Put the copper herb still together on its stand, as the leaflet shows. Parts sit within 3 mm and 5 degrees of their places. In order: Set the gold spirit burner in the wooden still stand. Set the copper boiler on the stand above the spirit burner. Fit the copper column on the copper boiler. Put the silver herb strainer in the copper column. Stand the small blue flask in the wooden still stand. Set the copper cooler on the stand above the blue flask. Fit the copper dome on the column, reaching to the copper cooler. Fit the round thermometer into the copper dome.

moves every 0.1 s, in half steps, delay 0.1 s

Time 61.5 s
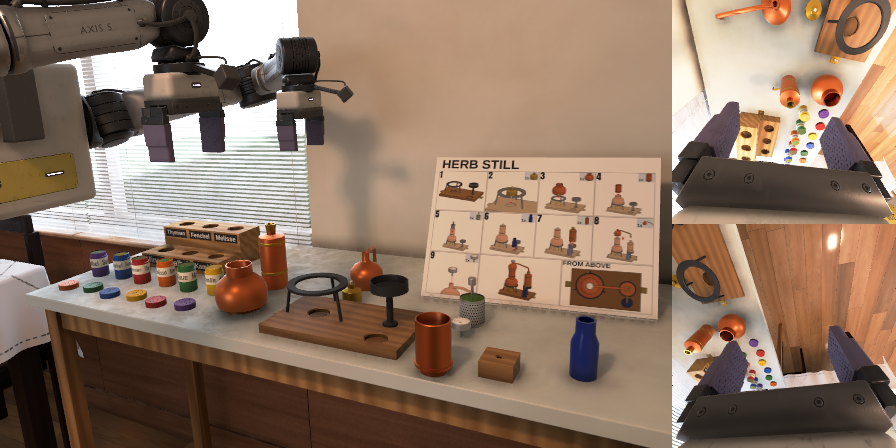C513 R447516455500600500452500412094e383483405 L481526549500600500452500413094e449493623

hold
B502500503
B506500511
B511500521
B518500532
B524499542
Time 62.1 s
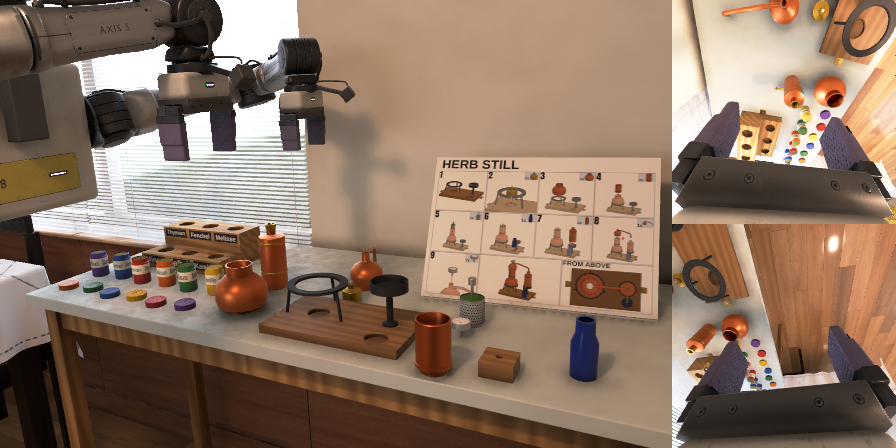C513 R452517459500600500456500410094e389483405 L483526554500600500456500410094e447493626

B529498551
B533497560
B537494566
B540492571
B543490574
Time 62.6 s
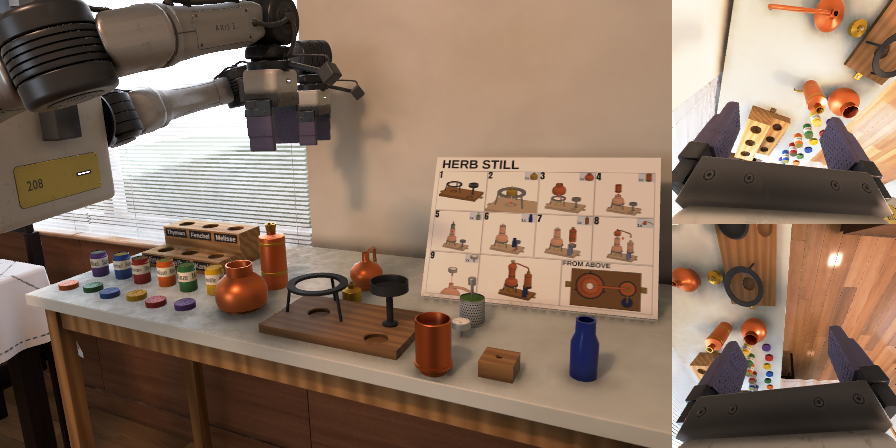C513 R479517476500600500476500403094e426483410 L488526576500600500476500403094e438493638

B544487577
B543484579
B541482578
B539480575
B535478571
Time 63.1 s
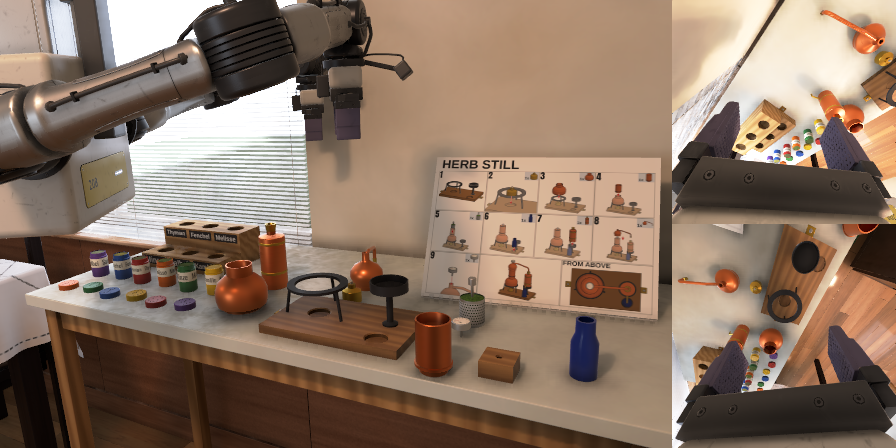C513 R506516502500600500506500400094e475483424 L485526600500600500506500400094e420493645

B531479566
B527480560
B522481552
B518484543
B513487534
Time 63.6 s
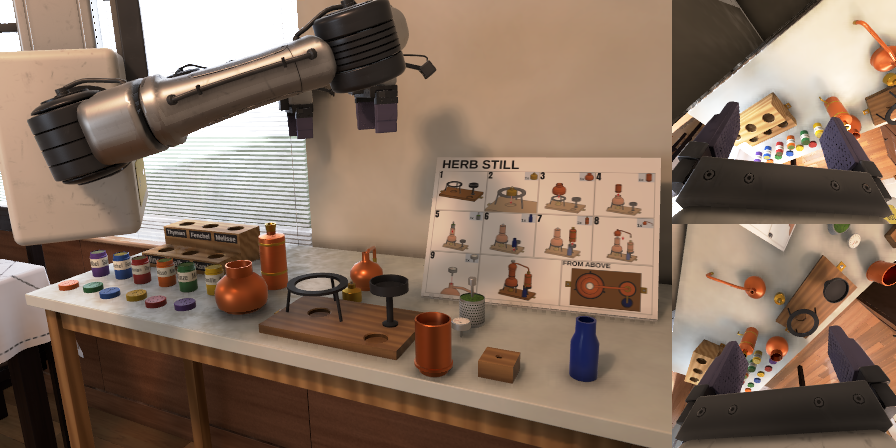C513 R518516521500600500527500404094e508483441 L477525612500600500527500404094e401493642

B508491524
B505495513
hold
hold
hold
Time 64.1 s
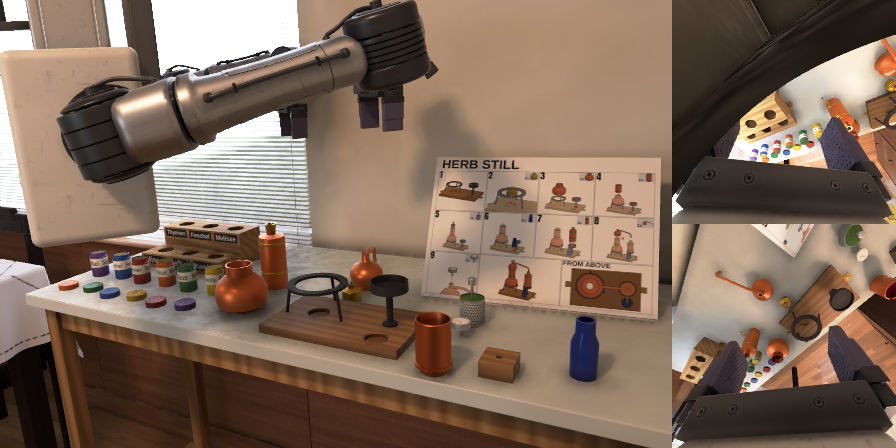C513 R521516528500600500534500406094e517483447 L472525616500600500534500406094e395493639

hold
hold
hold
R500504500
R499520504499498499500
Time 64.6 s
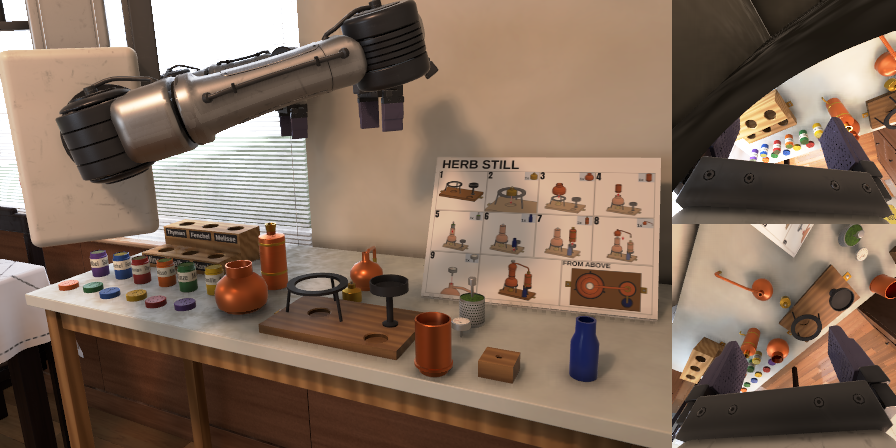C513 R521516528500600500534500406094e517483447 L472526616500600500534500406094e395493639

R495554511500496497500e502510507
R489592517500494494500e502514510
R481622515500490494500e503522514
R473646508498484496500e505530515
R465660497500482497500e505534515
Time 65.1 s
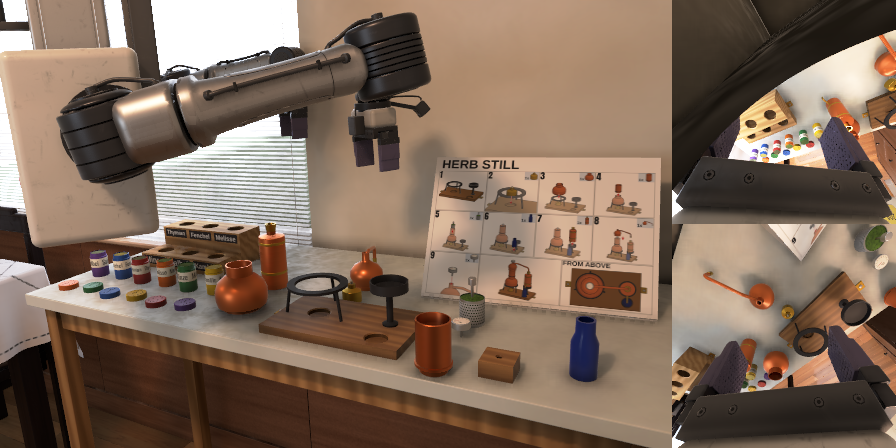C513 R518539531504600499540498409094e518487449 L472525616500600500534500406094e395493639

R456660486500480500500e503534514
R451644476502480504500e502532515
R452620469500482506500e502528510
R459590470500486506500e502524507
R472558477500490506500e500512506
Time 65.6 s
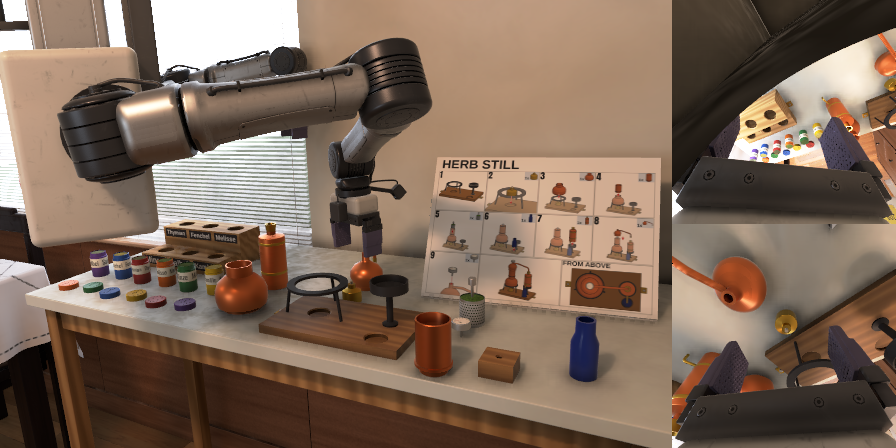C513 R505578525502600500556499417094e519496453 L472526616500600500534500406094e395493639

R488524489e500506503
R497506497e500502500
hold
hold
R500502500500500500460
R501524501500500500460
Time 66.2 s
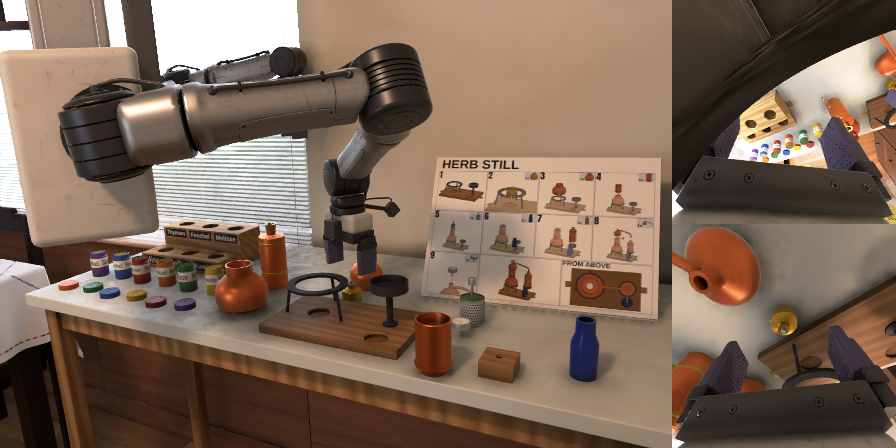C513 R503584523500600500559500419094e519497454 L472526616500600500534500406094e395493639

R501546501500500500460
R499548501
R500538500500500500460
R500520500500500500462
R500506500
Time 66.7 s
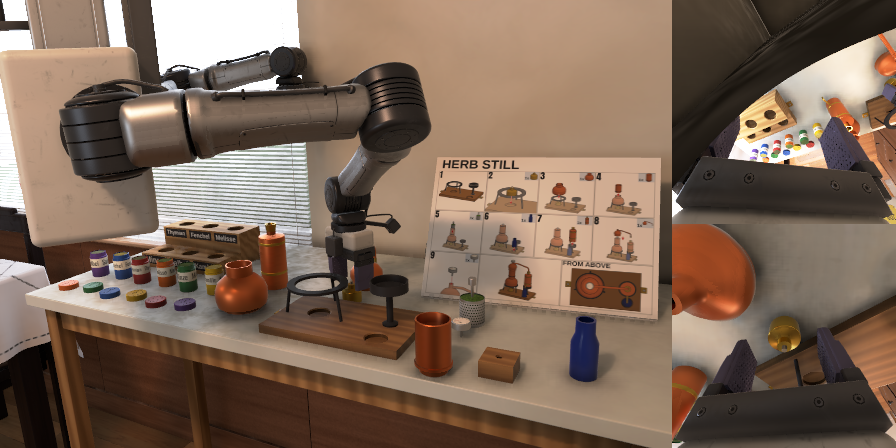C513 R503593523500600500559500419067e519504456 L472526616500600500534500406094e395493639

hold
R500500500500500500460
R500500500500500500460
hold
hold
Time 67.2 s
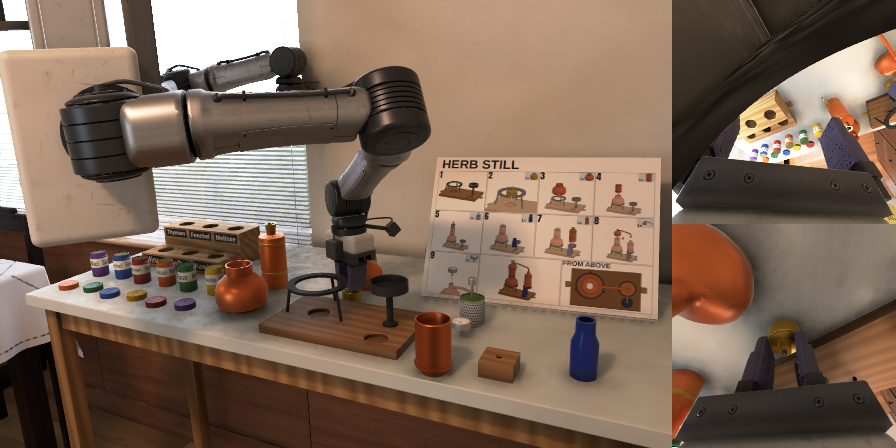C513 R503594524500600500559500419022e519505456 L472526616500600500534500406094e395493639

hold
hold
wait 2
R500474500
R500446497500498500500e500458492
R497424492500492500500
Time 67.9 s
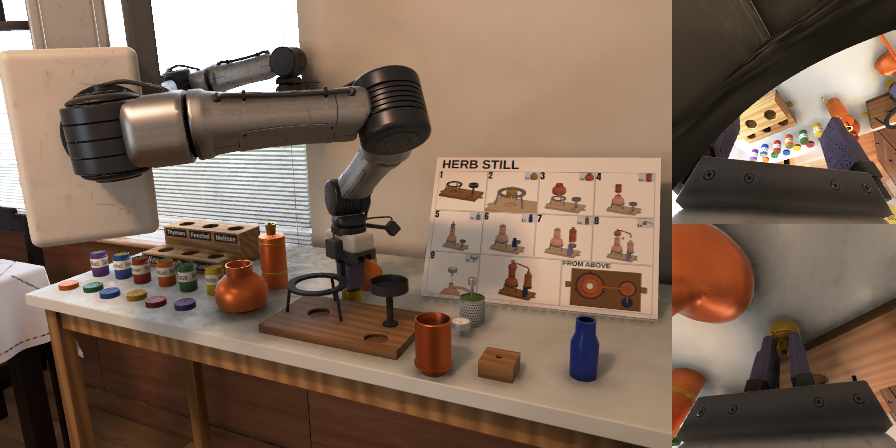C513 R503592523500600500559500419015e519504455 L472526616500600500534500406094e395493639

R490412485500490500500
R479414470500488500500
R469426457500486500500
R458450442499484501500e497456451
R452478434499484501500e497470453
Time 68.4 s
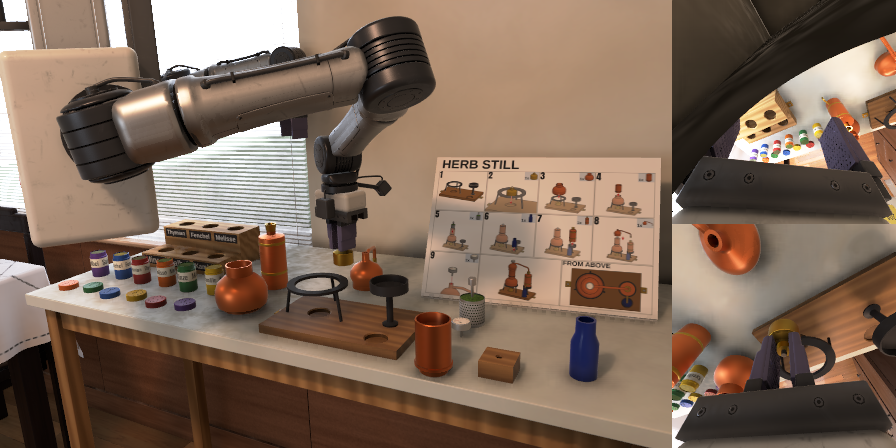C513 R499572518500600500565500424015e518488446 L472525616500600500534500406094e395493639

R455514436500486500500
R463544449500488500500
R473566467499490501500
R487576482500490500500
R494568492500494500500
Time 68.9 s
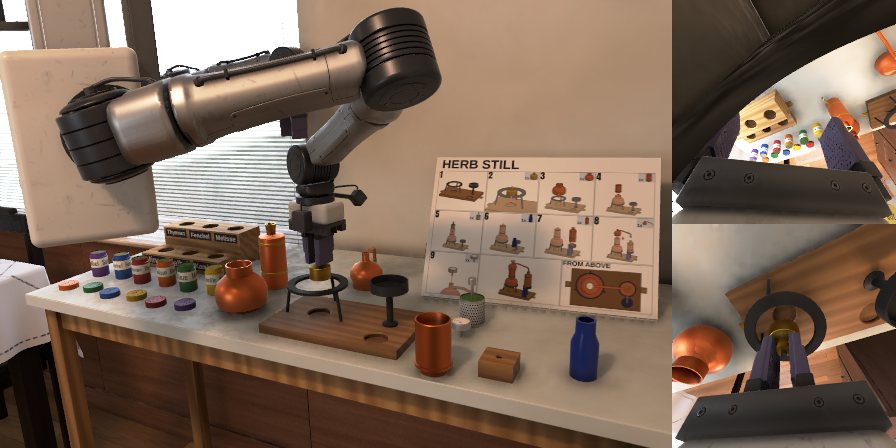C513 R488576502500600500575500434015e519490438 L472526616500600500534500406094e395493639

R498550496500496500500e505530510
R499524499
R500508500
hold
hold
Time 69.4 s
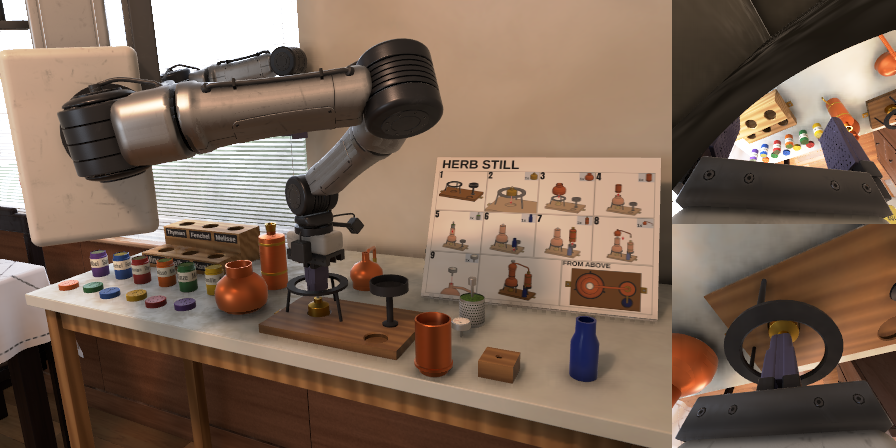C513 R487587501500600500578500437000e520497440 L472526616500600500534500406094e395492639

R500500500500500500528
hold
hold
hold
hold
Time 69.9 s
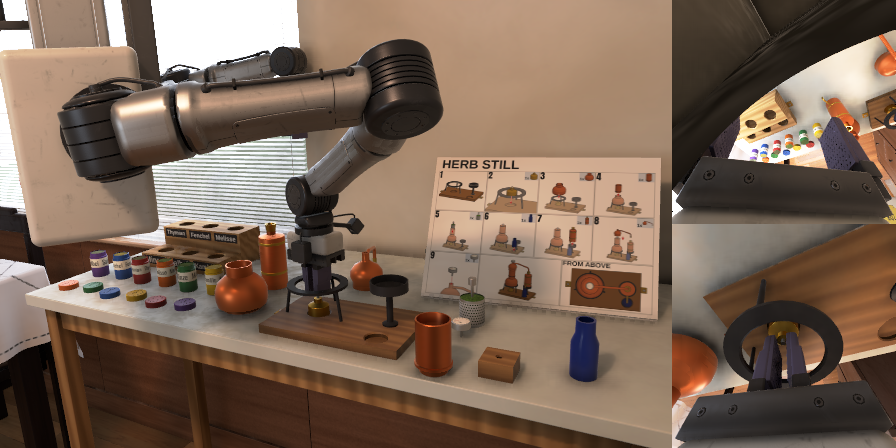C513 R487587501500600500578500437015e520497440 L472526616500600500534500406094e395492639

hold
hold
R500482500
R500456500500500500540
R497442500500500500540
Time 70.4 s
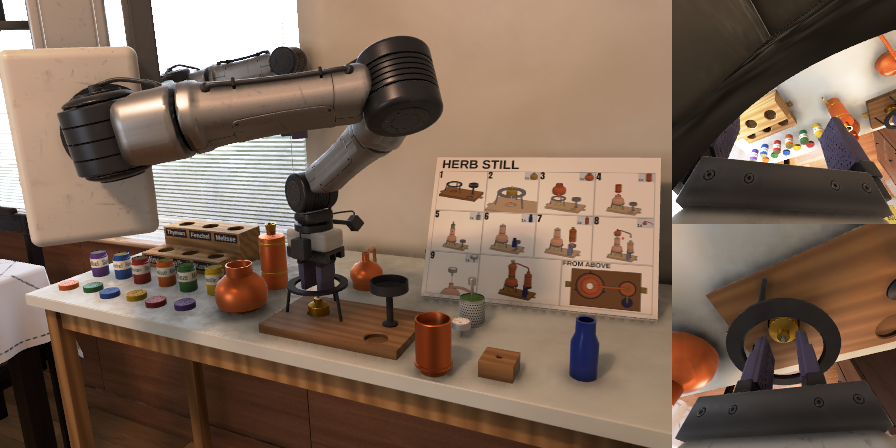C513 R487584501500600500578500437028e520496440 L472526616500600500534500406094e395492639

R492442503500500500540
R472456515500500500540
R447474530500498500536e495480550
R429488541500496500500e491490577
R418494544500494500500
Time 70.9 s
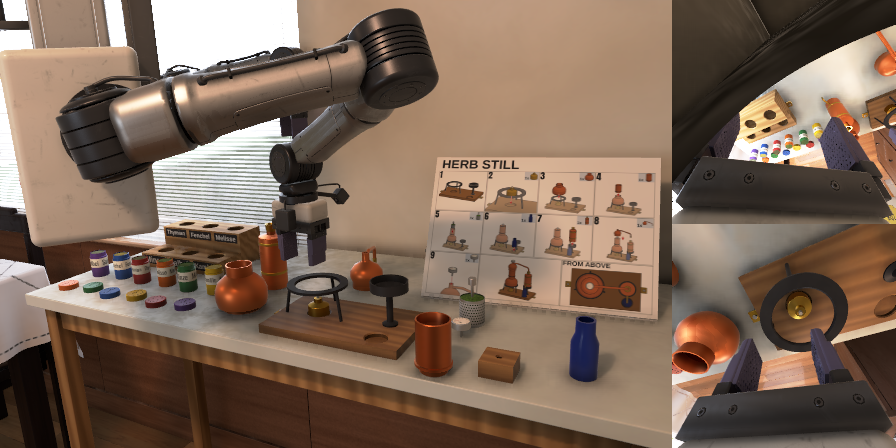C513 R479573506500600500578500438063e519488443 L472526616500600500534500406094e395492639

R414500545499494501500
R414502545500494500500
R418504544500494500500
R422506542500494500500
R437510535501496501500
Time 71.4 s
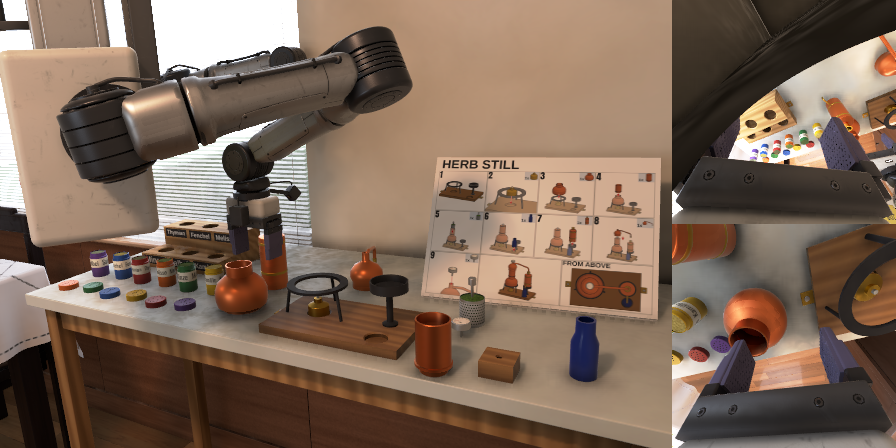C513 R456573518501600500582499443077e513490469 L472526616500600500534500406094e395492639

R454514523e476514552
R475510512
hold
R500502500
hold
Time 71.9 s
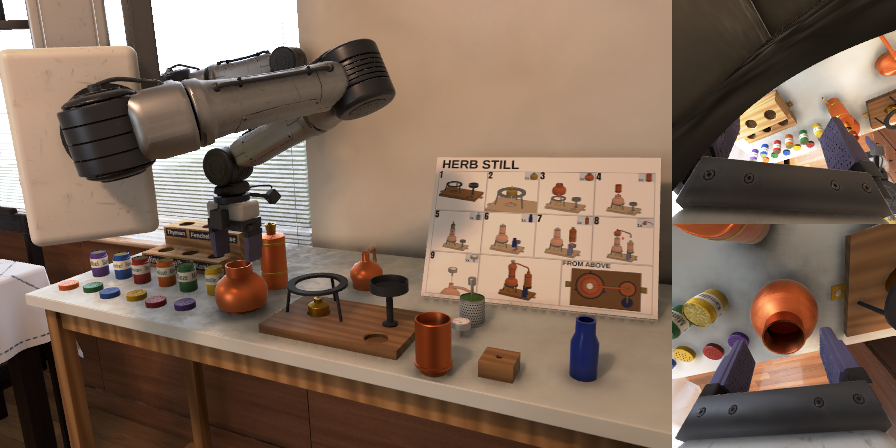C513 R447575523500600500583500444077e508493482 L472526616500600500534500406094e395492639

hold
R500514500
R500532500
R500538500497500500500
R500532500
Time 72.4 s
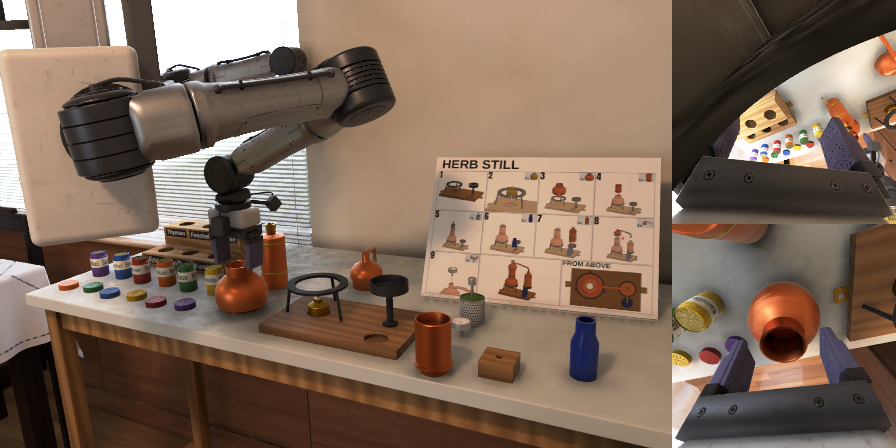C513 R447580523500600500583500443077e508496482 L472526616500600500534500406094e395492639

R500520500
hold
hold
R500500500500498500460
R500500500500498500460
R500500500500500500460
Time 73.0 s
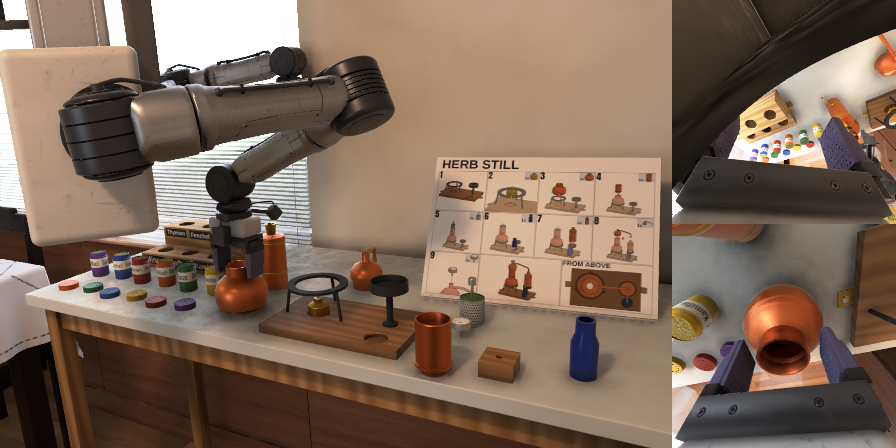C513 R447583522500600499583500444077e508500483 L472526616500600500534500406094e395492639

R500500500500500500460
R500500500500500500460
R500500500500500500460
R500500500500500500490
R500500500500500500490
R500500500500500500490
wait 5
R504470498
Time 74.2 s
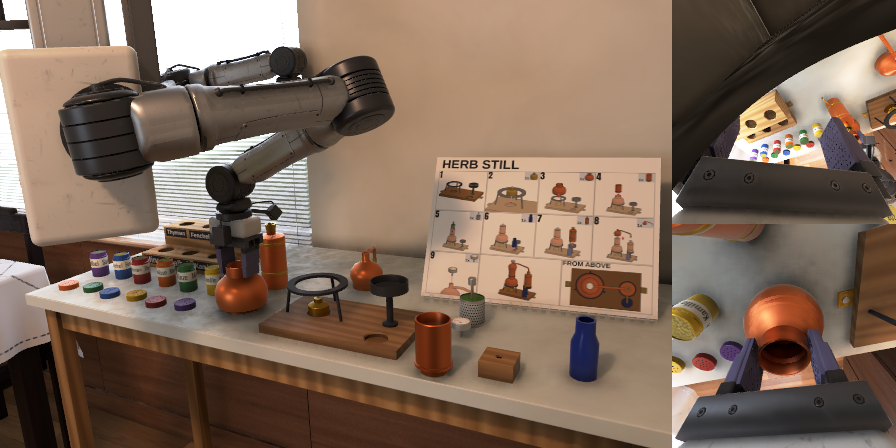C513 R447583523500600499583500444053e508500483 L472526616500600500534500406094e395492639

R511438494503500500500
R532420483
R553418473
R571430462e524436404
R582446456
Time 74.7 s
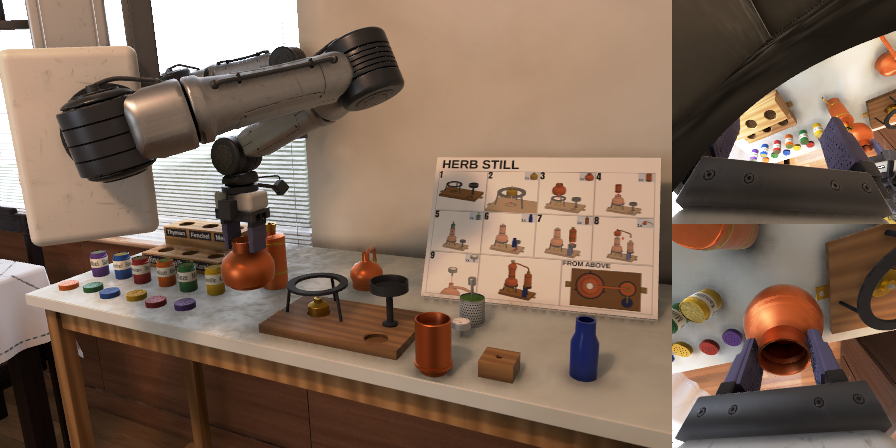C513 R454568519500600500583500444053e512488472 L472526616500600500534500406094e395492639

R589460452
R592470452
R592482452
R585494456
R560512468
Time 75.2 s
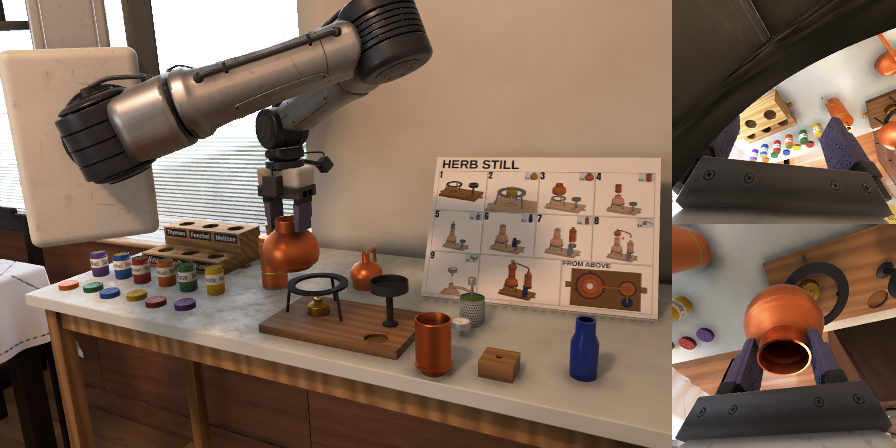C513 R478558506500600501583501444053e517480441 L472526616500600500534500406094e395493639

R533526482
R514522494
hold
hold
hold
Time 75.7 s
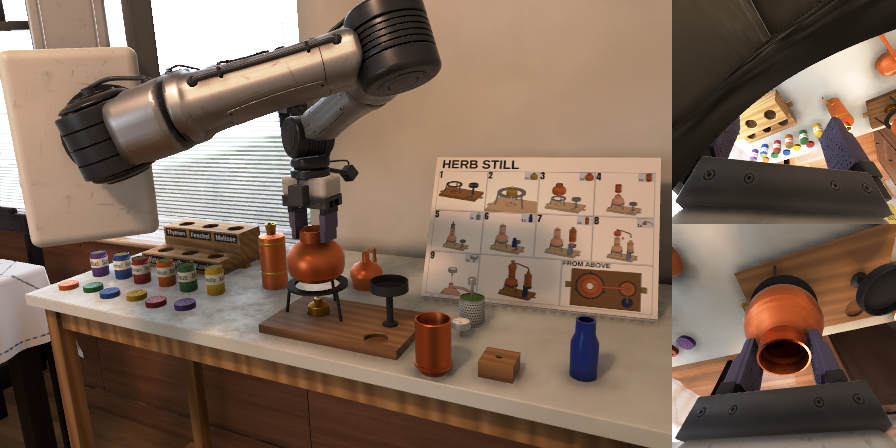C513 R487562501500600500583500444053e518484432 L472526616500600500534500406094e395493639

R500506500499500499500
R499514501
R499520501e502506513
R500520500
R501516499
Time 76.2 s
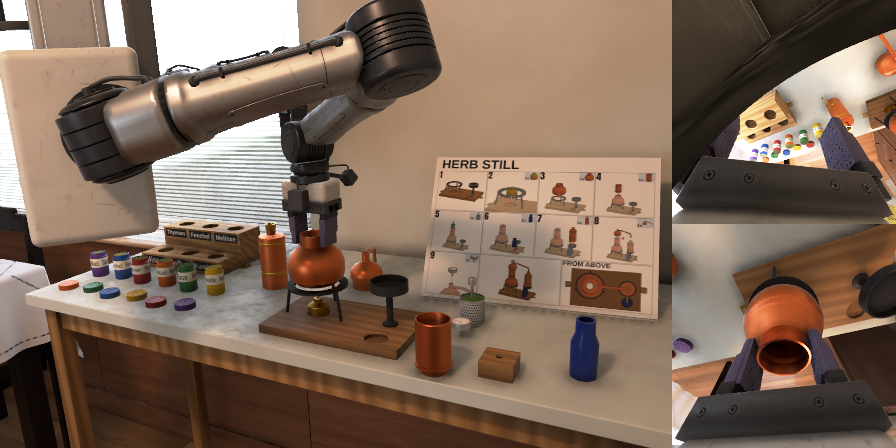C513 R487564501500600500583499444053e518485434 L472525616500600500534500406094e395492639

R500510500
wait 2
R500500500
hold
R500502500500502500515
hold
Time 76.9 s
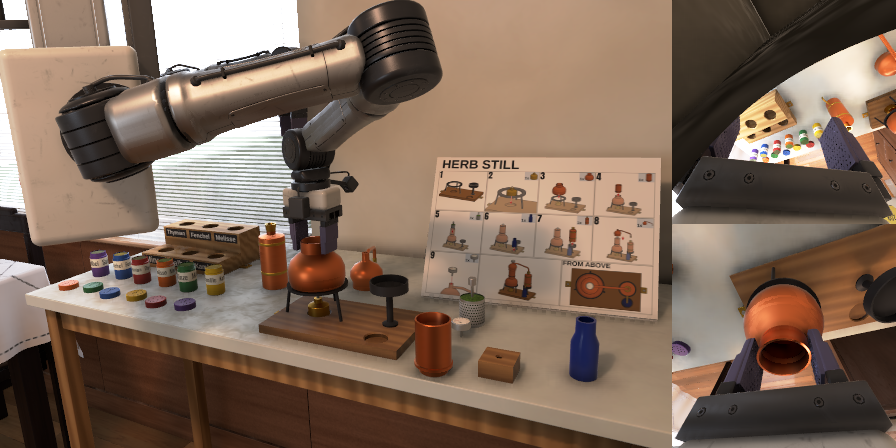C513 R487567501500600500583500444053e519486434 L472526616500600500534500406094e395492639

hold
hold
hold
R500500500
R500494500500498500508
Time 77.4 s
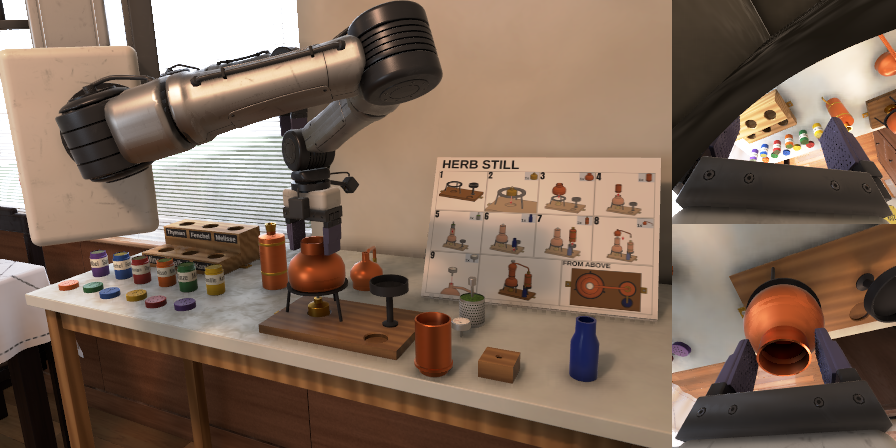C513 R487567501500600500582500443068e519486435 L472526616500600500534500406094e395492639

R500474500
R503452497
R515450484
R527460468
R544480448501498501500
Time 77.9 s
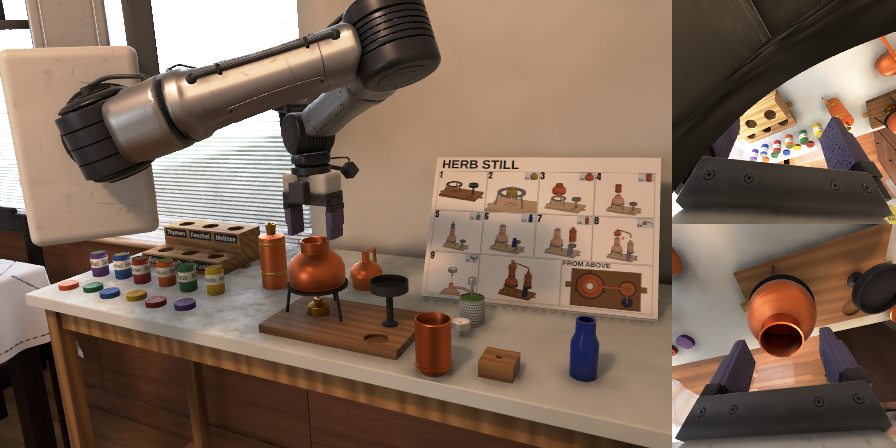C513 R488559500500600500583500444076e517482430 L472525616500600500534500406094e395492639

R557498433e484504406
R563510424500496500500e480510404
R564516426e479520409
R563520427499496499500e476520417
R561524429499496499500
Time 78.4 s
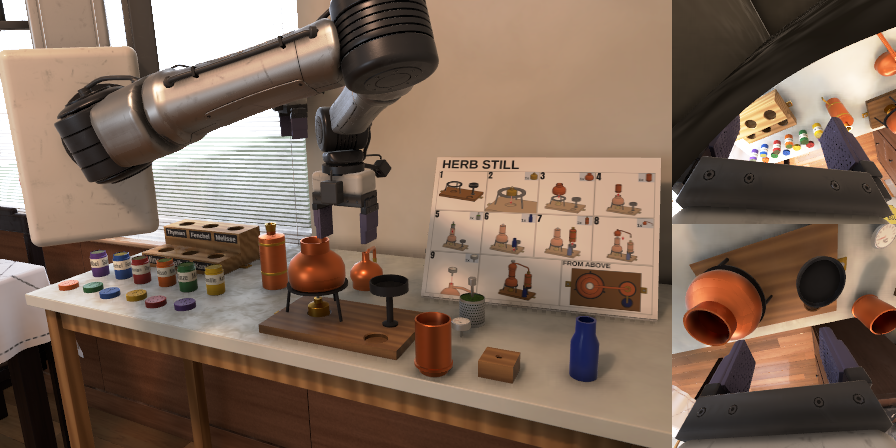C513 R503558482500600501584501446076e513483406 L472526616500600500534500406094e395492639

R561524429500496500500
R560526427500496500500
R560530427
R560534430499498499500e474538449
R556538434499496499500e477538457
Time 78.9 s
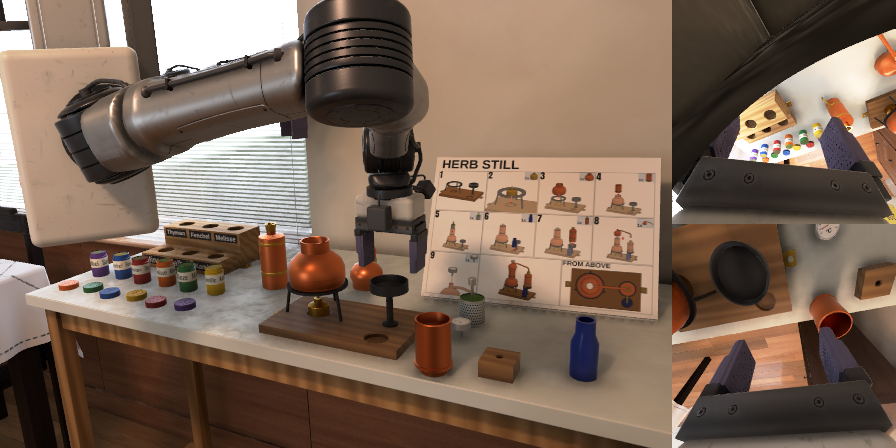C513 R520565462500600500586500449076e505491387 L472526616500600500534500406094e395493639

R552540442
R535540459
R519536477500500500500
R508522491
hold
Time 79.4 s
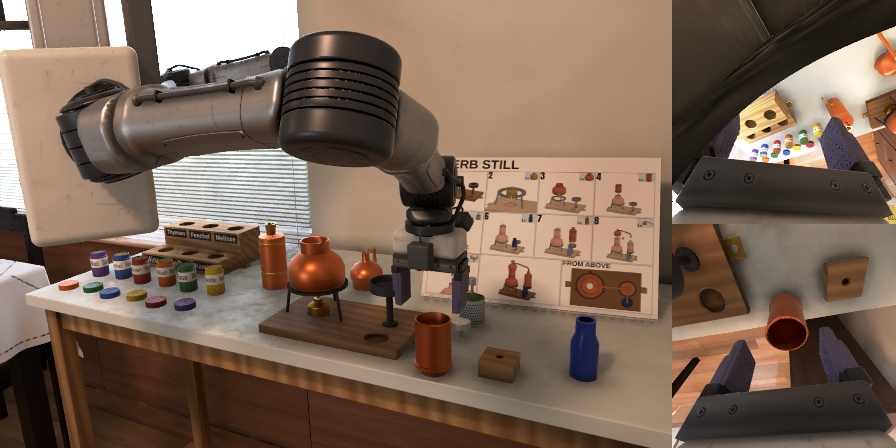C513 R531576448500600500587500451076e501499379 L472526616500600500534500406094e395492639

hold
hold
R500524500
R500546500
R499548501
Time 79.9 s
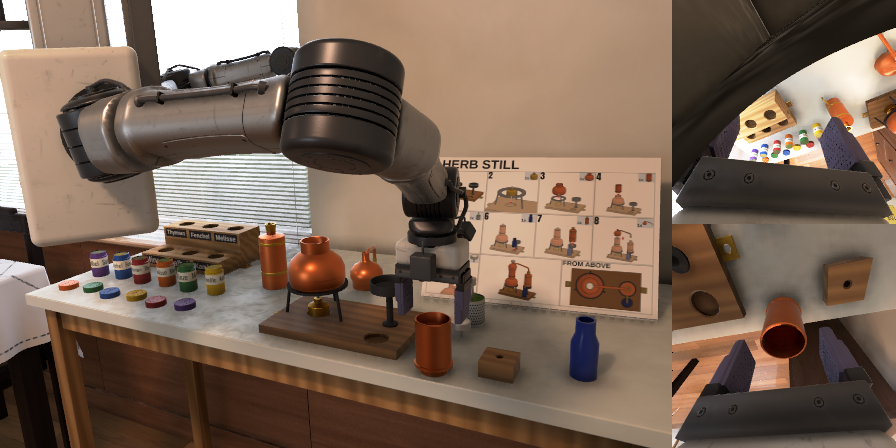C513 R532581448500600500587500451076e501500380 L472526616500600500534500406094e395492639

R499538501
R500520500
R501506499
hold
R500500500500500500460
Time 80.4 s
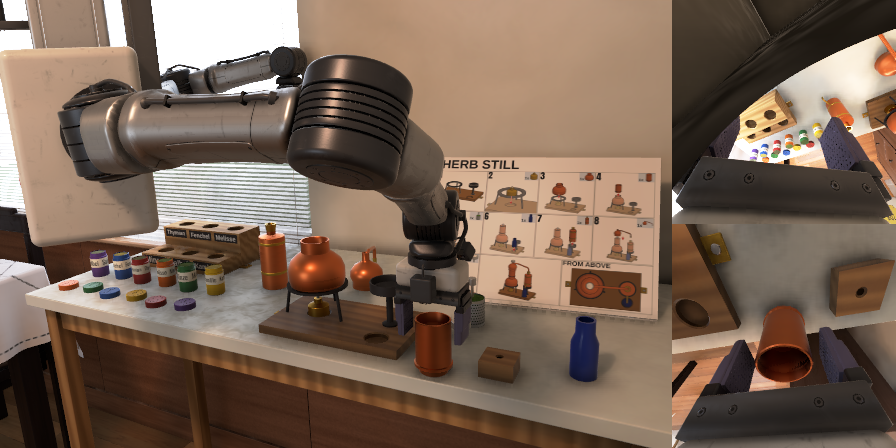C513 R532587448500600500587500451076e503503382 L472526616500600500534500406094e395492639

R500500500500500500460
R500500500500500500460
hold
R500498500500500500460
R500498500500500500460
R500500500500500500490
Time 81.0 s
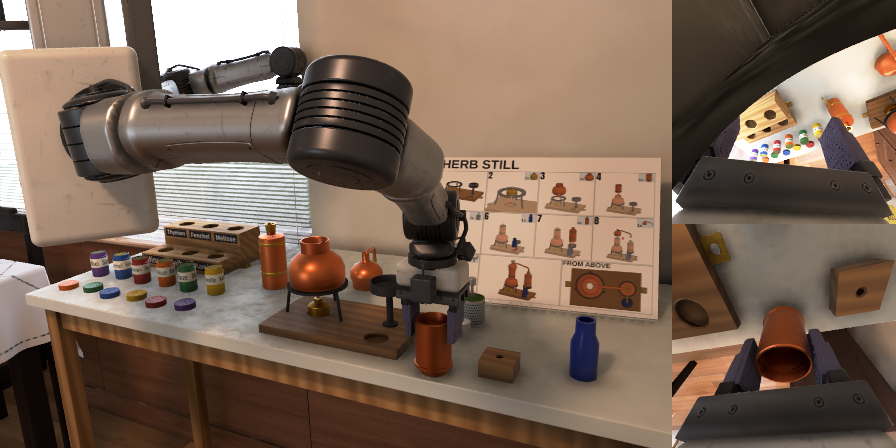C513 R532587448500600500587500451054e503503382 L472526616500600500534500406094e395492639

R500500500500500500490
R500500500500500500490
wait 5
R497472503
R493444507
R482426522
R467422538
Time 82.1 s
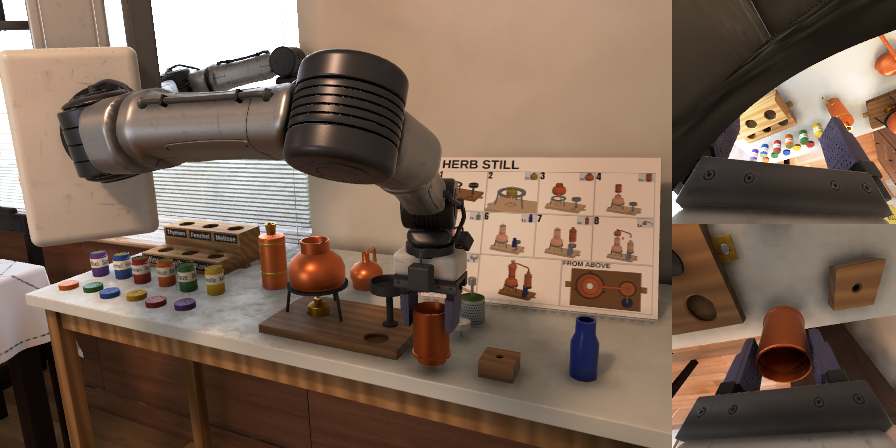C513 R531581449500600500587500451054e502501380 L472526616500600500534500406094e395492639

R456424552
R452432560
R448440564e521464539
R444446566e524462550
R443450567
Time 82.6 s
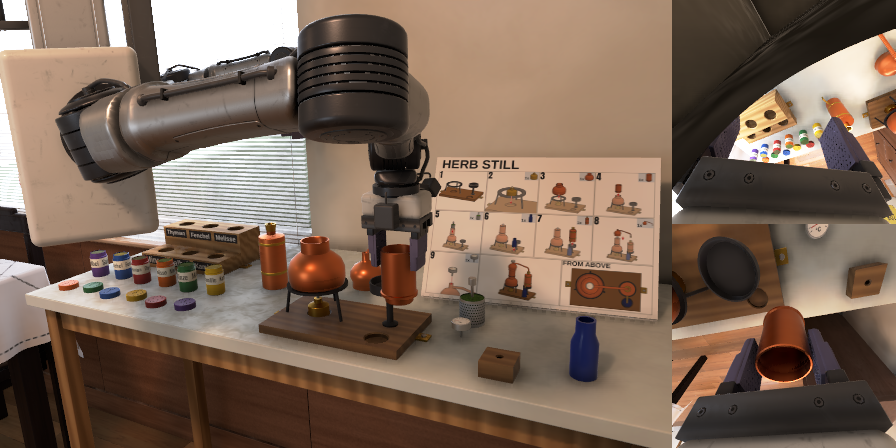C513 R519562463500600500587500451054e505493386 L472526616500600500534500406094e395492639

R443452570
R443456570
R440458570e522462573
R439460571e520460581
R440462573e517462584
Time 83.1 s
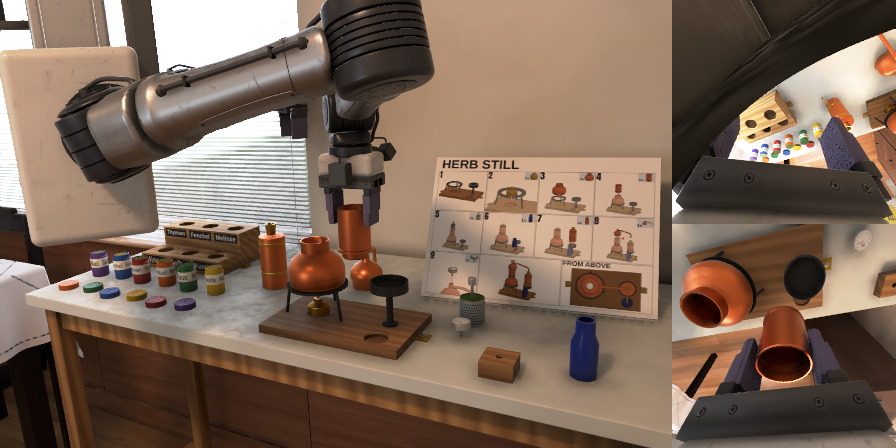C513 R503549482500600500587500451054e512483403 L472526616500600500534500406094e395492639

R443470570e513468586
R447480563
R459500547
R476514529
R491514513
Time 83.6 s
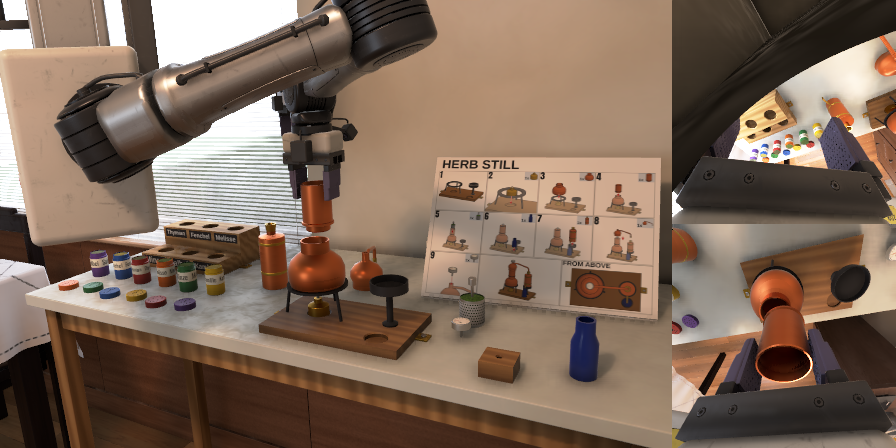C513 R488543499500600500587500451054e515476425 L472526616500600500534500406094e395492639

hold
hold
hold
R500508500
R499516501
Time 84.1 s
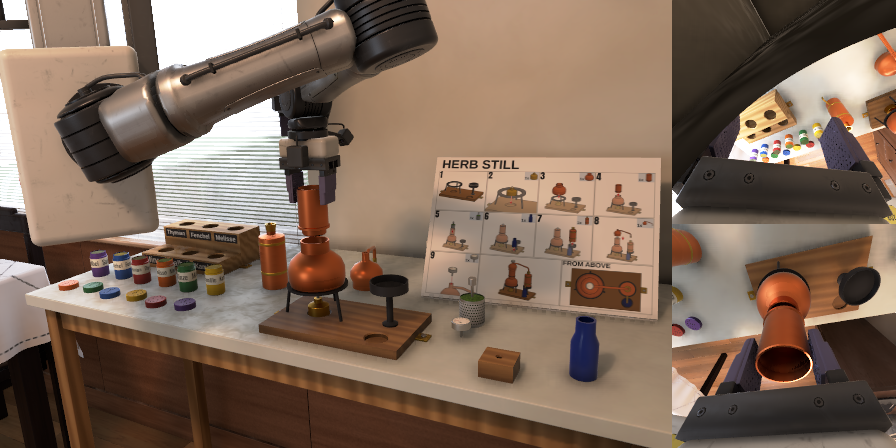C513 R487545501500600500587500451054e516477428 L472526616500600500534500406094e395492639

R499522501
R500524500
R500520500
R500512500
hold
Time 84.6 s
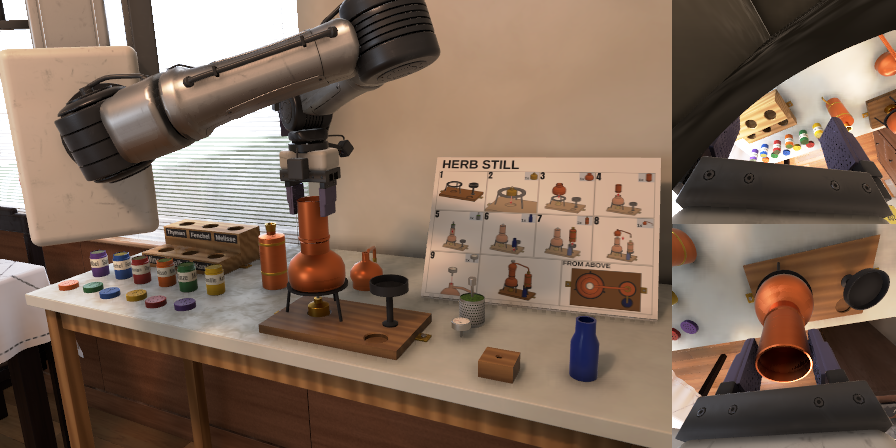C513 R487550501500600500587500451054e517480429 L472526616500600500534500406094e395492639

hold
R501500499500500500514
hold
hold
hold
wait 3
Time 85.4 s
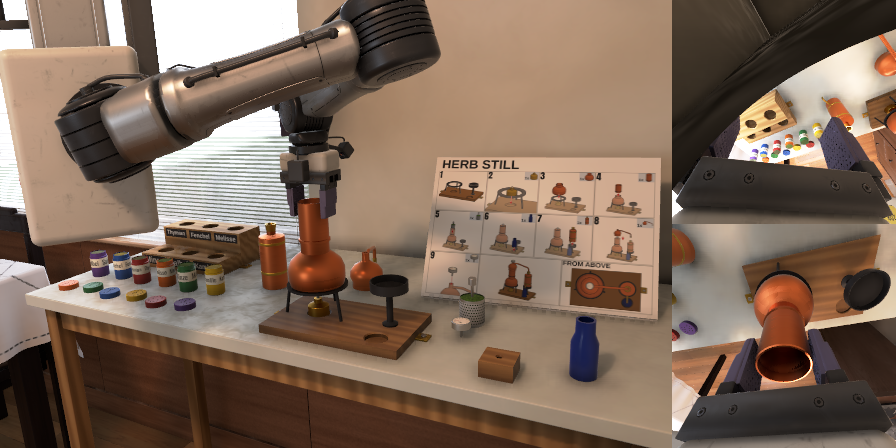C513 R487551501500600500587500451054e517481429 L472526616500600500534500406094e395492639

hold
R499496501
R499474501
R501448501500500500470e488466489
R511436497e485460481
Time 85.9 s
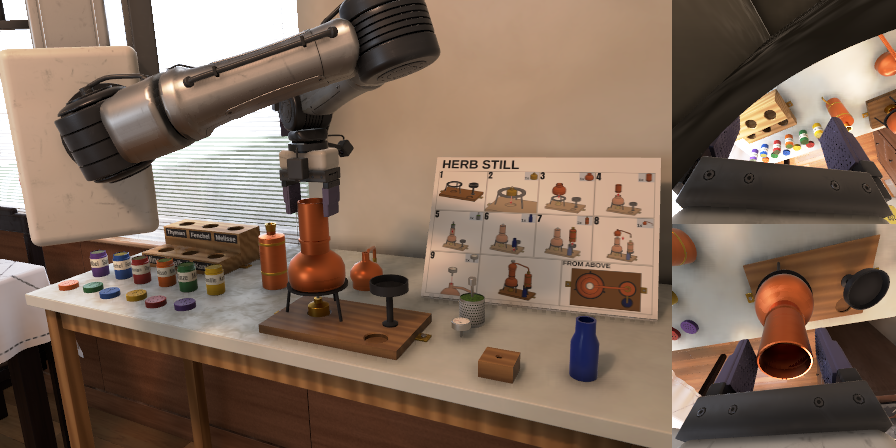C513 R487549501500600500587500451068e517479429 L472526616500600500534500406094e395492639

R524438495
R549462491
R575492488
R586518484
R589534484
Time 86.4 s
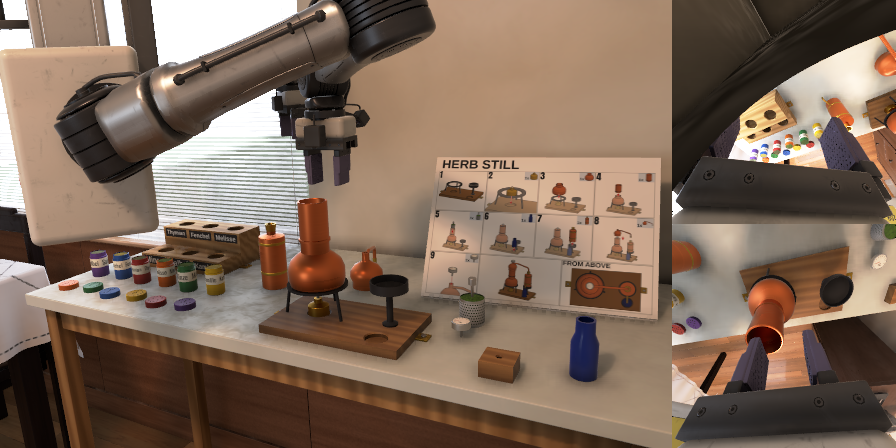C513 R497537499500600500587500451038e514475421 L472526616500600500534500406094e395492639

R590542486e505532477
R589548484e505532483
R586550484e507534490
R586552484e507534493
R586554484e507536498
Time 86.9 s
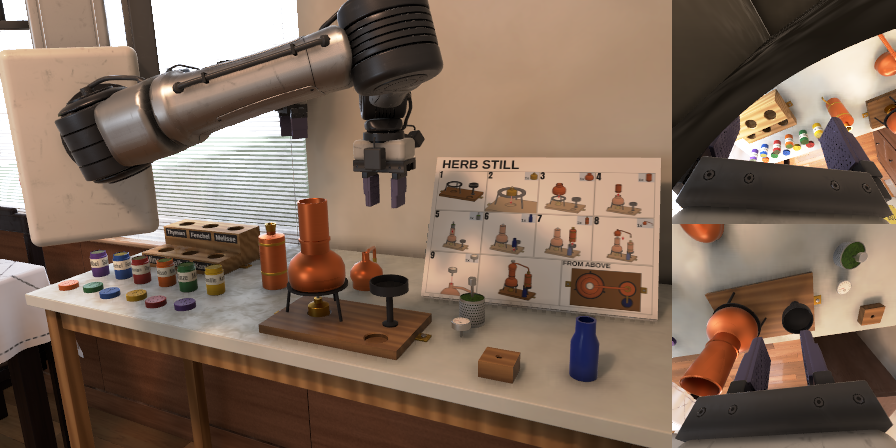C513 R521548495499600500587500451038e516485416 L472525616500600500534500406094e395492639

R584556486e507536501
R583558487e509536511
R580558487
R575560488
R566562491
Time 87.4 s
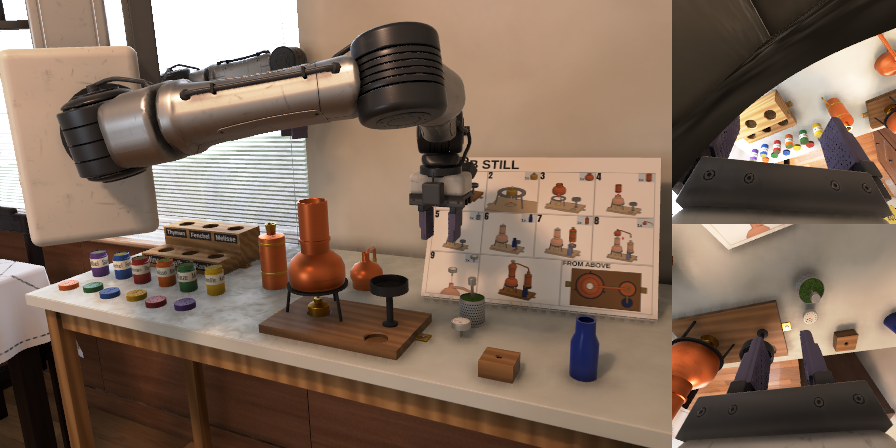C513 R545563491499600500587500451038e518495417 L472525616500600500534500406094e395492639

R546556494
R527546498
R511526500
hold
hold
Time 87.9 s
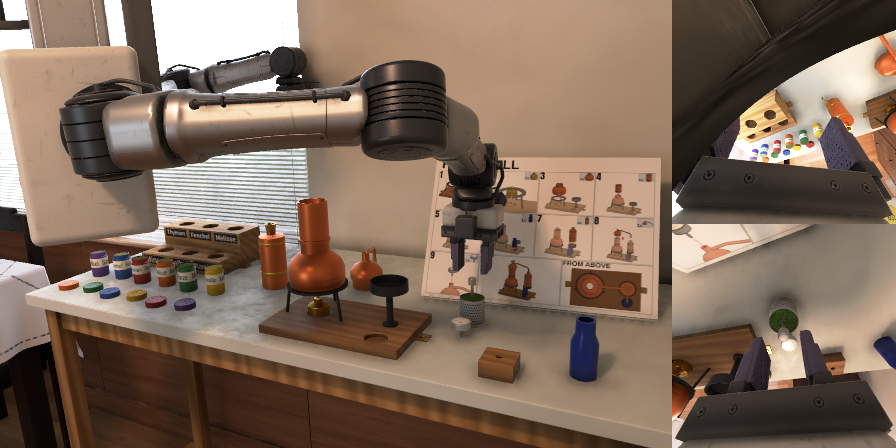C513 R556576489500600500587500451038e519504421 L472526616500600500534500406094e395492639

hold
hold
R499516501
R499530501
R499530501e500508508
R500520500
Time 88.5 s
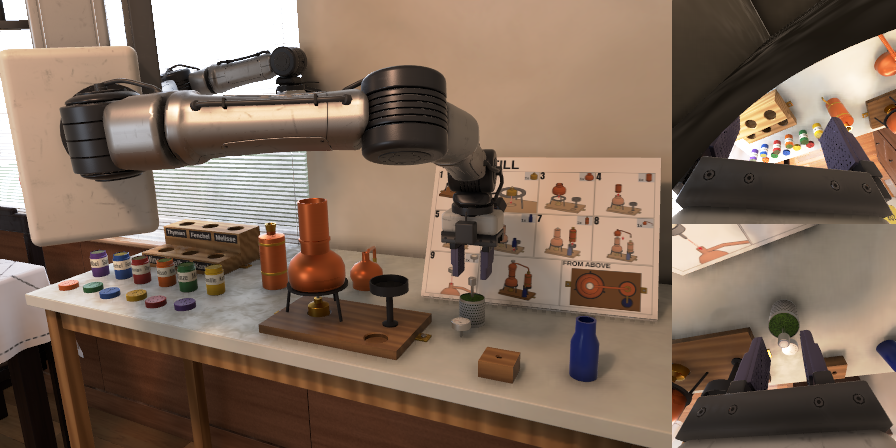C513 R556580489500600500587500451038e519505421 L472526616500600500534500406094e395492639

R503510500
R501504499
hold
R500500500501500499463
R500500500
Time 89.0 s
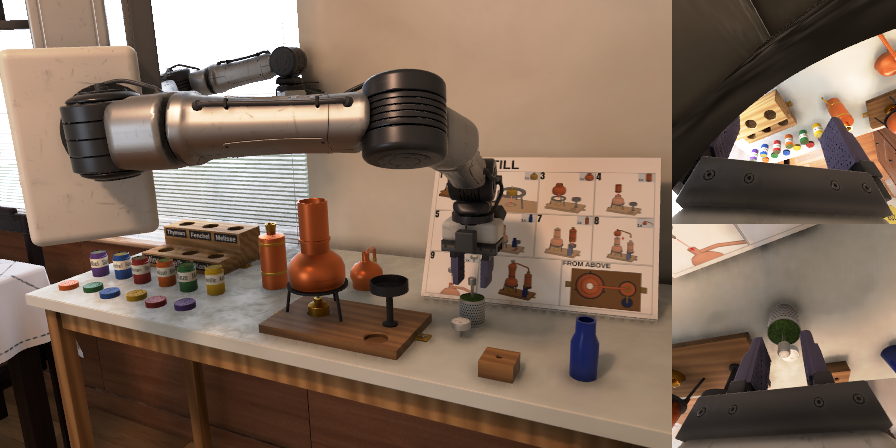C513 R556583489500600500587500451038e520506422 L472526616500600500534500406094e395492639

hold
hold
hold
hold
hold
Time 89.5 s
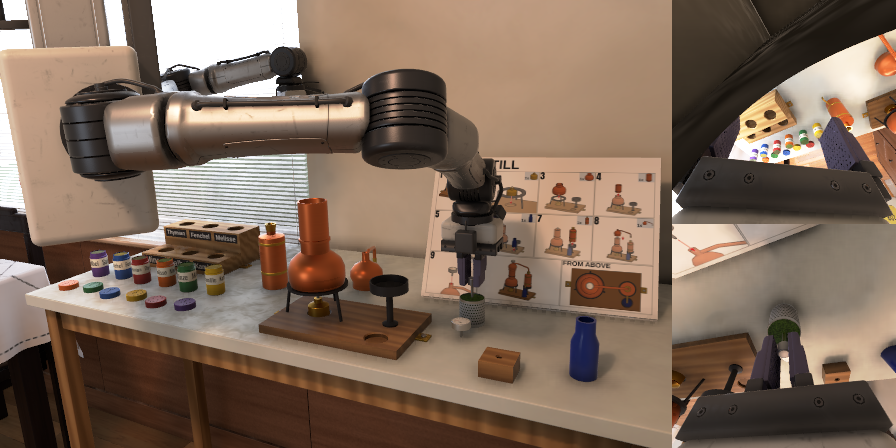C513 R556583489501600500587500451013e520506422 L472526616500600500534500406094e395492639

hold
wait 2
R499472499
R497440500499500501500
R490414502
R480402503e492446482
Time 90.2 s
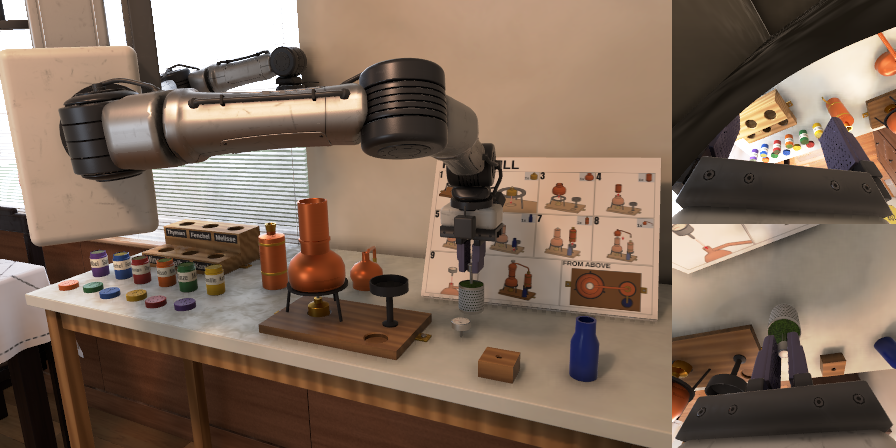C513 R555574489500600500587500451012e519503421 L472526616500600500534500406094e395492639

R468398505e491442483
R458404507e490446485
R447412510e488450483
R437418512e487452485
R427426514
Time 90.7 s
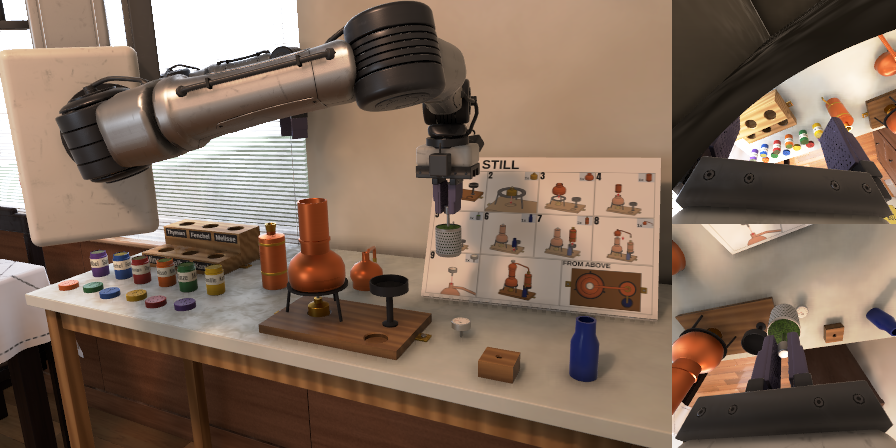C513 R544548491500600500587500451012e517488416 L472525616500600500534500406094e395492639

R418432514
R414440516
R410446517
R407452517e488458507
R404456517
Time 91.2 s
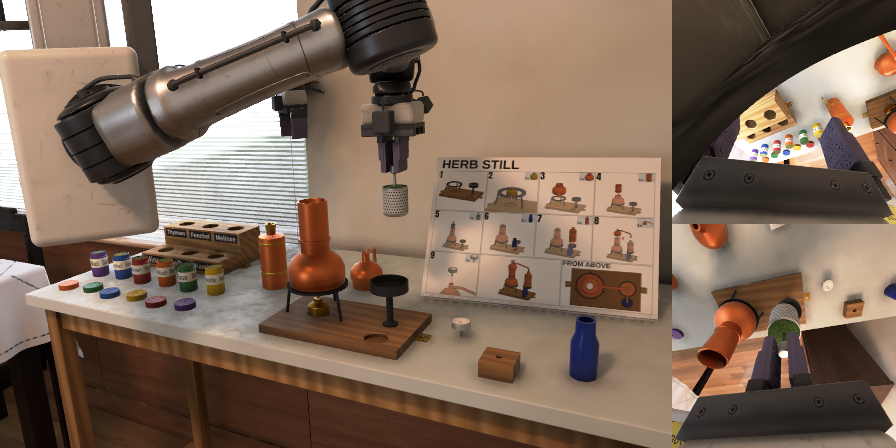C513 R521531495501600500587499451012e513478414 L472526616500600500534500406094e395492639

R403456519
R403460519
R406468519e488460527
R413478517
R434498512
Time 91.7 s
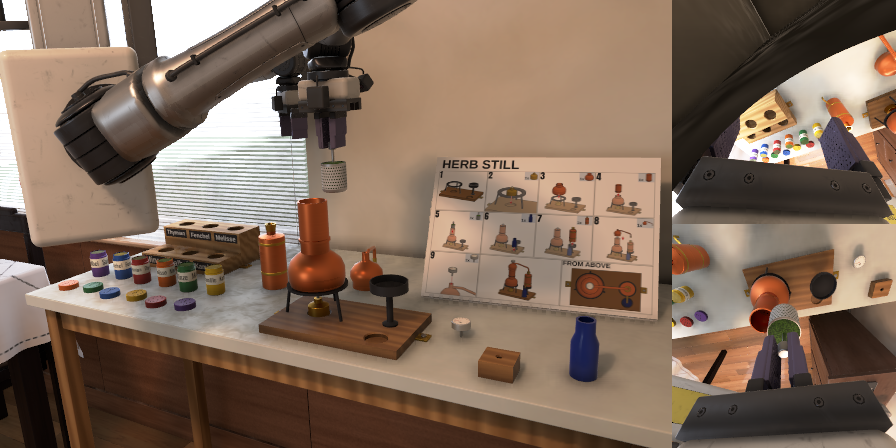C513 R495520500501600500587499451012e510466419 L472526616500600500534500406094e395492639

R458516510
R480514506
R494506500
hold
R500500500
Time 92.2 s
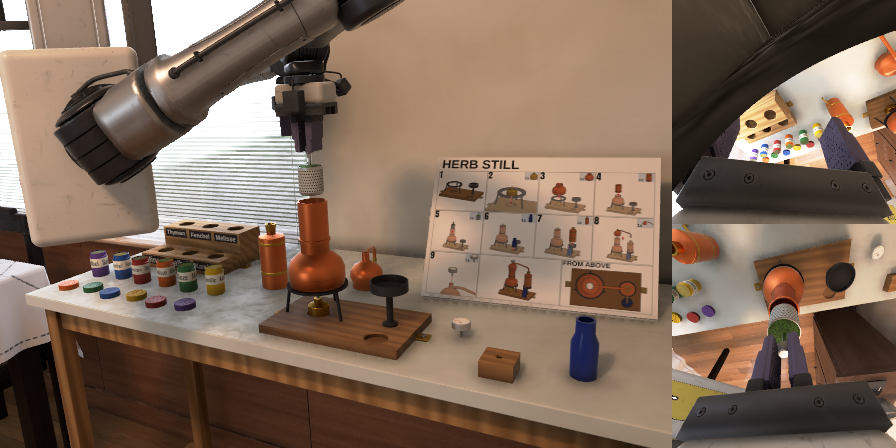C513 R487522501500600500587500451012e510464424 L472526616500600500534500406094e395492639

hold
R500508503
R500516503503500500500
R500520500
R501524499
R500536500
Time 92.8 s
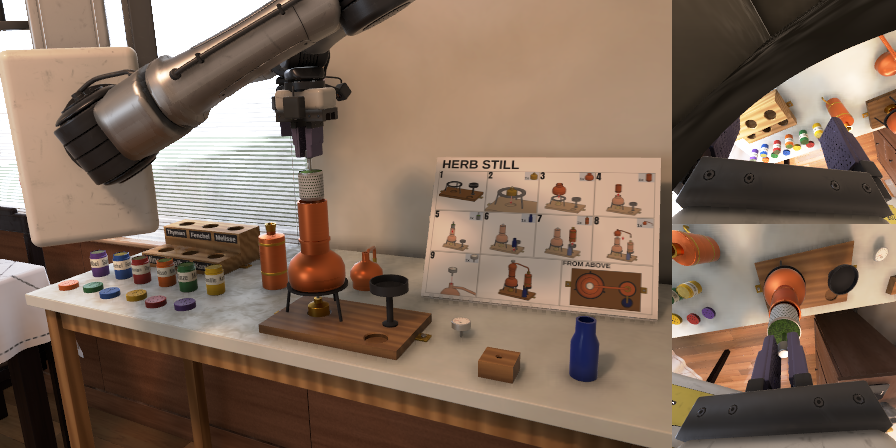C513 R487525502500600501587501451012e511466424 L472526616500600500534500406094e395492639

R499546501
R500550500e509518511
R500548500
R500540500
R500532500
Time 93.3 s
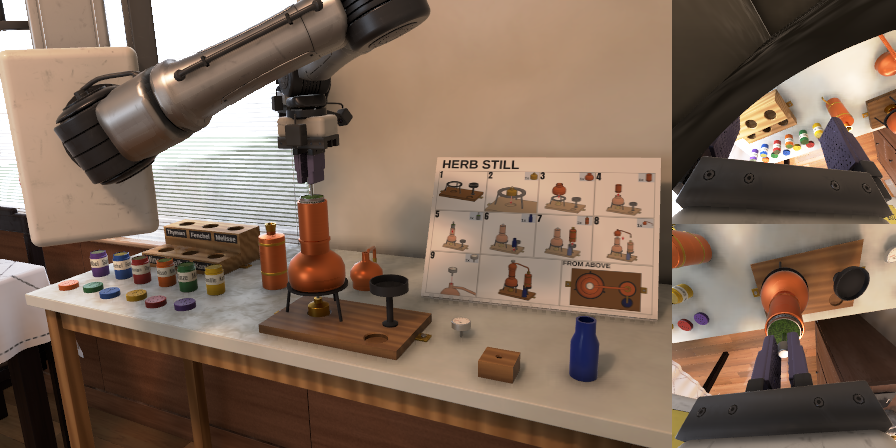C513 R487537502500600501587500451012e513471426 L472526616500600500534500406094e395492639

R500522500
R500512500
R500506500
hold
hold
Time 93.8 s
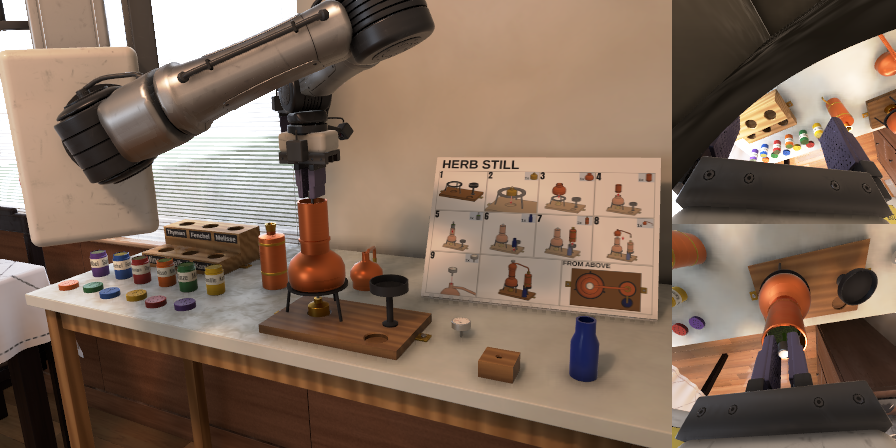C513 R487542502500600501587500451012e515474427 L472526616500600500534500406094e395492639

R500500500500500500516
hold
hold
hold
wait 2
R501486499500500500522
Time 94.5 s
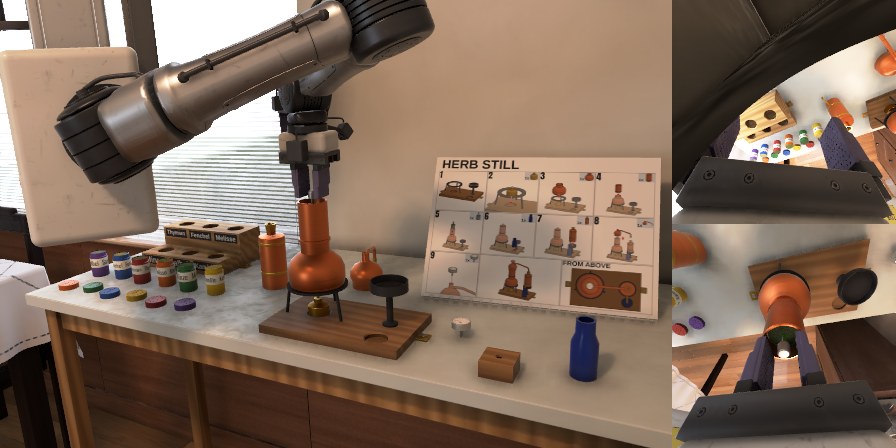C513 R487542502500600501587500451028e515474427 L472526616500600500534500406094e395492639

R503462497497500500500
R521456487
R546470472
R568494457
R580514446e493524428
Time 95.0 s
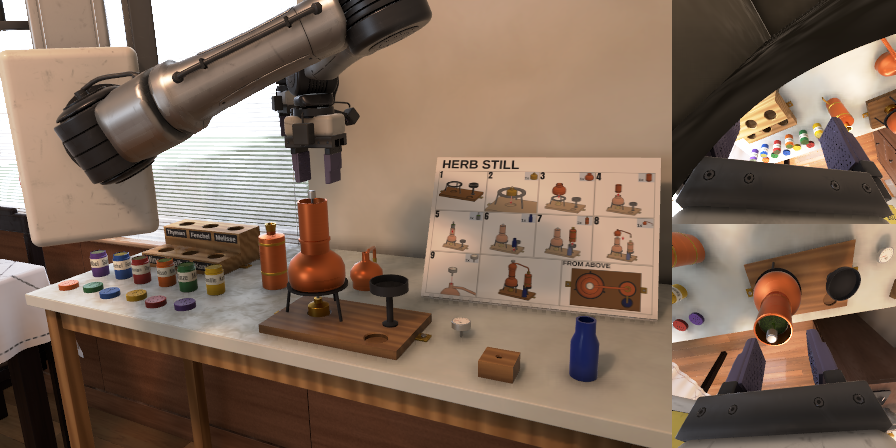C513 R492535499500600500587500451050e513472421 L472525616500600500534500406094e395492639

R586528443e492530430
R589534443e492536435
R589536443e491538442
R587538445e491534451
R586540446e492532459
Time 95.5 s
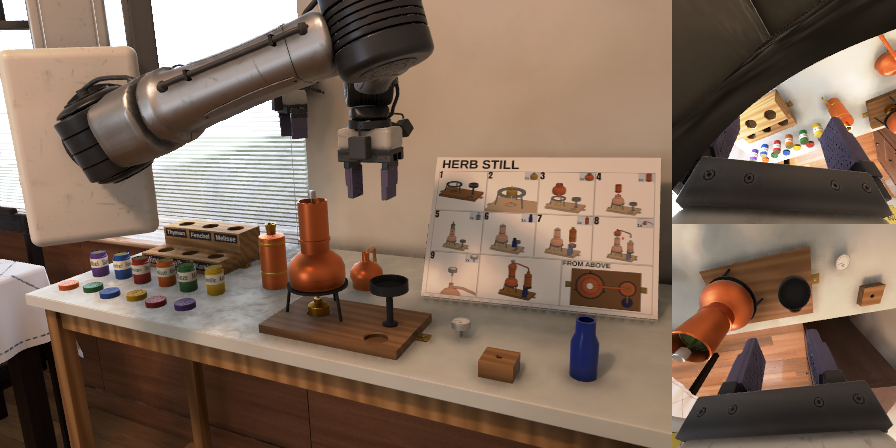C513 R515542483500600500587500451050e511481403 L472526616500600500534500406094e395492639

R586540446e492530465
R587540445e493530472
R587538445e495528476
R586540446e498526485
R586540446e500522492
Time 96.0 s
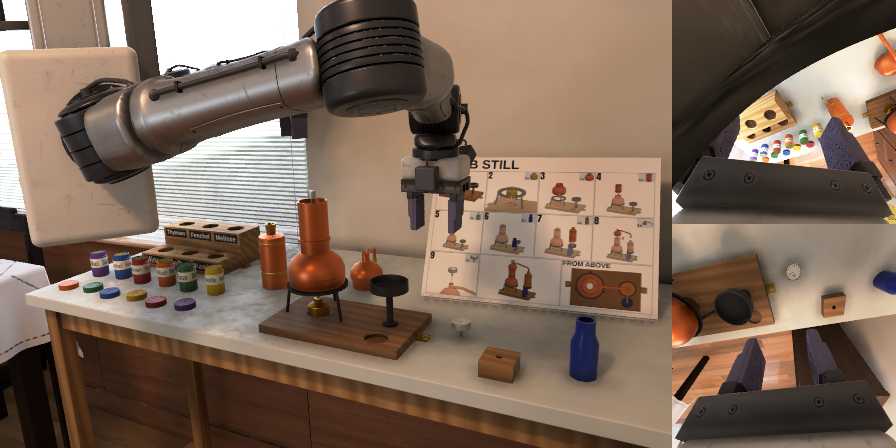C513 R539553468499600500587500451050e509489394 L472525616500600500534500406094e395492639

R586540446
R586540446
R587540448
R587540448
R586540449
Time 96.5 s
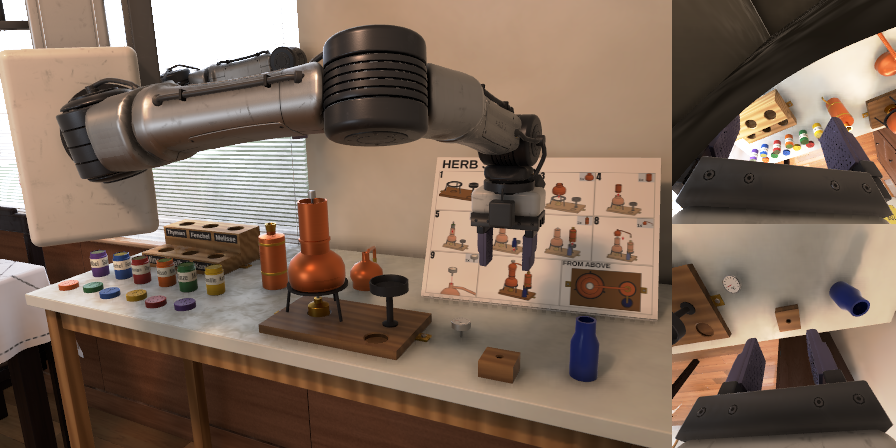C513 R563564452499600500587500451050e510497394 L472526616500600500534500406094e395492639

R582540451e518528533
R571540459e518528536
R553534470e514526532
R532526483
R514512497
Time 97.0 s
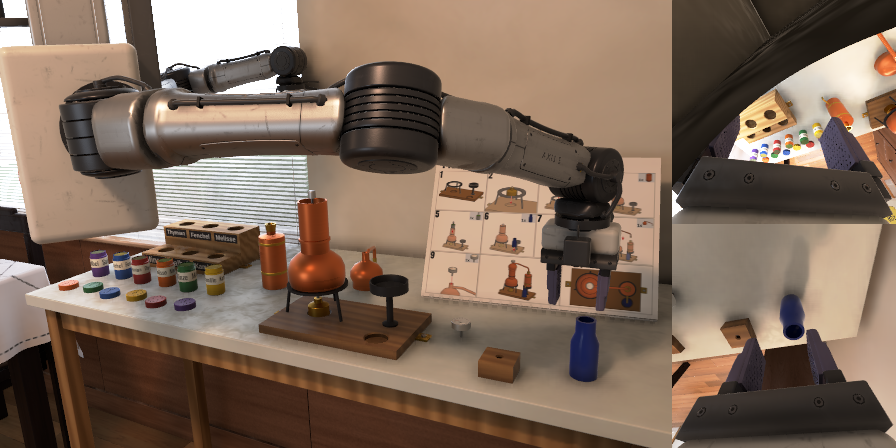C513 R582575439499600500587500451050e514505402 L472525616500600500534500406094e395492639

R504500501
hold
hold
R499518501
R500536503
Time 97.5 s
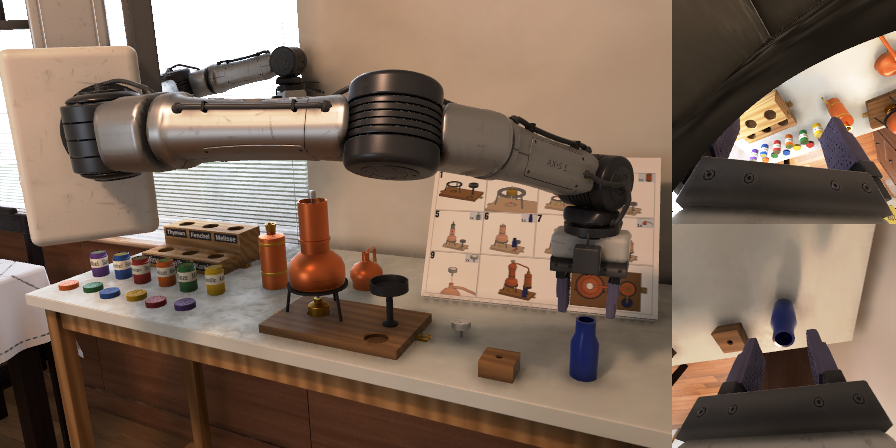C513 R584576439500600500587500451050e515506403 L472526616500600500534500406094e395492639

R500538503
R500528503
R500516500
hold
hold
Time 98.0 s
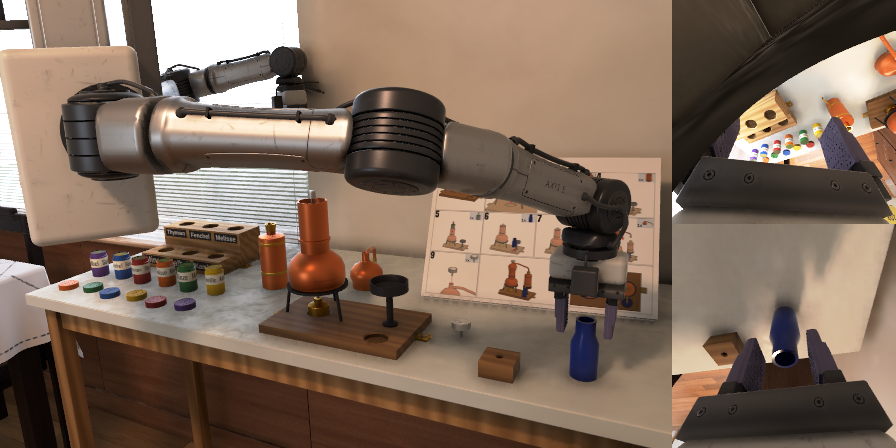C513 R584584439500600500587500451050e515511405 L472526616500600500534500406094e395492639

R500500500500500500460
R500500500500500500460
R500500500500500500460
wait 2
R500500500500500500460
R500500500500500500467
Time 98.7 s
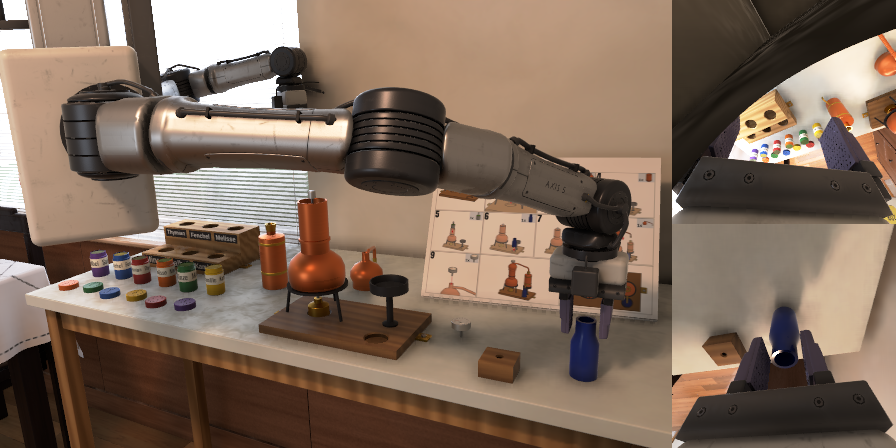C513 R584584439500600500587500451033e515511405 L472526616500600500534500406094e395492639

hold
hold
hold
R492476500
R477454504
R452450510e481456453 Le500502500
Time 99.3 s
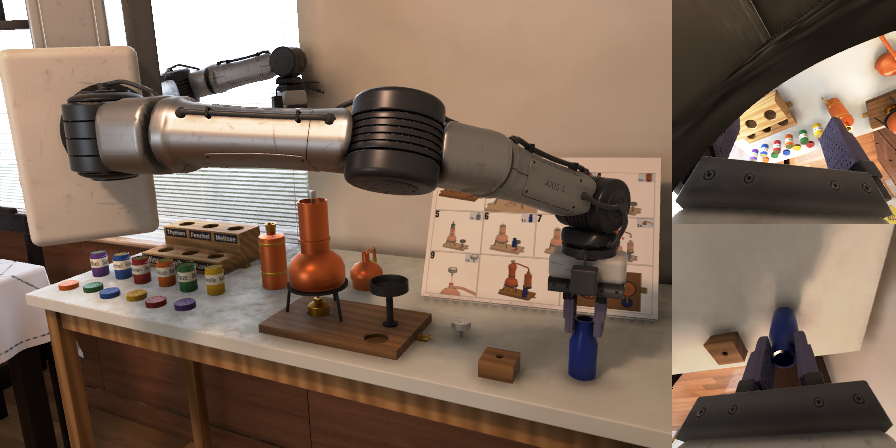C513 R583582439500600500587500451026e515509404 L472526616500600500534500406094e395492639

R423460515e474458443
R404472520e468466440
R397482522
R396488523
R398492525
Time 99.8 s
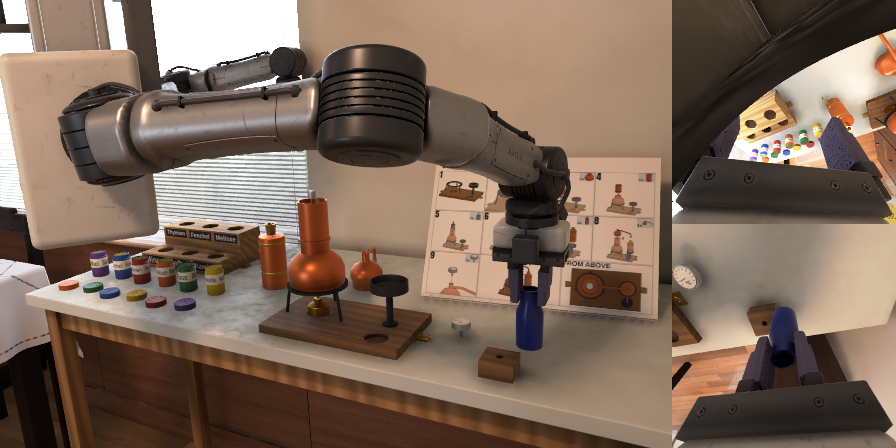C513 R563573444501600500587499451026e508500389 L472526616500600500534500406094e395494639

R399496526
R401494530e485494478
R401494536e493490490
R404496544e500492500
R411496554e512496517
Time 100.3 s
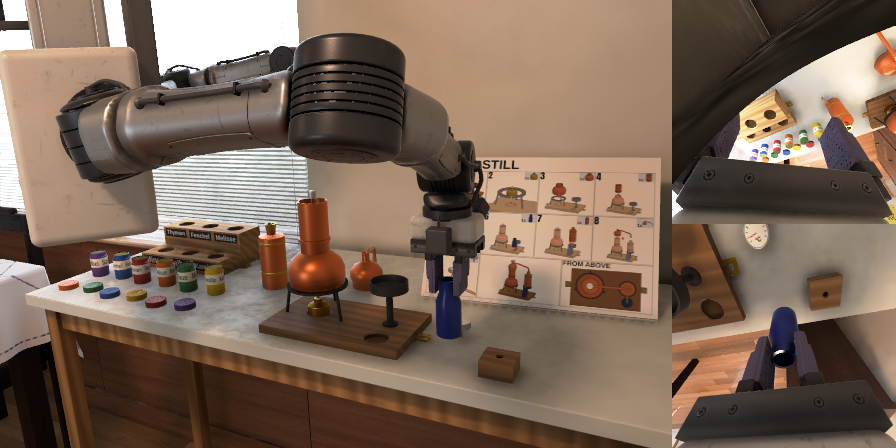C513 R535570452501600500587499451026e502498382 L472525616500600500534500406094e395493639

R417496562e522494532
R429508568e531496548
R440520564e535504560
R462532544
R481536523
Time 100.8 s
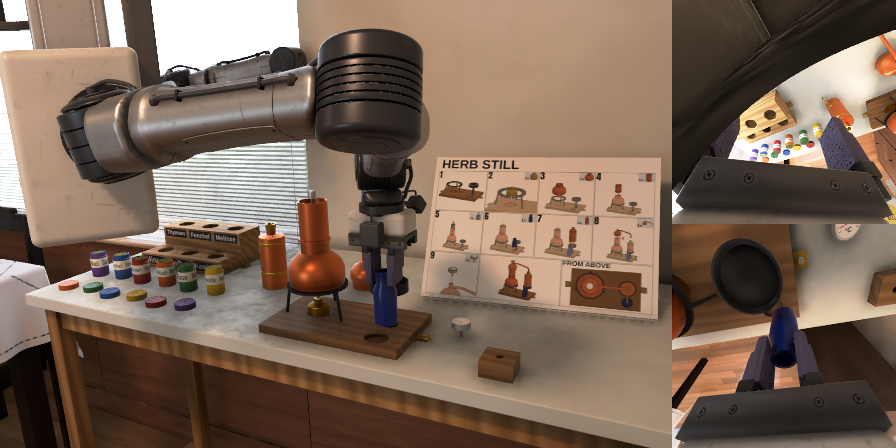C513 R514572468500600499587499451026e509497392 L472526616500600500534500406094e395493639

R493526507
hold
hold
hold
R501506501
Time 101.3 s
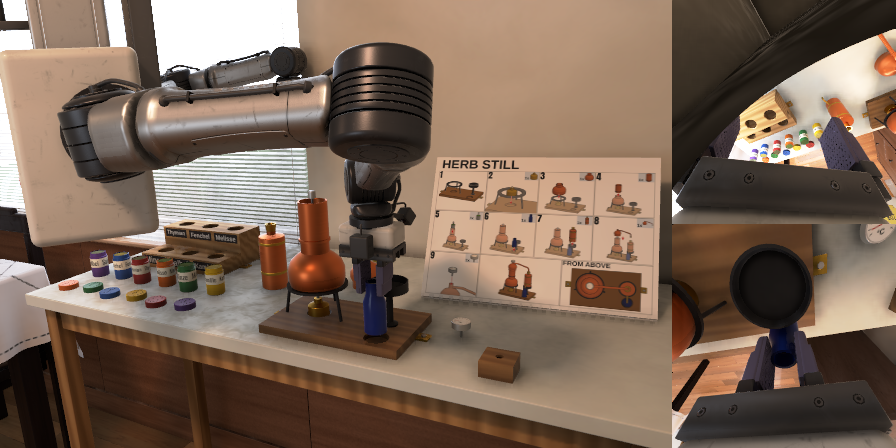C513 R511577471500600500587500451026e511500395 L472526616500600500534500406094e395493639

R501514501501500501500
R500520500
R501520499
R500516500
R500508500
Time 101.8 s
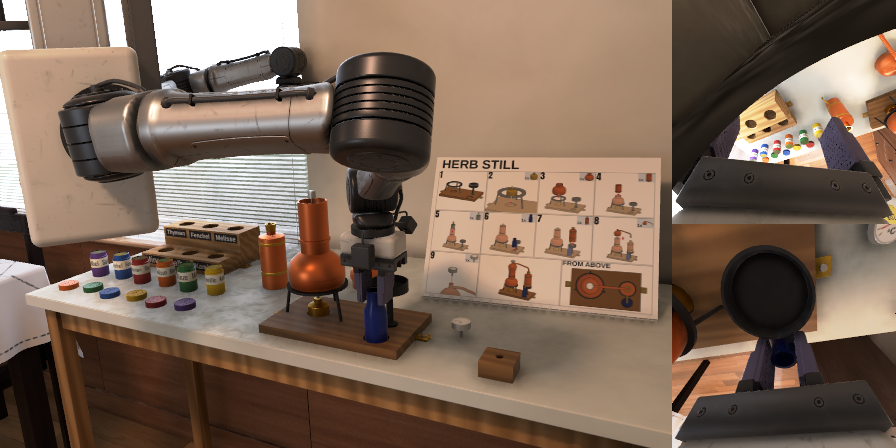C513 R512581471499600500587501451026e511502396 L472526616500600500534500406094e395493639

R500504500
hold
hold
R500502500500500500513
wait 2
R500500500
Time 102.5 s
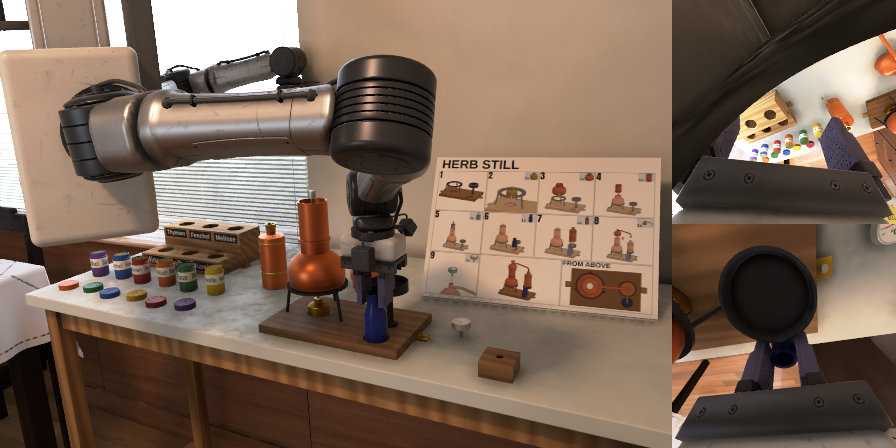C513 R512582471499600500587501451032e511503396 L472526616500600500534500406094e395493639

hold
hold
R500484500500500500540
R500454500499500499540
R502426504499500499533e494458495
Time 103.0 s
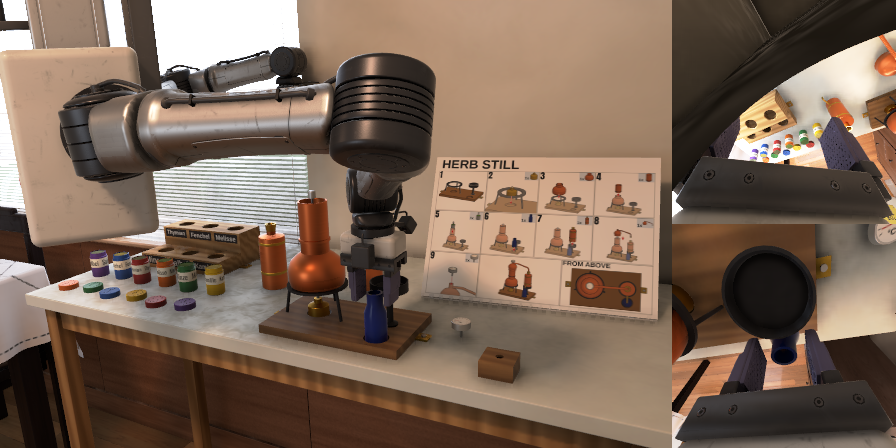C513 R512580471499600500587501451052e511503396 L472526616500600500534500406094e395493639

R502406513e494448497
R505404530e500448514
R507414554500498500500e511452541
R511438576e522464570
R515462596500498500500e529476590
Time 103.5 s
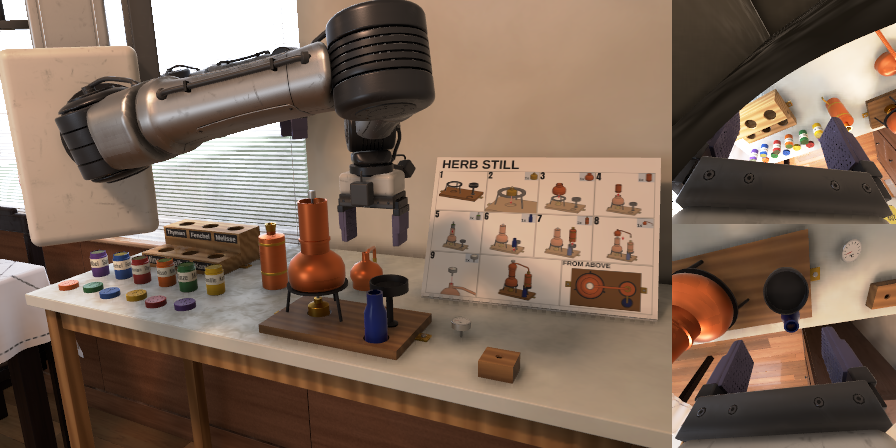C513 R513556480500600500588500452081e511490399 L472526615500600500534500406094e395493639

R506482604e528484602
R489492605500498500500e522488605
R471494601
R455496595500498500500
R442496588
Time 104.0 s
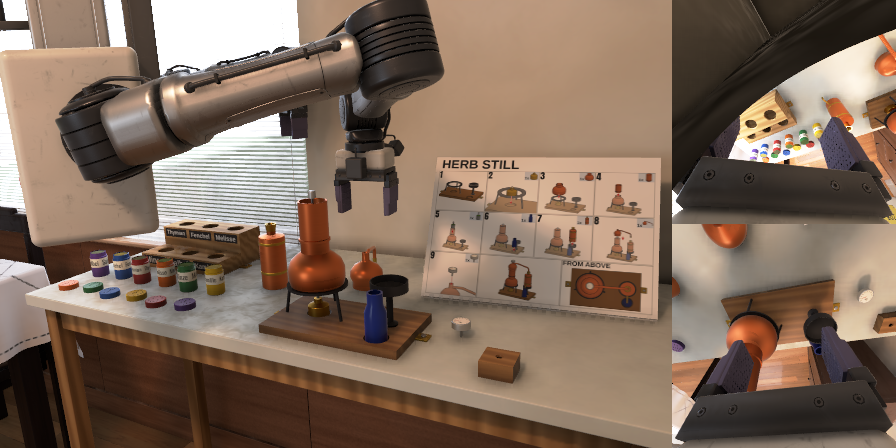C513 R510552508500600499588500453081e518485426 L472526616500600500534500406094e395493639

R432496582503498500500e496490592
R425494575503498500500
R420494571500498500500
R417496568500498500500
R416498567
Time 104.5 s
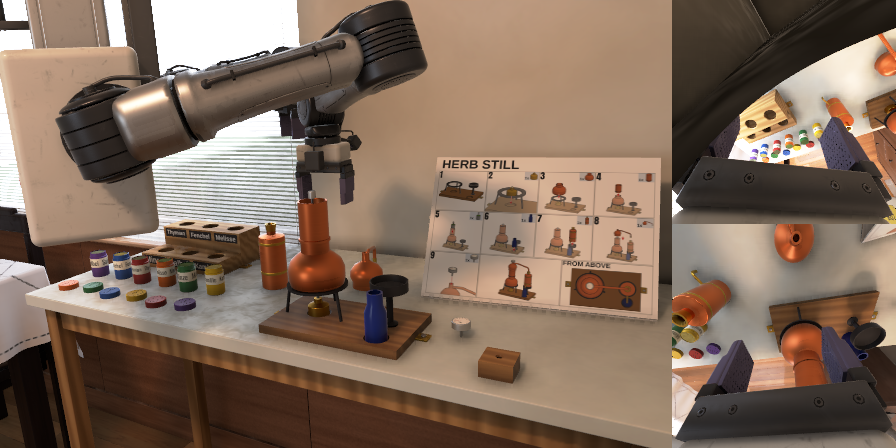C513 R490550529500600500589500455081e517483452 L472526616500600500534500406094e395493639

R416504564500498500500e472496589
R414510562e466500592
R419520561501498501500e465510588
R424536558e465520582
R443546543
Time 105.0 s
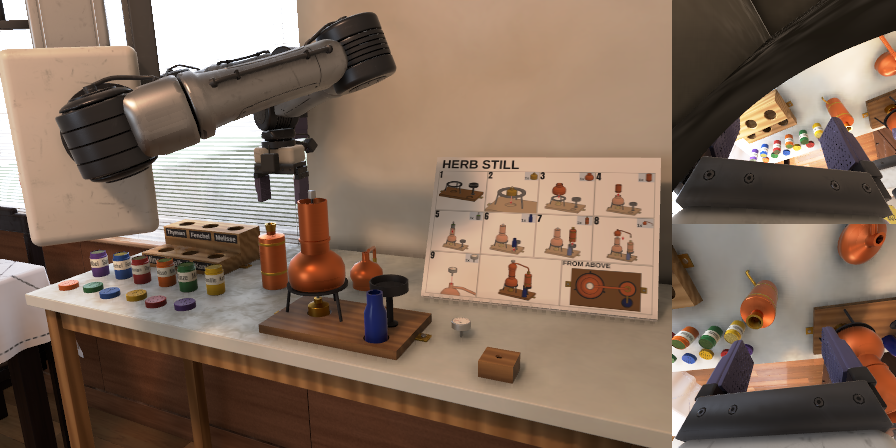C513 R469552545500600500590500456081e509484477 L472525616500600500534500406094e395492639

R467548524
R489536509
R499518501
hold
R500500500
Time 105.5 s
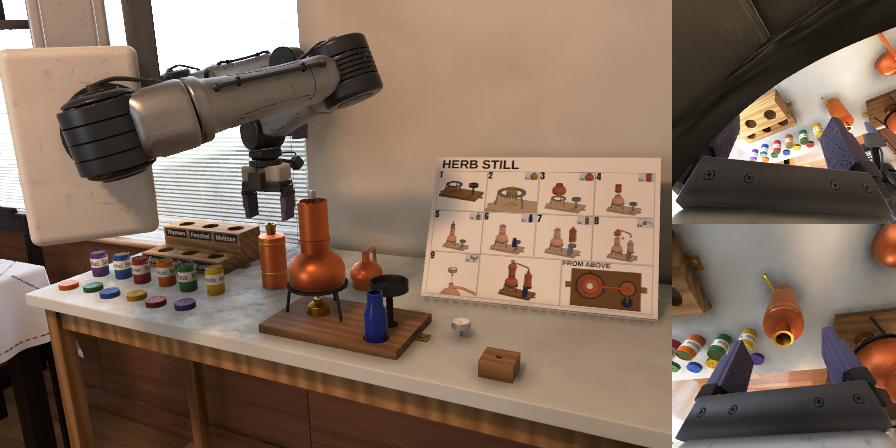C513 R461562552500600500590500456081e504490488 L472526616500600500534500406094e395492639

hold
R500510500
R500532500
R499550501
R499560501
R499554499
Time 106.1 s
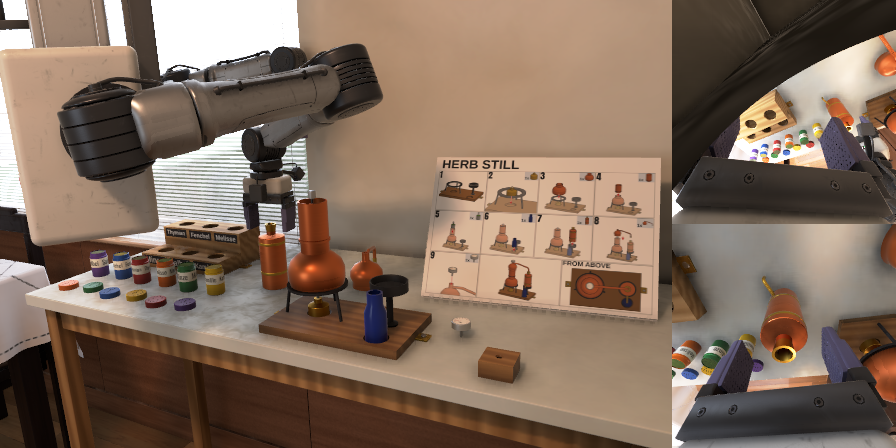C513 R461570552500600500590500456081e504494489 L472526616500600500534500406094e395492639

R499542499
R501524499
R501508501
R501502501
hold
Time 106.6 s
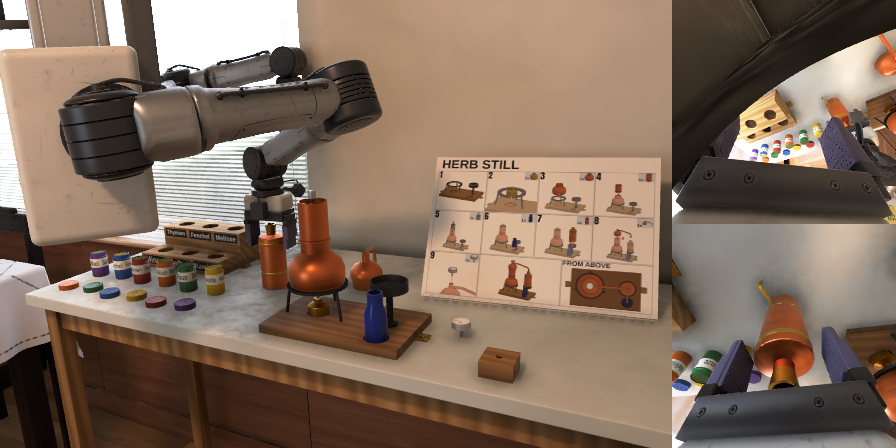C513 R461578552500600500590500456081e504500490 L472526616500600500534500406094e395492639

R500500500500498500460
R500500500500498500460
R500500500500500500460
R500500500500500500460e497492503
R500500500500500500460
R500500500500500500460
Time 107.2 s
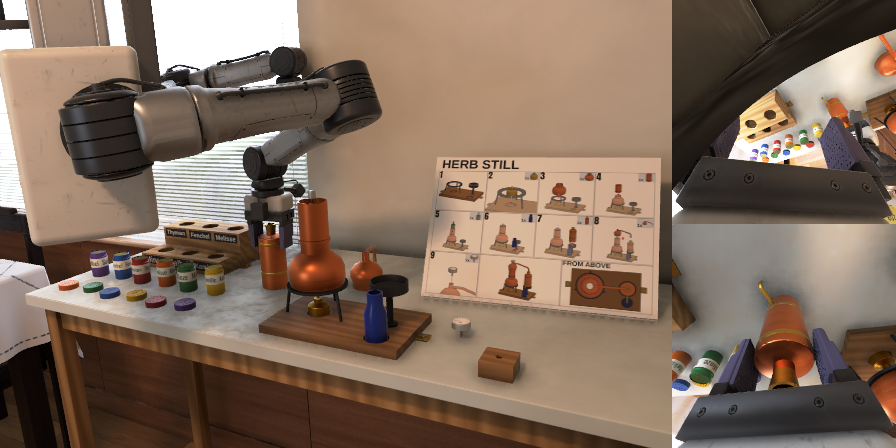C513 R461578552500600500590500457058e504500490 L472526616500600500534500406094e395493639

R500500500500500500490
R500500500499500499490
R500500500499500499490
hold
hold
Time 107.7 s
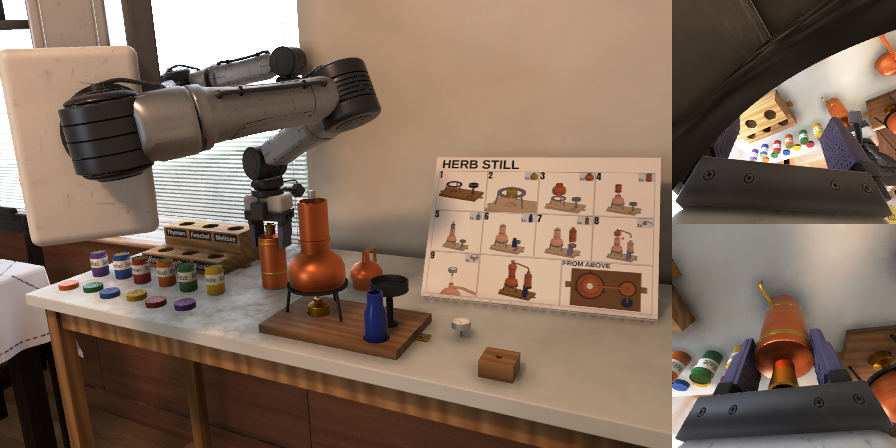C513 R461578552500600500590500457057e503499491 L472526616500600500534500406094e395493639

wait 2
R506470497500494500500
R514442494500484500500
R538428483500464500500
R560430468500446500500
R572444461500436500500
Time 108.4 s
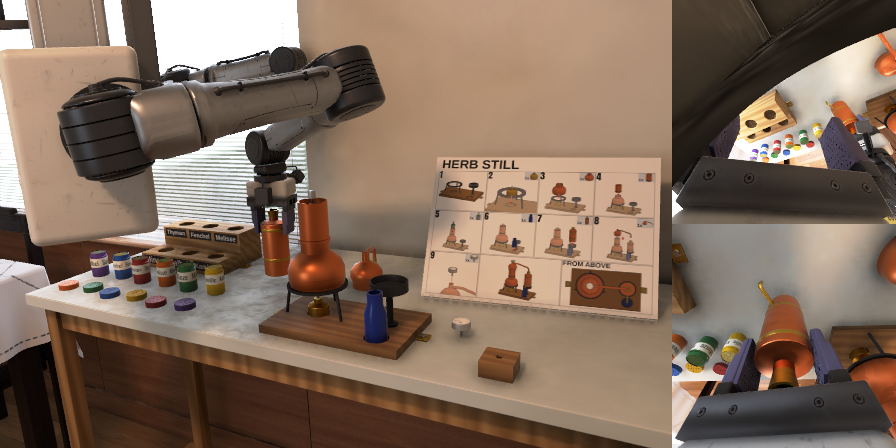C513 R464568550500600500596500470057e506494486 L472526616500600500534500406094e395493639

R575460458500432500500e530480430
R575472461500430500500e526488434
R574480462500430500500e523498437
R571484462500432500500e521498437
R568486462500432500500
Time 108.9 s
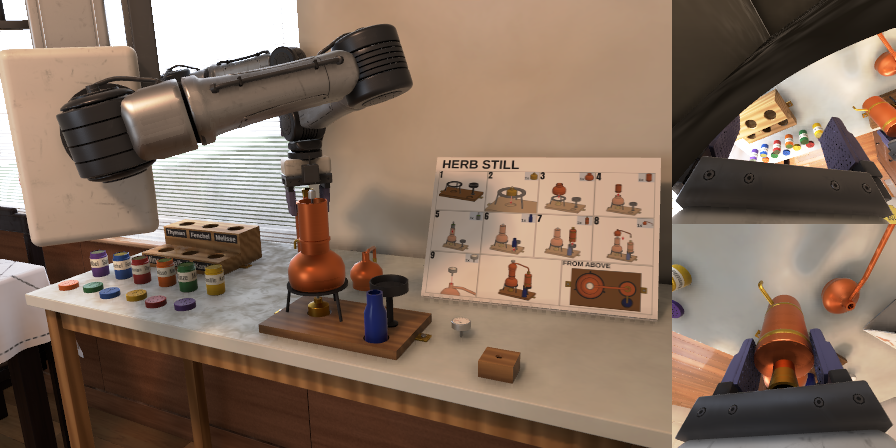C513 R485558539500600500594500533057e514489466 L472526616500600500534500406094e395493639

R568488462500430500500
R567490461500430500500
R564488458501430499500e511502442
R559488454501430499500e508498442
R559488448499430499500e506500440
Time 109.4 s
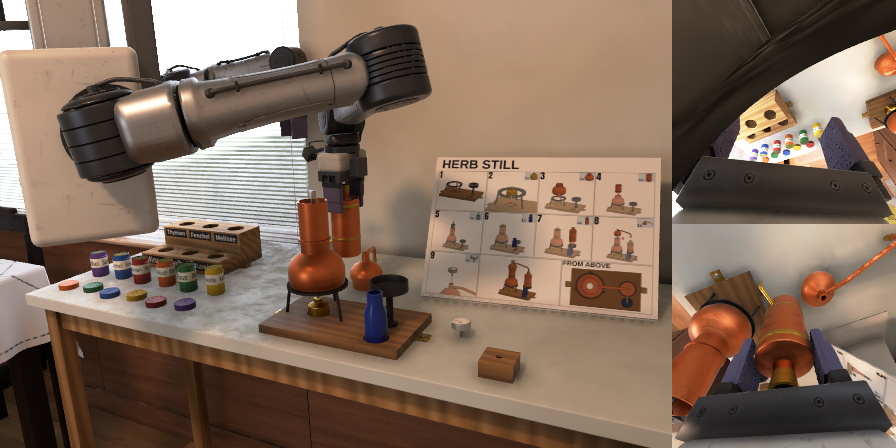C513 R503555528500600500554500584057e519490450 L472525616500600500534500406094e395493639

R556488443499432499500e505504436
R549486436500432500500e502502428
R540486428500430500500e497498424
R528486417500430500500e493498417
R514488409500432500500e488502407
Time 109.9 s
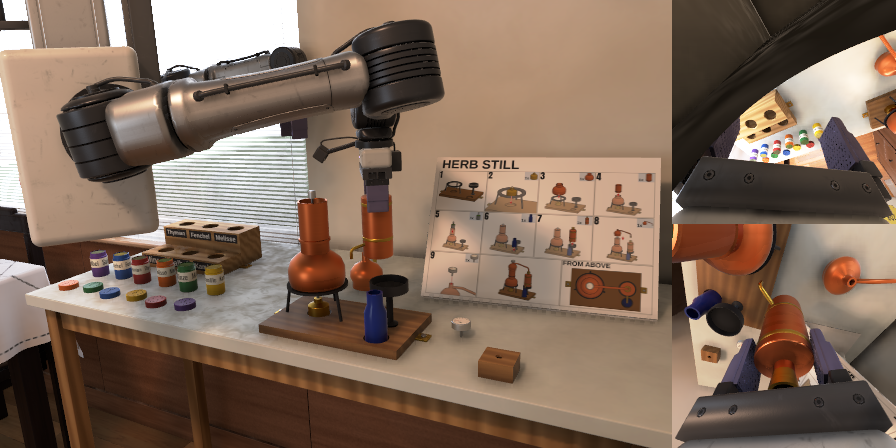C513 R517551511500600500491500600057e519491431 L472526616500600500534500406094e395493639

R504490402500436500500e483502402
R497494404499444501500e478506406
R497502424499466501500e479506426
R498510449500486500500
R498508476
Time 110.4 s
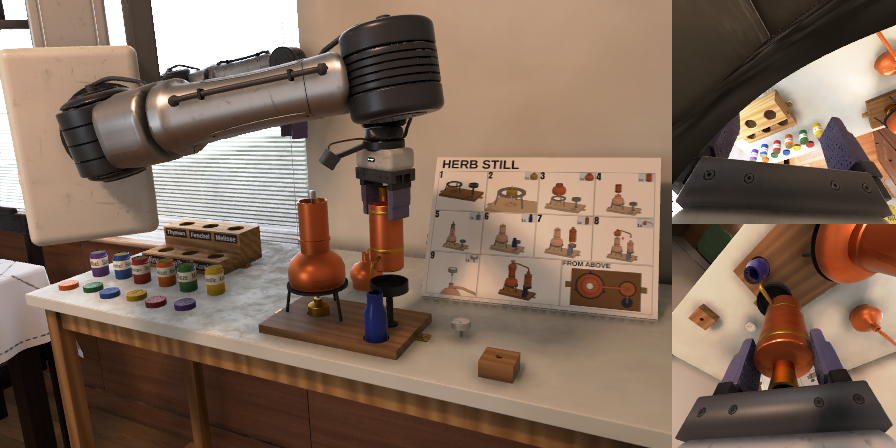C513 R519550486500600500443500582057e514492406 L472526615500600500534500406094e395493639

hold
hold
hold
R501506501
R503514503500498500500
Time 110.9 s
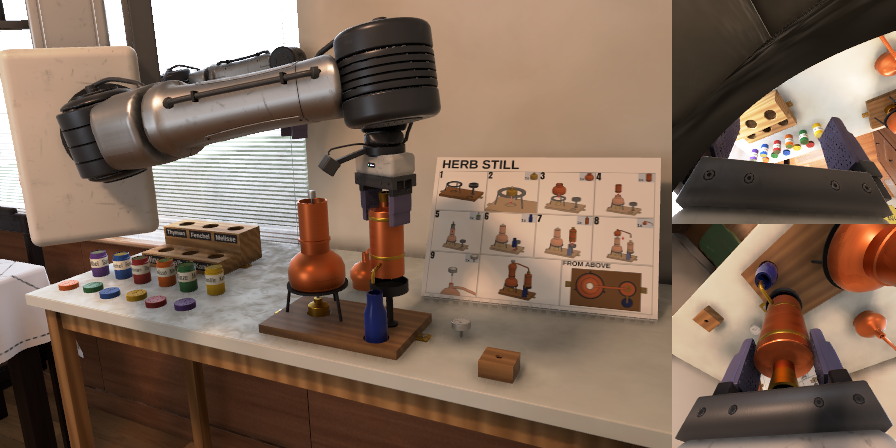C513 R518551483500600500441500581057e513493403 L472526616500600500534500406094e395493639

R501522501
R501524501
R500520500
R500510500
hold
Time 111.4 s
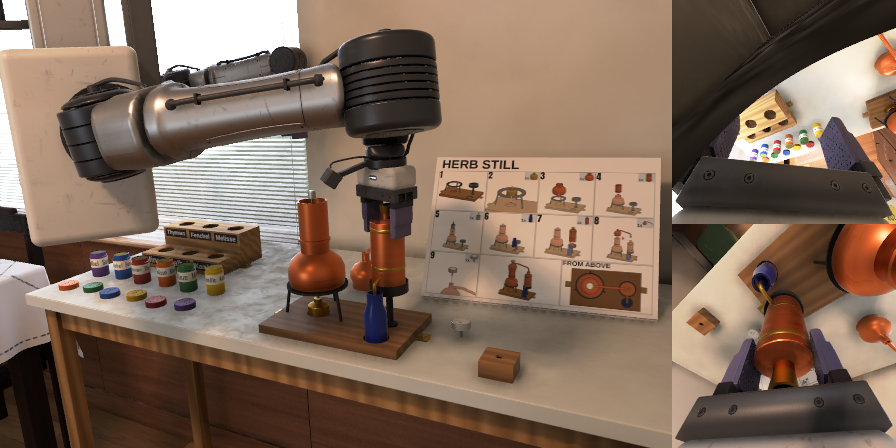C513 R519557484500600500441500580057e514496403 L472526616500600500534500406094e395493639

hold
R500502500500500500515
hold
hold
hold
hold
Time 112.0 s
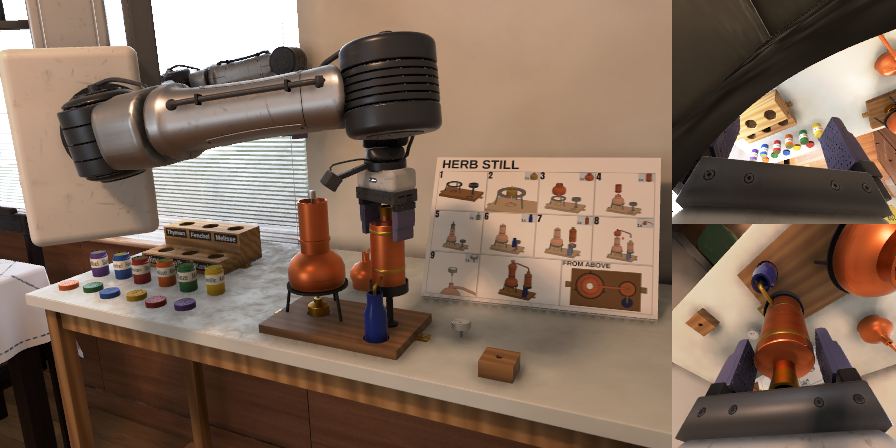C513 R519557484500600500441500581072e514496403 L472526616500600500534500406094e395493639

hold
R500484500
R500456500
R500432500500500500468
R501420501e491456497
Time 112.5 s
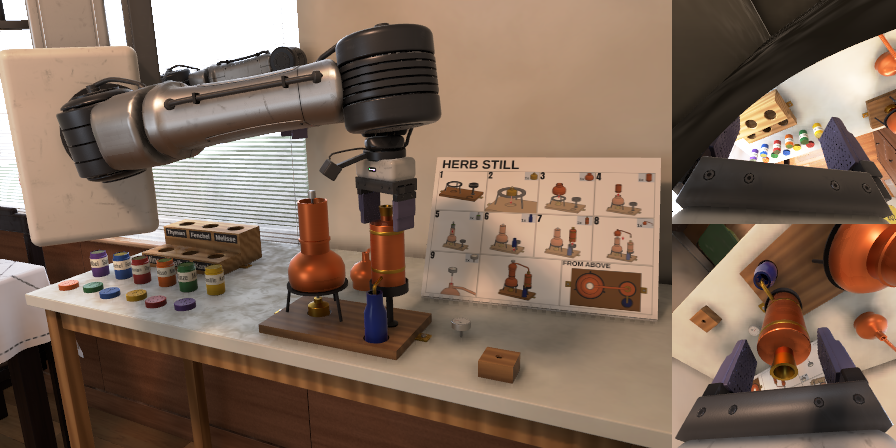C513 R518551484500600500441500580072e514494403 L472526616500600500534500406094e395493639

R506430511500496500500
R514456529500492500500
R522490550500488500500
R526524568500482500500
R522546578500476500500
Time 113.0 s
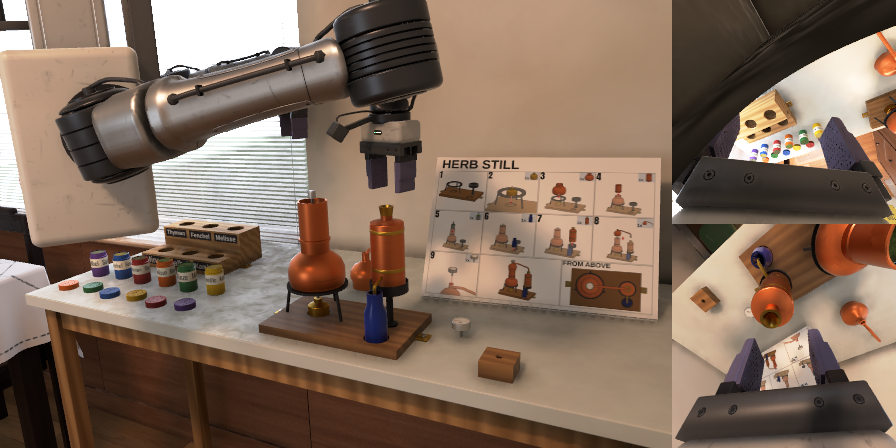C513 R522540492500600500435500576049e514487409 L472526616500600500534500406094e395493639

R510556583500474500500e521522586
R499558584500472500500
R487560584501470499500
R480560583501470499500
R474558580501470499500
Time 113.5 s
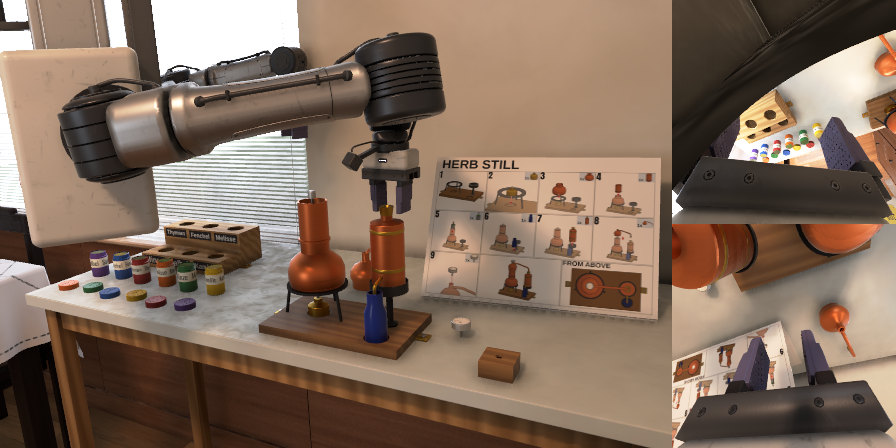C513 R523555515499600500417500556040e520494432 L472526616500600500534500406094e395493639

R470558579501470499500e498532581
R469558577500472500500e493530587
R470558576500474500500
R473558573501478499500
R477552560501484499500
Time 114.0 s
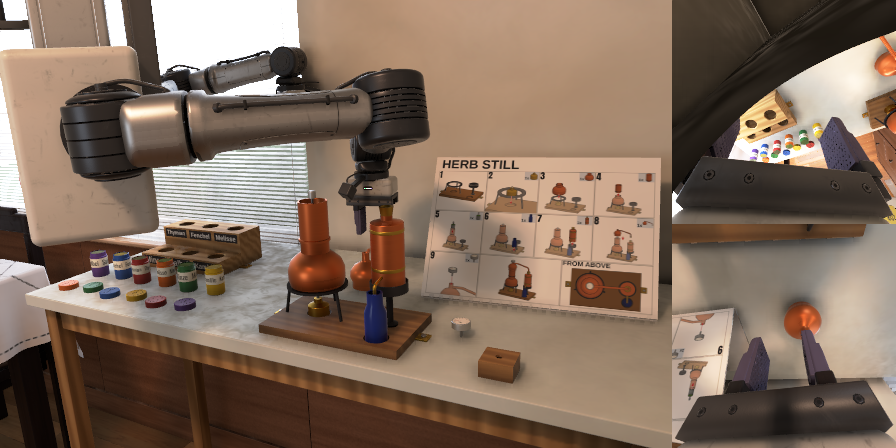C513 R515571536500600500405500533040e519504455 L472526616500600500534500406094e395493639

R482544543500492500500
R489528523
R496512510
hold
hold
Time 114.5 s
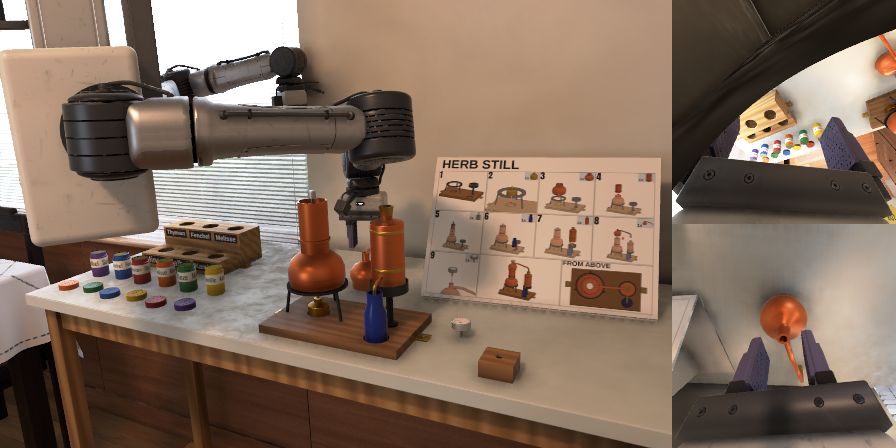C513 R511579545500600499404500527040e516511466 L472526616500600500534500406094e395493639

hold
R501516499503498500500
R501534499
R500536497
R499526501e497508506
R501512501
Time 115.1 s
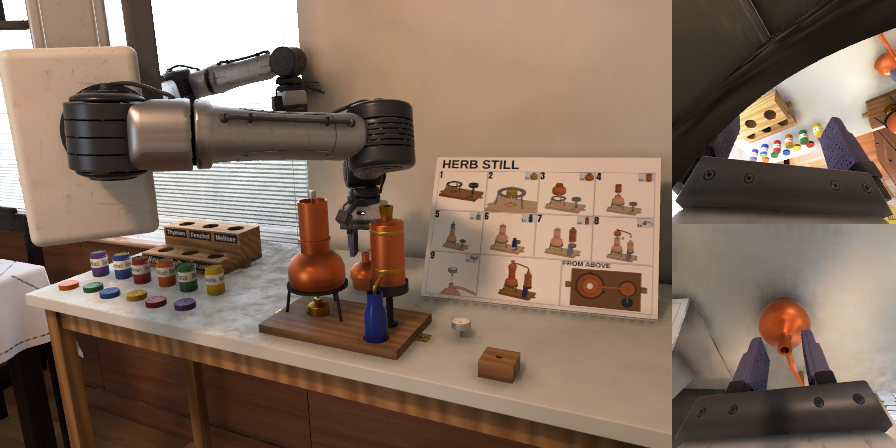C513 R512585544500600501404500527040e516515466 L472526616500600500534500406094e395493639

hold
R501500499
R499500499500500500460
hold
hold
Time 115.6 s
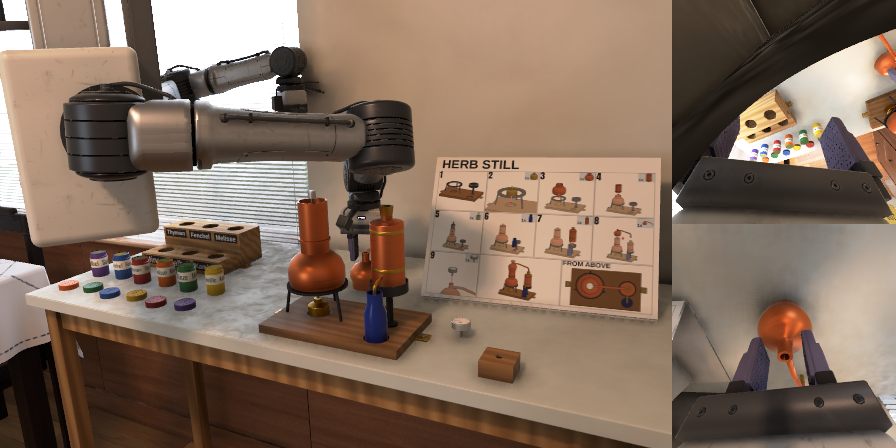C513 R512586544500600501404500527040e516515466 L472526616500600500534500406094e395493639

hold
hold
hold
hold
hold
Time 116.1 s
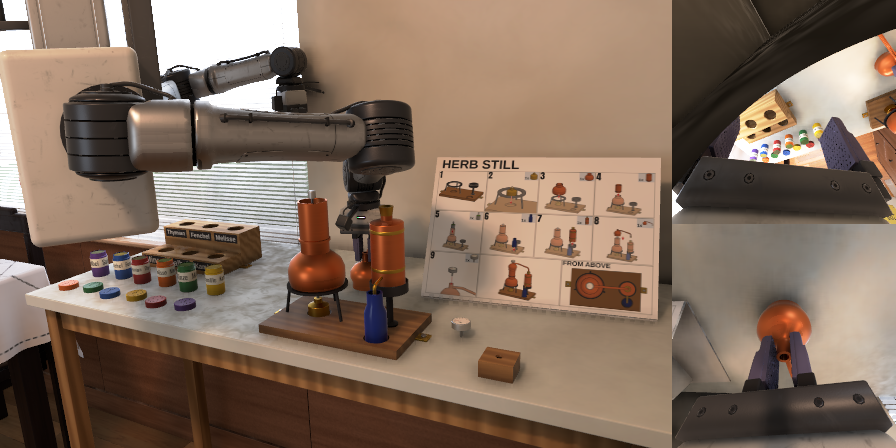C513 R512586544500600501404500527016e516515466 L472526616500600500534500406094e395493639

hold
hold
R500472500500506500500
R500442500499514501500
R501416499499528501500
R500402497500544500500e505440489 Le500500500
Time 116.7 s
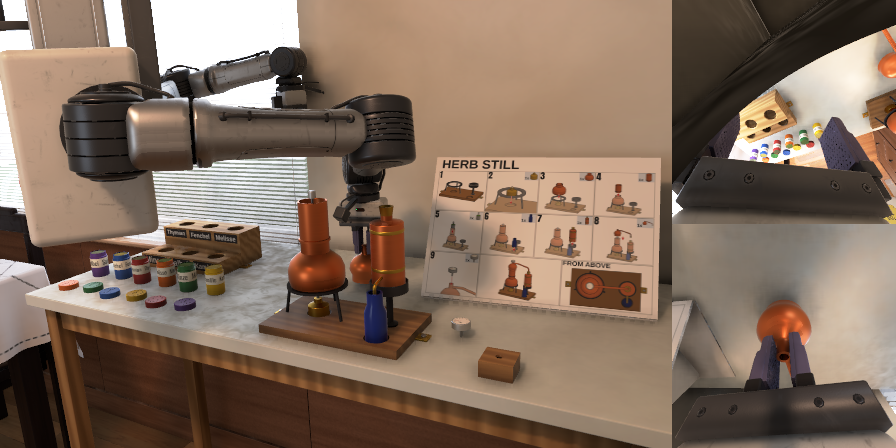C513 R511580544500600500405500532015e516512465 L472526616500600500534500406094e395493639

R496396493499556499500e504436484
R491398486499562499500e502440483
R488404481500564500500e501438479
R485410475500564500500e499436472
R483416468500566500500e499442466
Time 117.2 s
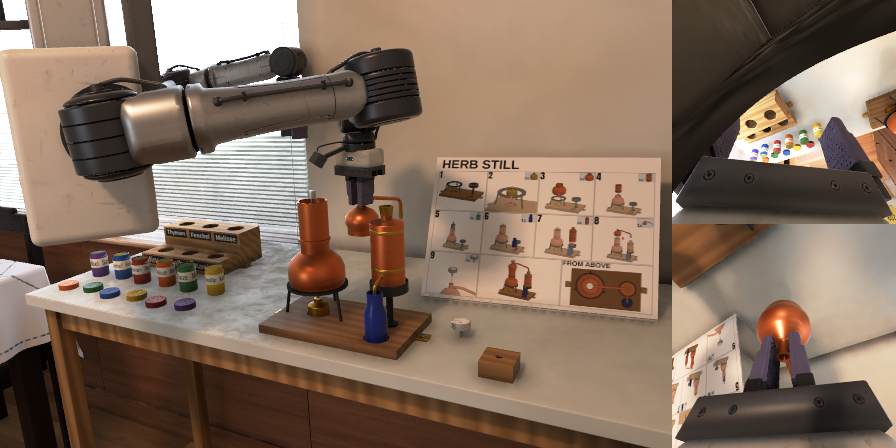C513 R510553541500600500434500575015e517495461 L472526616500600500534500406094e395493639

R480422462500566500500e497444462
R474428454499566501500e497450456
R470434447500566503500e495450449
R465440437500566500500e492448441
R461446431500566500500e489450438
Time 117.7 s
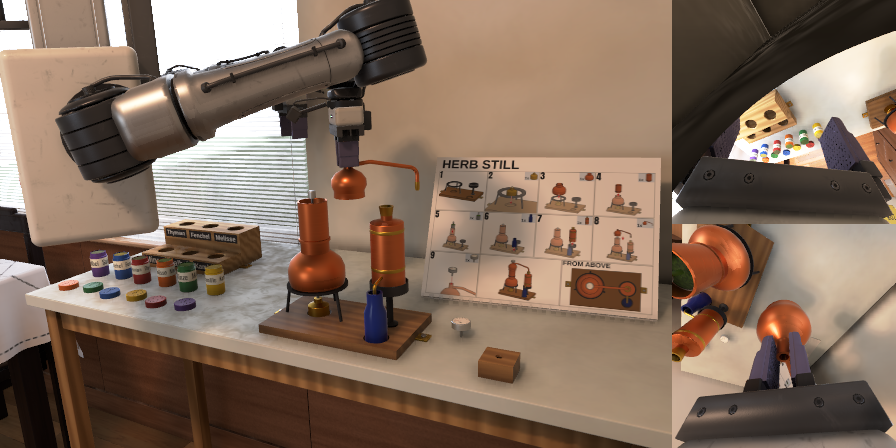C513 R503532530500600500490500600015e516480449 L472525616500600500534500406094e395493639

R456452424500564500500e488454431
R456456421499560501500e483456430
R458466422499552501500e482464431
R458478428499542501500e484474435
R470500447500524500500e490490455
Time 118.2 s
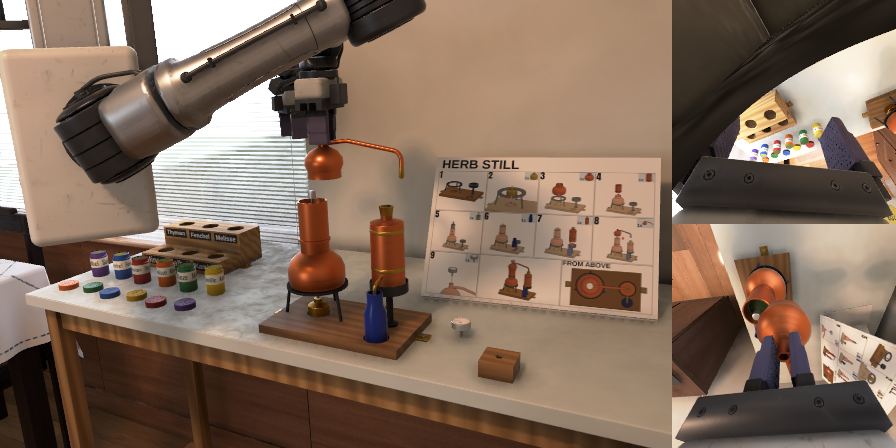C513 R492519509500600500546500589015e512468430 L472526616500600500534500406094e395493639

R482518469500510500500e498504476
R493516488e501506490
hold
hold
R500500500
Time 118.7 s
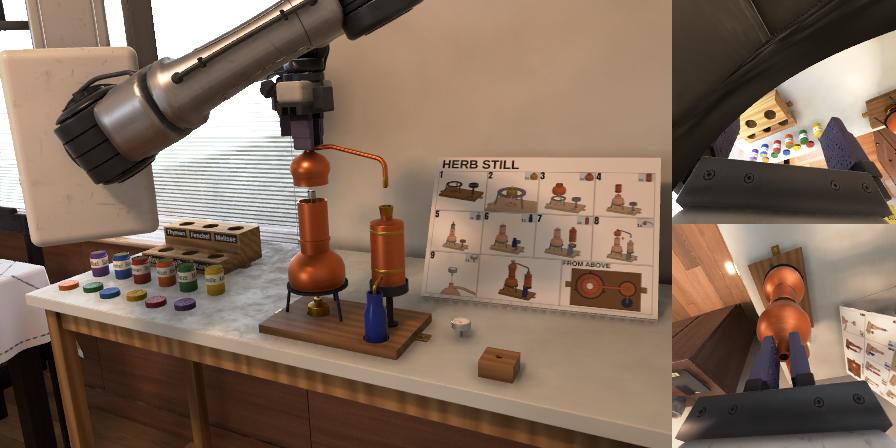C513 R487521501500600500556500583015e511467424 L472526616500600500534500406094e395493639

R500502500
R500512500499500499500
R499524501
R499530501499500499500
R500530500
R500524500
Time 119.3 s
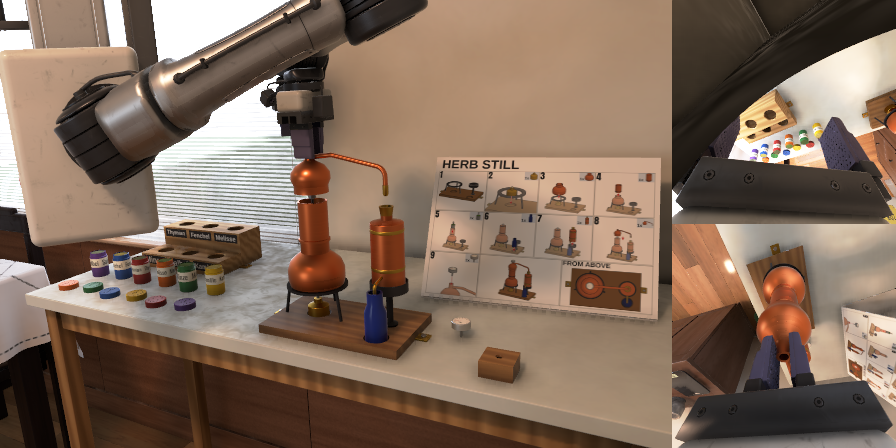C513 R487526501501600499556500583015e512469425 L472526616500600500534500406094e395493639

R500518500
R500516500
R500514500
R500510500
R500506500
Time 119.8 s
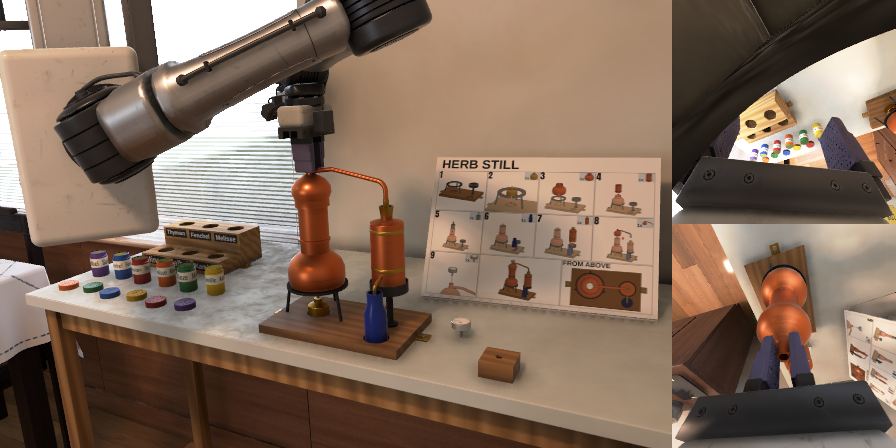C513 R487531501501600499556500583015e514472426 L472526616500600500534500406094e395493639

hold
hold
R500504500500500500515
hold
hold
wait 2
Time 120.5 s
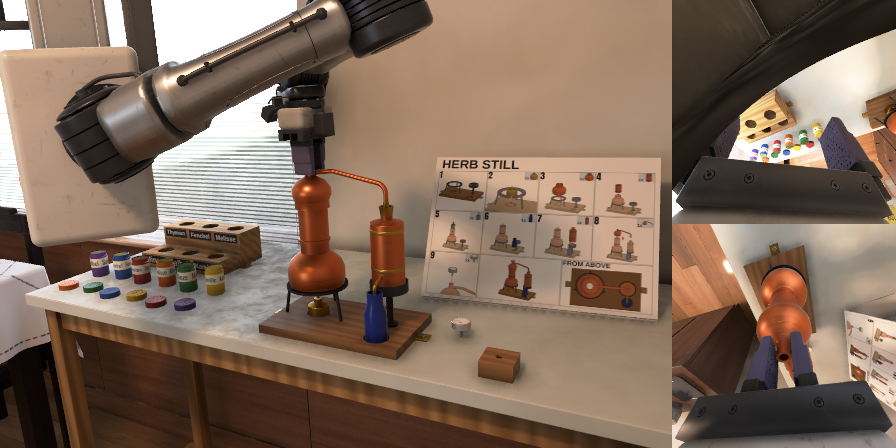C513 R487532501501600500556500583023e514472426 L472526616500600500534500406094e395493639

hold
R500494500500500500524
R501474499e491482495
R506456497501500501500e488476483
R528462488e492490468
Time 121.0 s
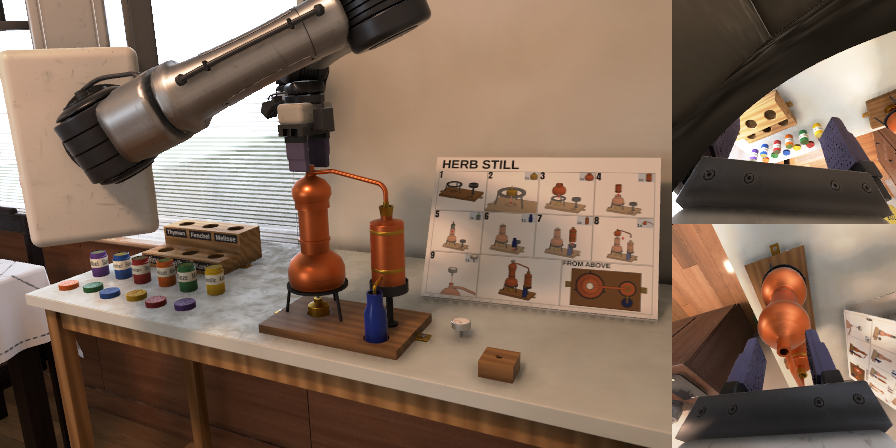C513 R487529501501600500556500583053e513471425 L472526616500600500534500406094e395493639

R554480477e497508456
R577496468e498520449
R591504462e497526445
R595508460e497528448
R595510460e497528456
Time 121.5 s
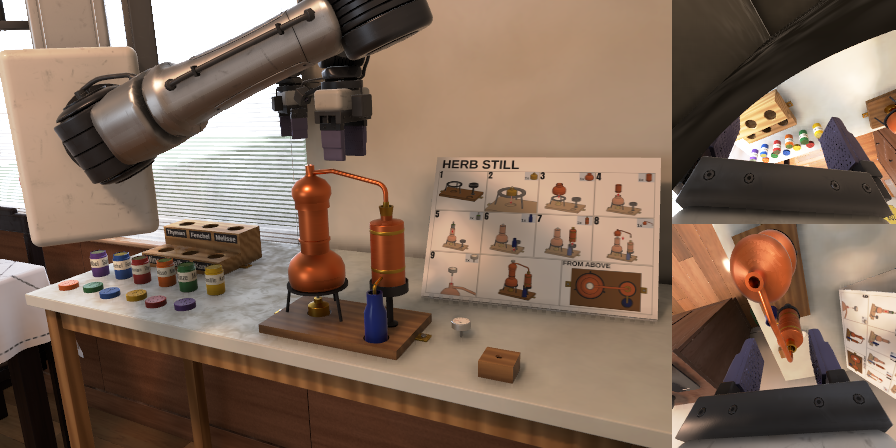C513 R505525494500600500556500583054e512473413 L472526616500600500534500406094e395493639

R594516461e497526465
R594520461e498526470
R591530462e501528476
R585542465
R578558469
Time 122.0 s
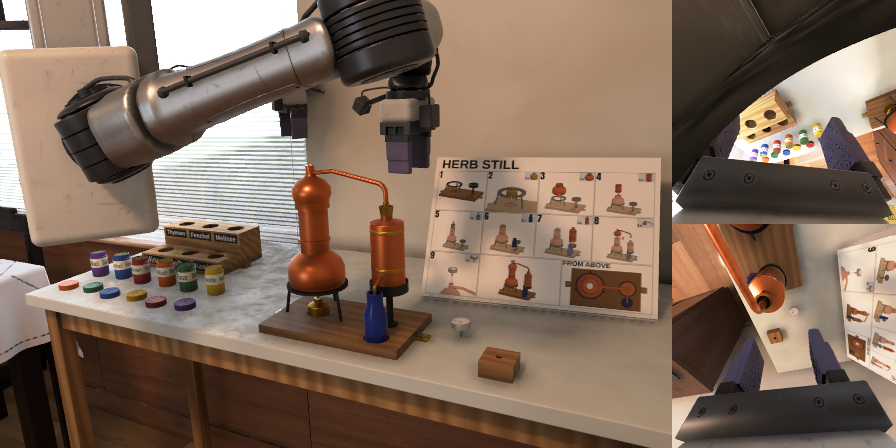C513 R531531483500600500556500583054e511481404 L472525616500600500534500406094e395493639

R568572474
R553584478500498500500
R539592485e509542503
R527598489e507538504
R517600494e509544508
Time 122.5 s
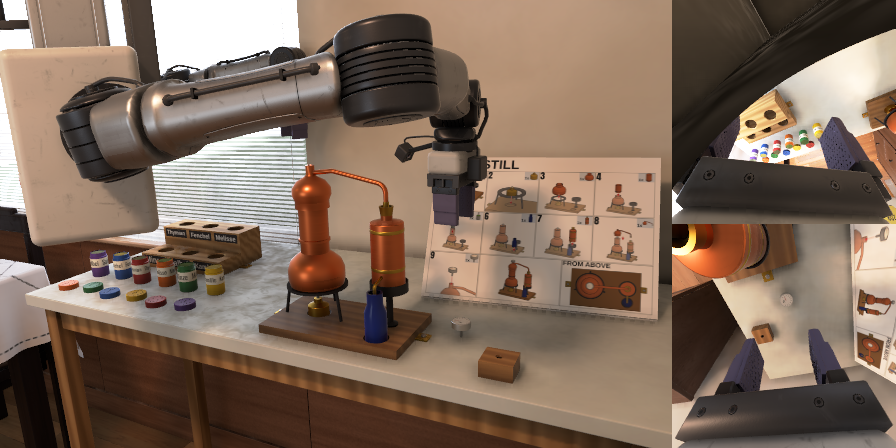C513 R546553476499600500556500583054e513492403 L472526616500600500534500406094e395493639

R508602497e509546511
R503602500e507544512
R501600501
R500594500
R500576500
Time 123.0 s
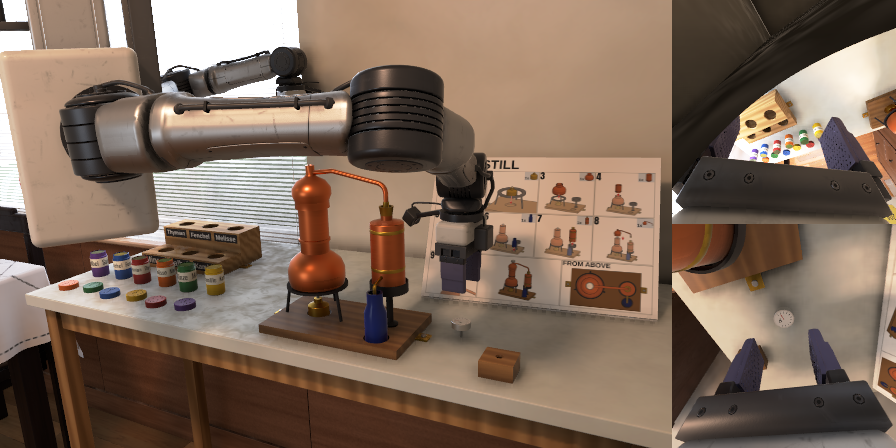C513 R548581476499600500555500583054e516505406 L472526616500600500534500406094e395493639

R500554500
R500528500
hold
hold
hold
R500512500
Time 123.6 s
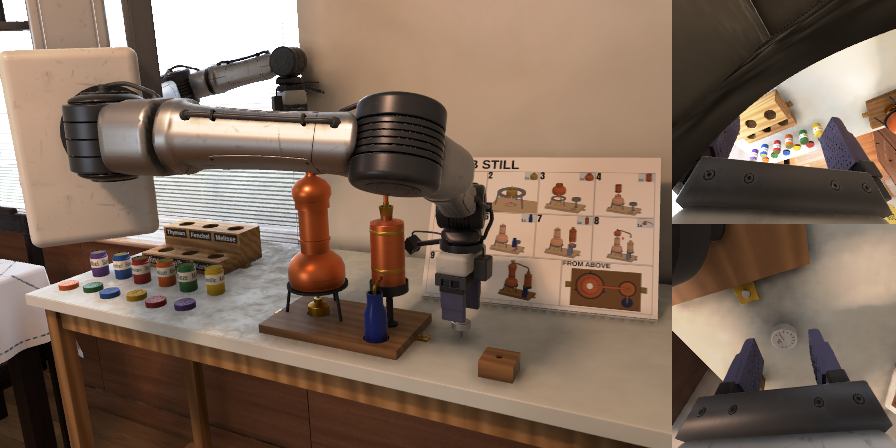C513 R548591476500600500556500583054e516512408 L472526616500600500534500406094e395493639

R500526500
R500528500
R500518500
R500510500e500500503
Re502496504
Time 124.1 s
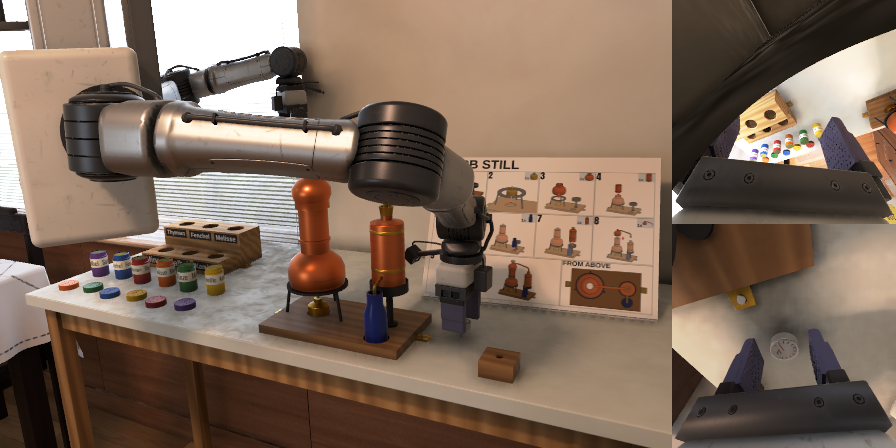C513 R548596476500600500556500583054e516514409 L472526616500600500534500406094e395493639

hold
R500500500499500499460
R500500500499500499460
R500500500500500500460
R500500500500500500460
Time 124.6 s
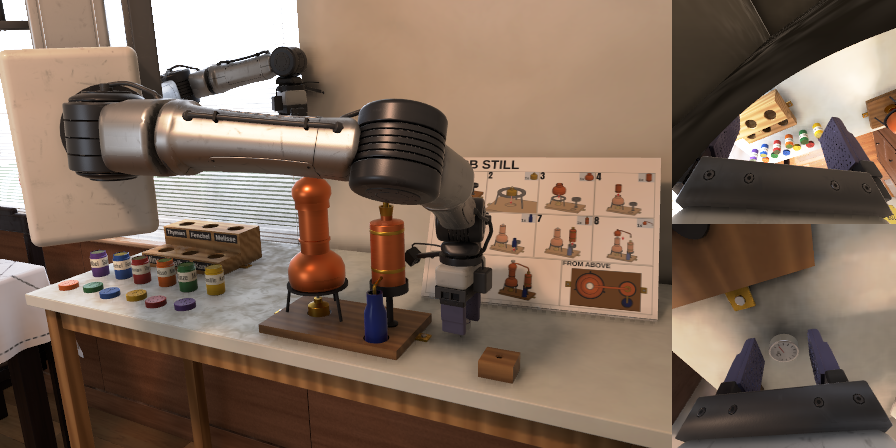C513 R548596476500600500556500583048e516514410 L472526616500600500534500406094e395493639

R500500500500500500461
hold
hold
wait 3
R500470500
R500438500
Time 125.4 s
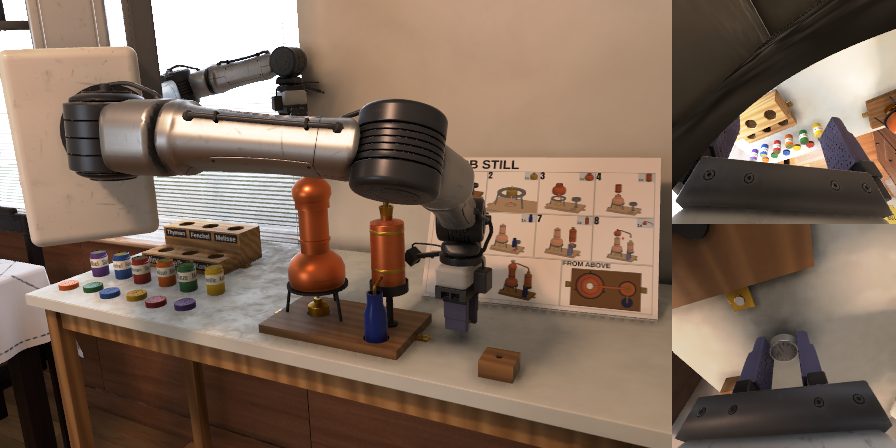C513 R548596476500600500556500583030e516514410 L472526616500600500534500406094e395493639

R503410500501502501500
R501398499e495446482 Le500500500
R499392501500502500500
R496392502500504500500
R489394503
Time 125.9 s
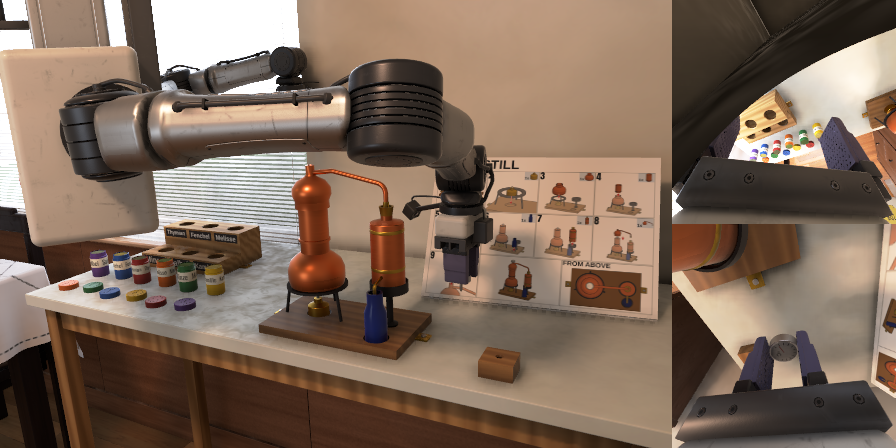C513 R548572476500600500557500582030e515502405 L472526616500600500534500406094e395493639

R482394508499502501500e491450492
R471396514499504501500e491446497
R461404518500504500500e492450500
R446412523e490454499
R433422528500504500500e493458510
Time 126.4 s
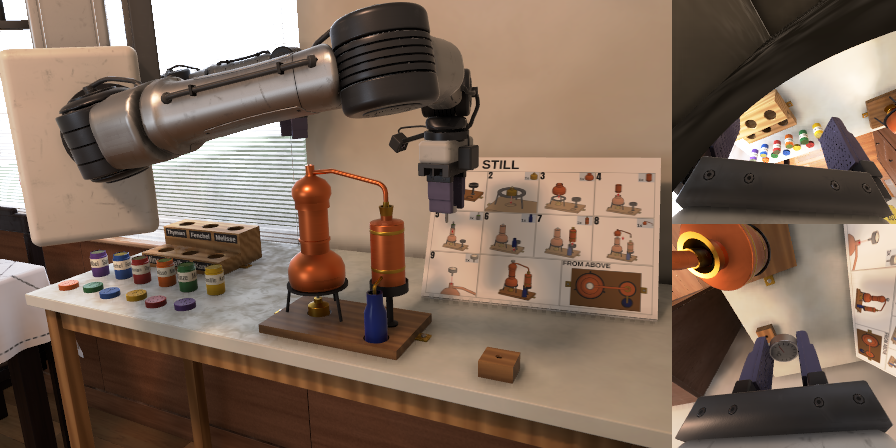C513 R541544479500600500559500580030e512488402 L472525616500600500534500406094e395493639

R423434532e495462514
R416446537499502501500e496462519
R409458538499504501500
R405466540
R404472541501502501500
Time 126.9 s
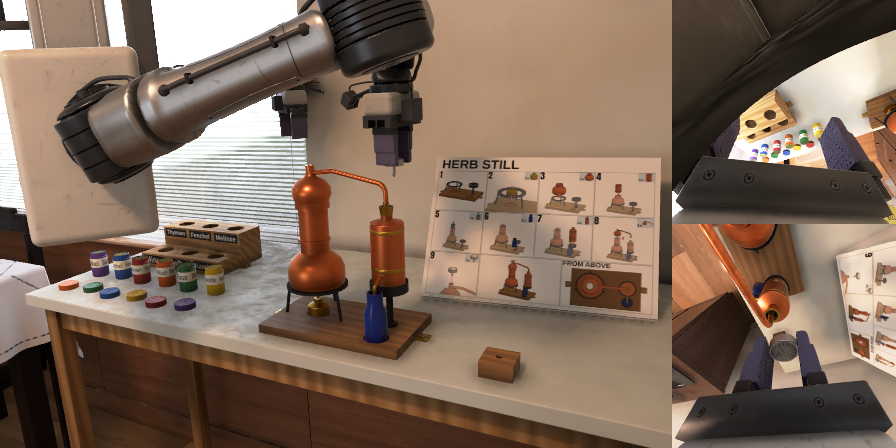C513 R520526487500600500562500579030e511478406 L472526616500600500534500406094e395493639

R402474543501502501500e499462542
R404476541e497458550
R409480538500502500500e498464552
R429492532e499476545
R450502522e500486533
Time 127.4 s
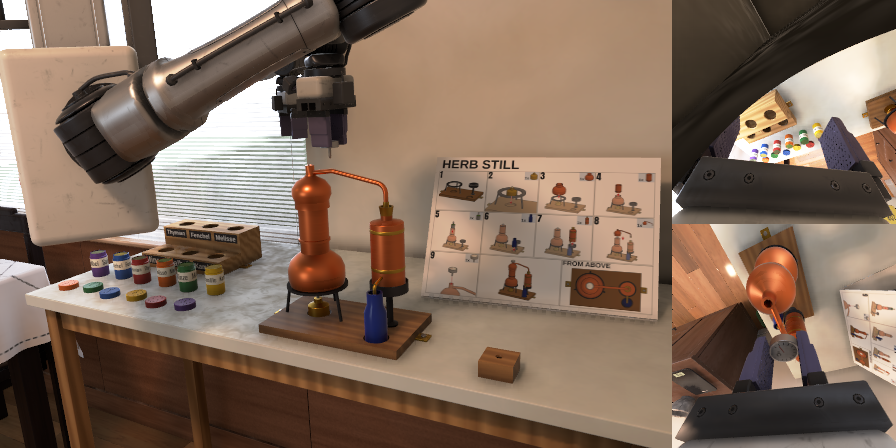C513 R494519498501600500563500577030e511467419 L472526616500600500534500406094e395493639

R475504509500500503500e501494517
R493502504
hold
hold
R501508499501500499500
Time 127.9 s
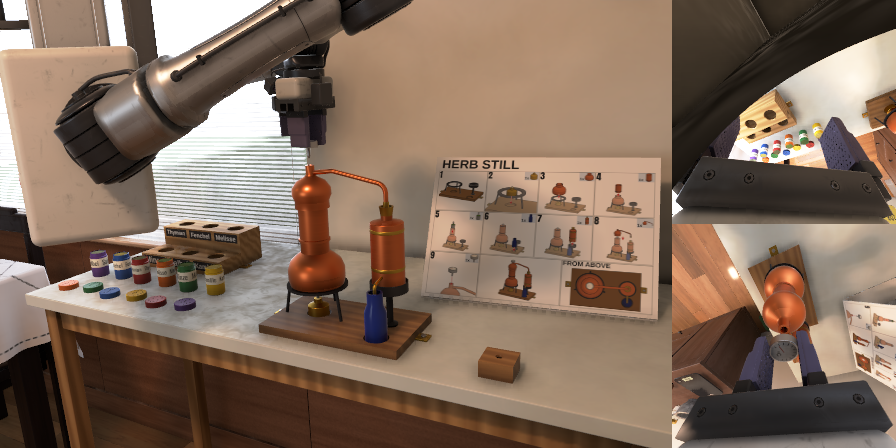C513 R487520501500600500564500577030e510466424 L472526616500600500534500406094e395493639

R501514499
R500518500501500499500
R500518500
R500520500
R500520500
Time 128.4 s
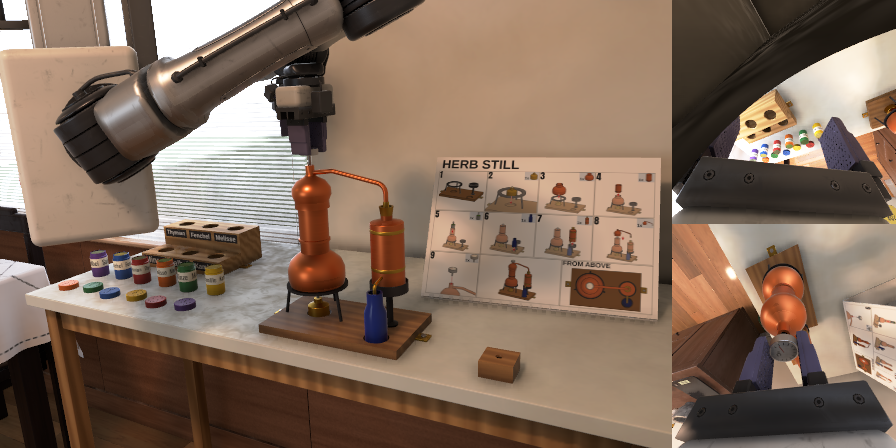C513 R487523501501600501564499577030e511467424 L472526616500600500534500406094e395493639

R500518500
R500514500
R500508500
hold
hold
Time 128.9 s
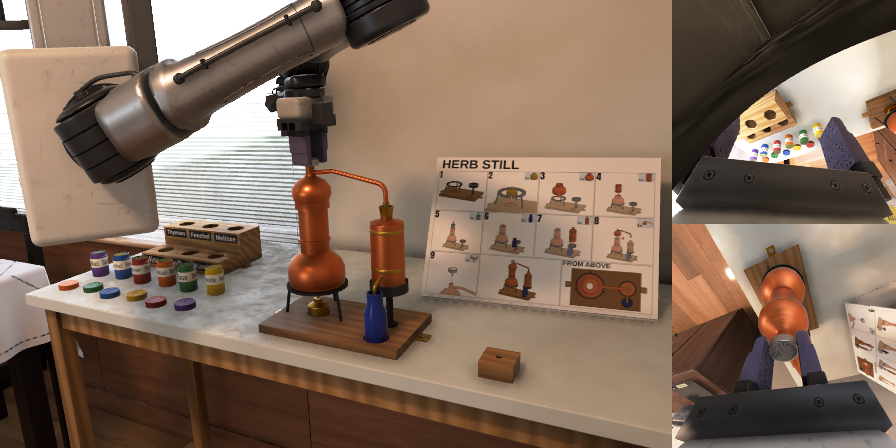C513 R487527501501600501564499577030e512470424 L472526616500600500534500406094e395493639

R500500500500500500516
hold
hold
hold
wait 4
R500486500
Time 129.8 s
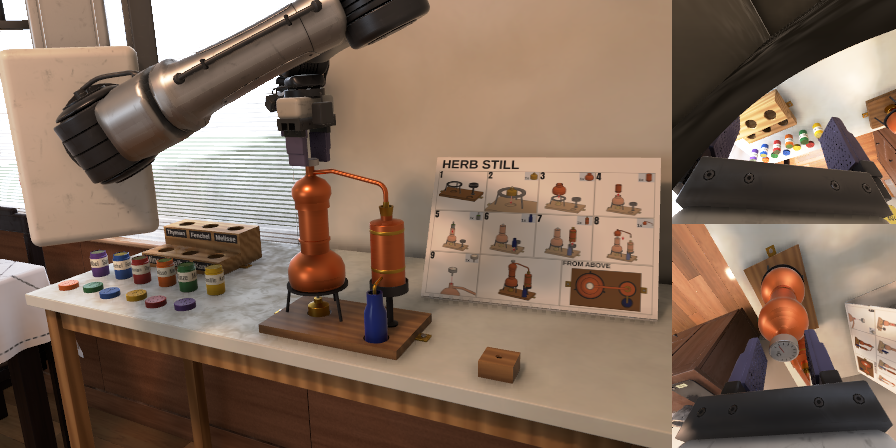C513 R487527501501600501564499577046e512470424 L472526616500600500534500406094e395493639

R500458500499500501500
R489440498e483466495
R469434495e479458496
R443440491e476456502
R422448490e475452509
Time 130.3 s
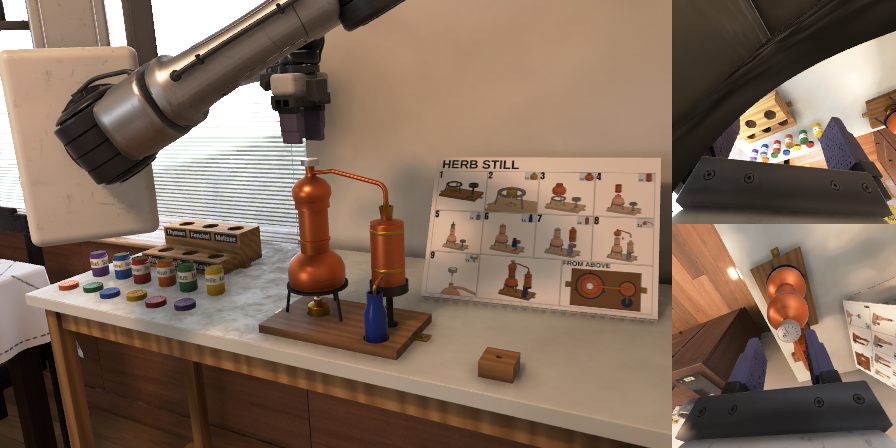C513 R484516501500600500564499577046e509463423 L472526616500600500534500406094e395493639

R419458490e475454512
R430466490e478462512
R450478492e483476509
Re493490504
R496500499
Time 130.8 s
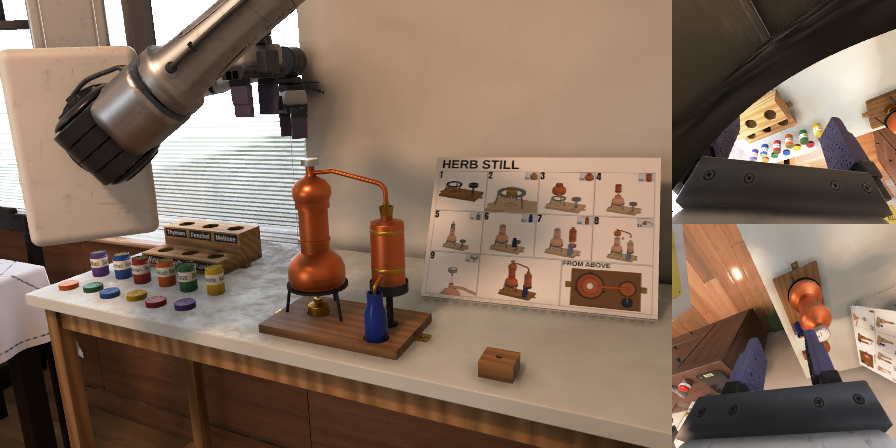C513 R465505498501600500564499577046e503452426 L472526616500600500534500406094e395493639

hold
hold
hold
hold
hold
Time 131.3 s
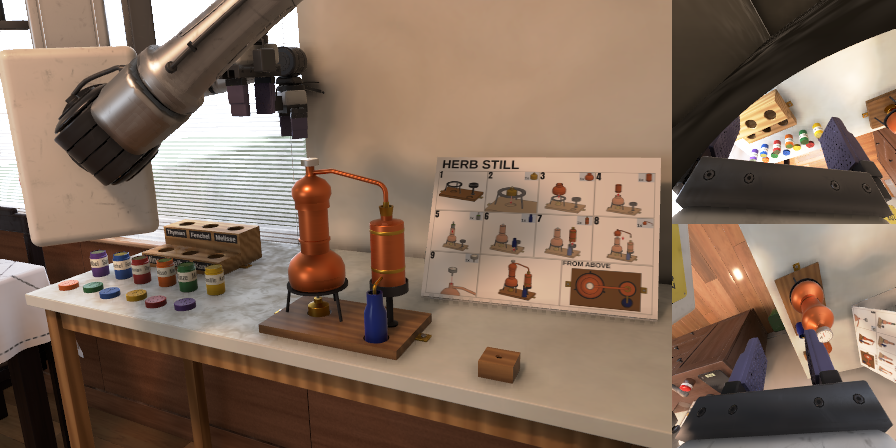C513 R465505498500600500564500577046e503452426 L472526616500600500534500406094e395493639

hold
hold
hold
hold
hold
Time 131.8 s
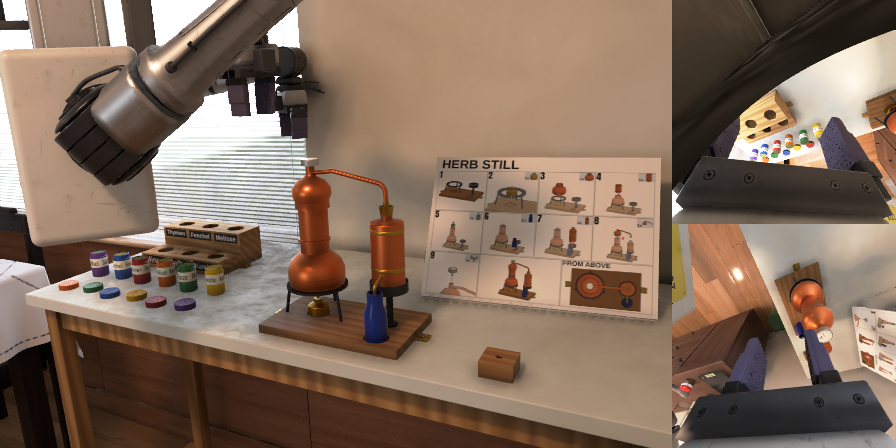C513 R465505498500600500564500577046e503452426 L472526616500600500534500406094e395493639

done
